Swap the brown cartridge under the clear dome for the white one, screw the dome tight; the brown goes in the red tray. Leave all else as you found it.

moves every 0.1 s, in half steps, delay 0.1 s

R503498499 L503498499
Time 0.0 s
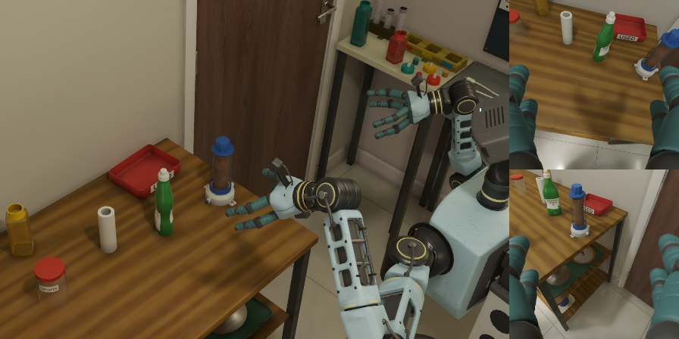C541 R599761617405531501500497600112t519434631i519566631m481566631r481434631e677816620 L521749517435556551554487583112t519566631i519434631m481434631r481566631e578764431

R503496499 L503494499
R503484499e500486500 L503484499e500486500
R503470499e501470498 L503468499e500470500
R503452499e500454500 L503452499e500454500
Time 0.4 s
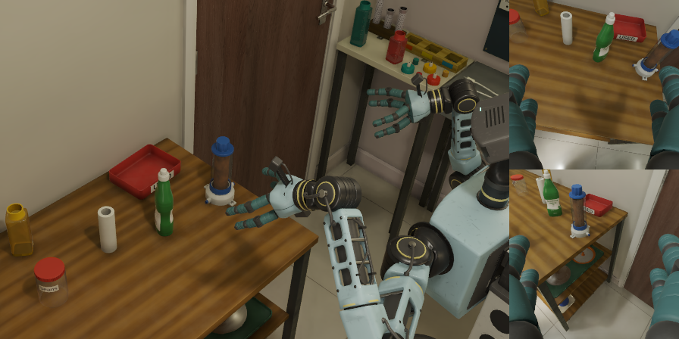C541 R599760617405531501500497600112t519434631i519566631m481566631r481434631e677815620 L521748517435556551554487583112t519566631i519434631m481434631r481566631e578764432

R504440499e496444505 L504438499e495446502
R504438501e494440506 L504438501e492444504
R502442501e497444503 L502442501e495446502
R503444499e499446502 L502444501e500448500
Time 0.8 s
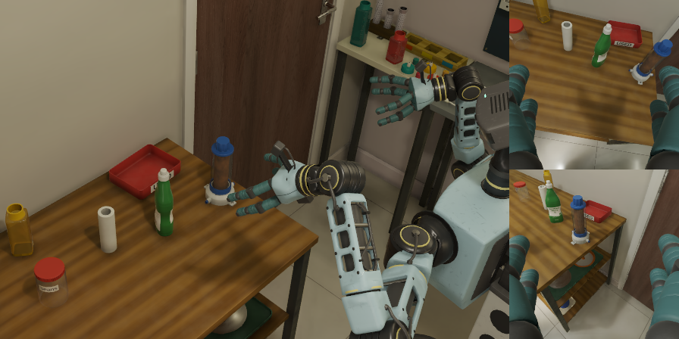C541 R599750617405531501500497600112t519434631i519566631m481566631r481434631e676806621 L521738517435556551554487583112t519566631i519434631m481434631r481566631e577755432

R503446499e500448500 L503446499e500448500
R503448499e501450498 L504448499e503448499
R502448501e501450498 L504448499e503448499
R503448499e500448500 L503446499e500448500
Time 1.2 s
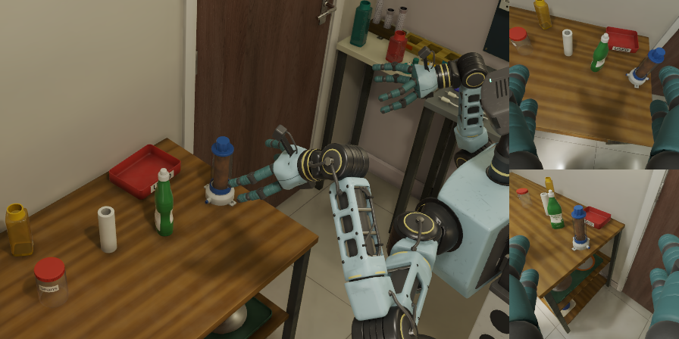C541 R599742617405531501500497600112t519434631i519566631m481566631r481434631e676797621 L521730517435556551554487583112t519566631i519434631m481434631r481566631e577746432

R504450499e502450501 L503448499e500450500
R504452499e503454499 L503450499e500452500
R503458499e506458496 L502456501e505452498
R503466499e507466492 L503466499e510460497
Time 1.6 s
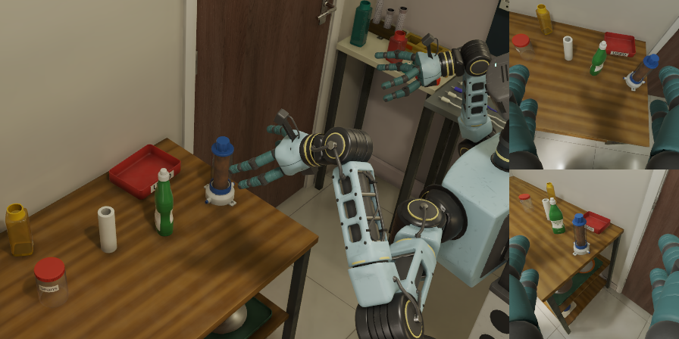C541 R599733617405531501500497600112t519434631i519566631m481566631r481434631e676788621 L521721517435556551554487583112t519566631i519434631m481434631r481566631e577737432

hold
hold
L504498501
hold
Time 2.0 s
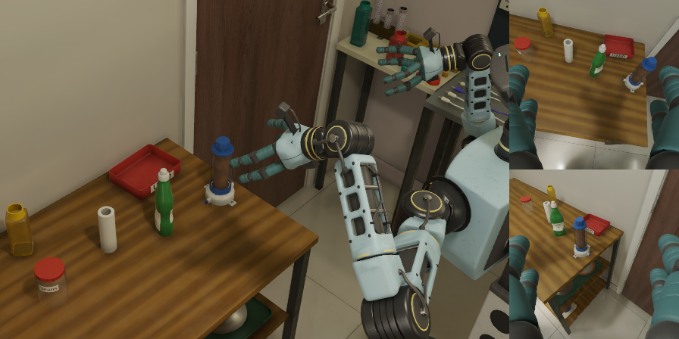C541 R599729617405531501500497600112t519434631i519566631m481566631r481434631e677784620 L521717516435556551554487583112t519566631i519434631m481434631r481566631e579732431

hold
hold
B500501500
B502506503
B504514507
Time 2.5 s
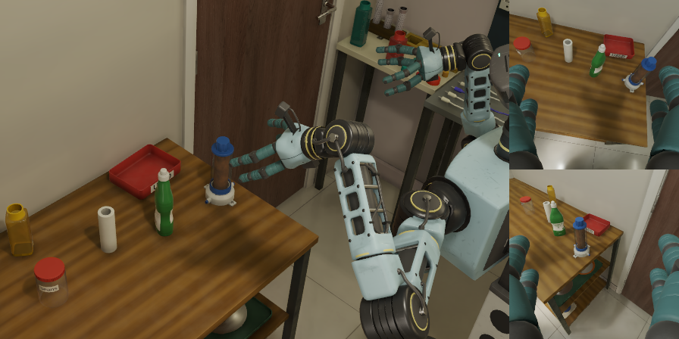C541 R599729617405531501500497600112t519434631i519566631m481566631r481434631e677784620 L521717517435556551554487583112t519566631i519434631m481434631r481566631e578732431

B507525512
B510535516
L494502494 B512544521
B514552525
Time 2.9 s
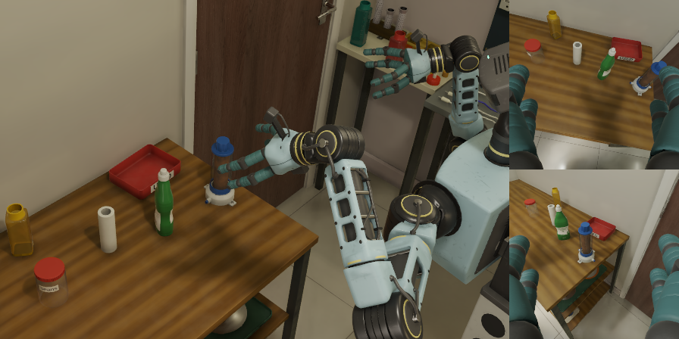C541 R591729613405531499498498600112t519434631i519566631m481566631r481434631e665784617 L515716511433556549552487585112t519566631i519434631m481434631r481566631e572731425

B515558528
B516563529
B517566531
B518567532
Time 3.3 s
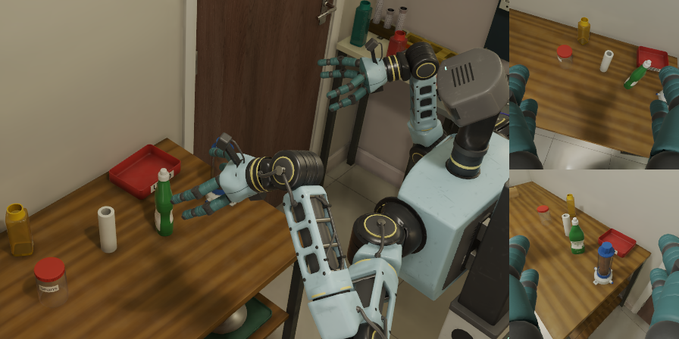C541 R559729595405531491490498599112t519434631i519566631m481566631r481434631e636784606 L492717487430556543544487589112t519566631i519434631m481434631r481566631e558731408

B518567533
B517566531
B516563530
B515558527
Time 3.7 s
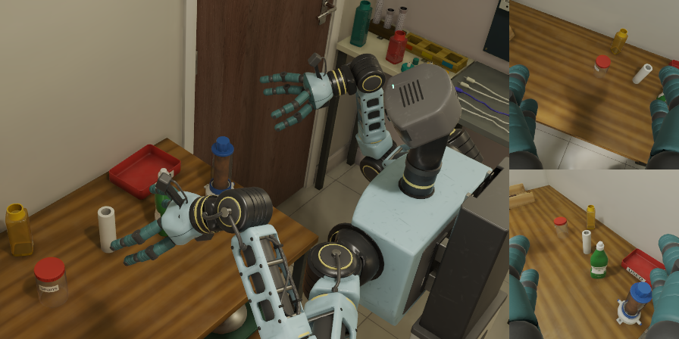C541 R530729575407531483481497598112t519434631i519566631m481566631r481434631e602784591 L472717462426556537537487592112t519566631i519434631m481434631r481566631e543732387

B514552525
B512544521
B510536517
B507526513
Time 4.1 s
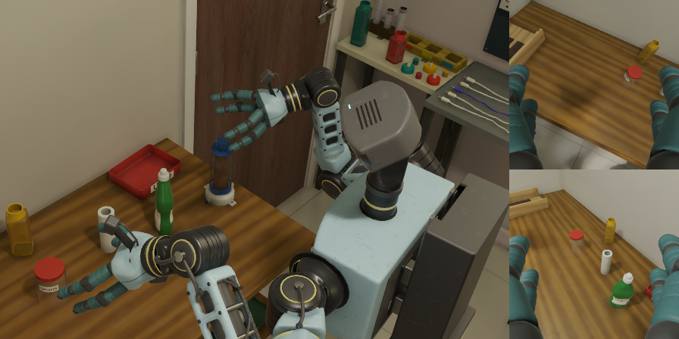C541 R502729552408531475473497596112t519434631i519566631m481566631r481434631e576784577 L454717435424556531529487595112t519566631i519434631m481434631r481566631e532731368

B505516508
hold
hold
hold
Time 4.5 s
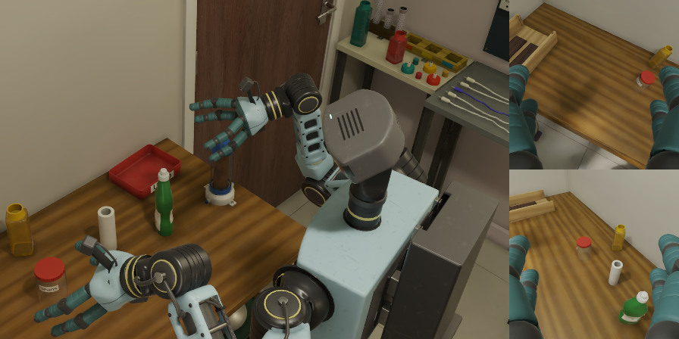C541 R493729545409531473471497596112t519434631i519566631m481566631r481434631e567784571 L449717426423556529527487595112t519566631i519434631m481434631r481566631e529731362

hold
hold
hold
R502500501
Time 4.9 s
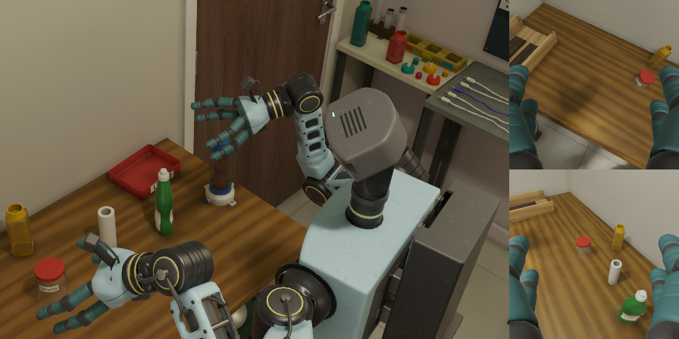C541 R494729545409531473471497596112t519434631i519566631m481566631r481434631e567783572 L449717427423556529527487596112t519566631i519434631m481434631r481566631e529732362

hold
hold
hold
R504500501t500501500i500499500m500499500r500501500
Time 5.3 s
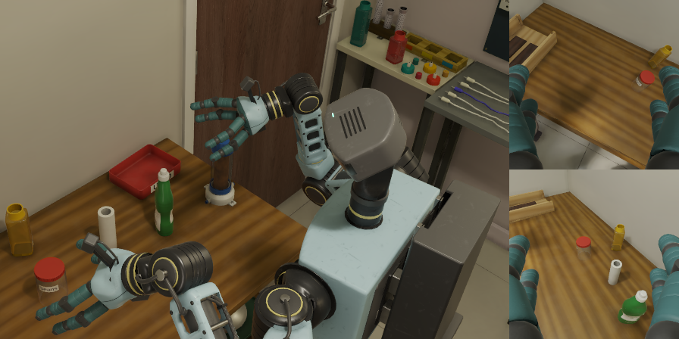C541 R494729545409531473471497596112t519434631i519566631m481566631r481434631e567784572 L449717427423556529527487596112t519566631i519434631m481434631r481566631e529732362

R504506512495502492500t500512500i500488500m500488500r500512500
R506512525490506481500
R508522541484510469500t500511499i500489499m500489499r500511499
R510528550480514461500t500511499i500490499m500490499r500510499e503468533
R511532557480516456500t500512500i500489500m500489500r500511500e520456550
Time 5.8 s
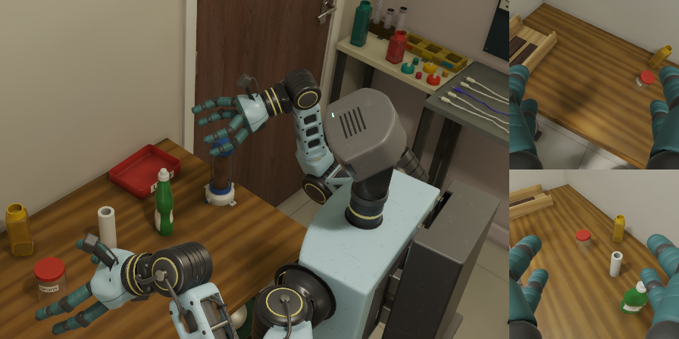C541 R494731549411538474474505596092t519446631i519554631m481554631r481446631e567782573 L449717427423556529527487596112t519566631i519434631m481434631r481566631e529731362

R512534562478520454500t500513500i500488500m500488500r500512500e535444563
R512534562479522452500t500513500i500488500m500488500r500512500e541438564
R511534564481524453500t500505500i500488500m500488500r500512500e540434559
R510534561483526453500t500505500i500495500m500495500r500505500e539432552
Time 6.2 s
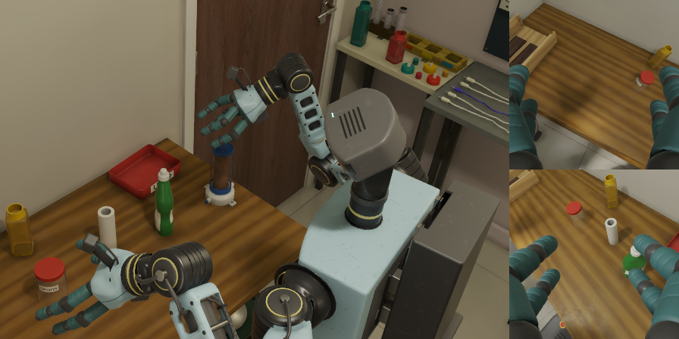C541 R495737558421556476486521597067t519460631i519543631m481543631r481457631e572774583 L449717427423556529527487596112t519566631i519434631m481434631r481566631e529732362

R510536561485528454500i500495500m500495500r500505500e537434545
R510536561487530455500t500509499i500489498m500489498r500511498e531432539
R509534563487532455500t500501500i500497500m500497500r500503500e525434532
R509534563488534455500e520436526
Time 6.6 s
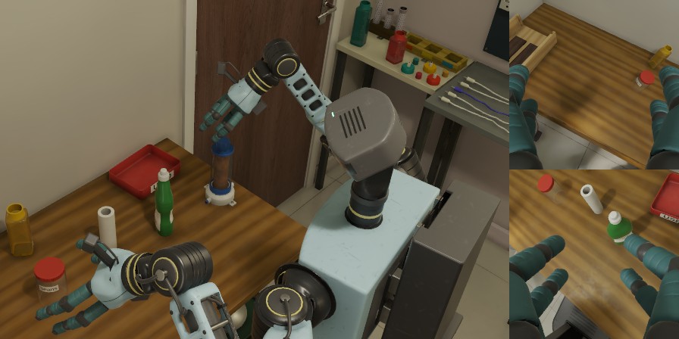C541 R497744569436575481508531595052t519466631i519535631m481535631r481465631e578762591 L449717427423556529527487596112t519566631i519434631m481434631r481566631e529731362

R509534563492534457500e514440520
R510536561494536457500i500502500m500502500r500498500e505440515
R510536561496536458500e498444510
R508536560498538459500e494448506
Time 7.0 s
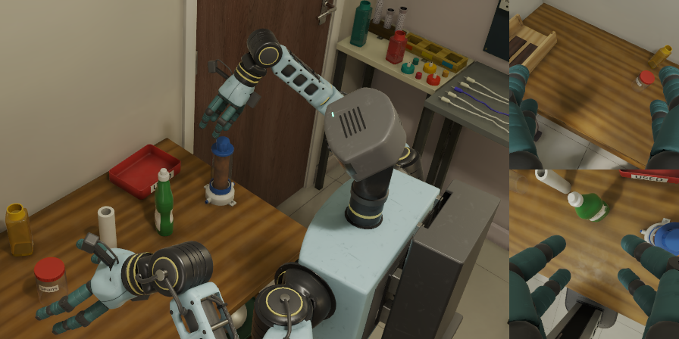C541 R498751580455589487536531588049t519467631i519532631m481532631r481468631e580751595 L449717427423556529527487596112t519566631i519434631m481434631r481566631e529731362

R508536560500538460500e484446503
R509534558503536463500e481452500
R508532554504534465500e478454496 Le500498500
R508528548505532470500e479460494 Le500498500
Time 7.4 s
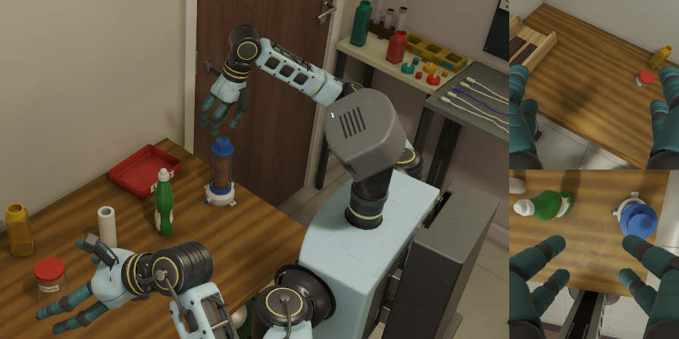C541 R500758592480598493564518575050t519467631i519533631m481533631r481467631e578742596 L449717427423556529527487596112t519566631i519434631m481434631r481566631e529732362

R507524541505528474500e477464494
R506518532506522479500e479472493
R504514525505514485500e483480494
R503508514505508491500
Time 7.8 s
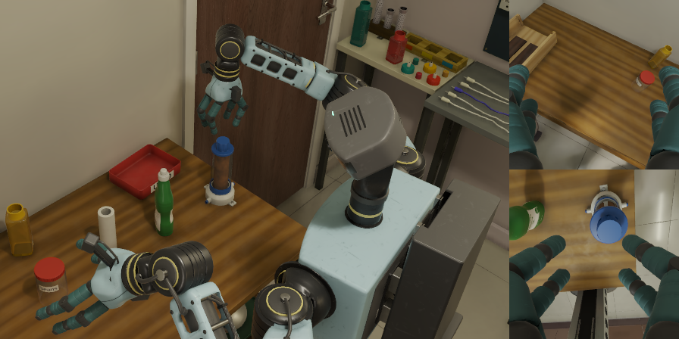C541 R501763600496600498578504563050t519467631i519533631m481533631r481467631e574735595 L449717427423556529527487596112t519566631i519434631m481434631r481566631e529731362

hold
hold
hold
hold
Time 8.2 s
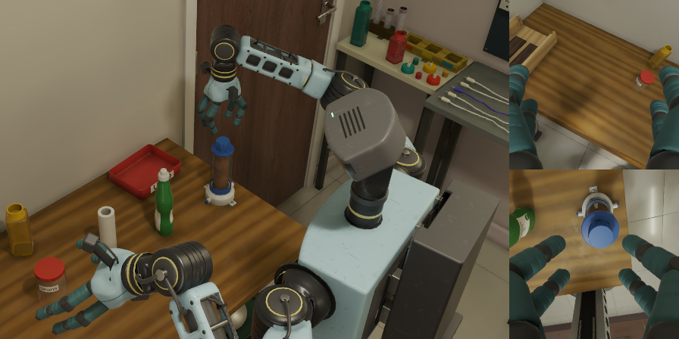C541 R501764602500600500580500560050t519467631i519533631m481533631r481467631e573734594 L449717427423556529527487596112t519566631i519434631m481434631r481566631e529732362

hold
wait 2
R508514503500520500500t500503500i500496500m500496500r500504500e508498503
R511532504497540501500t500506499i500490499m500490499r500510499e517502506
R512550507497556501500t500501500i500499500m500499500r500501500e521512507
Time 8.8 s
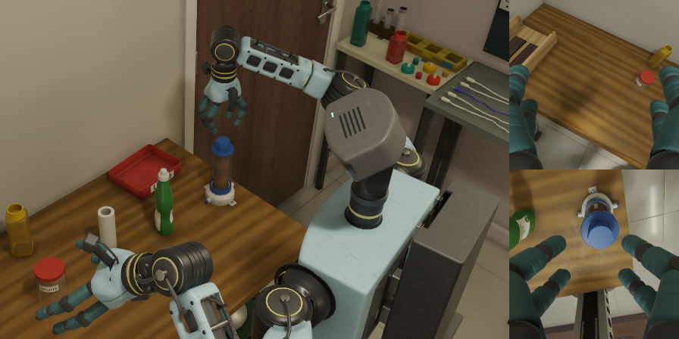C541 R502765602500600501583500555047t519468631i519531631m481531631r481469631e574734594 L449717427423556529527487596112t519566631i519434631m481434631r481566631e529732362

R512560507497556501500t500501500i500499500m500499500r500501500e521520507
R509562505500544500500e515522505
R508558503500530500500t500503500i500498500m500498500r500502500
R506546502t500507499i500489498m500489498r500511498
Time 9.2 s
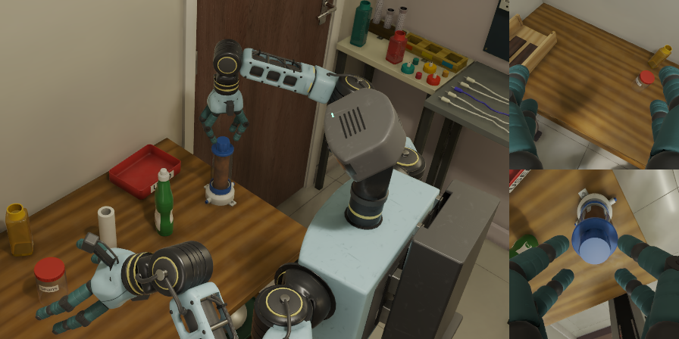C541 R503774603500600499596500529042t519470631i519529631m481529631r481471631e577736596 L449717427423556529527487596112t519566631i519434631m481434631r481566631e529732362

R504534499500506500500t500504500i500496500m500496500r500504500
R502518501t500504501i500496501m500496501r500504501
Rt500504501i500497501m500497501r500503501
Rt500504500
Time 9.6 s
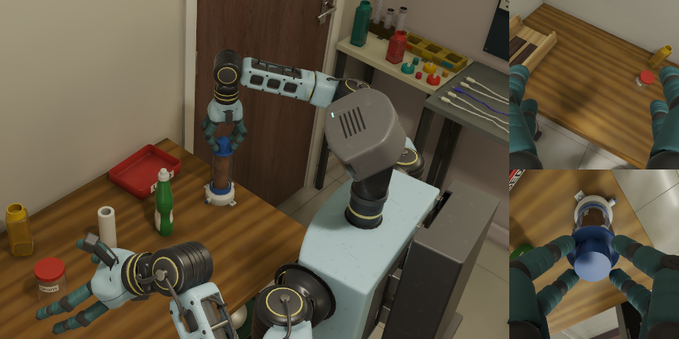C541 R503782604500600500597500523031t519476631i519523631m481523631r481477631e578739596 L449717427423556529527487596112t519566631i519434631m481434631r481566631e529732362

R503500499t500506500i500495500m500495500r500505500
Rt500505500i500495500m500495500r500505500
Rt500505500i500495500m500495500r500505500
Rt500505500i500495500m500495500r500505500
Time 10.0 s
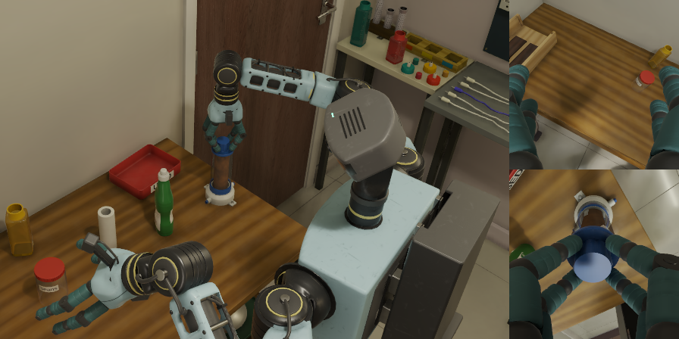C541 R503782604500600500597500523019t519482631i519517631m481517631r481483631e578739596 L449717427423556529527487596112t519566631i519434631m481434631r481566631e529732362

Rt500501500i500495500m500495500r500502500
Ri500495500m500495500r500499500
Rt500508497i500490496m500490496r500511496
Rt500521490i500473485m500473485r500530484
R500500500500498500500t500531481i500460470m500461470r500543469
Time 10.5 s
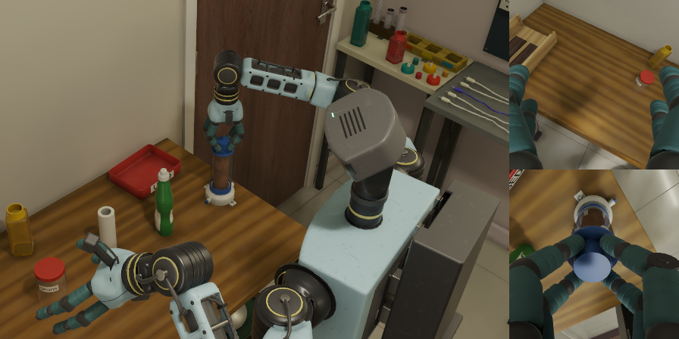C541 R503782604500600499597500523011t519485631i519512631m481512631r481485631e579739596 L449717427423556529527487596112t519566631i519434631m481434631r481566631e529732362

R502498501500490500500t500531480i500459466m500459466r500543466
R502496501500478500500
R502496501499460502500t499527483i500460467
R502496501499444502500m500461468
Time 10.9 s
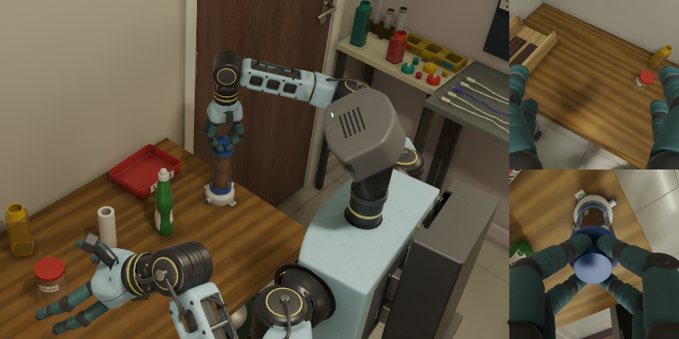C541 R503782603501600499595500530004t520491628i519511630m481509629r481489630e578739596 L449717427423556529527487596112t519566631i519434631m481434631r481566631e529732362

R500494500501424503500
R497494501501408503500
R496494501501388503500t495524484m500467470r500539468e500492500
R496492501499374502500
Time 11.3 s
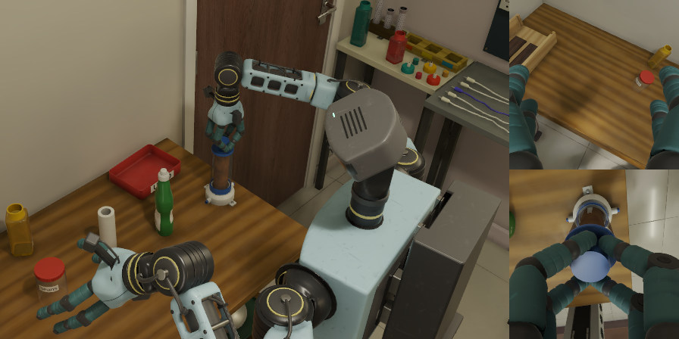C541 R504783603500600499573500568000t524496627i519512630m481501627r481491629e579740596 L449717427423556529527487596112t519566631i519434631m481434631r481566631e528732362

R496490499499364502500t494519486i500458466m500472473
R495488496499358504500t494515489m500475475
R496488494499356504500t494515489i500455465m500475476r500545464
R496490494501356504500t495511492m500476477e502494501
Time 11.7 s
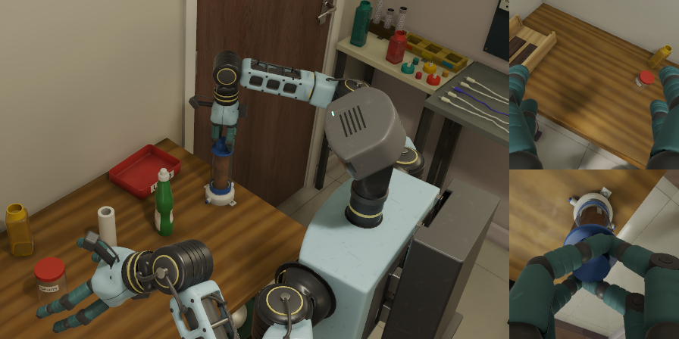C541 R504782604501600499504501600000t523507621i519513630m481493623r481487631e578739596 L449717427423556529527487596112t519566631i519434631m481434631r481566631e529732362

R496492492499356502500e500490500
R499492491499356502500t496509493i500451461r500548461
R500494489499356502500t497508494m500477477
R501496492500356500500t497507496i500450460
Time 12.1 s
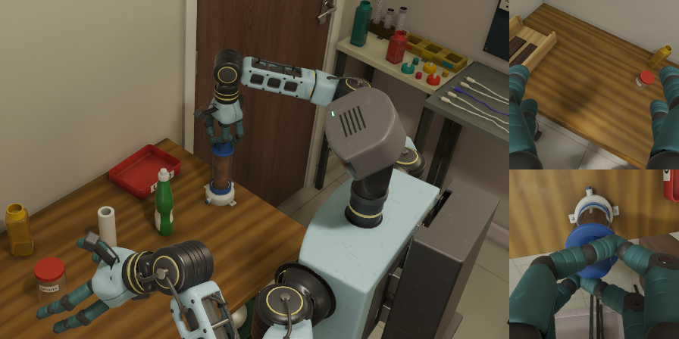C541 R503781604500600499429500571000t521511619i519516632m481492623r481486631e579738596 L449717427423556529527487596112t519566631i519434631m481434631r481566631e529732362

R501498492502358501500t497506497
R501500492502358501500i500449459
R503502492500358500500e502498501
R503504492500358500500i500448458m500477478r500549460e499494502
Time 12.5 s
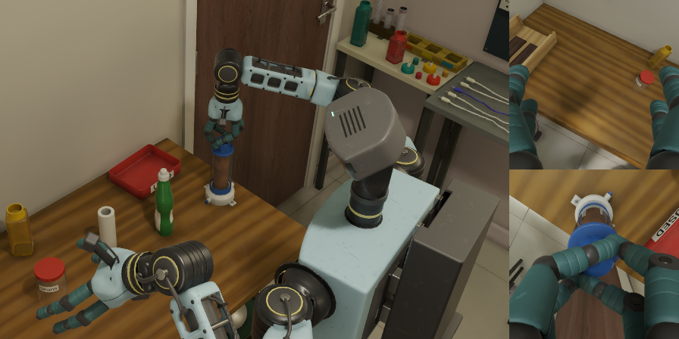C541 R503781604499600500400499495000t521513619i519517633m481491622r481485632e579738596 L449717427423556529527487596112t519566631i519434631m481434631r481566631e529732362

R503504492500358500500
R502504494502358501500t498507496m500480482
R499504496500358500500t498508495r500551458
R498504495502360501500
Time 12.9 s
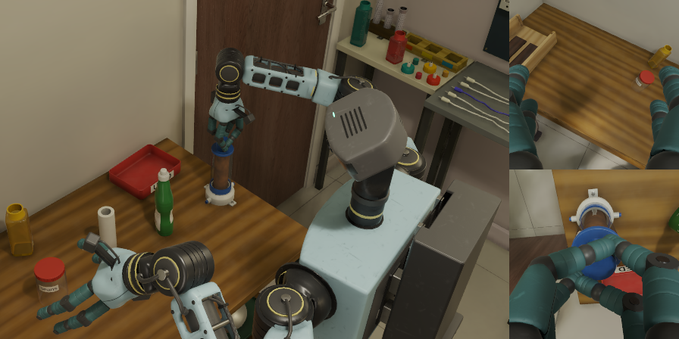C541 R504780604499600499429499430000t520509620i519515633m481489620r481484633e579738596 L449717427423556529527487596112t519566631i519434631m481434631r481566631e529732362

R496502494502360501500t498511493e496498501
R498502493502360501500m500482484
R501500492500360500500
R501500492500360500500
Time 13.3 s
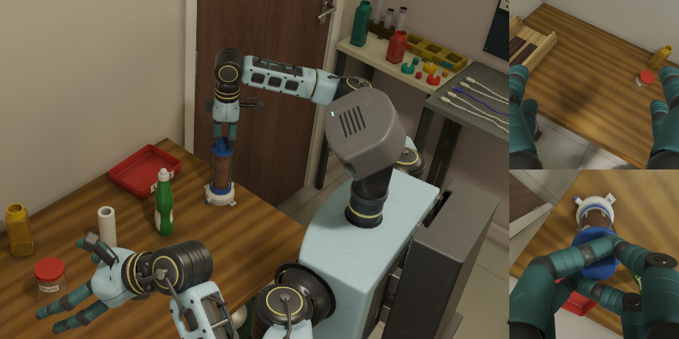C541 R504781604499600499514499401000t520508621i519514633m481487618r481483633e579738596 L449717427423556529527487596112t519566631i519434631m481434631r481566631e529732362

R503500492500360500500m500483486e497498501
R503500492502364501500e500496500
R504500495502382501500e499494497
R503500497502406501500t499509494i500451459m500485487r500551460
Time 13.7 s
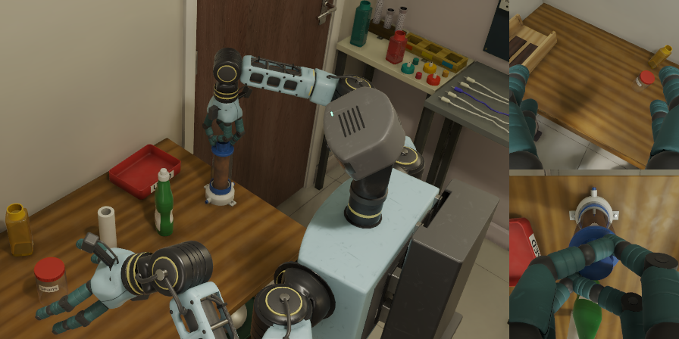C541 R503781604500600499582500442000t520509621i519514633m481487618r481483633e579737596 L449717427423556529527487596112t519566631i519434631m481434631r481566631e529732362

R503500497500442500500t499500500i500461473m500496497r500542472
R503504499500470500500t499480507i500489492m500520509r500514491
R500504500500492500500t499470509i500512498m500538512r500491497
R501504498500504500500t499468510i500516499m500540513r500488498
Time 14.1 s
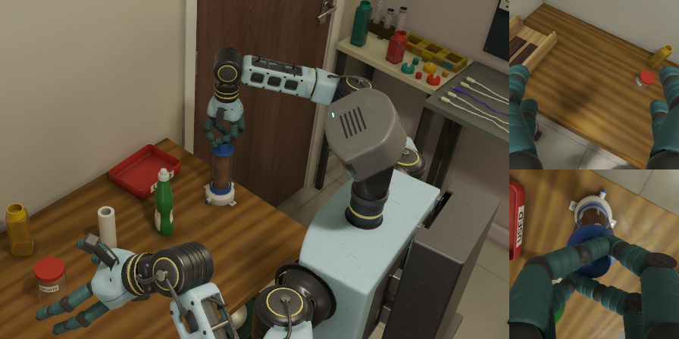C541 R504780604500600500596500472000t520504621i519512631m481491618r481484632e579737596 L449717427423556529527487596112t519566631i519434631m481434631r481566631e529732362

R501508498498526499500t499461509m500545512r500487499
R503512499498552499500t499476503m500545510r500492500
R505514498499586497500t499495500m500548509r500497500
R508514496501612498500t500505500m500550508
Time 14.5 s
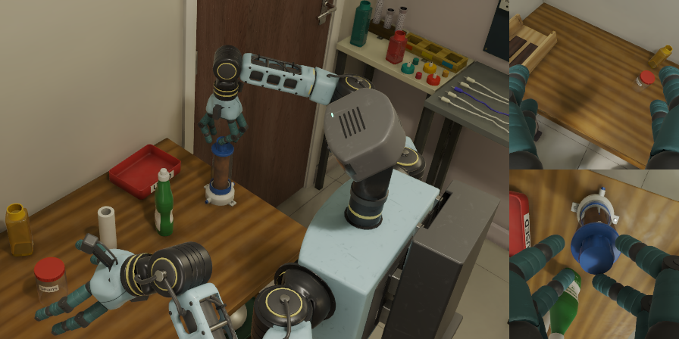C541 R503779604499600499589500454047t519465631i519527631m481507623r481472631e578737596 L449717427423556529527487596112t519566631i519434631m481434631r481566631e529732362

R506516496501628498500t500507500m500552506e501506503
R504518495501634498500m500553504e502504501
R503502499501636498500m500499501e500498500
R503496499500636500500m500478501
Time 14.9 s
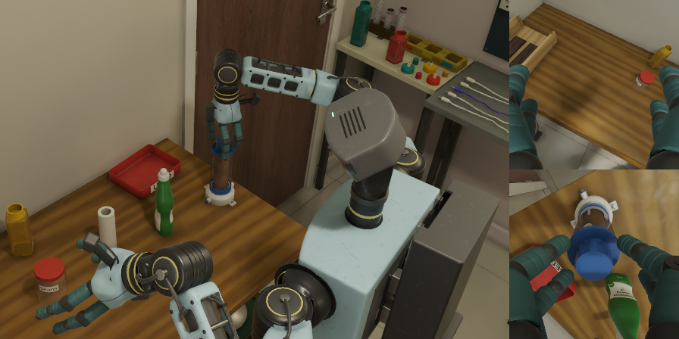C541 R503781603500600500542500409041t519471631i519528631m481553631r481471631e579738596 L449717427423556529527487596112t519566631i519434631m481434631r481566631e529732362

R503498499500636500500m500473501
R503498499500636500500e497500501
R503500499498634499500
R503498499498634499500
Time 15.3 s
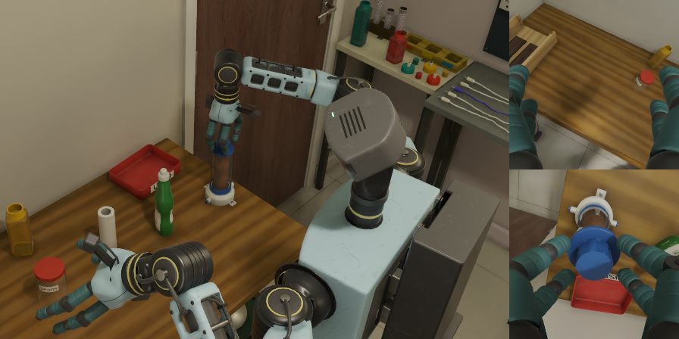C541 R503781603500600500453500412040t519472631i519528631m481531632r481471631e579738596 L449717427423556529527487596112t519566631i519434631m481434631r481566631e529732362

R502500501498636499500e497498501
R502498501500636500500
R502498501500636500500
R503498499500634500500
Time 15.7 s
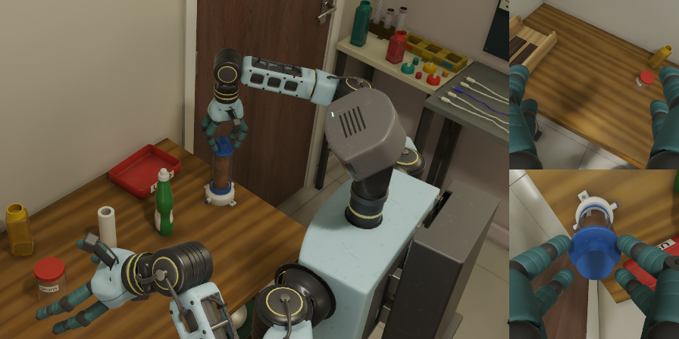C541 R503781603500600500403500475040t519472631i519528631m481529631r481471631e579738596 L449717427423556529527487596112t519566631i519434631m481434631r481566631e529732362

R503500499500634500500
R501500498500636500500e497498501
R501500498500636500500
R502498501500636500500
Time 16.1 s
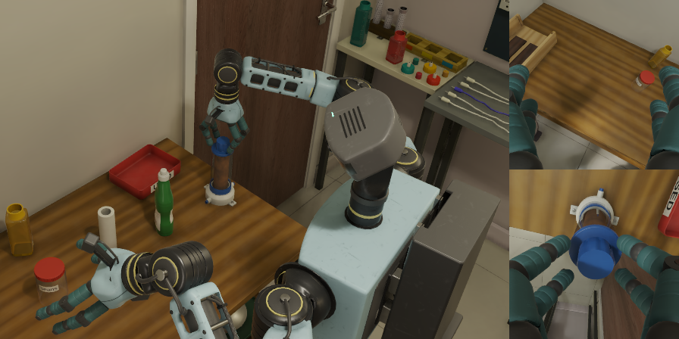C541 R503781603500600500415500553040t519472631i519528631m481529631r481471631e579738596 L449717427423556529527487596112t519566631i519434631m481434631r481566631e529732362

R502500501500634500500
R502500501498634499500
R503500499498636499500e502498501
R503498499500636500500
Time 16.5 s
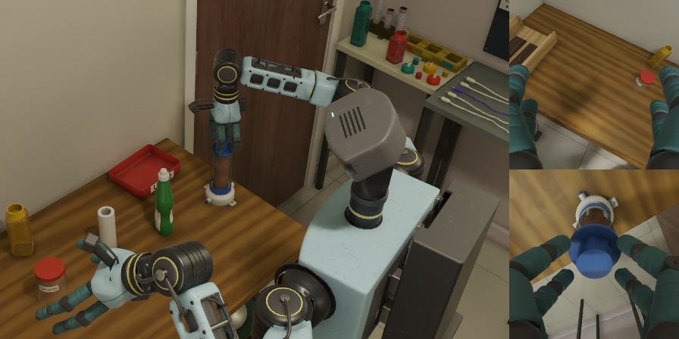C541 R503781603500600499481501598040t519472631i519528631m481529631r481471631e578739596 L449717427423556529527487596112t519566631i519434631m481434631r481566631e529732362

R503498499500636500500
R503498499500634500500
R502500501500636500500
R502500501501632498500t500506500i500495500m500495500r500504501e498500499
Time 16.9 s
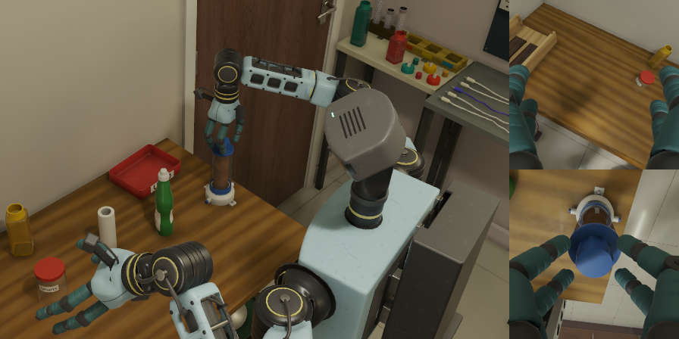C541 R503780603500600499551501586040t519472631i519528631m481529631r481471631e579739596 L449717427423556529527487596112t519566631i519434631m481434631r481566631e529732362

R503500499501614498500
R503498499500590500500t500506500i500495500m500494500r500505500
R503500499500556500500t500506500i500495500m500494500r500506500
Rt500506500i500495500m500494500r500506500
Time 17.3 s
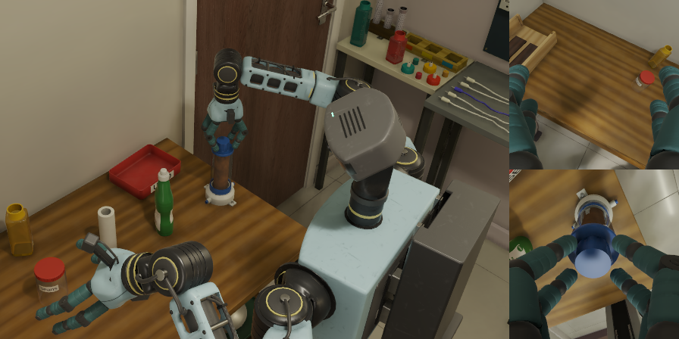C541 R503780603500600500596500527029t519478631i519523631m481523631r481476631e578739596 L449717427423556529527487596112t519566631i519434631m481434631r481566631e529732362

R502500501500508500500t500506500i500495500m500494500r500505500
Rt500506500i500495500m500494500r500505500
Rt500501500i500495500m500494500r500506500
R503498499i500495500m500494500r500505500
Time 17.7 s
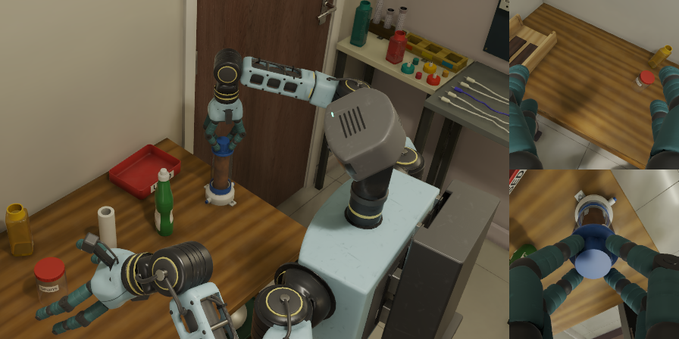C541 R503781603500600499598500521017t519484632i519517631m481516631r481482631e578739596 L449717427423556529527487596112t519566631i519434631m481434631r481566631e529732362

Ri500495500m500494500r500505500
Ri500495500m500494500r500506500
Rt500508497i500491496m500491496r500510496
Rt500504499i500496498m500496498r500504498
Rt500499500i500501500m500502500r500499500
R503500499t500496500i500504500m500504500r500496500
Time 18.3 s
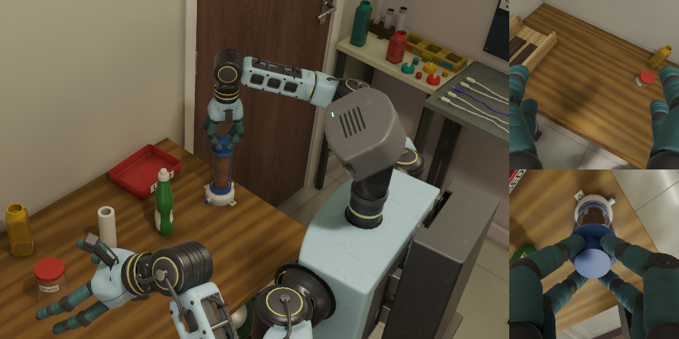C541 R503781603500600499598500521014t519484631i519514631m481512631r481486631e578739596 L449717427423556529527487596112t519566631i519434631m481434631r481566631e529732362

Rt500494500i500505500m500506500r500494500
Rt500489500i500511500m500514500r500488500
Rt500480500i500521500m500523500r500479500
Ri500520500m500521500r500481500
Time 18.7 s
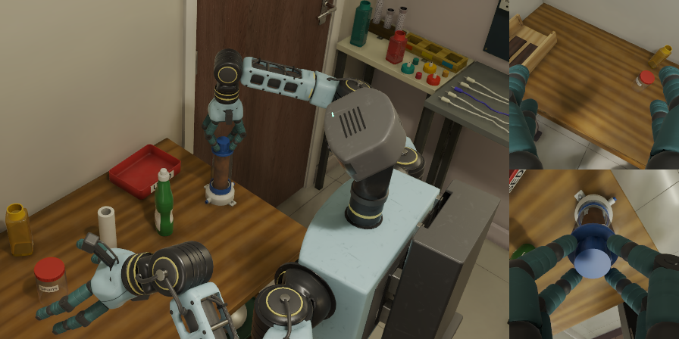C541 R503781603500600500598500521031t519475632i519522631m481521632r481477632e579739596 L449717427423556529527487596112t519566631i519434631m481434631r481566631e529732362

hold
Rt500497499m500506499
Ri500502500
hold
hold
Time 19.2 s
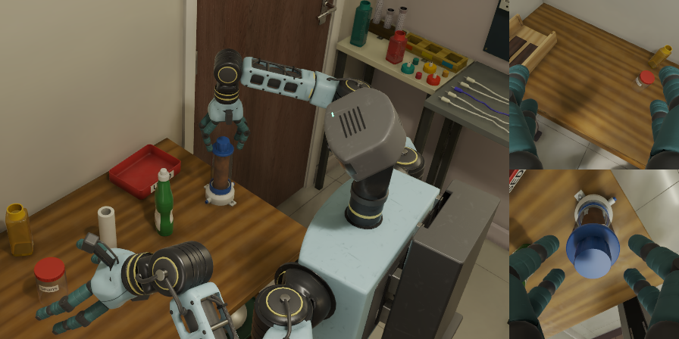C541 R503781603500600499598500521061t519461631i519538631m481538631r481462632e579739596 L449717427423556529527487596112t519566631i519434631m481434631r481566631e529732362

R502500501
R502502501
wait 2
R501502498
hold
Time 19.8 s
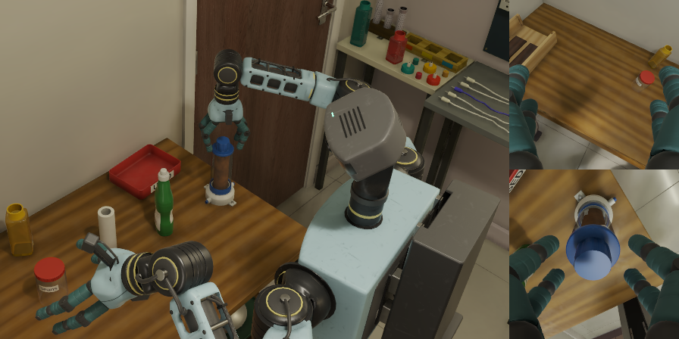C541 R503781603500600499598500521061t519461631i519538631m481538631r481461632e579739596 L449717427423556529527487596112t519566631i519434631m481434631r481566631e529732362

R503502499
R502502501
R502504501
R502504501
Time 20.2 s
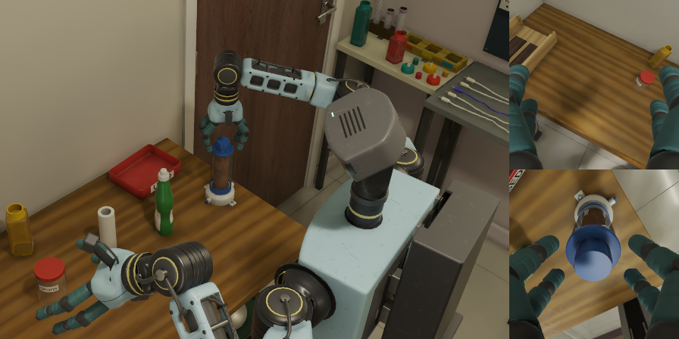C541 R503782603500600499598500521061t519461631i519538631m481538631r481461632e579740596 L449717427423556529527487596112t519566631i519434631m481434631r481566631e529732362

R503506499
R503506499
R503510499
R502512501
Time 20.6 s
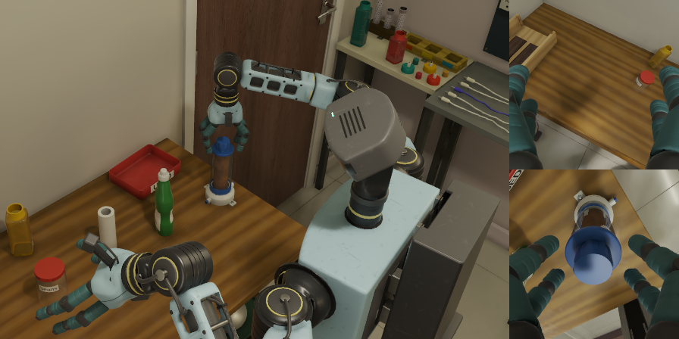C541 R503783603500600499598500521061t519461631i519538631m481538631r481461632e579740596 L449717427423556529527487596112t519566631i519434631m481434631r481566631e529732362

R502514501
R503514499
R503512499
R503508499
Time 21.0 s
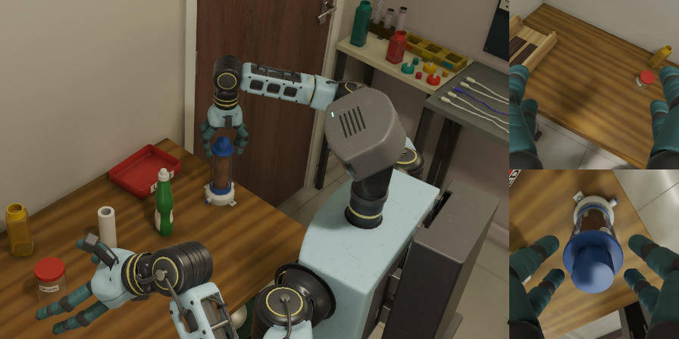C541 R503786603500600500598500521061t519461631i519538631m481538631r481461632e579741596 L449717427423556529527487596112t519566631i519434631m481434631r481566631e529732362

Rt500505500i500495499m500495500r500505499
R503502499i500495499
Rt500505500i500495500m500495500r500505500
Rt500505500i500495500m500495500r500505500
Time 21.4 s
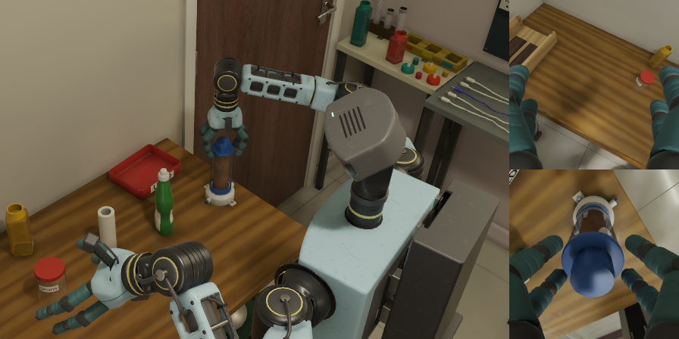C541 R503786603500600500598500521053t519465631i519535631m481535631r481465631e579741596 L449717427423556529527487596112t519566631i519434631m481434631r481566631e529732362

Rt500505500i500495500m500495500r500505500
Rt500499500i500495500m500495500r500505500
R502498501t500499500i500495500m500495500r500505500
Ri500501500m500495500r500500501
Rt500501500i500499500m500499500r500502500
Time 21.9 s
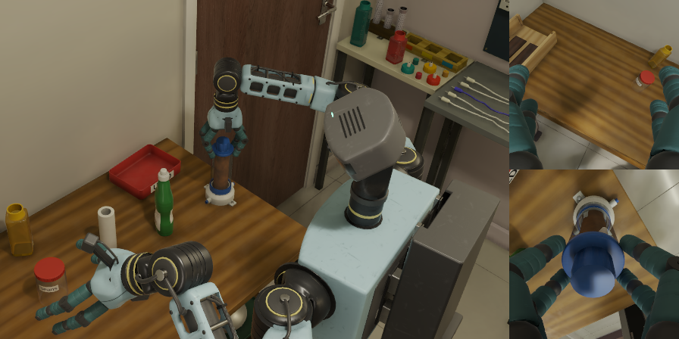C541 R503787603500600499598500521047t519467631i519530631m481529631r481469631e579741596 L449717427423556529527487596112t519566631i519434631m481434631r481566631e529732362

Rt500514497i500479494m500480494r500522494
Rt500527492i500461484m500462483r500540483
Rt500535486i500451472m500452471r500550471
R502498501500496500500t500533487
R502498501500486500500
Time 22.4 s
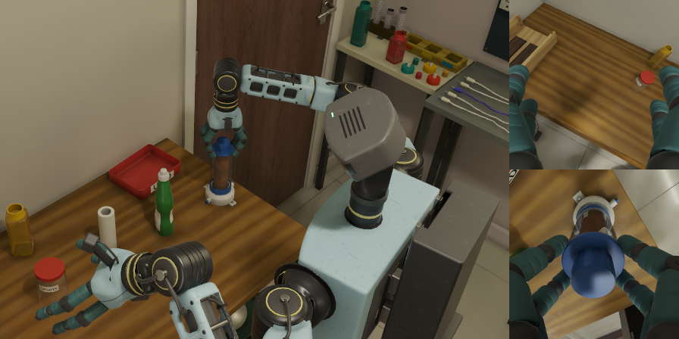C541 R503787603500600499598500521041t520471630i519528631m481526631r481472631e579742596 L449717427423556529527487596112t519566631i519434631m481434631r481566631e529732362

R502498501500476500500r500547472
R502496501500466500500t498531487
R502496501500458500500
R502496501500452500500e500494500
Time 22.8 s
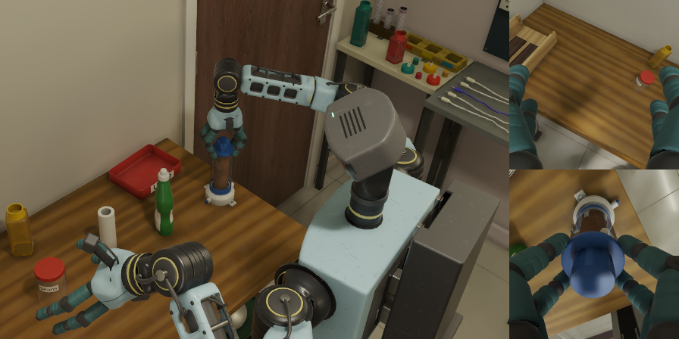C541 R504787603500600499595500530041t521471630i519528631m481525631r481473631e579742596 L449717427423556529527487596112t519566631i519434631m481434631r481566631e529732362

R502496501500454500500
R500496500500458500500
R500496500500468500500
R500496500500478500500
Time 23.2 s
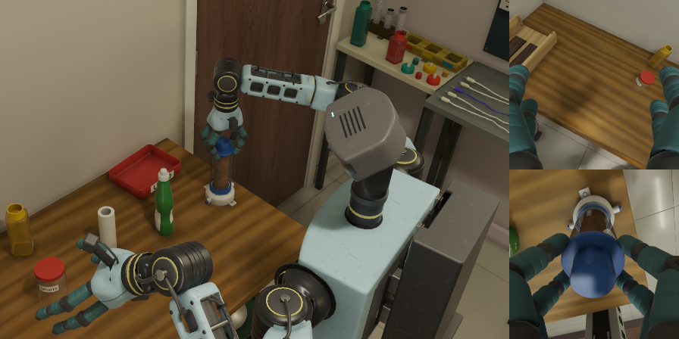C541 R504787603500600500586500551041t521471630i519528631m481525631r481473631e579741596 L449717427423556529527487596112t519566631i519434631m481434631r481566631e529732362

hold
hold
hold
R500496500500472500500
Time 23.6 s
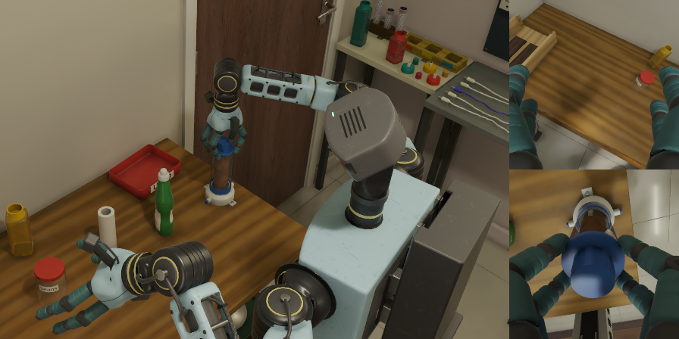C541 R504787603500600500582500557041t521471630i519528631m481525631r481473631e579741596 L449717427423556529527487596112t519566631i519434631m481434631r481566631e529732362

R500496500500444500500
R500496500500408500500
R500496500500384500500e500492500
R500496500499368502500i501452472m501455472r501546473
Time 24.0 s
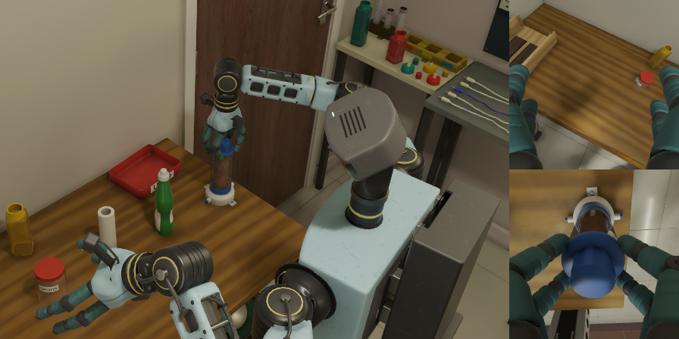C541 R504787603500600500564500577040t521471630i519528631m481525631r481473631e579741596 L449717427423556529527487596112t519566631i519434631m481434631r481566631e529732362

R501496498499364502500i501452472m501455472r501546473
R499496497500362500500i501452472m501455472r501546473
R499496497500362500500i501452472m501455472r501546473
R499496496500362500500i501452472m501455472r501546473e498494499
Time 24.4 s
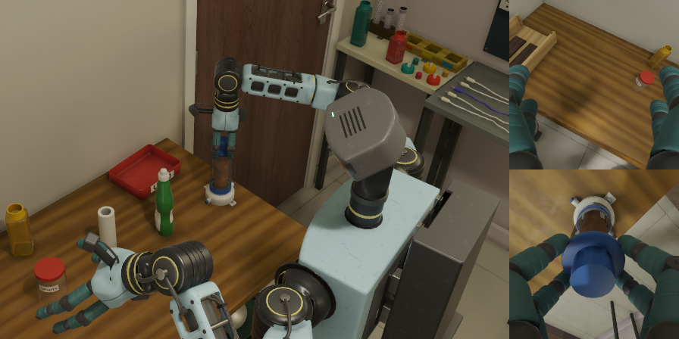C541 R504787604500600500490500599040t521471630i519528631m481525631r481473631e579741596 L449717427423556529527487596112t519566631i519434631m481434631r481566631e529732362

R499496496500364500500i502452472m502455472r502546473
R502496494500364500500i502452472m502455472r502546473
R502496494500364500500i502452472m502455472r502546473
R502496494500362500500i502452472m502455472r502546473
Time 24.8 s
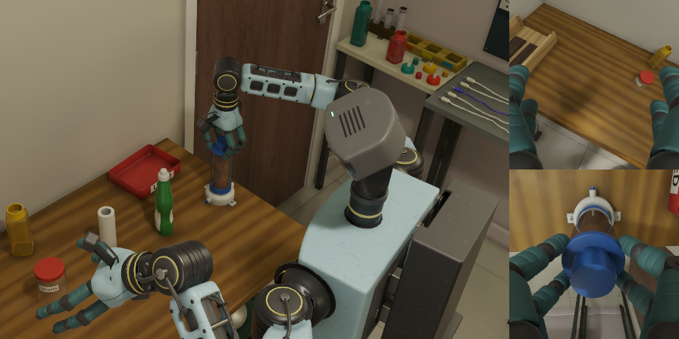C541 R503787604500600500420500560041t521472630i519528631m481525631r481473631e579740596 L449717427423556529527487596112t519566631i519434631m481434631r481566631e529732362

R502496494500362500500i502452472m502455472r502546473e498496499
R505496493500362500500i502452472m502455472r502546473
R505496493500364500500t497531488i502452472m502455472r502546473
R505496493500364500500i502452472m502455472r502546473
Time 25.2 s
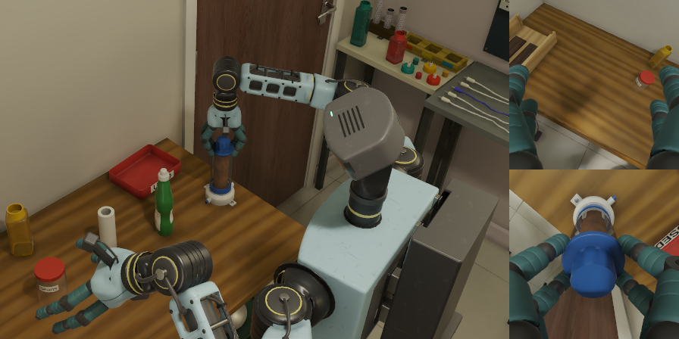C541 R503786604500600500402500482040t521472630i519528631m481525631r481473631e579740596 L449717427423556529527487596112t519566631i519434631m481434631r481566631e529732362

R506496494500364500500i502452472m502454472r502546473e500498500
R506496496499362502500t498531488i502452472m502454472r502546473e502494501
R506496496499362502500i502452472m502454472r502546473
R508496496499364502500i502452472m502454472r502546473
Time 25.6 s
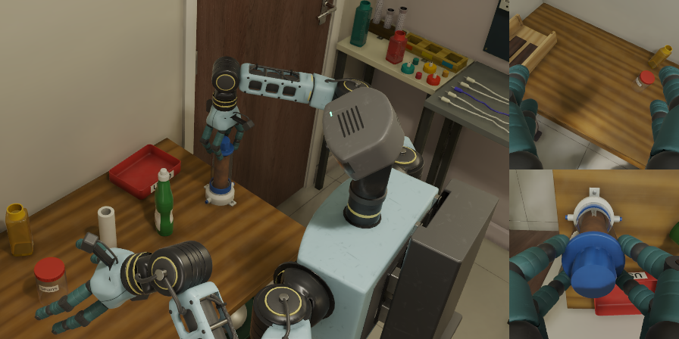C541 R503786604500600500437500422041t520471630i519528631m481525631r481473631e579739596 L449717427423556529527487596112t519566631i519434631m481434631r481566631e529732362

R507496498500364500500i502452472m502454472r502546473
R507496498500364500500i502452472m502454472r502546473
R507494498500364500500i502452472m502454472r502546473e500496500
R506494500499364502500i502452471m502454471r502546473
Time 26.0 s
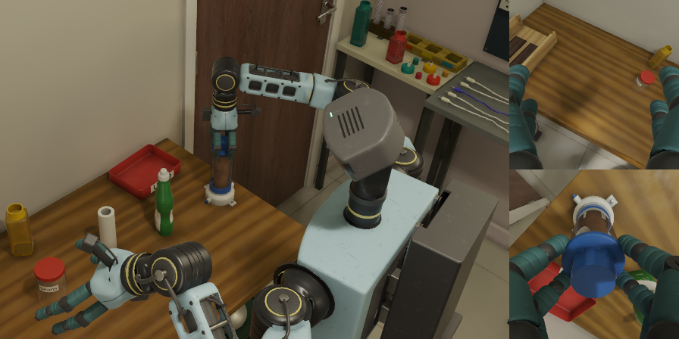C541 R503786603500600500525500403041t520471630i519528631m481525631r481473631e579739596 L449717427423556529527487596112t519566631i519434631m481434631r481566631e529732362

R506494500499368502500i502452471m502454471r502546473
R506496500499384502500i502452471m502454471r502546473
R506496502499408502500t499524492i502461482m502463481r502537483
R506496502500444500500t499508498i501486496m501486496r501514496
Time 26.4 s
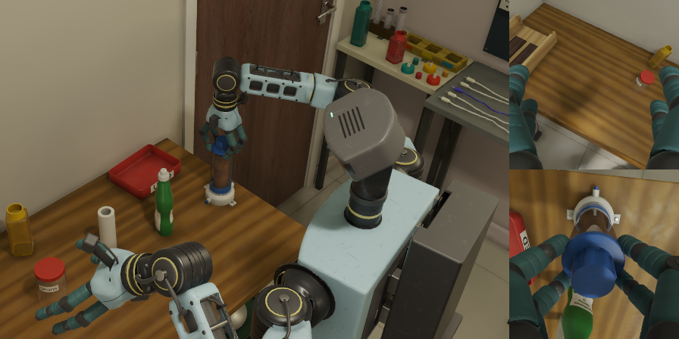C541 R503786603500600500586500449041t520471630i519528631m481525631r481473631e579739596 L449717427423556529527487596112t519566631i519434631m481434631r481566631e529732362

R504496501500474500500t500499500i500501500m500501500r500499500
Rt500497500i500503500m500503500r500497500
R504496501498506499500t500496500i500505500m500505500r500496500
R504498501498528499500t499489501i500511500m500515500r500488500e502490501
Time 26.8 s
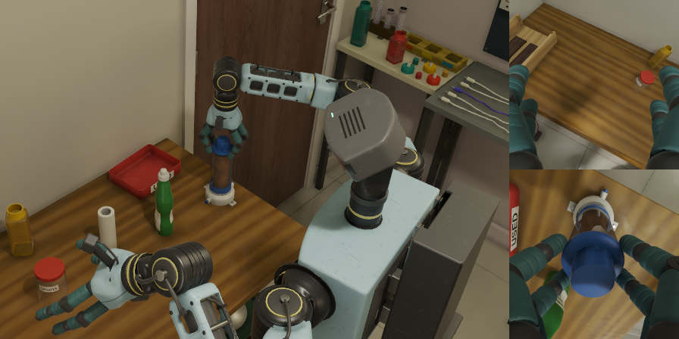C541 R503786603500600500596500472046t520468630i519530631m481528631r481470631e579739596 L449717427423556529527487596112t519566631i519434631m481434631r481566631e529732362

R504498501500554500500t498488501i500511500m500516500r500487500
R502500501500586500500t499495501i500507500m500510500r500491500
R502500501500612500500t499500500m500502500r500497500
R500500500500628500500r500501500
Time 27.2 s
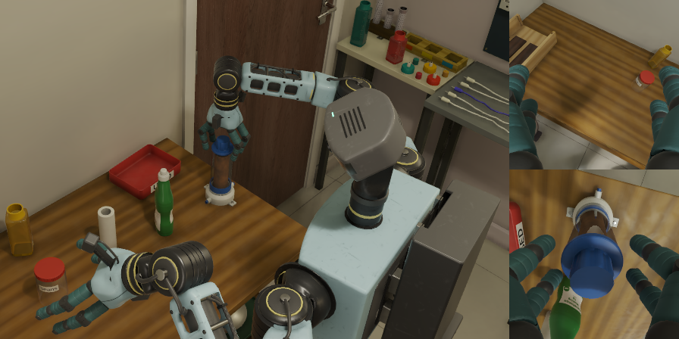C541 R504786603500600500585500447067t519457631i519540631m481542631r481459631e579738596 L449717427423556529527487596112t519566631i519434631m481434631r481566631e529732362

R503500499500634500500
R503498499500636500500
R503498499500636500500e502496501
R502500501498634499500
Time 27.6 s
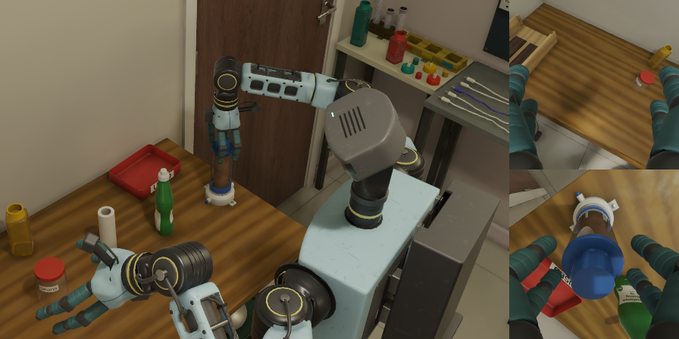C541 R503786603500600500522500402065t519459631i519541631m481541631r481459631e579740596 L449717427423556529527487596112t519566631i519434631m481434631r481566631e529732362

R502500501498634499500
R502498501498634499500
R501498498501636498500
R501498498501636498500e498498499
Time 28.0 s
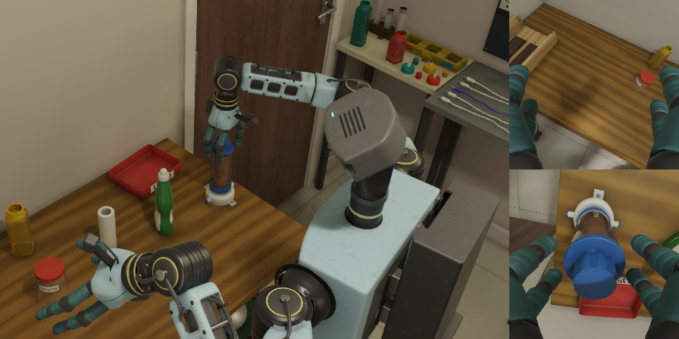C541 R503786603500600499444499417065t519459631i519541631m481541631r481459631e579739596 L449717427423556529527487596112t519566631i519434631m481434631r481566631e529732362

R503500499500636500500
R502498501500634500500
R502500501500634500500
R503500499500634500500
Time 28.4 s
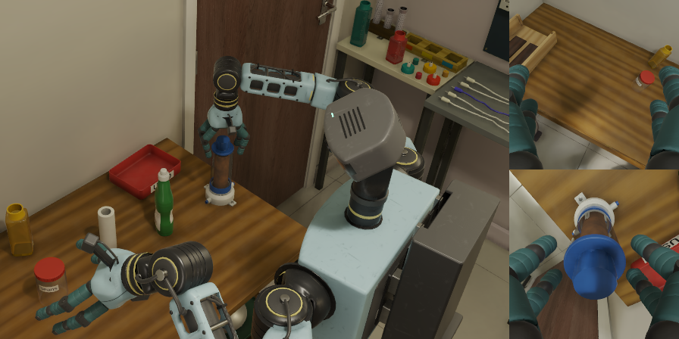C541 R503786603500600500401500485065t519459631i519541631m481541631r481459631e579739596 L449717427423556529527487596112t519566631i519434631m481434631r481566631e529732362

R503500499500636500500e502496501
R503498499500636500500
R502498501500636500500
R503500499500634500500
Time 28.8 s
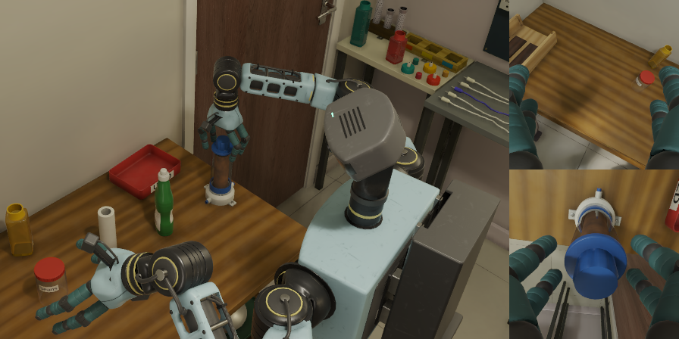C541 R503786603500600500422500562065t519459631i519541631m481541631r481459631e579739596 L449717427423556529527487596112t519566631i519434631m481434631r481566631e529732362

R502500501500634500500
R503498499500634500500
R502498501500636500500e500498500
R503498499500636500500
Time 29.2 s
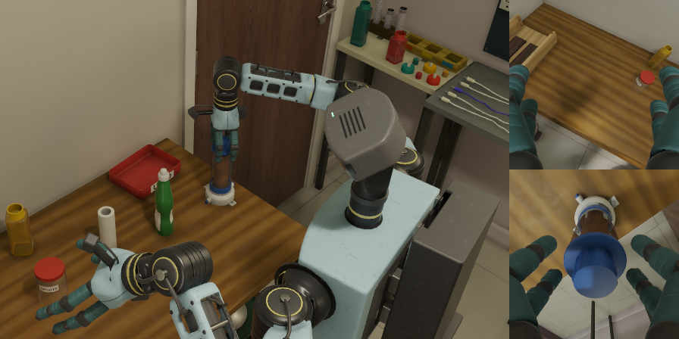C541 R503786603500600499492501600065t519459631i519541631m481541631r481459631e579740596 L449717427423556529527487596112t519566631i519434631m481434631r481566631e529732362

R502498501500636500500
R503500499500634500500
R503500499500630500500t500506500i500494500m500495500r500505500
R503500499500614500500e496498501
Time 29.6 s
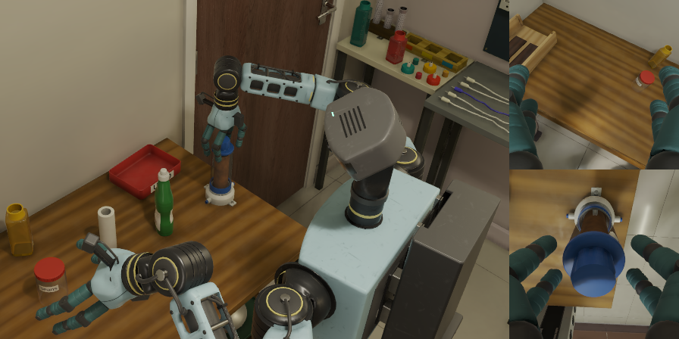C541 R503786603500600499567501574065t519459631i519541631m481541631r481459631e579741596 L449717427423556529527487596112t519566631i519434631m481434631r481566631e529732362

R502498501500590500500t500505500r500505500
R502498501500556500500t500505500i500495500m500495500r500505500
R501498498500528500500t500505500i500495500m500495500r500505500
Rt500505500i500495500m500495500r500505500
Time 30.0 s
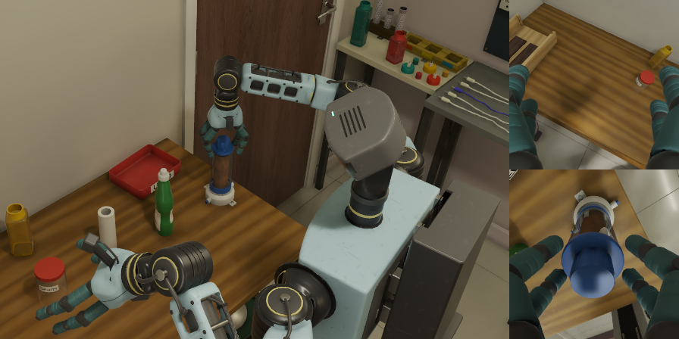C541 R503786603500600499596500527054t519465631i519535631m481536631r481464631e579741596 L449717427423556529527487596112t519566631i519434631m481434631r481566631e529731362

Rt500499500i500495500m500495500r500505500
Rt500499500i500495500m500495500r500505500
Ri500501500m500495500r500505500
R502500501i500501500m500494500r500501500
R502500501500496500500t500506499i500491498m500491498r500509498
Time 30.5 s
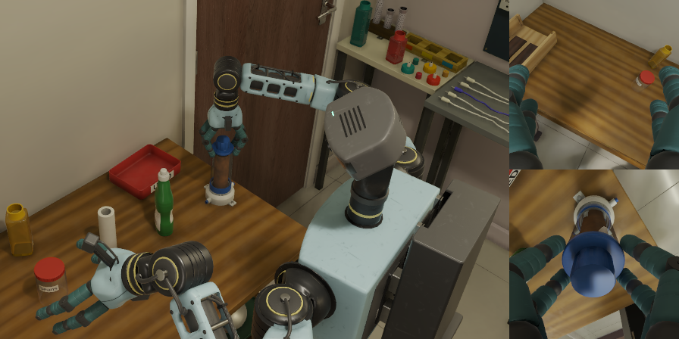C541 R503786603500600499598500520049t519467631i519532631m481529631r481470631e579741596 L449717427423556529527487596112t519566631i519434631m481434631r481566631e529731362

R502500501500474500500t500520495i500470491m500471490r500529490
R502498501500448500500t500531489i500455478m500456476r500545477
R502498501500414500500t500534486i500452473m500452470r500549471
R503496499499388502500t499532487
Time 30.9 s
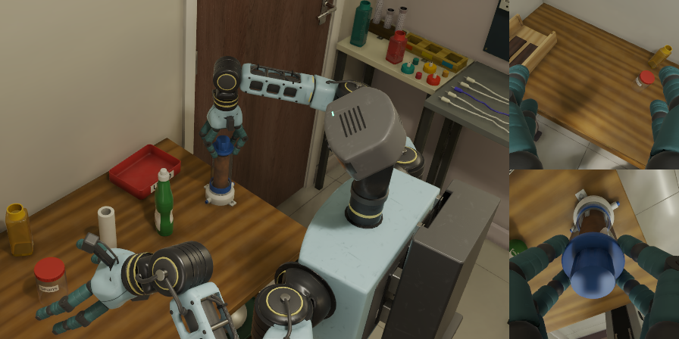C541 R503786603500600499592500538041t519471630i519528630m481526631r481472631e579741596 L449717427423556529527487596112t519566631i519434631m481434631r481566631e529731362

R503496499499372502500m500453471e502496501
R501496498499366502500
R501496498499364502500
R501496498499364502500
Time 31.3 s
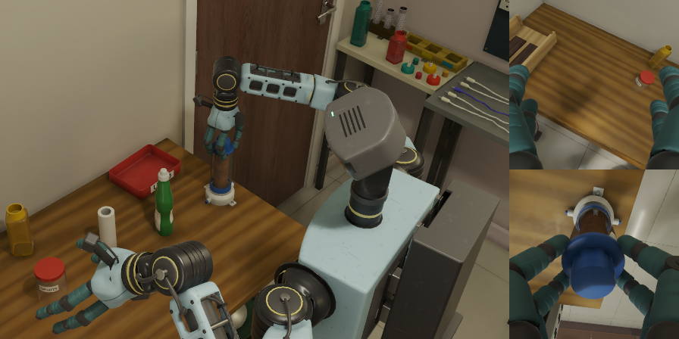C541 R503786603501600500541500591040t520471630i519528630m481526631r481473631e579740596 L449717427423556529527487596112t519566631i519434631m481434631r481566631e529732362

R501496496499364502500e504492501
R501496496497364501500
R501496496497364501500
R501496496497364501500
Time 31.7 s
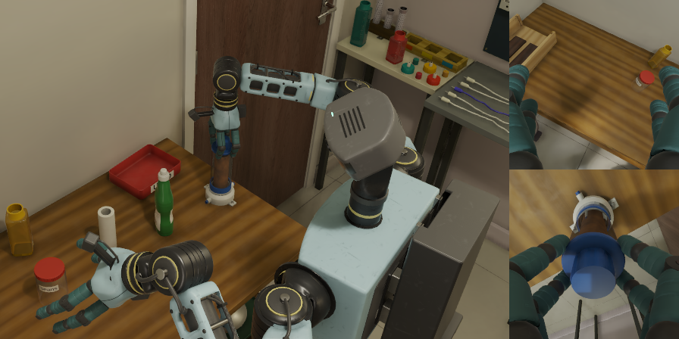C541 R503786604500600501461500592040t520472630i519528630m481526631r481473631e579740596 L449717427423556529527487596112t519566631i519434631m481434631r481566631e529732362

R503496497497364501500
R504496495498364499500
R504496495498364499500e500494500
R504496495498364499500
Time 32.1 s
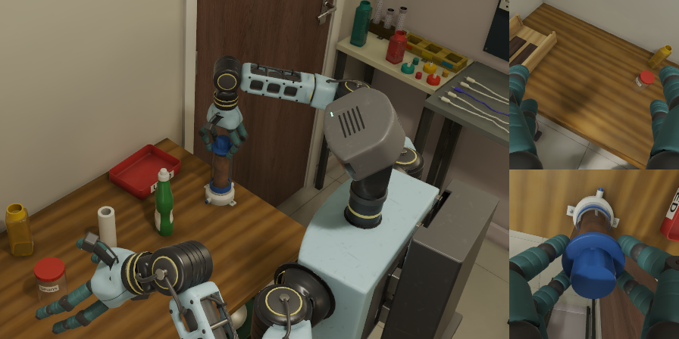C541 R503786604500600500406499534040t520472630i519528630m481526631r481473631e579740596 L449717427423556529527487596112t519566631i519434631m481434631r481566631e529732362

R504496495498364499500
R504496495498364499500
R506496496501364498500
R506494496501364498500e498496499
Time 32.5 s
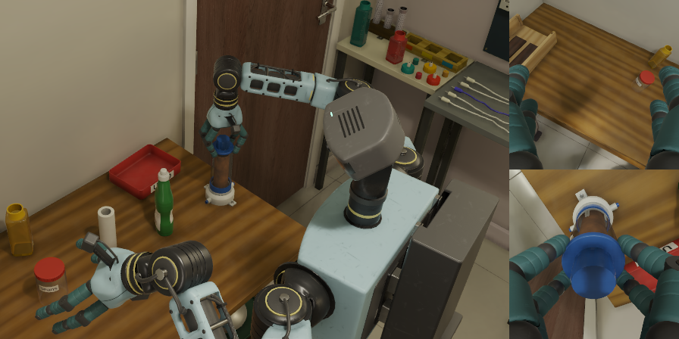C541 R503785604499600500411499454040t520472630i519528630m481526631r481473631e579739596 L449717427423556529527487596112t519566631i519434631m481434631r481566631e529732362

R506494496501364498500
R505494498500364500500
R505494498500366500500
R505492498500366500500e494492500
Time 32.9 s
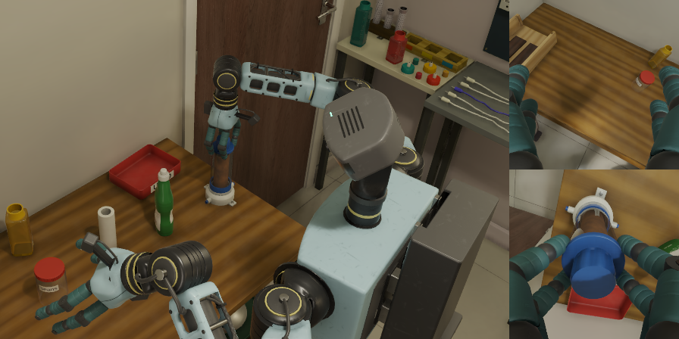C541 R503785603499600499474499404040t520472630i519528630m481526631r481473631e579739596 L449717427423556529527487596112t519566631i519434631m481434631r481566631e529732362

R505492498503364499500
R506490500502364501500
R506488500502364501500
R504488499502368501500
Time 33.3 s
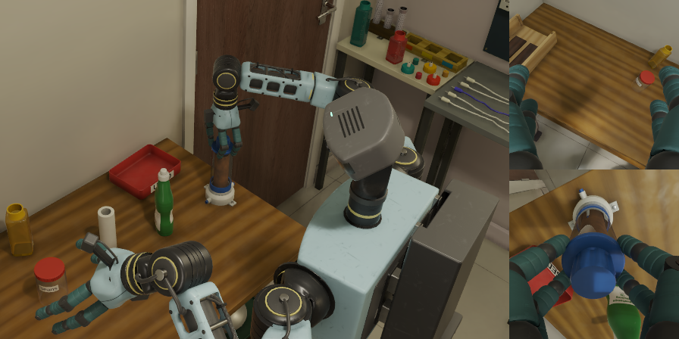C541 R503785603500600499552499415040t520472630i519528630m481526631r481473631e579739596 L449717427423556529527487596112t519566631i519434631m481434631r481566631e529732362

R503492499502386501500
R500496500502410501500e496494501
R502498501500446500500
hold
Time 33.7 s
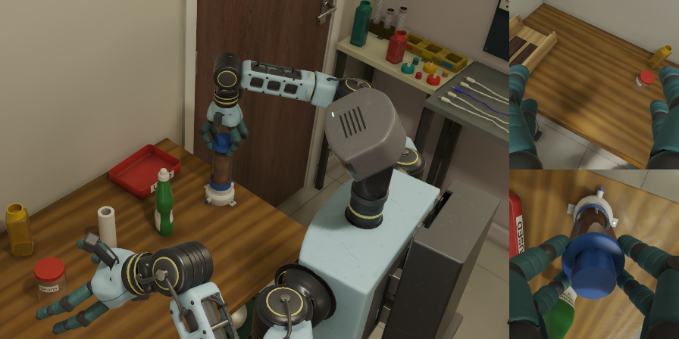C541 R503784603500600499594500465040t520472630i519528630m481526631r481473631e579739596 L449717427423556529527487596112t519566631i519434631m481434631r481566631e529732362

Ri501453472m501453471r501547471
Ri501453472m501453471r501547471
Ri501453473m501453472r501547472
R500494500
R501472498500508500500i501453473m501453472r501547472
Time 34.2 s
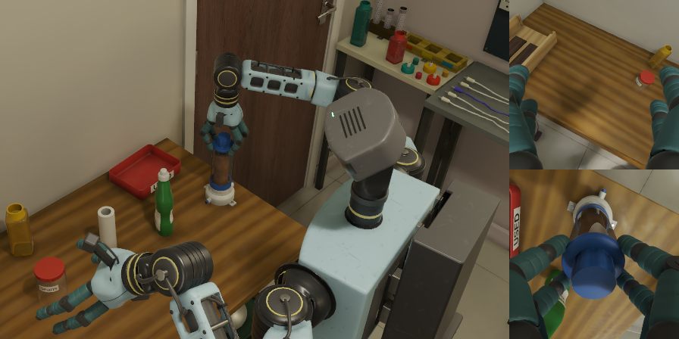C541 R504784603500600499595500470040t520472630i519528630m481526631r481473631e579738596 L449717427423556529527487596112t519566631i519434631m481434631r481566631e529732362

R503446499500518500500i501453472m501453471r501547471
R503412499500538500500i501453472m501453471r501547471
R503388499500554500500i501453473m501453472r501547472
R501374498500568500500i501453473m501453472r501547472e481444489
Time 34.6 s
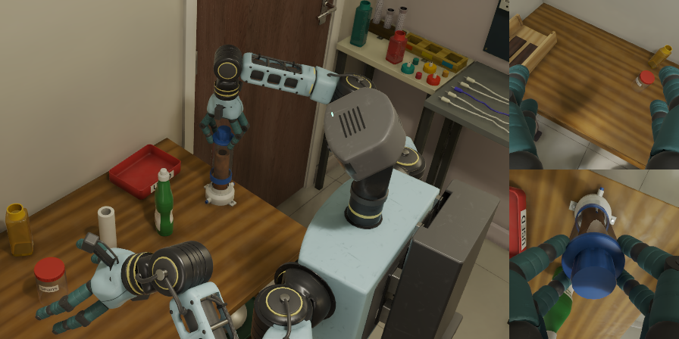C541 R503778603500600499593500464040t520472630i519528630m481526631r481473631e578735596 L449717427423556529527487596112t519566631i519434631m481434631r481566631e529732362

R501370492500574500500i501453472m501453471r501547471e482430485
R501372479500584500500i501453472m501453471r501547471e486412480
R502378458502592501500i501453473m501453472r501547472e492406476
R502400430502598501500i501453473m501453472r501547472e499414474
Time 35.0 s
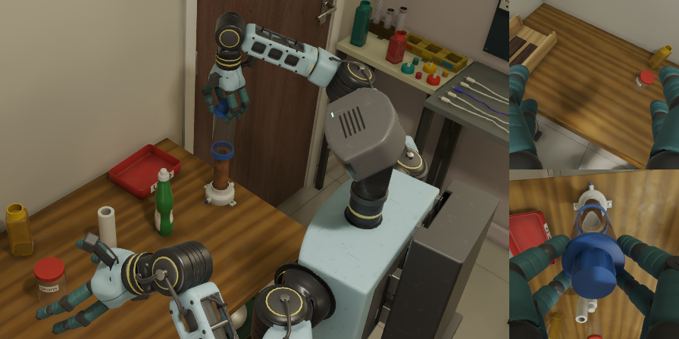C541 R503754602500600499567500426040t520472630i519528630m481526631r481473631e575724593 L449717427423556529527487596112t519566631i519434631m481434631r481566631e529732362

R500426404502598501500i501453473m501453472r501547472e500436477
R499462385499594502500i502453472m502453471r502547471e500460483
R498494376499592502500i502453472m502453471r502547471e498478489
R498532382497594501500i502453473m502453472r502547472e495494496
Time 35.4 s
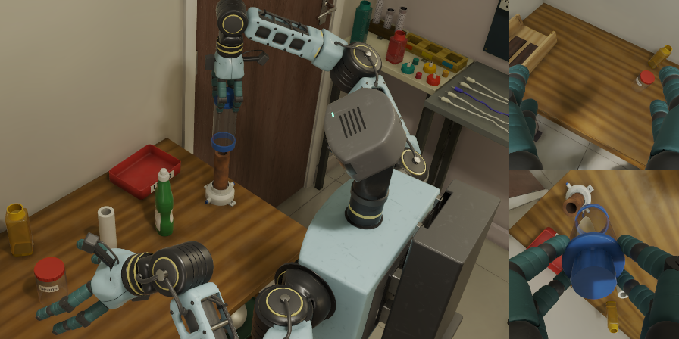C541 R503740587499600501514501401040t520472630i519528630m481526631r481473631e575712590 L449717427423556529527487596112t519566631i519434631m481434631r481566631e529732362

R499564397497598501500i502453473m502453472r502547472e497504501
R501594422497598503500i502453473m502453472r502547472e499516508
R501614445497596503500i502453472m502453471r502547471e502526511
R501626467497592503500i502453472m502453471r502547471
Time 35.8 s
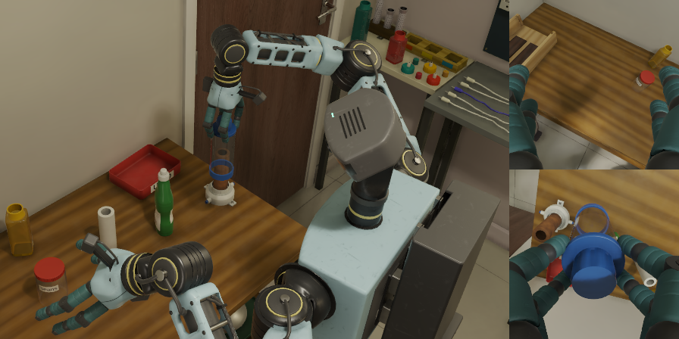C541 R503748569498600502457501410040t520472630i519528630m481526631r481473631e575711589 L449717427423556529527487596112t519566631i519434631m481434631r481566631e529732362

R502630482495586502500i502453473m502453472r502547472
R503630492495580502500i502453473m502453472r502547472
R503624497497572503500i502453473m502453472r502547472
R504612499497564501500i502453473m502453472r502547472
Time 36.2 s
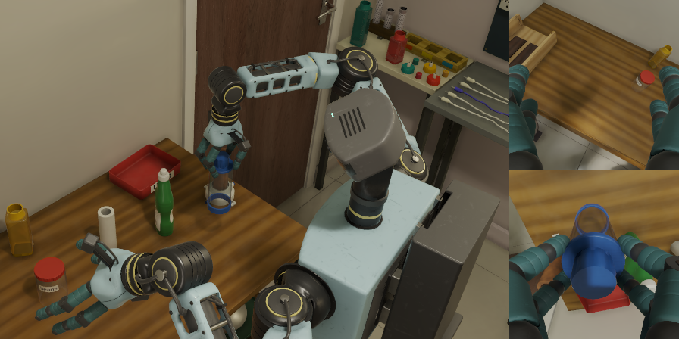C541 R502770565498600502417499444040t520472630i519528630m481526631r481473631e575717592 L449717427423556529527487596112t519566631i519434631m481434631r481566631e529732362

R503596499497556501500i502453473m502453472r502547472
R503576499497544501500i502453472m502453472r502547472
R503558499499534502500i502453472m502453472r502547472
R503536499i502453472m502453472r502547472
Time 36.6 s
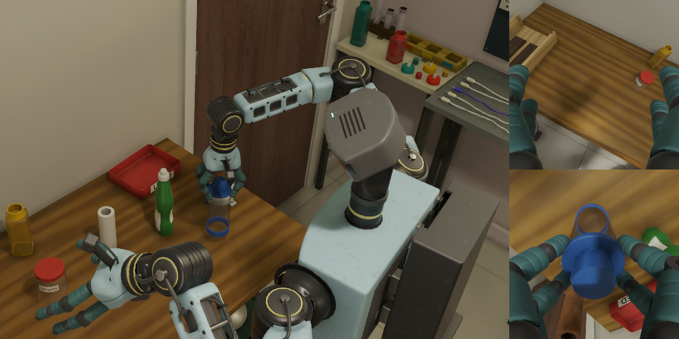C541 R503788565498600501403498477040t520472630i519528630m481526631r481473631e574724593 L449717427423556529527487596112t519566631i519434631m481434631r481566631e529732362

R503522499i502453472m502453472r502547472
R503512499500502500500i502453472m502453472r502547472
R502506501i502453472m502453472r502547472
R502502501i502453472m502453472r502547472
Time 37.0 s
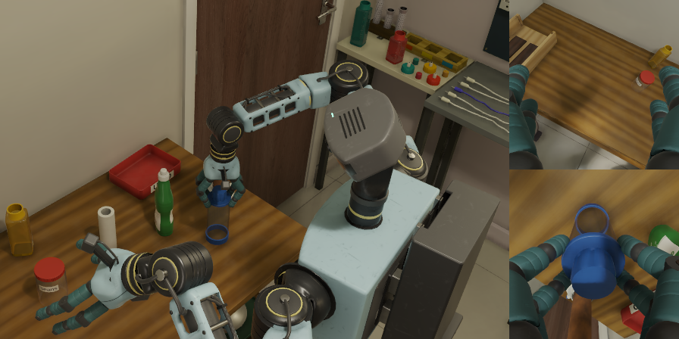C541 R503794564498600501401498485040t520472630i519528630m481526631r481473631e573726593 L449717427423556529527487596112t519566631i519434631m481434631r481566631e529732362

Rt499524492i502462482m502462482r502538482
Rt499508498i501486496m501486496r501514496
Rt500499500i500501500m500501500r500499500
R502500501t500497500i500503500m500503500r500497500
Rt500496500i500504500m500504500r500496500
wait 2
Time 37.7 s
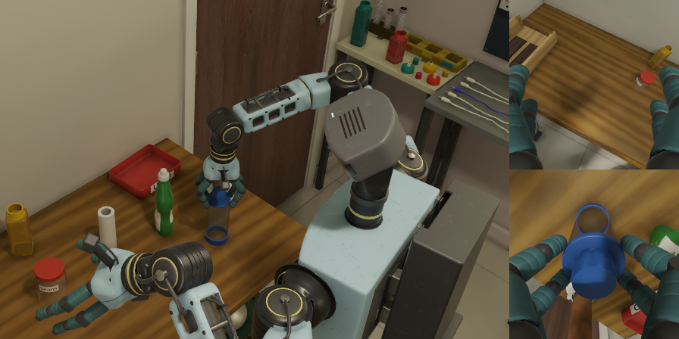C541 R503794565498600501401498486047t520468630i519532630m481530631r481470631e573727593 L449717427423556529527487596112t519566631i519434631m481434631r481566631e529732362

Rt500500501m500502500r500498500
R502494501t500497501i500504500m500506500r500495500
R504472501499502502500t499496501m500506500
R503444503501508503500
R506416513504528508500e523462500
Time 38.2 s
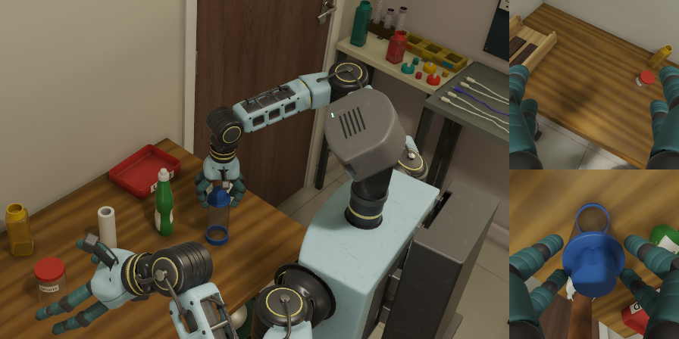C541 R503793565498600501401498486055t519464631i519535630m481535631r481465631e574726593 L449717427423556529527487596112t519566631i519434631m481434631r481566631e529732362

R509404522506550513500i500502501e534456500
R513418534508572520500
R514442539506582524500
R514470543505588527500
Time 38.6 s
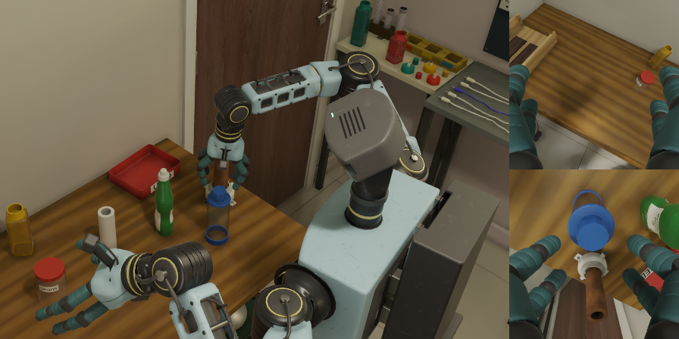C541 R503778568491599506401491511059t519463631i519538631m481537631r481463631e579720594 L449717427423556529527487596112t519566631i519434631m481434631r481566631e529732362

R512486543504588531500r500499501
R514496543501588532500e548504509
R515498541498586535500e549506507
R513500541495586538500e549510507
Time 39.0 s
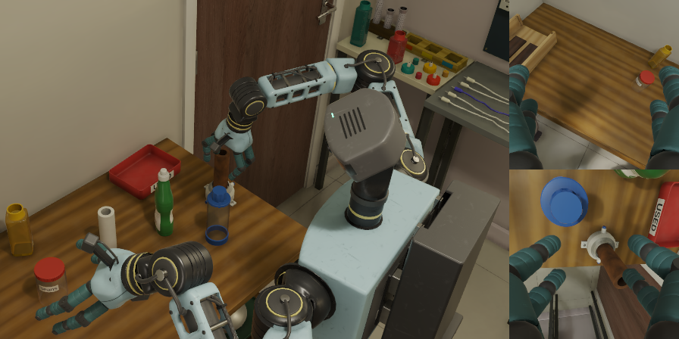C541 R505775576480597516423474559059t519463631i519538631m481537631r481463631e588720595 L449717427423556529527487595112t519566631i519434631m481434631r481566631e528732362

R515502541492586540500e545518506
R512500543489584543500e547520504
R512500543486582544500e545524504
R512500543486580546500e550522503
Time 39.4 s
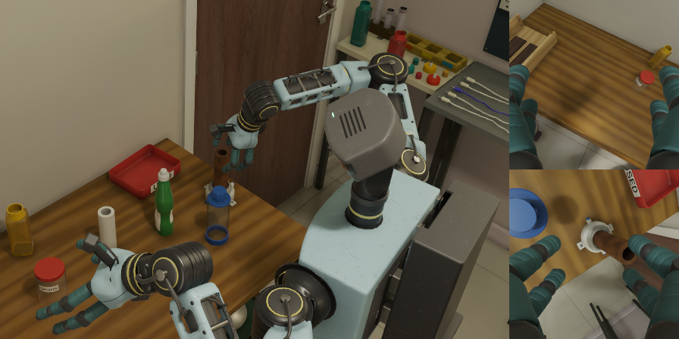C541 R507774583469592524464465586059t519463631i519538631m481537631r481462631e596722597 L449717427423556529527487596112t519566631i519434631m481434631r481566631e529732362

R515500541483578547500
R515504541480574548500
R514504539480570550500
R511510536479562546500
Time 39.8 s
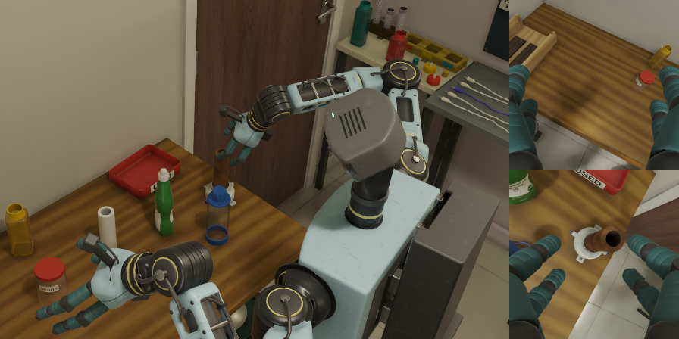C541 R508775591457584534524475594059t519463631i519538631m481537631r481462631e605727597 L449717427423556529527487596112t519566631i519434631m481434631r481566631e529732362

R509514529481552540500
R508524520485538529500
R505526515491524520500
R504522506496512511500
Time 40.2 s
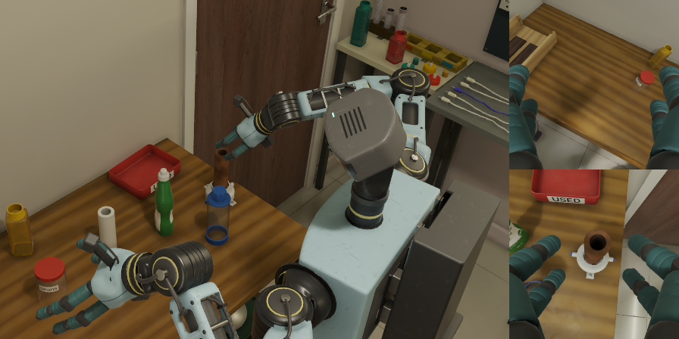C541 R509777597449576540557495582059t519463631i519538631m481537631r481462631e611731597 L449717427423556529527487596112t519566631i519434631m481434631r481566631e529732362

hold
hold
hold
R496516505
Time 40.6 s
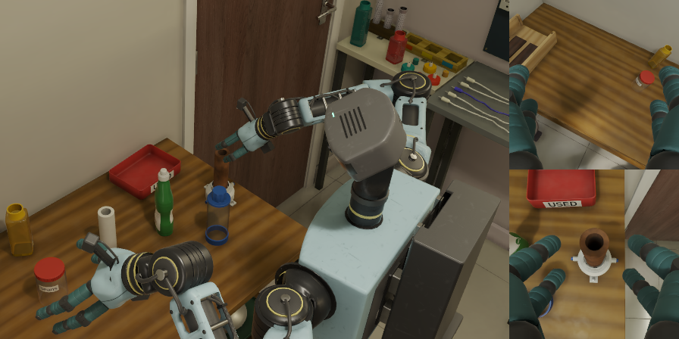C541 R510780598448575541562500579059t519463631i519538631m481537631r481462631e612733596 L449717427423556529527487596112t519566631i519434631m481434631r481566631e529732362

R490534511
R484554515
R483562517500502500500e475504506
R484562515
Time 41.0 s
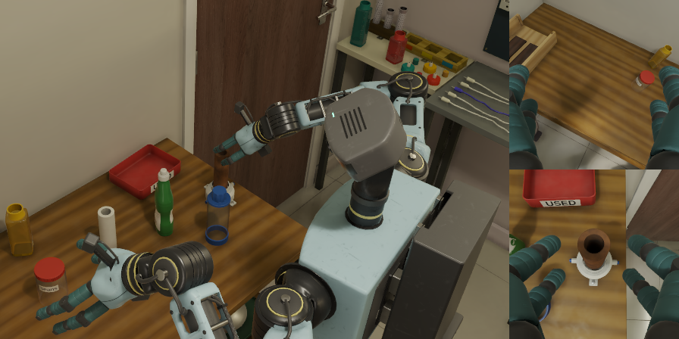C541 R508785600448575541562500579059t519463631i519538631m481537631r481462631e610734597 L449717427423556529527487596112t519566631i519434631m481434631r481566631e529732362

R484554514t500503500i500496500m500497500r500504500
R488542510t500508500i500488499m500488499r500512499
R491532507t500504500i500496500m500495500r500504500
R496516505t500505500i500495500m500495500r500505500
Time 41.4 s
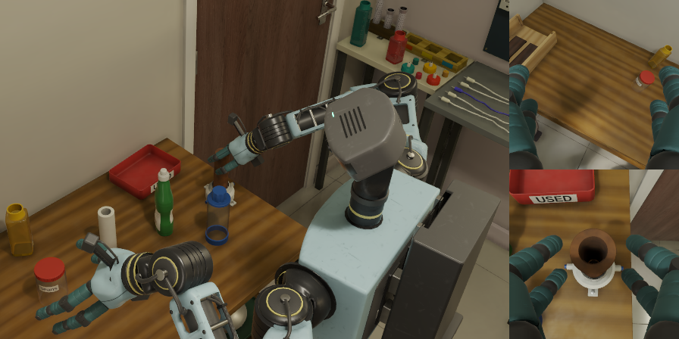C541 R505795602448575542563500578052t519466631i519534631m481534631r481466631e605735598 L449717427423556529527487596112t519566631i519434631m481434631r481566631e529732362

R499506502500498500500t500505500i500495500m500496500r500505500
Rt500505500
R503500499500500500500t500505500i500495500m500495500r500506500
Rt500505500i500495500m500496500r500505500
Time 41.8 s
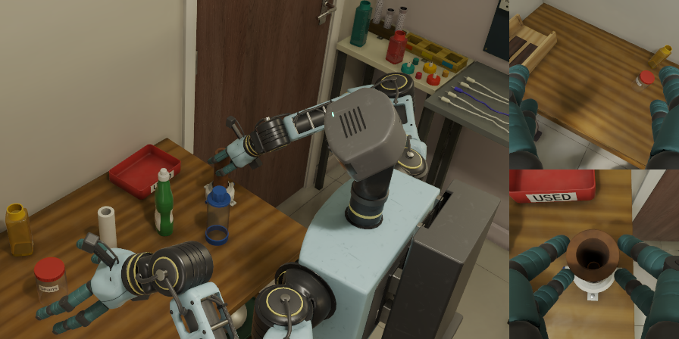C541 R504797603448575541562500578040t519472631i519528631m481528631r481472631e604735598 L449717427423556529527487596112t519566631i519434631m481434631r481566631e529732362

Rt500505500i500495500m500496500r500506500
Rt500505500i500495500m500496500r500506500
R502498501t500501500i500495500m500496500r500502500
R502498501t500499500i500499500m500496501r500500499
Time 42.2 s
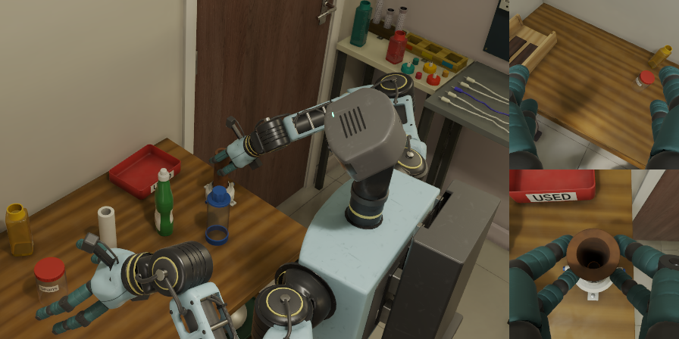C541 R504797603448575541562500578030t519477631i519523631m481523631r481478632e604735598 L449717427423556529527487596112t519566631i519434631m481434631r481566631e529732362

Rt500502499i500498499m500499500r500503499
Rt500514496i500482494m500484495r500520493
R500496500t500524490i500468484m500470485r500535483
R502480501t500529485i500459475m500460475r500542474
R500460500t500529485i500457472m500459473r500543472
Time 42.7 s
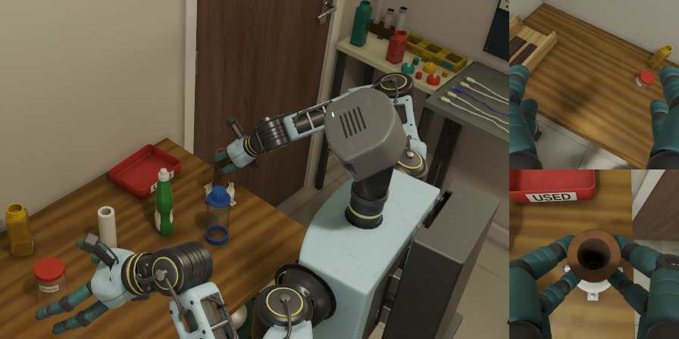C541 R504797603449575541562500578024t519480630i519520631m481520631r481481631e604735598 L449717427423556529527487596112t519566631i519434631m481434631r481566631e529732362

R492430505t499530484i500455468m500457469r500544469
R480406510501498503500t499529484
R452394521500498500500e472460501
R430404530497496497500i500457469m500460472r500542470e441456500
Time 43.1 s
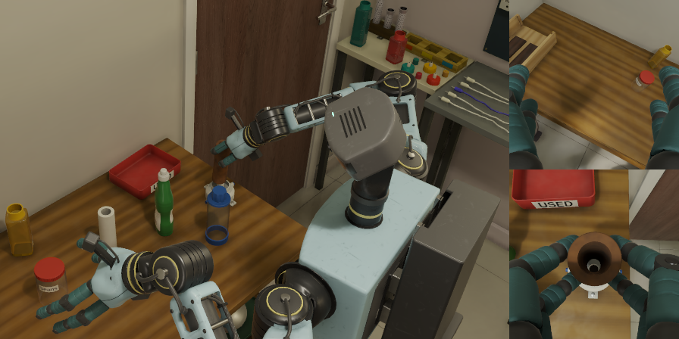C541 R503788604449576541562500578019t519483629i519518630m481516629r481483630e604733598 L449717427423556529527487596112t519566631i519434631m481434631r481566631e529732362

R405426540498496495500e410458497
R389448547496494494500e395470492
R380472550496494494500e380482484
R377490551496494494500e373494475
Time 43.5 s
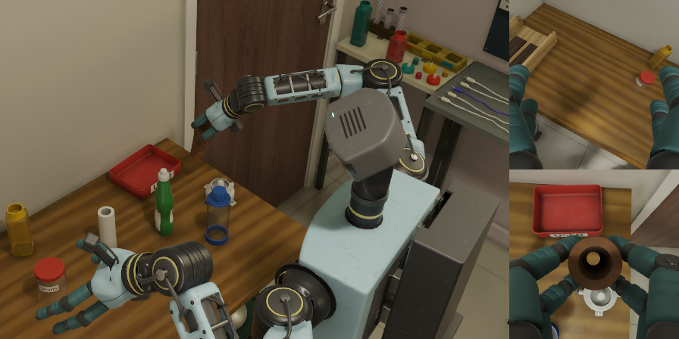C541 R488775610451578538560499580019t519483629i519518630m481516629r481484630e591726597 L449717427423556529527487596112t519566631i519434631m481434631r481566631e529732362

R382510549496494494500e372510467
R389528547497494497500e373526458
R410550538497494497500e388538456
R432564529
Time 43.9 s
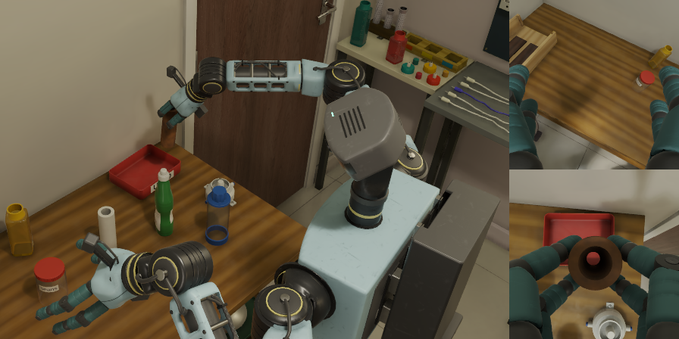C541 R466775618453582533557500582019t519483629i519518630m481516629r481484630e568727591 L449717427423556529526487596112t519566631i519434631m481434631r481566631e529732362

R457570519500498500500
R476568513
R491560507
R499548504
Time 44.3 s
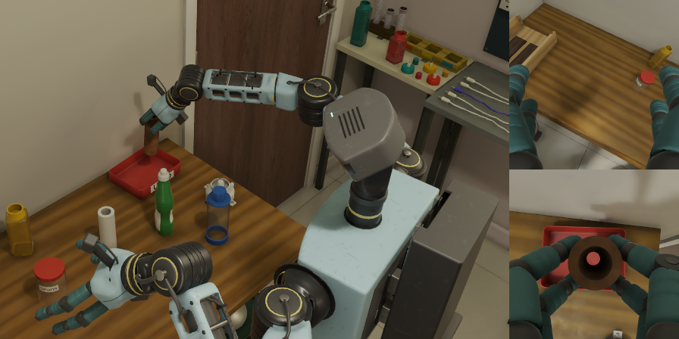C541 R456786622453583531555500583019t519483629i519518630m481516629r481484630e556734585 L449717427423556529527487596112t519566631i519434631m481434631r481566631e529732362

R501530503
hold
R502502501500500500500
R503498499
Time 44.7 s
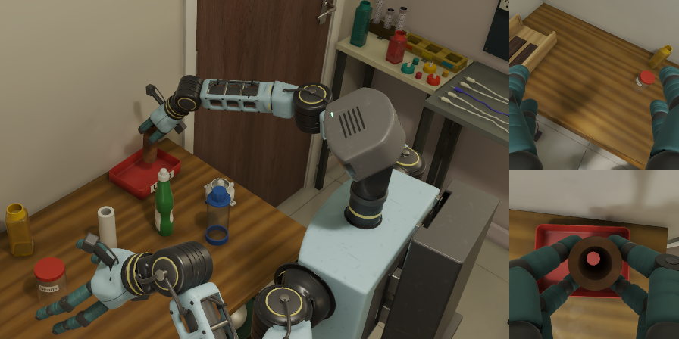C541 R456793623453583531555500583019t519483629i519518630m481516629r481484630e555737584 L449717427423556529527487596112t519566631i519434631m481434631r481566631e529732362

Rt499527486i500457468m501460471
hold
hold
R504498501
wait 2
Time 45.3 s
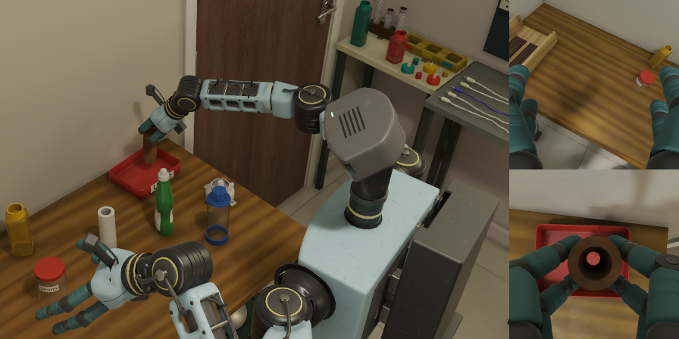C541 R456793623453583531555500583019t519483629i519518630m481516629r481483630e554737584 L449717427423556529527487596112t519566631i519434631m481434631r481566631e529732362

hold
R503514497498500493500
R501530496496498488500
R501542496
R501544496498500493500
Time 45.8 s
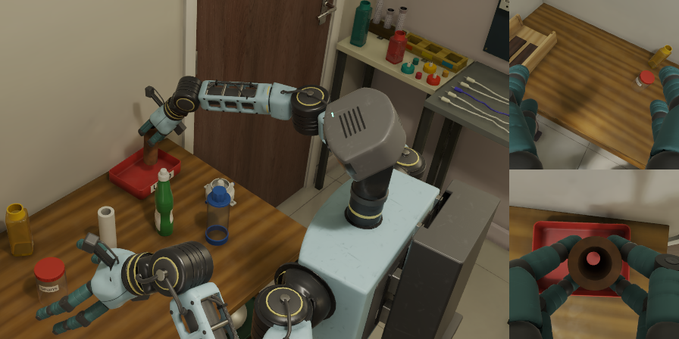C541 R456795623456584530555499583019t519483629i519518630m481516629r481483630e552739582 L449717427423556529527487596112t519566631i519434631m481434631r481566631e529732362

R503538499
R504530499
R503518499500500500500
R503510499
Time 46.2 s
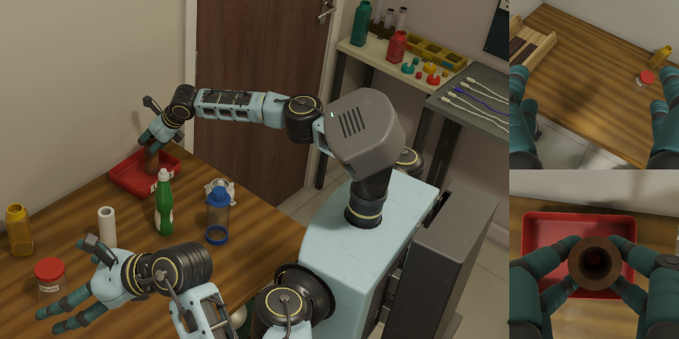C541 R456802622459586530555498583019t519483629i519518630m481516629r481483630e550743579 L449717427423556529527487596112t519566631i519434631m481434631r481566631e529732362

hold
R504502501t499521491i501465479m501467481r501534480
Rt500507497i500487495m500488495r500513495
Rt500499500i500501500m500501500r500499500
Rt500497500i500503500m500503500r500497500
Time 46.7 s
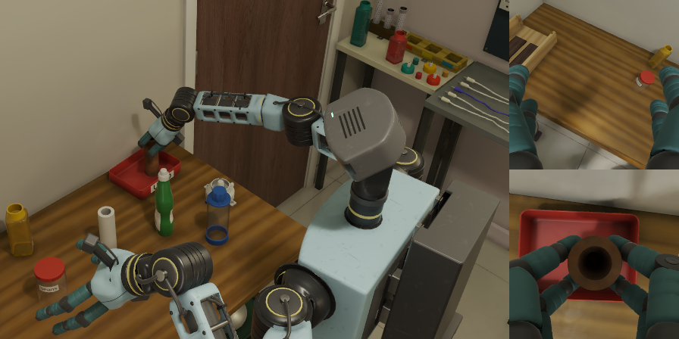C541 R456804622459586529555498583020t519482629i519518630m481516629r481483630e549743579 L449717427423556529527487596112t519566631i519434631m481434631r481566631e529732362

Rt500496500i500504500m500504500r500496500
hold
hold
R503498499
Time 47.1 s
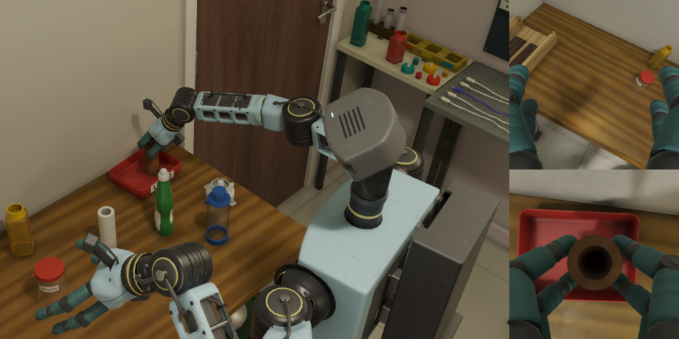C541 R456804622459586529555498583028t520478629i519522630m481520629r481479630e549744579 L449717427423556529527487596112t519566631i519434631m481434631r481566631e529732362

R503492499t499494501i500507500m500508501r500492500
R503470499t499487502i500514501m500515502r500485501
R503442499t499487502
R503408499m500510501e507452509 Le500498500
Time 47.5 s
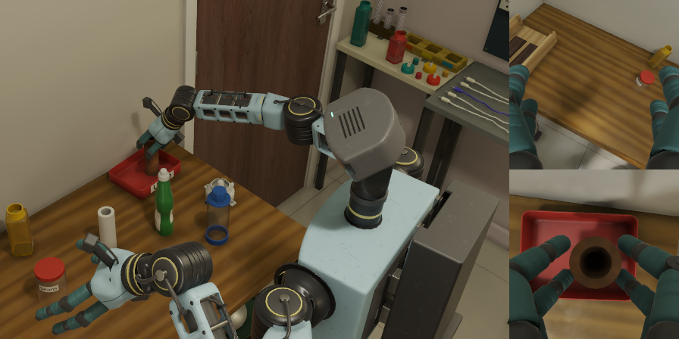C541 R456802622459586530555498583047t519469631i519531631m481530631r481469631e549743579 L449717427423556529527487596112t519566631i519434631m481434631r481566631e529732362

R503384499t500496500i500504500m500505500e504442506
R501370492r500498500e504434499
R500368481
R495378454501498503500r500499500
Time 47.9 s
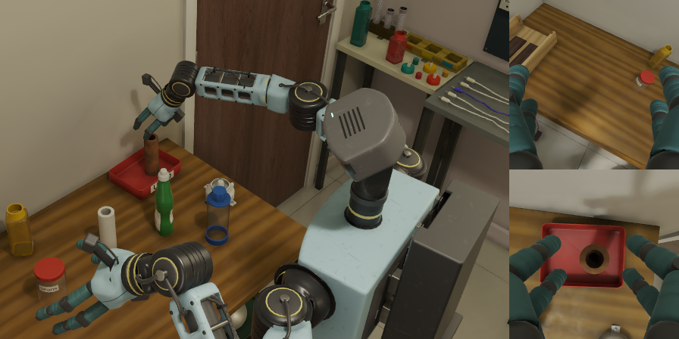C541 R455782622458586530555498583058t519463631i519537631m481537631r481463631e551734581 L449717427423556529527487596112t519566631i519434631m481434631r481566631e529732362

R490394426502498505500
R485420399502498507500
R483444381502498507500
R483468371502496507500
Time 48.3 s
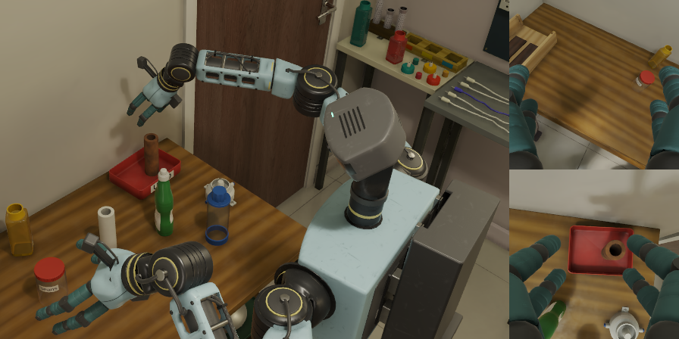C541 R453764608456584530554498584059t519463631i519537631m481537631r481463631e554724581 L449717427423556529527487596112t519566631i519434631m481434631r481566631e529732362

R480486365504496508500e495472485
R481496364504496508500
R481500364504498508500
R481500364504498508500
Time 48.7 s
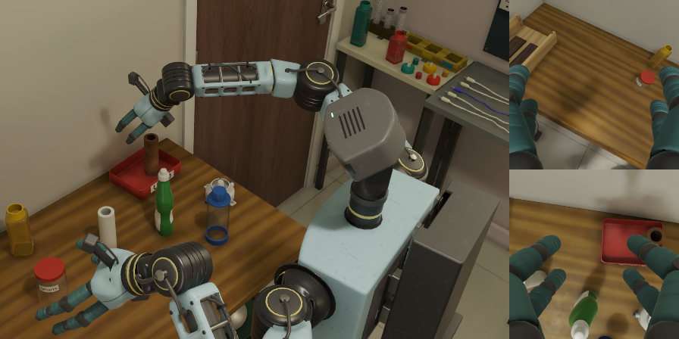C541 R450761585451581532553499585059t519463631i519537631m481537631r481463631e553719579 L449717427423556529527487596112t519566631i519434631m481434631r481566631e529732362

R481504364503496510500
R482518368501496509500e461490456
R483538375502496507500
R487564395502498505500
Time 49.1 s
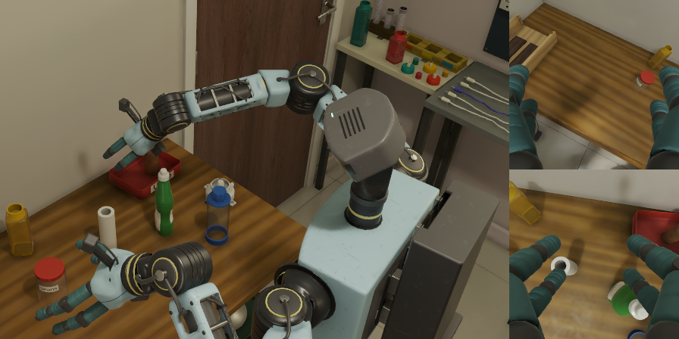C541 R447763561447578533552500586059t519463631i519537631m481537631r481463631e548717573 L449717427423556529527487596112t519566631i519434631m481434631r481566631e529732362

R489586417502498505500
R494592447
R498590470
R503572486
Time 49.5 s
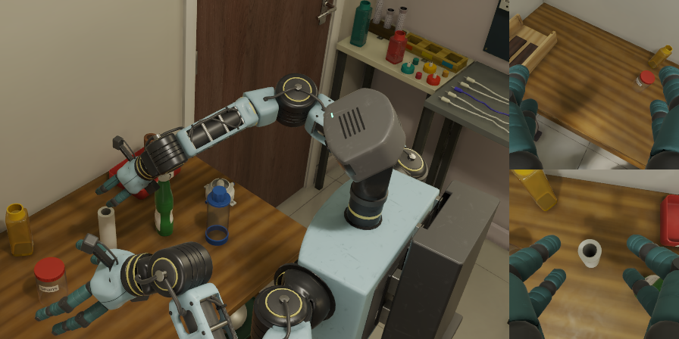C541 R444778547445576533551499586059t519463631i519537631m481537631r481463631e541721567 L449717427423556529527487596112t519566631i519434631m481434631r481566631e529732362

R504554495
R503530499
R503514499
hold
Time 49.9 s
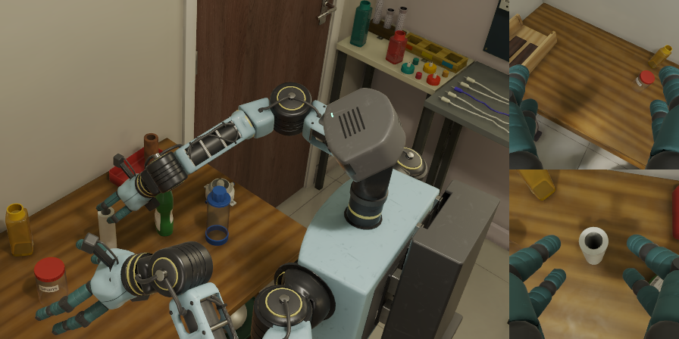C541 R444787546444576533551500586059t519463631i519537631m481537631r481463631e539726566 L449717427423556529527487596112t519566631i519434631m481434631r481566631e529732362

hold
hold
R495516507
R490534511499500502500
R482554515
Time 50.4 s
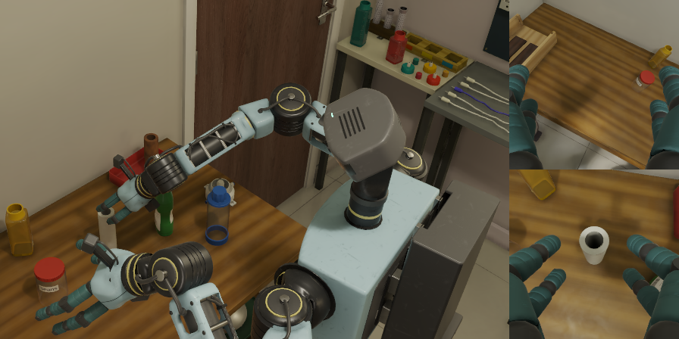C541 R444787546444576533551500586059t519463631i519537631m481537631r481463631e539727566 L449717427423556529527487596112t519566631i519434631m481434631r481566631e529732362

R479560516501500503500
R479560516
R483554513i500499500r500501500
R486542510t500506499i500491499m500491499r500509499
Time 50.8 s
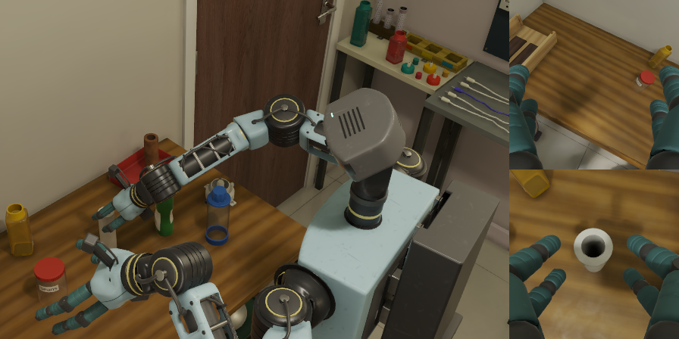C541 R441796548444576533551500586059t519463631i519537631m481537631r481463631e537734564 L449717427423556529527487596112t519566631i519434631m481434631r481566631e529732362

R491532507t500505500i500495500m500495500r500505500
R496518505t500505500i500495500m500495500r500505500
Rt500505500i500495500m500495500r500505500
R502500501t500505500m500495500r500505500
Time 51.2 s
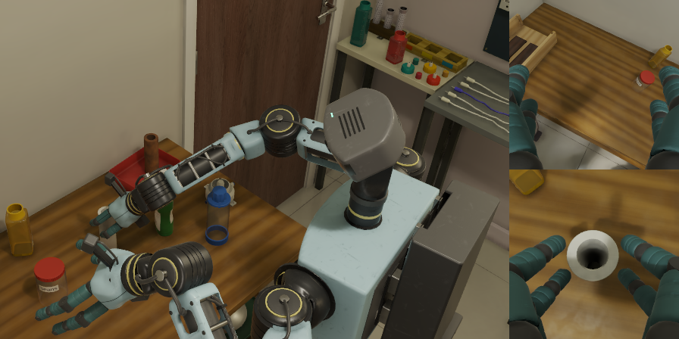C541 R438804550444576533551500586048t519468631i519532631m481532631r481468631e536739561 L449717427423556529527487596112t519566631i519434631m481434631r481566631e529732362

R502498501t500505500i500495500m500495500r500505500
Rt500505500i500495500m500495500r500505500
Rt500505500i500495500m500495500r500505500
Rt500505500i500496500m500495500r500505500
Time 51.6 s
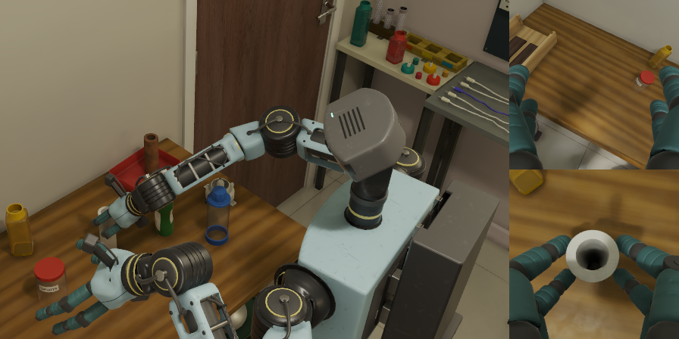C541 R438804550444576533551500586036t519474631i519526631m481526631r481474631e536739561 L449717427423556529527487596112t519566631i519434631m481434631r481566631e529732362

Rt500504500i500496500m500495500r500505500
Rt500504500i500496500m500495500r500505500
Rt500499500i500499500m500499500r500501500
Rt500507498i500489497m500487496r500512496
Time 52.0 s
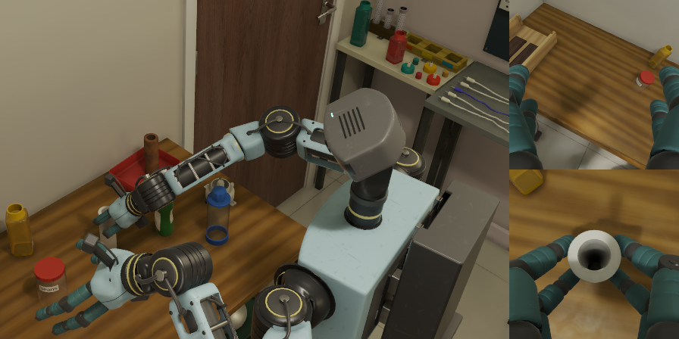C541 R438804550444576533551500586028t519478631i519522631m481522631r481478631e536739561 L449717427423556529527487596112t519566631i519434631m481434631r481566631e529732362

R502494501t500515494i500477491m500476490r500524490
R502474501t500522491i500469485m500468484r500532484
R502446501t500519492i500472487
R504412499m500472486
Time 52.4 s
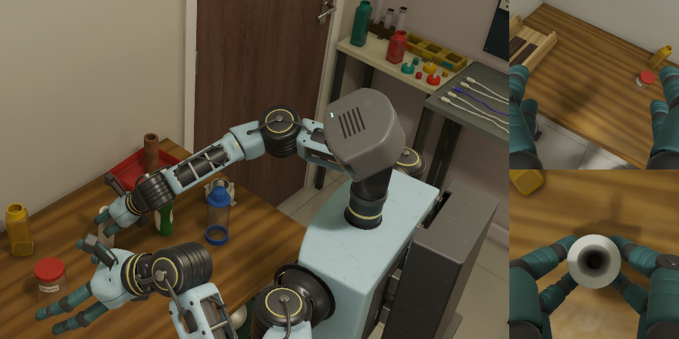C541 R438803550444576533551500586020t519482629i519518630m481518630r481481630e536738562 L449717427423556529527487596112t519566631i519434631m481434631r481566631e529732362

R504388501e511442510
R504372501e511436506
R504366501t499515494i500474487e510436502
R504366499e511440498
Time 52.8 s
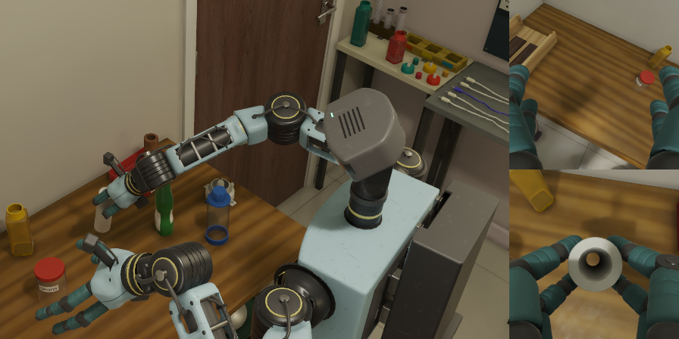C541 R438789550443575533551500586019t519483629i519518630m481518630r481482630e537730564 L449717427423556529527487596112t519566631i519434631m481434631r481566631e529732362

R508366503
R517370512
R532378524500502500500
R555396541498504499500e545450535
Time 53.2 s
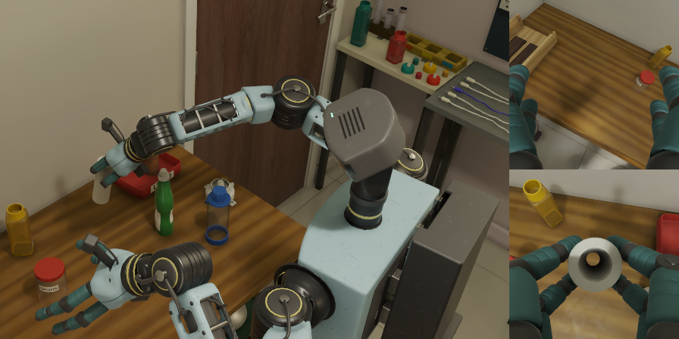C541 R439763551443576533551500586019t519483629i519518630m481518630r481482630e540719564 L449717427423556529527487596112t519566631i519434631m481434631r481566631e529732362

R575414557499504497500
R592440569497506497500
R600462576497506497500
R605482580497506497500e589492570
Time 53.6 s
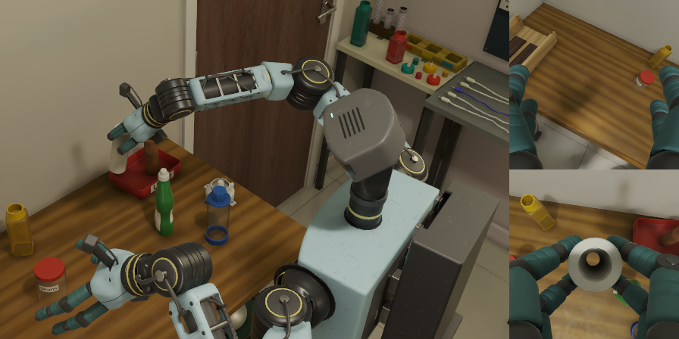C541 R450747559445576534552500585019t519483629i519518630m481518630r481482630e550712573 L449717427423556529527487595112t519566631i519434631m481434631r481566631e529732362

R606494583499506496500e595498566
R606498583499508496500e598502559
R608502584498508495500e600510553
R608502584497508497500
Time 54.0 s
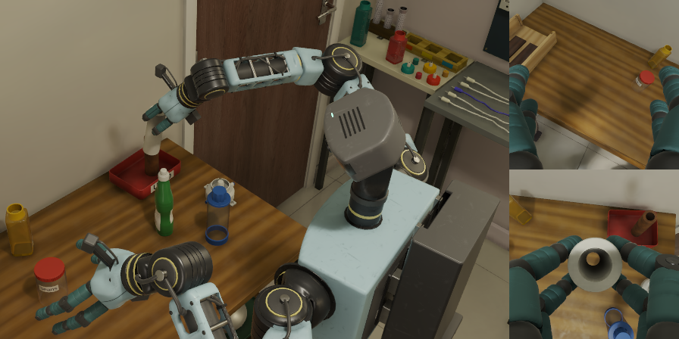C541 R467744574447577535555501583019t519483629i519518630m481518630r481482630e566711585 L449717427423556529527487595112t519566631i519434631m481434631r481566631e529732362

R608506584498508495500
R607510581498508495500
R605520580498508495500
R596544575e599536519
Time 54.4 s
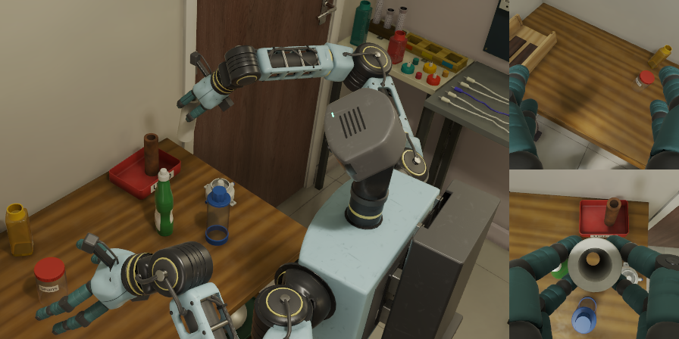C541 R483744586449578536558501581019t519483629i519518630m481518630r481482630e584715593 L449717427423556529527487595112t519566631i519434631m481434631r481566631e529732362

R584570567499506497500e591544514
R567596550
R549612535499504497500
R529620521
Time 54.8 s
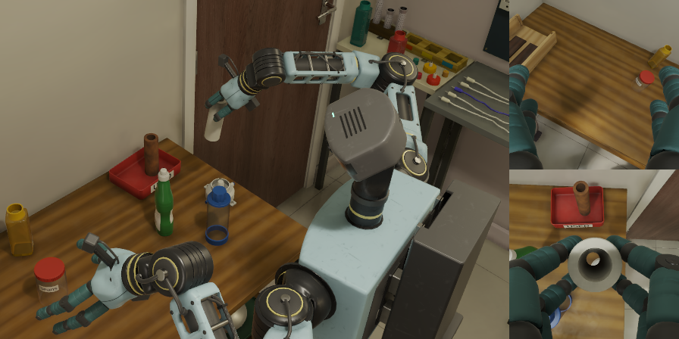C541 R500755600452579537561501579018t519483629i519518630m481518630r481482630e601722596 L449717427423556529527487595112t519566631i519434631m481434631r481566631e529732362

R516618510
R508608503
R504590499e499518502
R503570499
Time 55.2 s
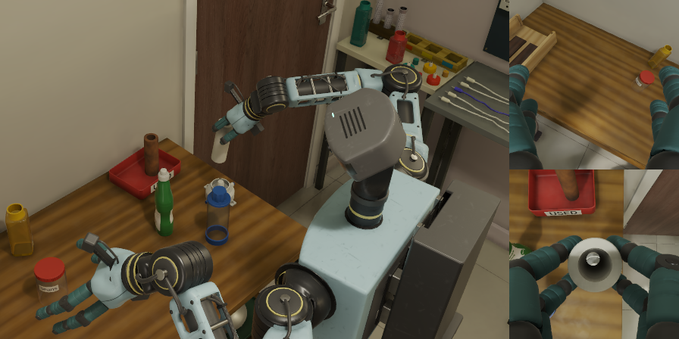C541 R504776603453580537562500578018t519483629i519518630m481518630r481482630e605730597 L449717427423556529527487596112t519566631i519434631m481434631r481566631e529732362

R503550499
R501528498
R503514499
hold
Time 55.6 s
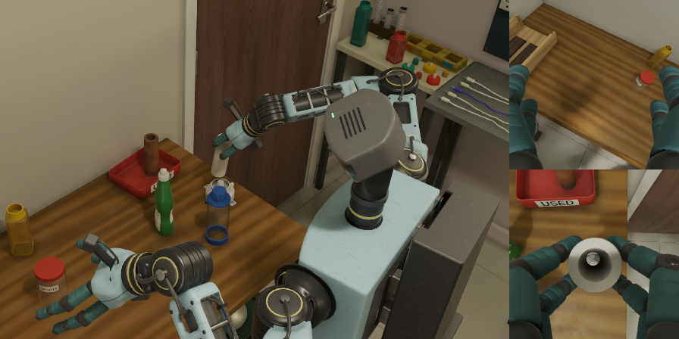C541 R504786603453580537562500578018t519483629i519518630m481518630r481482630e604732598 L449717427423556529527487596112t519566631i519434631m481434631r481566631e528732362

hold
Rt499514495m501472485r501530484
R501498498499500497500
R498504499495500490500
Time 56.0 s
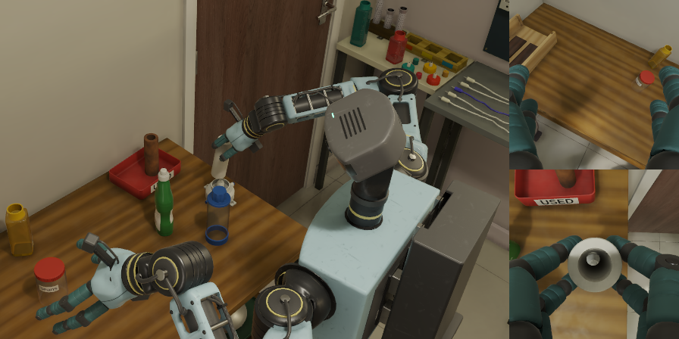C541 R504787603453580537562500578019t519483629i519517629m481518630r481482630e604732598 L449717427423556529527487596112t519566631i519434631m481434631r481566631e528732362

R496512499492500482500
R497518497492500482500
R501522498494500487500
R503522499
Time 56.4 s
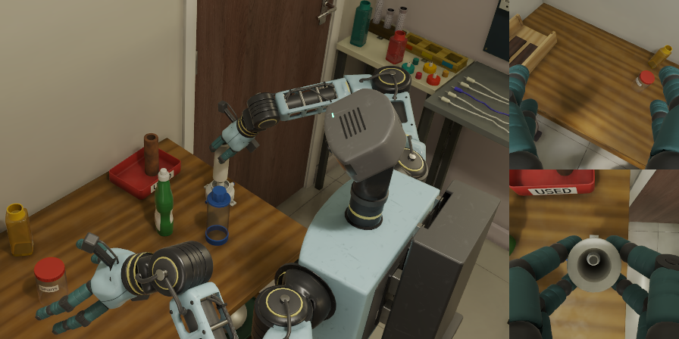C541 R503789603460585534562498578018t519483629i519517629m481518630r481482630e600731598 L449717427423556529527487596112t519566631i519434631m481434631r481566631e528732362

R503520499
R503518499
R500518500
R500520500
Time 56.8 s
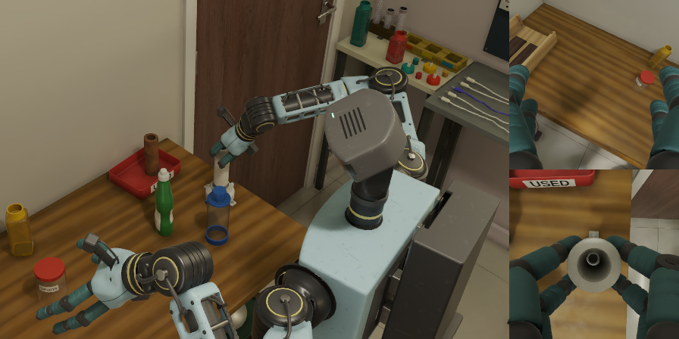C541 R503793603462586533562497578018t519483629i519517629m481518630r481482630e599732598 L449717427423556529527487596112t519566631i519434631m481434631r481566631e528732362

R499526502
R501532504i501475489m501472486r501530484
R501536504
R500540506t500516493i500475488r500528486
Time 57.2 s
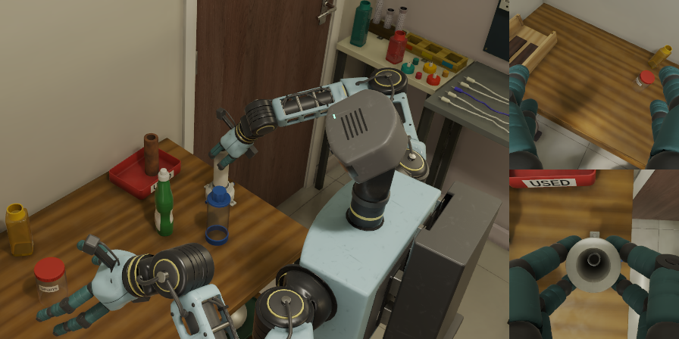C541 R503794603461586533562497578018t519483629i519517629m481518630r481482630e598733598 L449717426423556529527487595112t519566631i519434631m481434631r481566631e528732362

R497542508
R497542508
R497538508
hold
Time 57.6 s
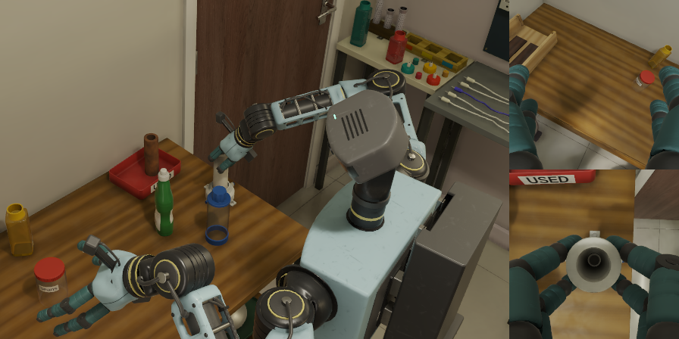C541 R503797603461586533562497578018t520483629i519517629m481518630r481482630e597734598 L450717426423556529527487595112t519566631i519434631m481434631r481566631e528732362

hold
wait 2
R501518504
R503510503
R506504502
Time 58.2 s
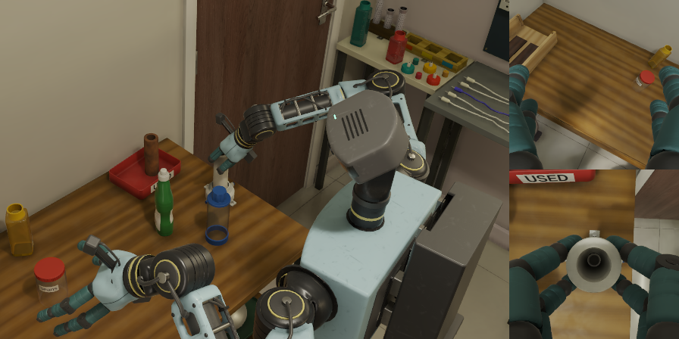C541 R503798603462586533562497578018t520483629i519517629m481518630r481482630e597734598 L450717426423556529527487595112t519566631i519434631m481434631r481566631e528732362

R506500502500500500500t499512496i500480492m500479491r500522491
R506500500t500504499i500493498m500493498r500508498
Rt500499500i500501500m500501500r500499500
Rt500497500i500503500m500503500r500497500
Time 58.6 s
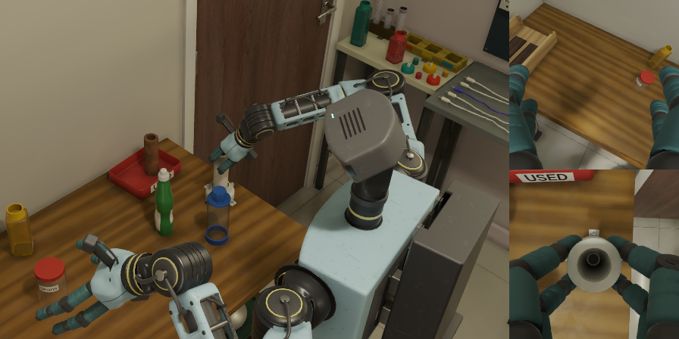C541 R503797603462586533562497578020t520482629i519518630m481518630r481481631e598734598 L449717427423556529527487596112t519566631i519434631m481434631r481566631e528732362

Rt500496500i500504500m500505500r500496500
Rt499485501i500515501m500516500r500485500
R502496501t499489501i500510501m500510500r500490500
R502472501t499482501i500517501m500516501r500483500e503484499
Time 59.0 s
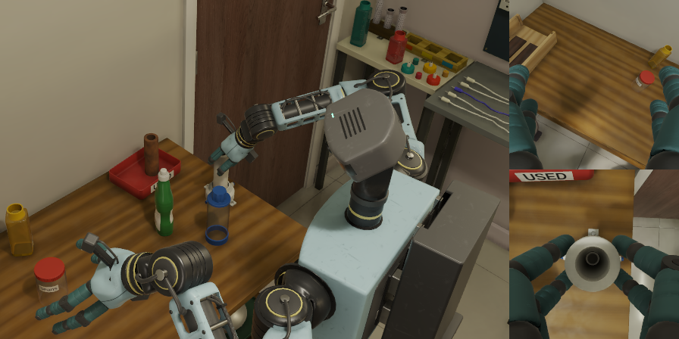C541 R504798603462586533562497578032t520476630i519524630m481525630r481475631e598734598 L449717427423556529527487596112t519566631i519434631m481434631r481566631e528732362

R501446498500498500500t500489501r500489500
R502414494501492496500
R500394487504482489500t500498500m500504500
R499390474510462478500i500502500
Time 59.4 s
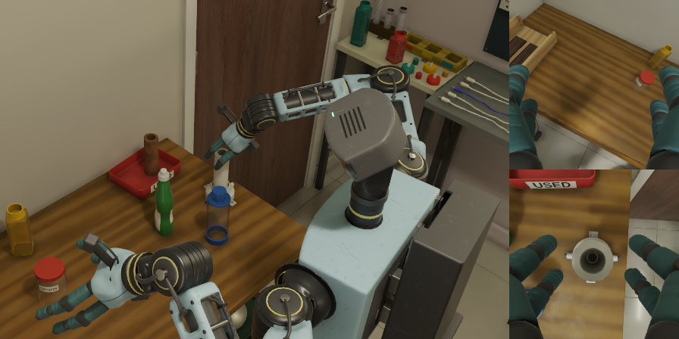C541 R504788603462587533560496580064t519459631i519539631m481539631r481460631e599731598 L449717427423556529527487596112t519566631i519434631m481434631r481566631e529732362

R497400461513442469500
R497428450514426460500e470458494
R498454446513420458500
R499478444510416459500
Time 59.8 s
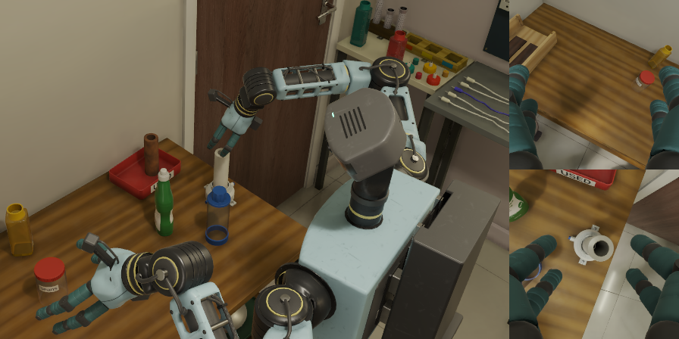C541 R504772596468591527527481594066t519459631i519541631m481541631r481459631e597725597 L449717427423556529527487596112t519566631i519434631m481434631r481566631e529732362

R499490444510416461500
R498496446507414464500
R498498446506414466500
R496498446503412469500e460486492
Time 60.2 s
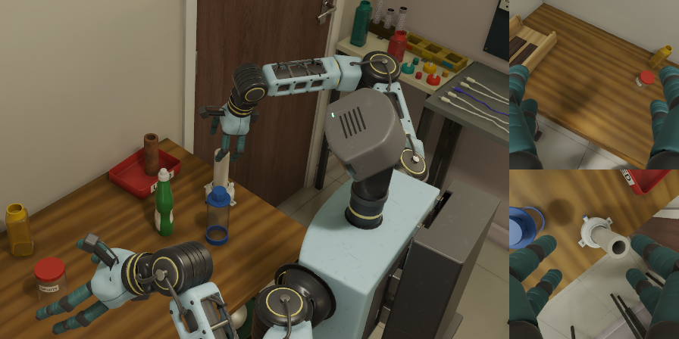C541 R503770587477595520479475594066t519459631i519541631m481541631r481459631e590721596 L449717427423556529527487596112t519566631i519434631m481434631r481566631e529732362

R499500444500412470500e461486490
R498500446498412471500
R498500446497412473500
R497502448494412476500
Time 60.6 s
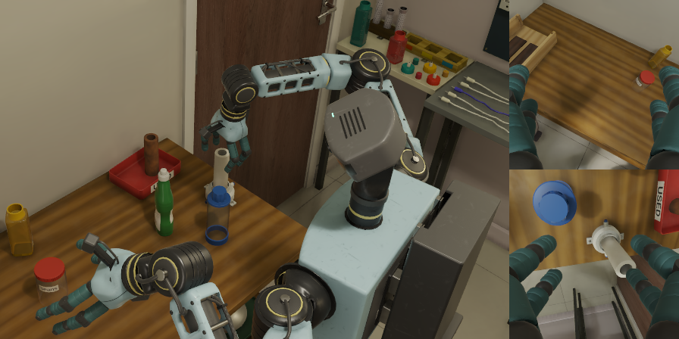C541 R503770576488599511425484564066t519459631i519541631m481541631r481459631e583719594 L449717427423556529527487596112t519566631i519434631m481434631r481566631e529732362

R499506451492416480500
R499512455491426484500
R501518462492438487500e472506494
R501524473493456491500e481504495
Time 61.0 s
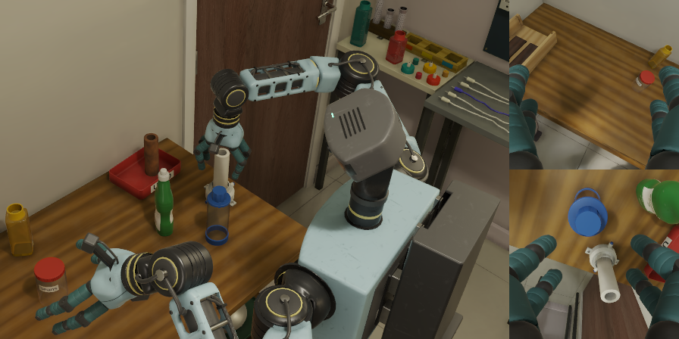C541 R503771568496600504403495526066t519459631i519541631m481541631r481459631e577720593 L449717427423556529527487596112t519566631i519434631m481434631r481566631e529732362

R502528484496470494500e486506497
R501522492
R501510496498494499500
R503502499
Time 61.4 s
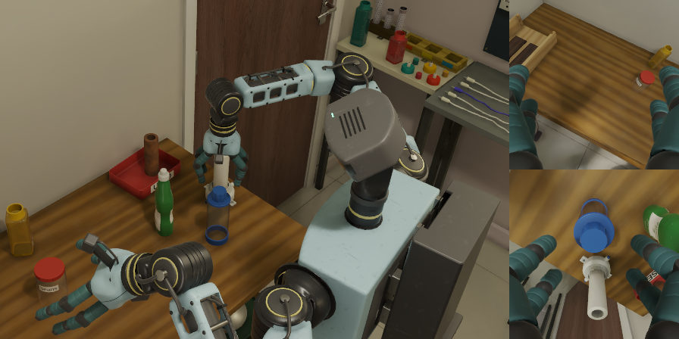C541 R503776564500600500400500504066t519459631i519541631m481541631r481459631e574721592 L449717427423556529527487596112t519566631i519434631m481434631r481566631e529732362

hold
hold
R504518501
R504538501
R504558501
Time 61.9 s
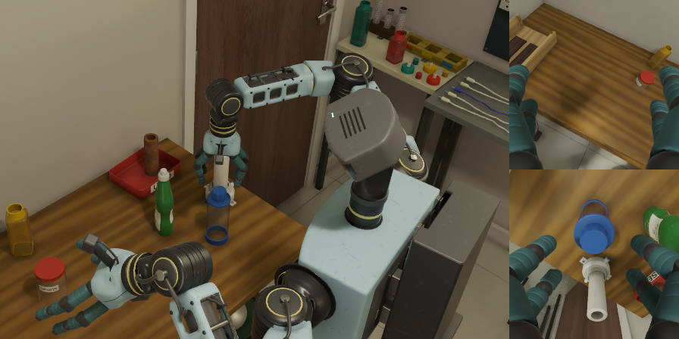C541 R503776564500600500400500504066t519459631i519541631m481541631r481459631e574721592 L449717427423556529527487596112t519566631i519434631m481434631r481566631e529732362

R502564501
R503564499
R503558499t500501500i500499500m500499500r500501500
R504546499t500506500i500492500m500492500r500509500
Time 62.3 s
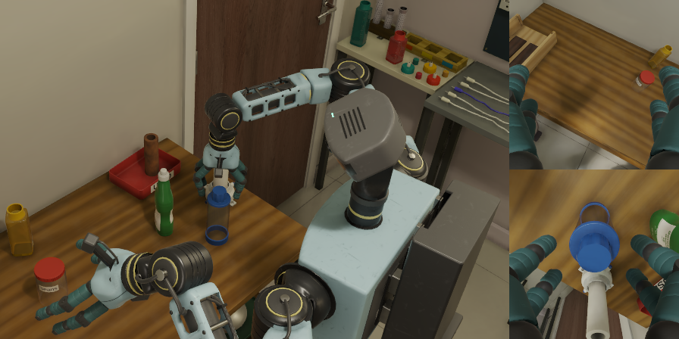C541 R503787564501600500400501504066t519459631i519541631m481541631r481459631e573726593 L449717427423556529527487596112t519566631i519434631m481434631r481566631e529732362

R504534501t500505500i500495500m500495500r500505500
R502520501t500505500i500495500m500495500r500505500
Rt500505500i500495500m500495500r500505500
Rt500505500i500495500m500495500r500505500
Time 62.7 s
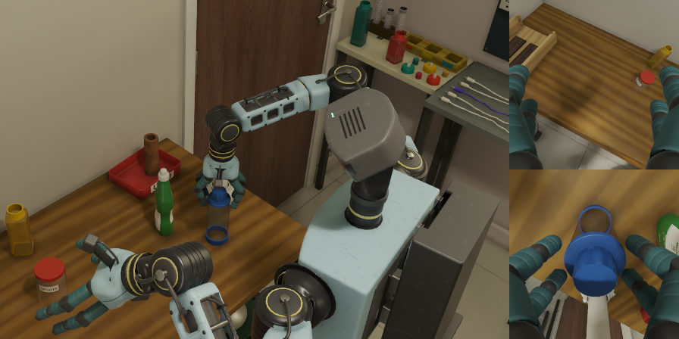C541 R503794564500600500400500504055t519464631i519536631m481535631r481464631e573729593 L449717427423556529527487596112t519566631i519434631m481434631r481566631e529732362

Rt500505500i500495500m500495500r500505500
Rt500505500i500495500m500495500r500505500
Rt500505500i500495500m500495500r500505500
Rt500501500i500497500m500497500r500502500
Rt500514496i500477493m500477493r500522494
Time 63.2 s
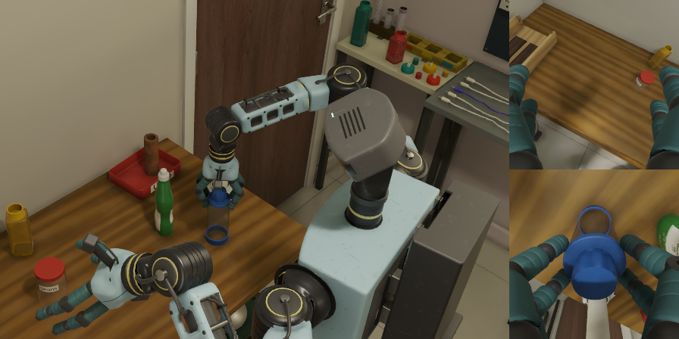C541 R503794564500600500400500504045t519470631i519531631m481531632r481470631e573729593 L449717427423556529527487596112t519566631i519434631m481434631r481566631e529732362

Rt500527490i500459482m500459482r500539483
Rt500535484i500451471m500451471r500549471
Rt499533485i500452472
R503494499500498500500t499531486r500547472
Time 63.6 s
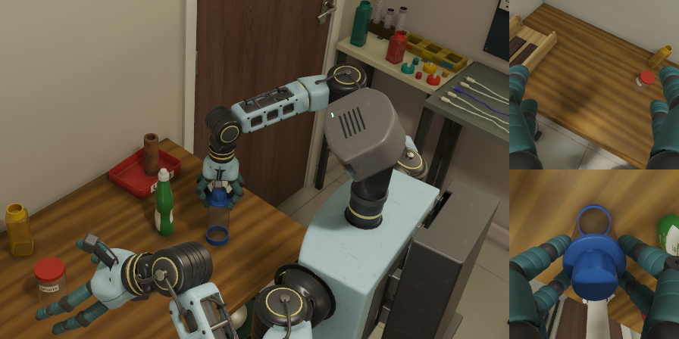C541 R503794564500600500400500504039t520473630i519528631m481528631r481473631e573729593 L449717427423556529527487596112t519566631i519434631m481434631r481566631e529732362

R503474499500486500500
R502448501500470500500e505474498
R502418501500444500500
R502396501500422500500
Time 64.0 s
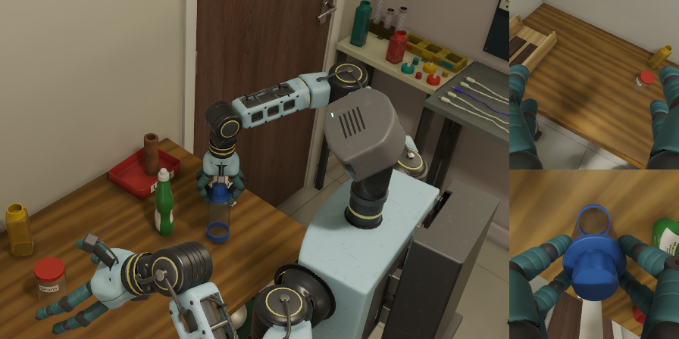C541 R503789564500600500400500493039t520473630i519528631m481528631r481473631e573727593 L449717427423556529527487596112t519566631i519434631m481434631r481566631e529732362

R502388501500406500500
R503388503500398500500
R503398510500396500500e501468492
R502408518500396500500
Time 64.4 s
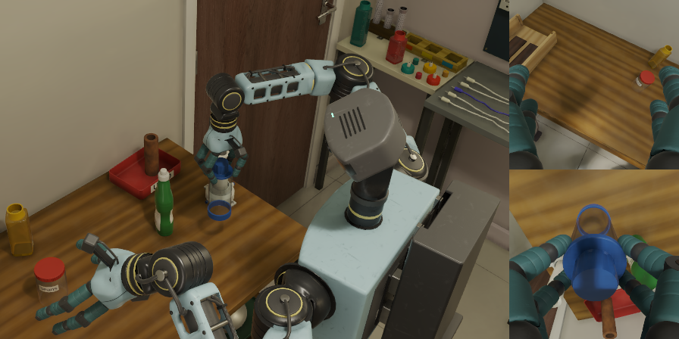C541 R503770565500600500420500441039t520473630i519528631m481528631r481473631e574722592 L449717427423556529527487596112t519566631i519434631m481434631r481566631e529732362

R502422530500398500500
R503434544500398500500
R504448559499396502500
R505460570499396502500e508500503
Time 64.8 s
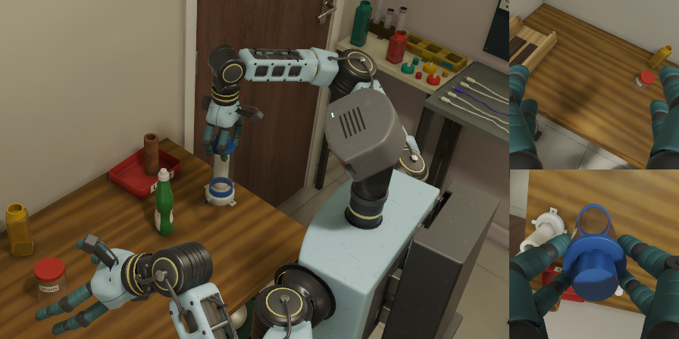C541 R503757570500600500469500405039t520473630i519528631m481528631r481473631e575718592 L449717427423556529527487596112t519566631i519434631m481434631r481566631e529732362

R505470580499396502500e509500503
R504478589502398501500e506500502
R505486593502400501500e506504502
R505494593501406503500
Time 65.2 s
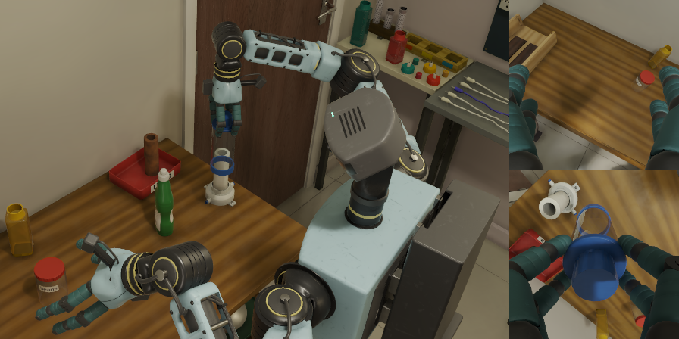C541 R503752585500600499531499405039t520473630i519528631m481528631r481473631e576718592 L449717427423556529527487596112t519566631i519434631m481434631r481566631e529732362

R506498585501416503500
R505498574501430503500
R505498557502446501500
R504498542502460501500
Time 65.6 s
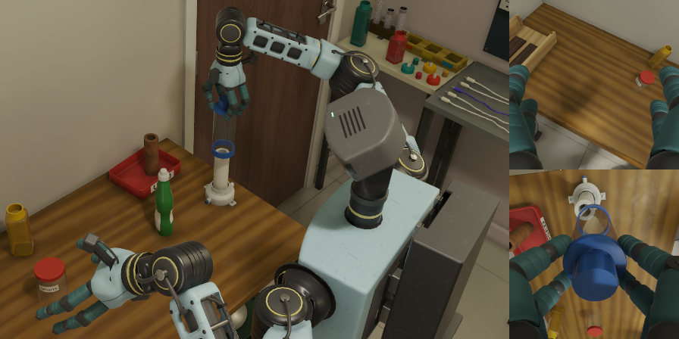C541 R503751599499600498572499431039t520473630i519528631m481528631r481473631e576720593 L449717427423556529527487596112t519566631i519434631m481434631r481566631e529732362

R502500524502474501500
hold
hold
R503498499502500501500
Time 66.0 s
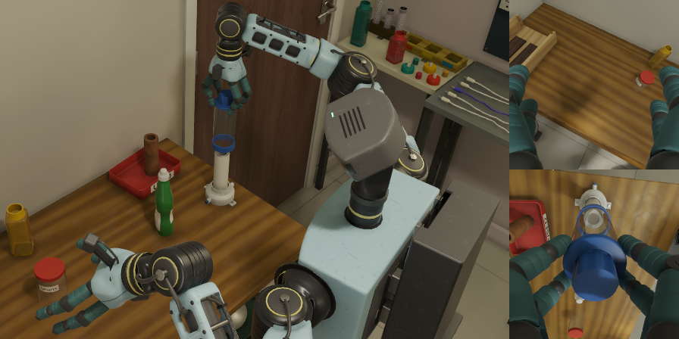C541 R503751604500600498582499443039t520473630i519528631m481528631r481473631e575720593 L449717427423556529527487596112t519566631i519434631m481434631r481566631e529732362

hold
hold
R501520498500498500500
R498544499498494499500
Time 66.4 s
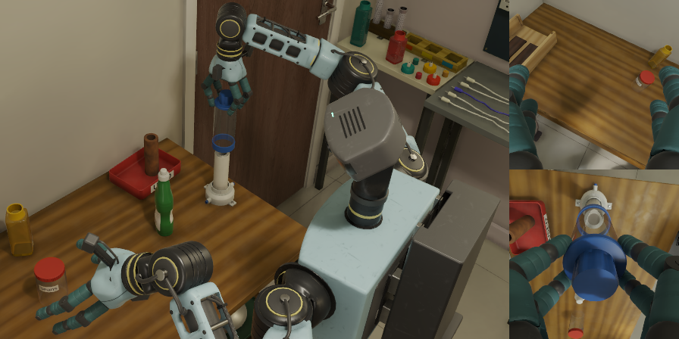C541 R503751604499600499582500443039t520473630i519528631m481528631r481473631e576720593 L449717427423556529527487596112t519566631i519434631m481434631r481566631e529732362

R498572499498488499500t498530487i501452471m501453471r501546472
R498586499498484499500e512528509
R503594499500480500500
R503592499500480500500
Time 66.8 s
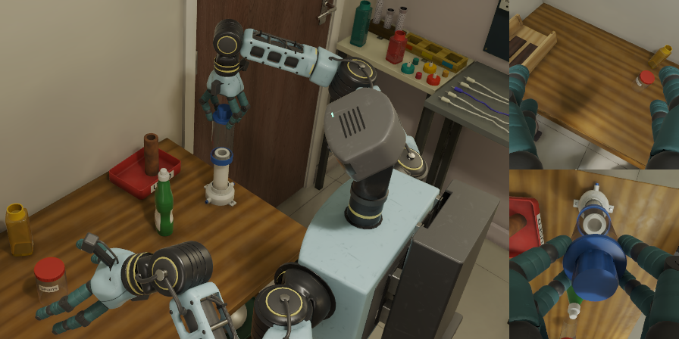C541 R503762603500600498585499448039t519473630i519528631m481528631r481473630e576725594 L449717427423556529527487596112t519566631i519434631m481434631r481566631e529732362

R503582499499482502500
R503570499499484502500
R503556499499488502500
R503544499500490500500
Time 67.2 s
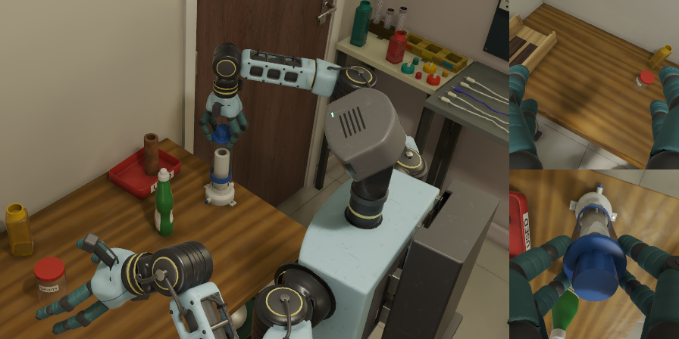C541 R503779603500600498591499459039t519473630i519528631m481528631r481473630e578730595 L449717427423556529527487596112t519566631i519434631m481434631r481566631e529732362

R503530499
R503522499
R502516501
R502514501502504501500
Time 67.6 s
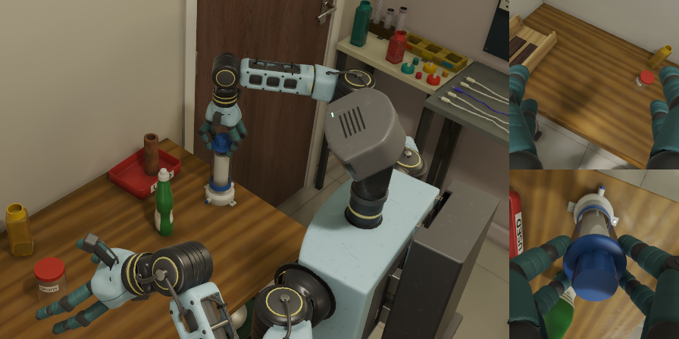C541 R503784603500600498592499462039t519473630i519528631m481528631r481473630e579733596 L449717427423556529527487596112t519566631i519434631m481434631r481566631e529732362

R502512501500524500500
R502512501500552500500
R503512503498586499500t499531488i501453472m501453471r501546472e502498501
R502504501499612502500e504494501
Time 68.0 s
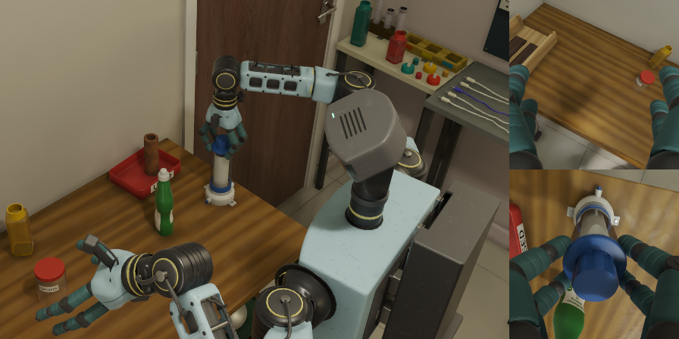C541 R503786603500600499587499450039t519473630i519528631m481528631r481473630e579734596 L449717426423556529527487596112t519566631i519434631m481434631r481566631e529732362

R502504501499628502500
R502504501499634502500
R502504501499636502500
R502504501499636502500e504498501
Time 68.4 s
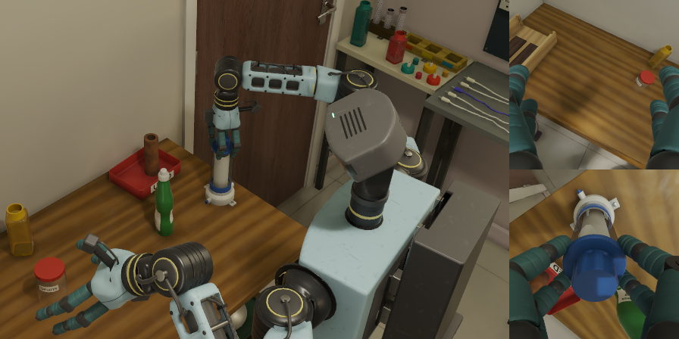C541 R503786604498600499534500406039t519473630i519528631m481527631r481473630e580733596 L449717427423556529527487596112t519566631i519434631m481434631r481566631e529732362

R502504501499636502500
R502504501499636502500
R502504501499636502500e500496500
R502504501499636502500
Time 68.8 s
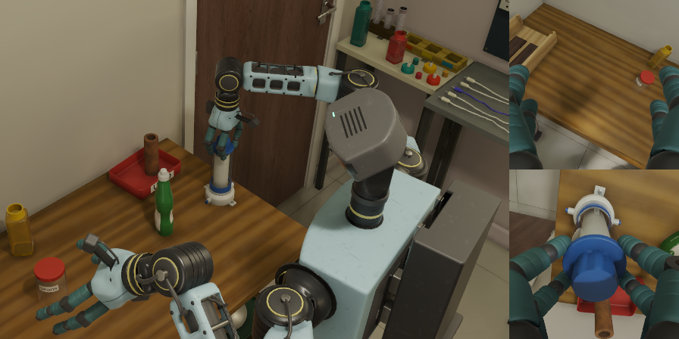C541 R503786604497600501446499416039t519473630i519528631m481527631r481473630e581733596 L449717427423556529527487596112t519566631i519434631m481434631r481566631e529731362

R502504501499636502500
R502504501499636502500e498494499
R502504501499636502500
R503504499499636502500
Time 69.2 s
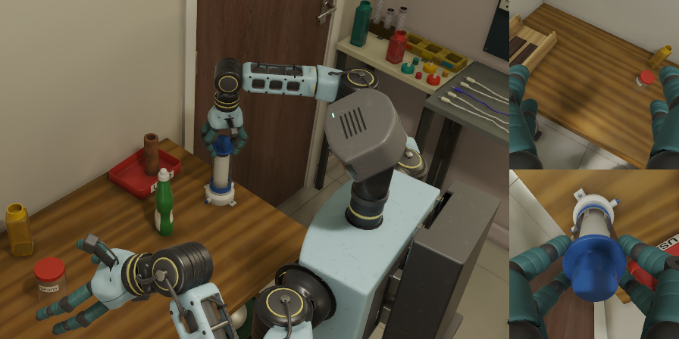C541 R503786604498600502404499472039t519473630i519528631m481527631r481473630e580732596 L449717427423556529527487596112t519566631i519434631m481434631r481566631e529732362

R503504499500636500500i501452472m501453471r501546472
R503504499500636500500
R503504499500636500500t499530488i501452472m501453471r501546472e494496498
R503504499501636503500i501452472m501453471r501546472
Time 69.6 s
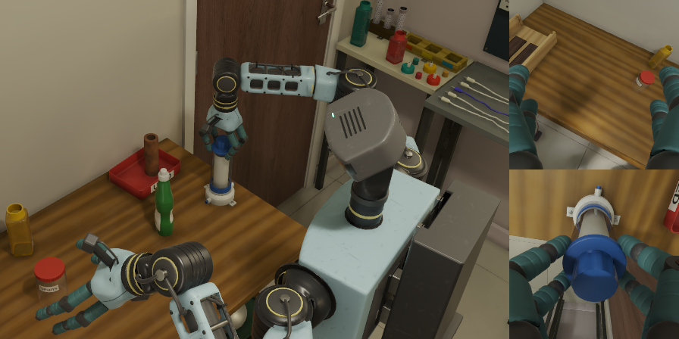C541 R503786603500600502414499551039t519473630i519528631m481527631r481473630e579732596 L449717427423556529527487596112t519566631i519434631m481434631r481566631e529732362

R503504499502636501500i501452472m501453471r501546472
R503502499500636500500i501452472m501453471r501546472
R503502499500636500500i501452472m501453471r501546472e496498499
R501502498500636500500i501452472m501453471r501546472
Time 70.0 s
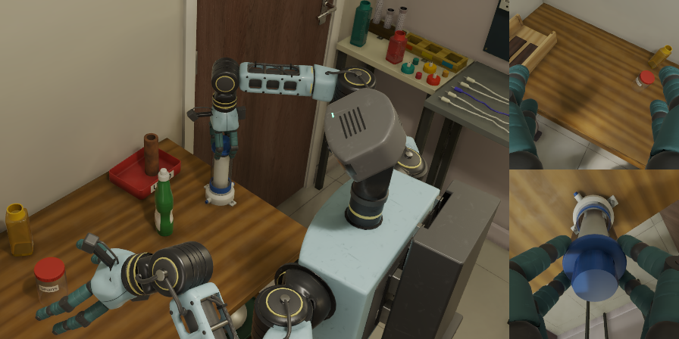C541 R503786603502600501488499599039t519473630i519528631m481527631r481473630e579732596 L449717427423556529527487596112t519566631i519434631m481434631r481566631e529732362

R501502498500636500500i501452472m501453471r501546472
R501502498500636500500i501452472m501453471r501546472e496496499
R501502498500636500500i501452472m501453471r501546472
R501502498500632500500i501452471m501453471r501546472
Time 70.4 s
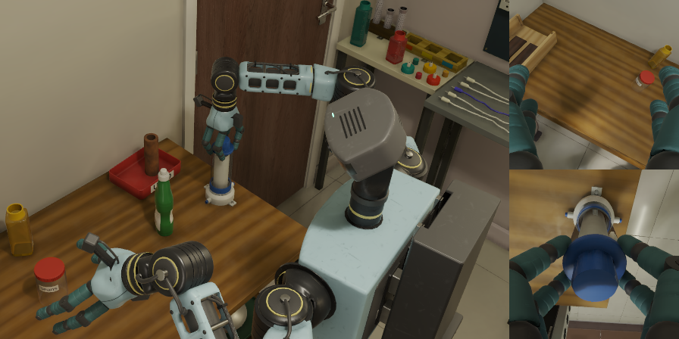C541 R503786603502600500564499577039t519473630i519528631m481527631r481473630e578731596 L449717427423556529527487596112t519566631i519434631m481434631r481566631e529732362

R501502498500614500500i501452471m501453471r501546472
R501504498500590500500t499523492i501461482m501462481r501538482e498496499
R501504498500556500500t500508498i500486496m500486496r500514496
R501502498500528500500t500499500i500501500m500501500r500499500
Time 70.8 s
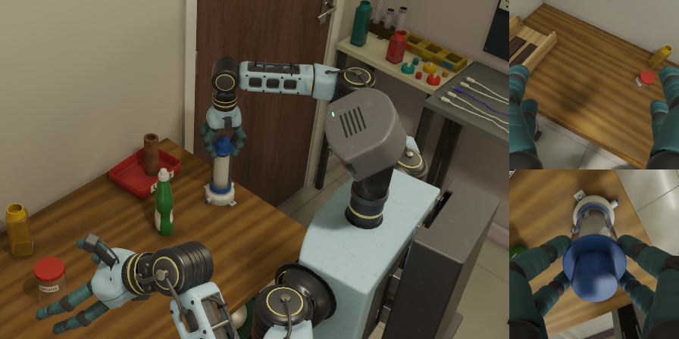C541 R503787603501600499598499522039t519473630i519528631m481528631r481473630e578731596 L449717427423556529527487596112t519566631i519434631m481434631r481566631e529732362

R501502498500508500500t500497500i500503500m500503500r500497500
R503500499500494500500t500495500i500504500m500504500r500495500
R503500499500472500500t499489501i500509500m500510500r500489500
R502498501500446500500t499488501i500510500m500510500r500489500
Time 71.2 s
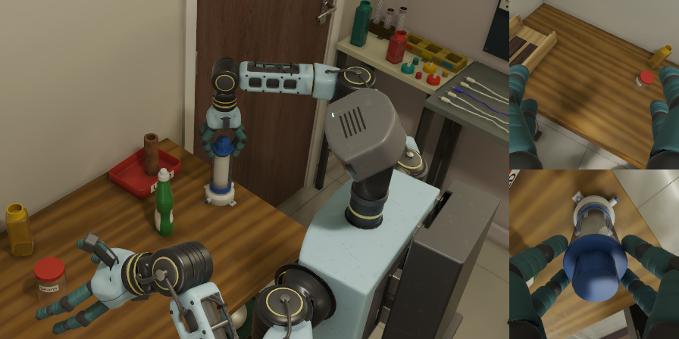C541 R503787603501600499599499516046t519470630i519532631m481532631r481470630e578730595 L449717427423556529527487596112t519566631i519434631m481434631r481566631e529732362

R502496501499414502500t499494501i500506500m500506500r500493500
R502496501501388503500t500499500i500502500
R503496499501372503500e502498501
R502496501501366503500t500501500m500499500
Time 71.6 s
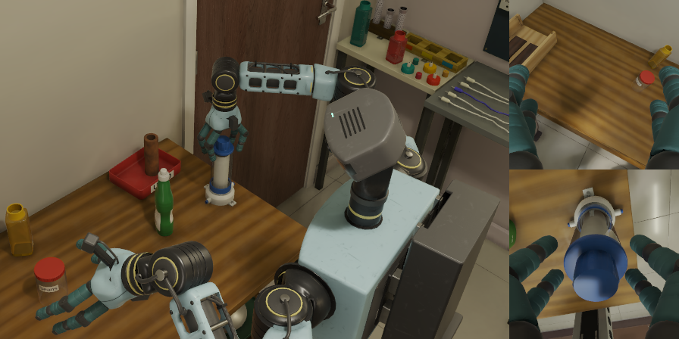C541 R503786603501600499576500565064t518460631i519540631m481540631r481461630e579731596 L449717427423556529527487596112t519566631i519434631m481434631r481566631e529732362

R502494501502364501500
R502496501502364501500
R503498499500364500500e500500500
R503498499500364500500
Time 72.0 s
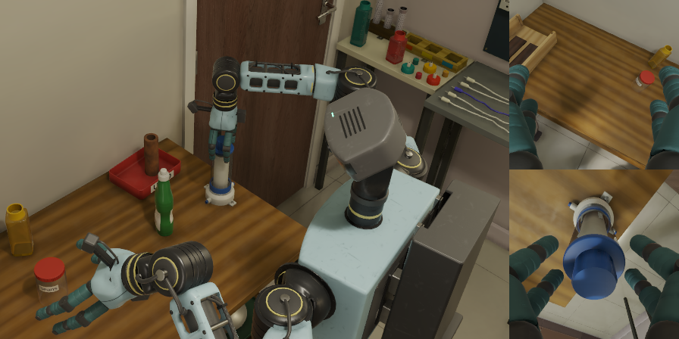C541 R503786603500600501514499599063t518461631i519540631m481539631r481461630e579731596 L449717427423556529527487596112t519566631i519434631m481434631r481566631e529732362

R503498499500364500500
R502498501500364500500
R502500501500364500500e500502500
R502500501500366500500
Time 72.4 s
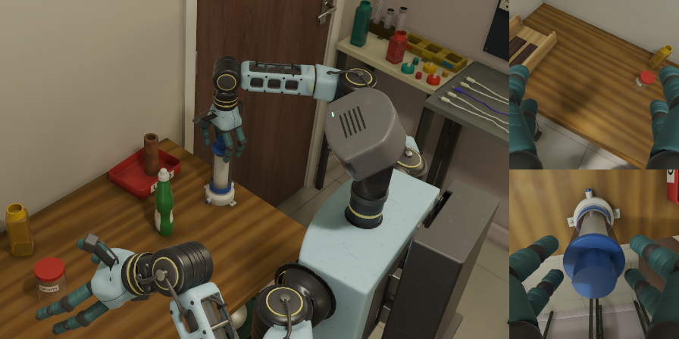C541 R503786603500600500429499571063t518461631i519540631m481539631r481461630e579732596 L449717427423556529527487596112t519566631i519434631m481434631r481566631e529732362

R503498499500366500500
R503500499501364498500
R503500499501364498500e496498499
R500500500501364498500
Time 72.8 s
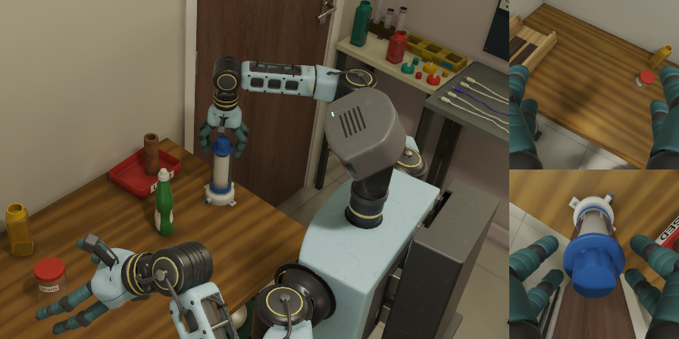C541 R503786603500600500400500507063t518461631i519540631m481539631r481461630e580732596 L449717427423556529527487596112t519566631i519434631m481434631r481566631e529732362

R500498500500364500500
R502498501500364500500
R503498499500364500500e500500500
R503500499500364500500
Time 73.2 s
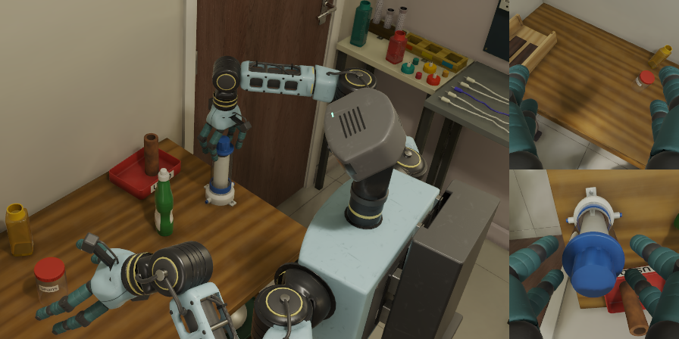C541 R503786604500600500435500424063t518461631i519540631m481539631r481461630e579733596 L449717427423556529527487596112t519566631i519434631m481434631r481566631e529732362

R503500499500364500500
R503500499500366500500
R503500499500366500500e498498499
R502498501502364501500
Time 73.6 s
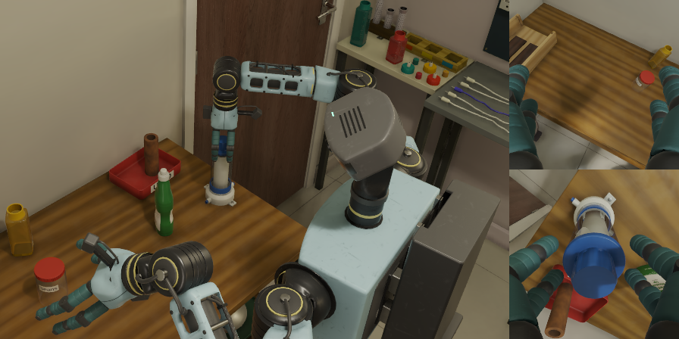C541 R503786603500600500511500401063t518461631i519540631m481539631r481461630e579733596 L449717427423556529527487596112t519566631i519434631m481434631r481566631e529732362

R502498501502364501500
R503498499502368501500t500505500i500495500m500495500r500506500
R503500499500386500500
R503500499500410500500t500505500i500495500m500495500
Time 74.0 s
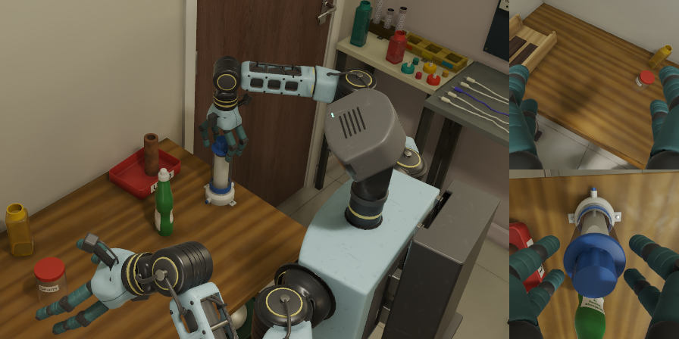C541 R503786603500600500580500439059t518463631i519538631m481537631r481463631e579733596 L449717427423556529527487596112t519566631i519434631m481434631r481566631e529732362

R502500501500444500500t500505500i500495500m500495500r500505500e498496499
Rt500505500i500495500m500495500r500505500
Rt500505500i500495500m500495500
R501498498500498500500t500505500i500495500m500495500r500505500
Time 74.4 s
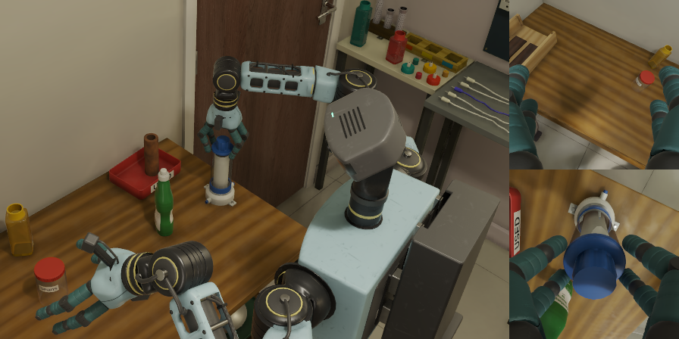C541 R503786604500600500595500468048t518469631i519533631m481532631r481468631e579733596 L449717427423556529527487596112t519566631i519434631m481434631r481566631e529732362

Rt500499500i500495500m500501500
Rt500506499i500490499m500490498r500509499
Rt500520494i500471490m500469489r500528490
Rt500532487i500455478m500454477r500544478
Rt500533485i500452472m500452472r500547473
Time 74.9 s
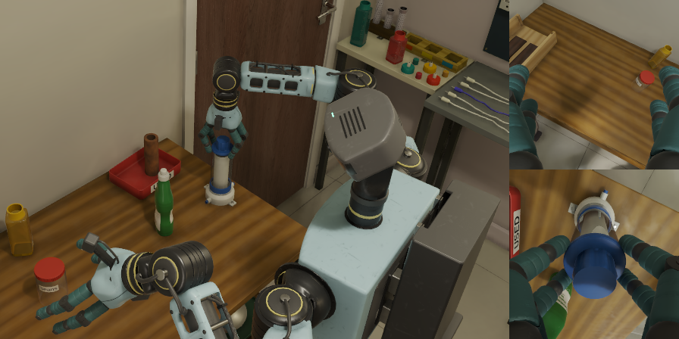C541 R503786603500600500595500469041t519472631i519529631m481529631r481472631e579733596 L449717427423556529527487596112t519566631i519434631m481434631r481566631e529732362

Ri500453473
hold
R501494498m500453473
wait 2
R501494498502526501500
R501494498502552501500
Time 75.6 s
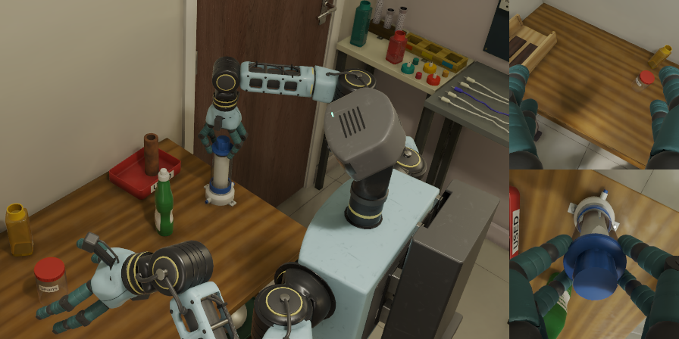C541 R503786603500600500595500469038t520474630i519528631m481528630r481473630e579733596 L449717427423556529527487596112t519566631i519434631m481434631r481566631e529732362

R501496498502586501500
R501496498501606503500
R501496498501620503500e500494500
R501496498500624500500
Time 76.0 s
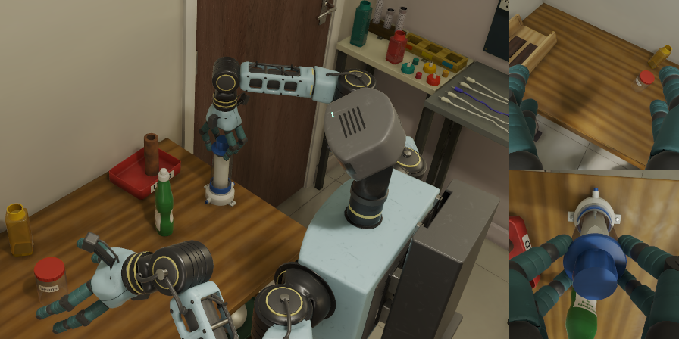C541 R503786603500600500574500432038t520474630i519528631m481528630r481473630e579734596 L449717427423556529527487596112t519566631i519434631m481434631r481566631e529732362

R501494498500624500500
R501496498500624500500
R501494498502624501500e498494499
R501494498502626501500
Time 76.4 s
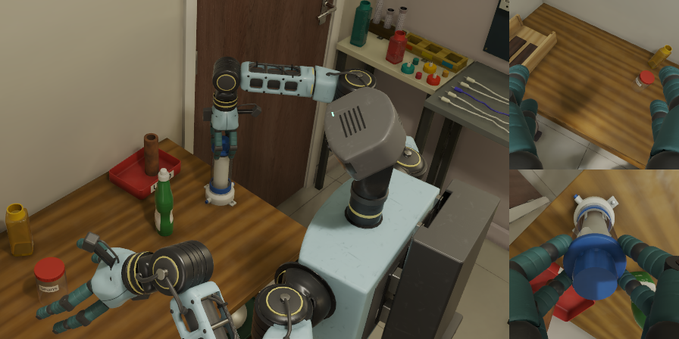C541 R503786604500600500508500400038t520474630i519528631m481528630r481473630e579733596 L449717427423556529527487596112t519566631i519434631m481434631r481566631e529732362

R499494497500626500500
R499494497500624500500
R499494497500624500500e496496499
R499494497500624500500
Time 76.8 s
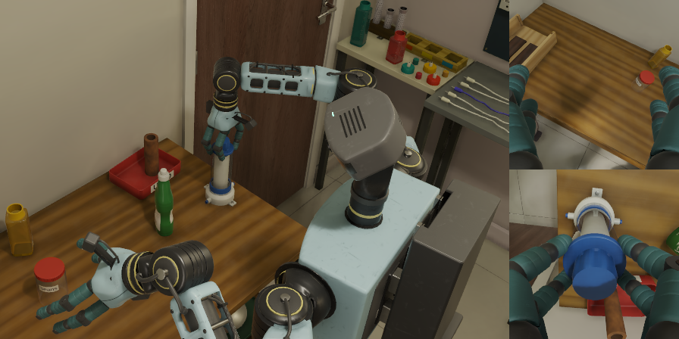C541 R503786604500600500445500417038t520474630i519528630m481528630r481473630e579733596 L449717427423556529527487596112t519566631i519434631m481434631r481566631e529732362

R499494497500626500500
R499494497500626500500e496496499
R499494497500624500500
R499494497500624500500
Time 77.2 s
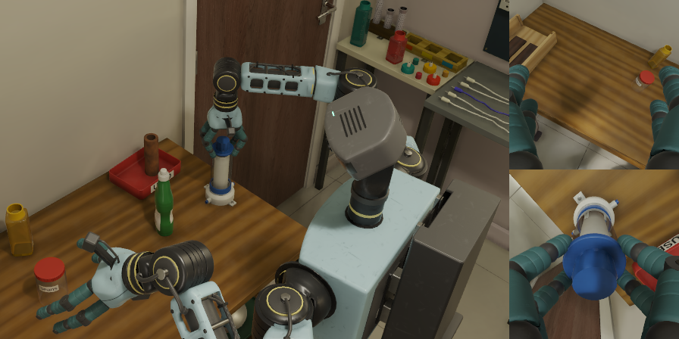C541 R503787604500600500401500487038t520474630i519528630m481527630r481473630e579733596 L449717427423556529527487596112t519566631i519434631m481434631r481566631e529732362

R499494497500624500500e494490498
R499494497500624500500t498531487i501453473m501453473r501546473
R499494497499624502500i501453473m501453473r501546473
R499494497499624502500i501453473m501453473r501546473
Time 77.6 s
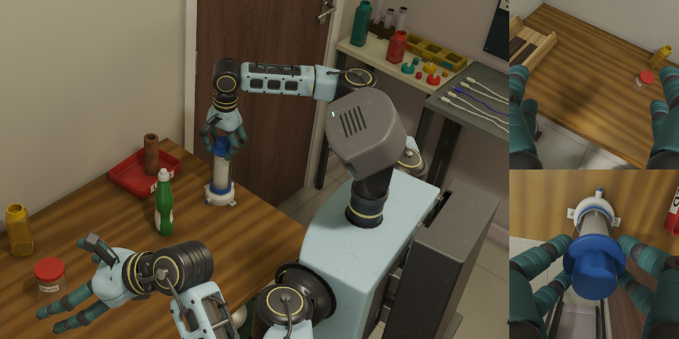C541 R503787603500600500419500558038t520474630i519528630m481527630r481473630e579732596 L449717427423556529527487596112t519566631i519434631m481434631r481566631e529732362

R498494499499616502500i501453473m501453473r501546473
R498494499500606500500i501453473m501453473r501546473
R498494499500588500500i501453473m501453473r501546473e494492498
R498494499500574500500i501453473m501453473r501546473
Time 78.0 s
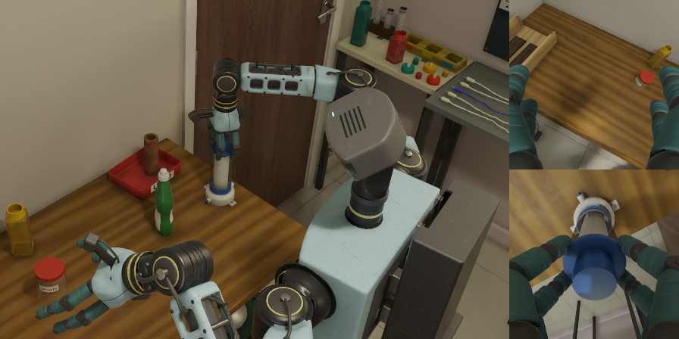C541 R503787603500600500476500597038t519473630i519528630m481528630r481473630e579732596 L449717427423556529527487596112t519566631i519434631m481434631r481566631e529732362

R500494500499564502500i501453473m501453473r501546473
R500494500499560502500i502453473m502453473r502546473
R500494500499560502500i502453473m502453473r502546473
R500494500500560500500i502453473m502453473r502546473
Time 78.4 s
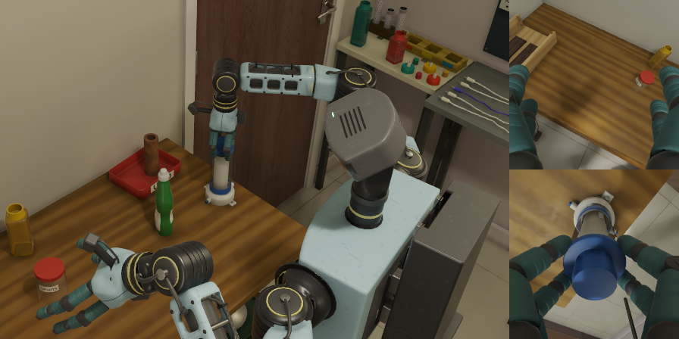C541 R503787603500600500518500598038t519474630i519528630m481528630r481473630e579731596 L449717427423556529527487596112t519566631i519434631m481434631r481566631e529732362

R500494500500560500500i502453473m502453473r502546473
R500494500500558500500i502453472m502453473r502546473
R500494500501558503500i502453472m502453473r502546473e500494500
R500494500501560503500i502453472m502453473r502546473
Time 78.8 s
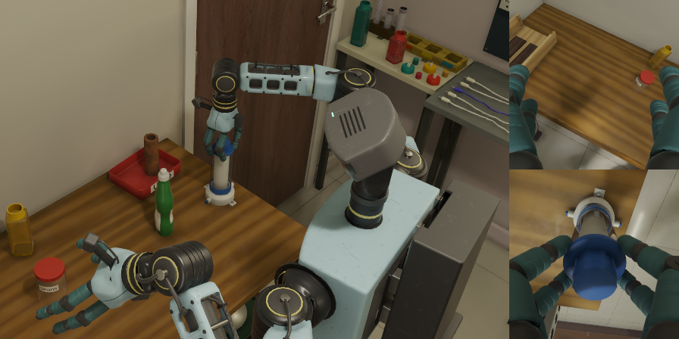C541 R503787603501600500548500588038t519474630i519528630m481528630r481473630e579732596 L449717427423556529527487596112t519566631i519434631m481434631r481566631e529732362

R500494500501562503500i502453472m502453473r502546473
R500494500499560502500t499531487i502453472m502453473r502546473
R500494500499550502500i502454473m502453473r502545474
R503498499500488500500i502453473m502452472r502544474
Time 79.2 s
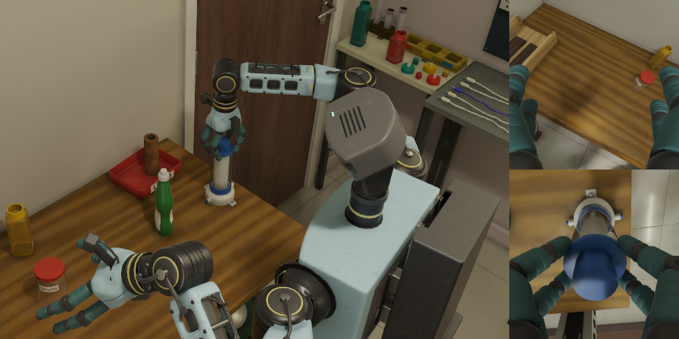C541 R503787603500600500576500565039t518473630i519528631m481529631r481474630e579731596 L449717427423556529527487596112t519566631i519434631m481434631r481566631e529732362

Ri502453473m502451472r502544474
Ri502453473m502451472r502545474
Ri502453472m502453473r502545473
Ri502453472m502453473r502545473
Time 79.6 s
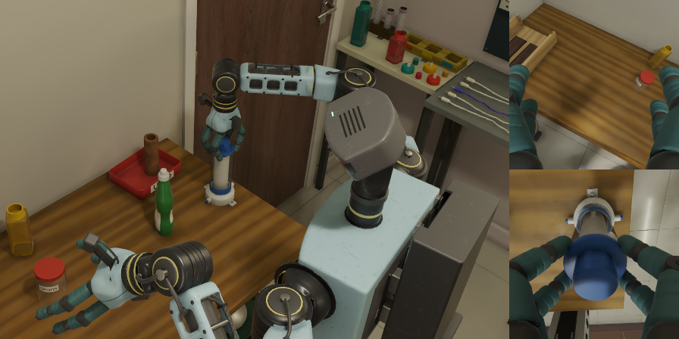C541 R503787603500600500570499572039t519473630i519528631m481528631r481474630e579732596 L449717427423556529527487596112t519566631i519434631m481434631r481566631e529732362

R503498499500512500500i502453473m502453473r502545474
R503498499500526500500i502453473m502453473r502545474
R503498499500532500500i502453472m502453472r502545473
Ri502453472m502452472r502545473
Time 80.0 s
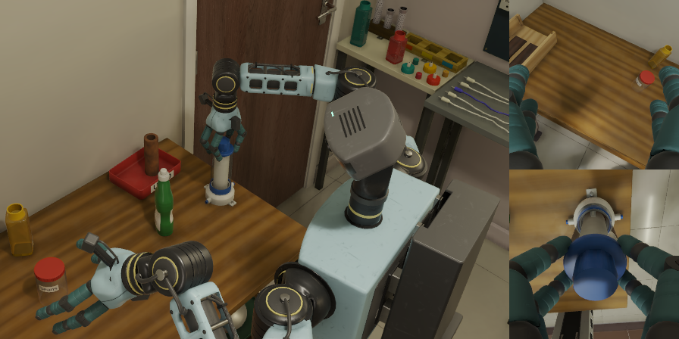C541 R503787603500600500572499569039t518473630i519528631m481528631r481474630e579732596 L449717427423556529527487596112t519566631i519434631m481434631r481566631e529732362

Ri502453473m502452473r502545474
R503498499i502453473m502452473r502545474
Ri502453473m502452473r502545474
Ri501453472m501452472r502545473
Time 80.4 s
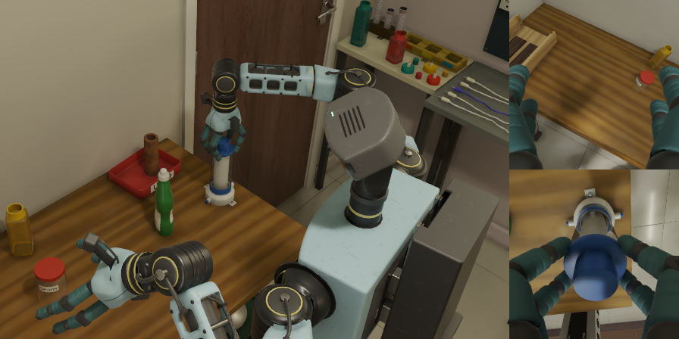C541 R503787603500600500576499565039t518473630i519528631m481529631r481474630e579732596 L449717427423556529527487596112t519566631i519434631m481434631r481566631e529732362

Rt500518495i501471489m501470489r501528489
R503498499500520500500t500502500i500497500m500497500r500503500
Rt500498500i500502500m500502500r500498500
R503498499500516500500t500497500i500504500m500503500r500496500
R502498501500510500500t500492500i500508500m500508500r500490500
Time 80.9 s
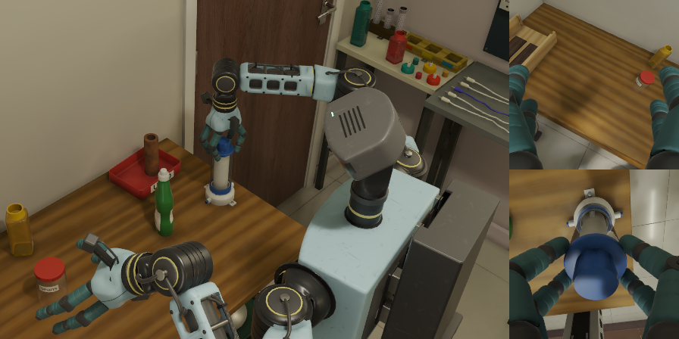C541 R503787603500600500578499562044t517470630i519530631m481532631r481472631e579732596 L449717427423556529527487596112t519566631i519434631m481434631r481566631e529732362

R502498501500502500500t501485500i500514500m500513500r500483500
R500486500500496500500t501488501m500510500r500485500
R501462498t501494500i500507500r500492500e503480497
R505430498503498503500i500502500r500498500
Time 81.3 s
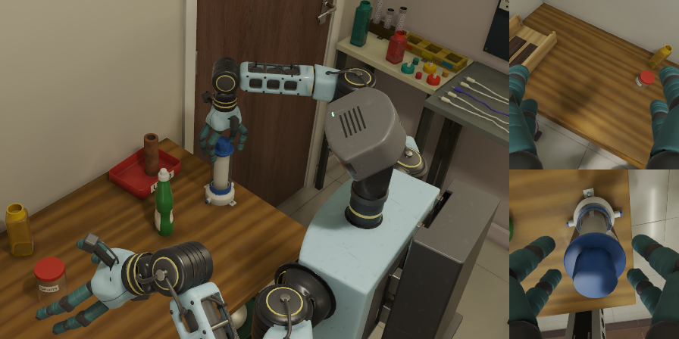C541 R503786603501600500578499562070t518457631i519543631m481542631r481457631e579732596 L449717427423556529527487596112t519566631i519434631m481434631r481566631e529732362

R512402491507500509500r500501500
R521392482514500516500
R533402474519500524500
R539422467524500528500
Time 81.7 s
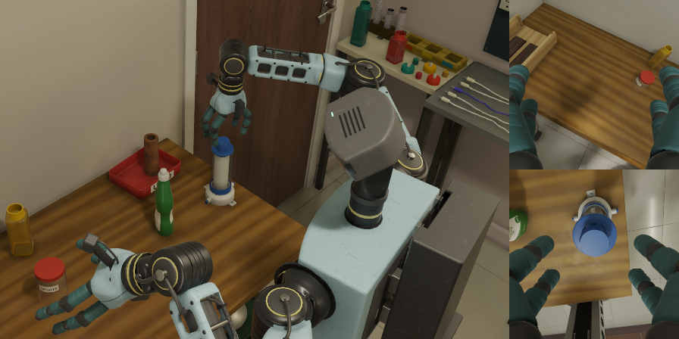C541 R505770602494600506578501562071t518457631i519544631m481543631r481457631e582726596 L449717427423556529527487596112t519566631i519434631m481434631r481566631e529732362

R542446466527500531500
R539462467526500528500
R534474470521500525500
R528478476516500521500
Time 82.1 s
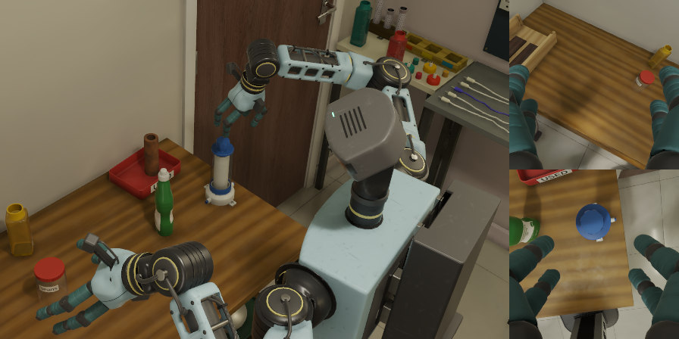C541 R511760596476595521578506563071t518457631i519544631m481543631r481457631e596725597 L449717427423556529527487596112t519566631i519434631m481434631r481566631e529732362

R521484482514500516500
R516490486509500510500
R509494493
R505496498501500503500
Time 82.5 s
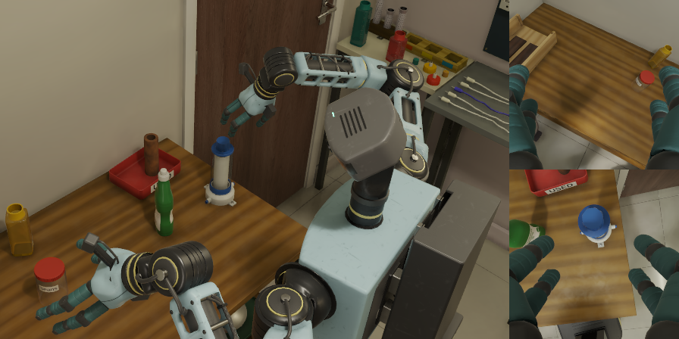C541 R514757594467590528577508563071t518457631i519544631m481543631r481457631e604726597 L449717427423556529527487596112t519566631i519434631m481434631r481566631e529732362

hold
hold
hold
R501500498
hold
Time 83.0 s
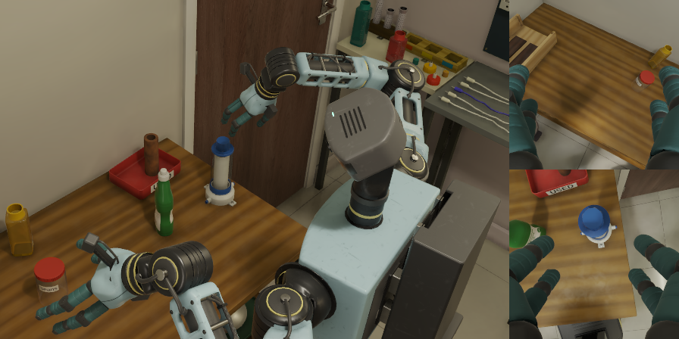C541 R515757594467590529577508563071t518457631i519544631m481543631r481457631e605726597 L449717427423556529527487596112t519566631i519434631m481434631r481566631e529732362

hold
hold
hold
hold
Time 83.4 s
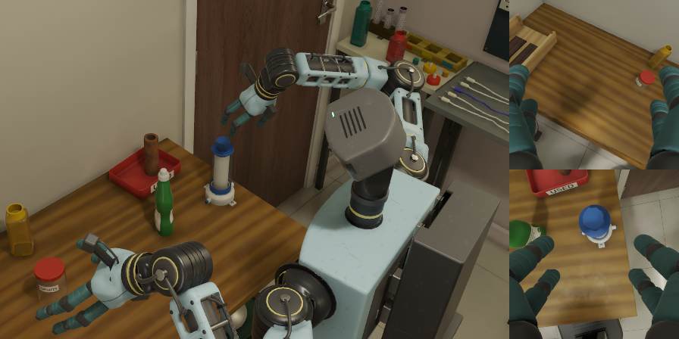C541 R514757593467590529577508563071t518457631i519544631m481543631r481457631e604726597 L449717427423556529527487596112t519566631i519434631m481434631r481566631e529732362

hold
hold
hold
hold
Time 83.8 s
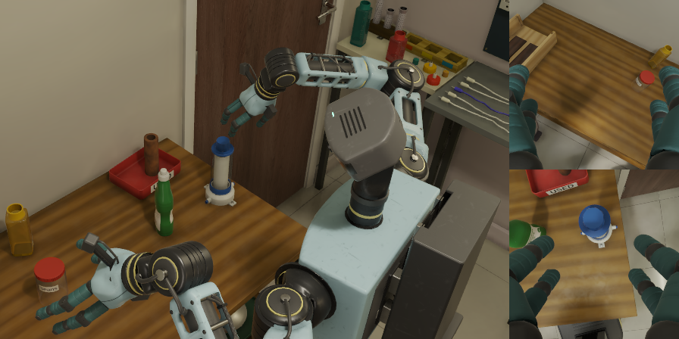C541 R514757593467590529577508563071t518457631i519544631m481543631r481457631e604726597 L449717427423556529527487596112t519566631i519434631m481434631r481566631e529732362

done
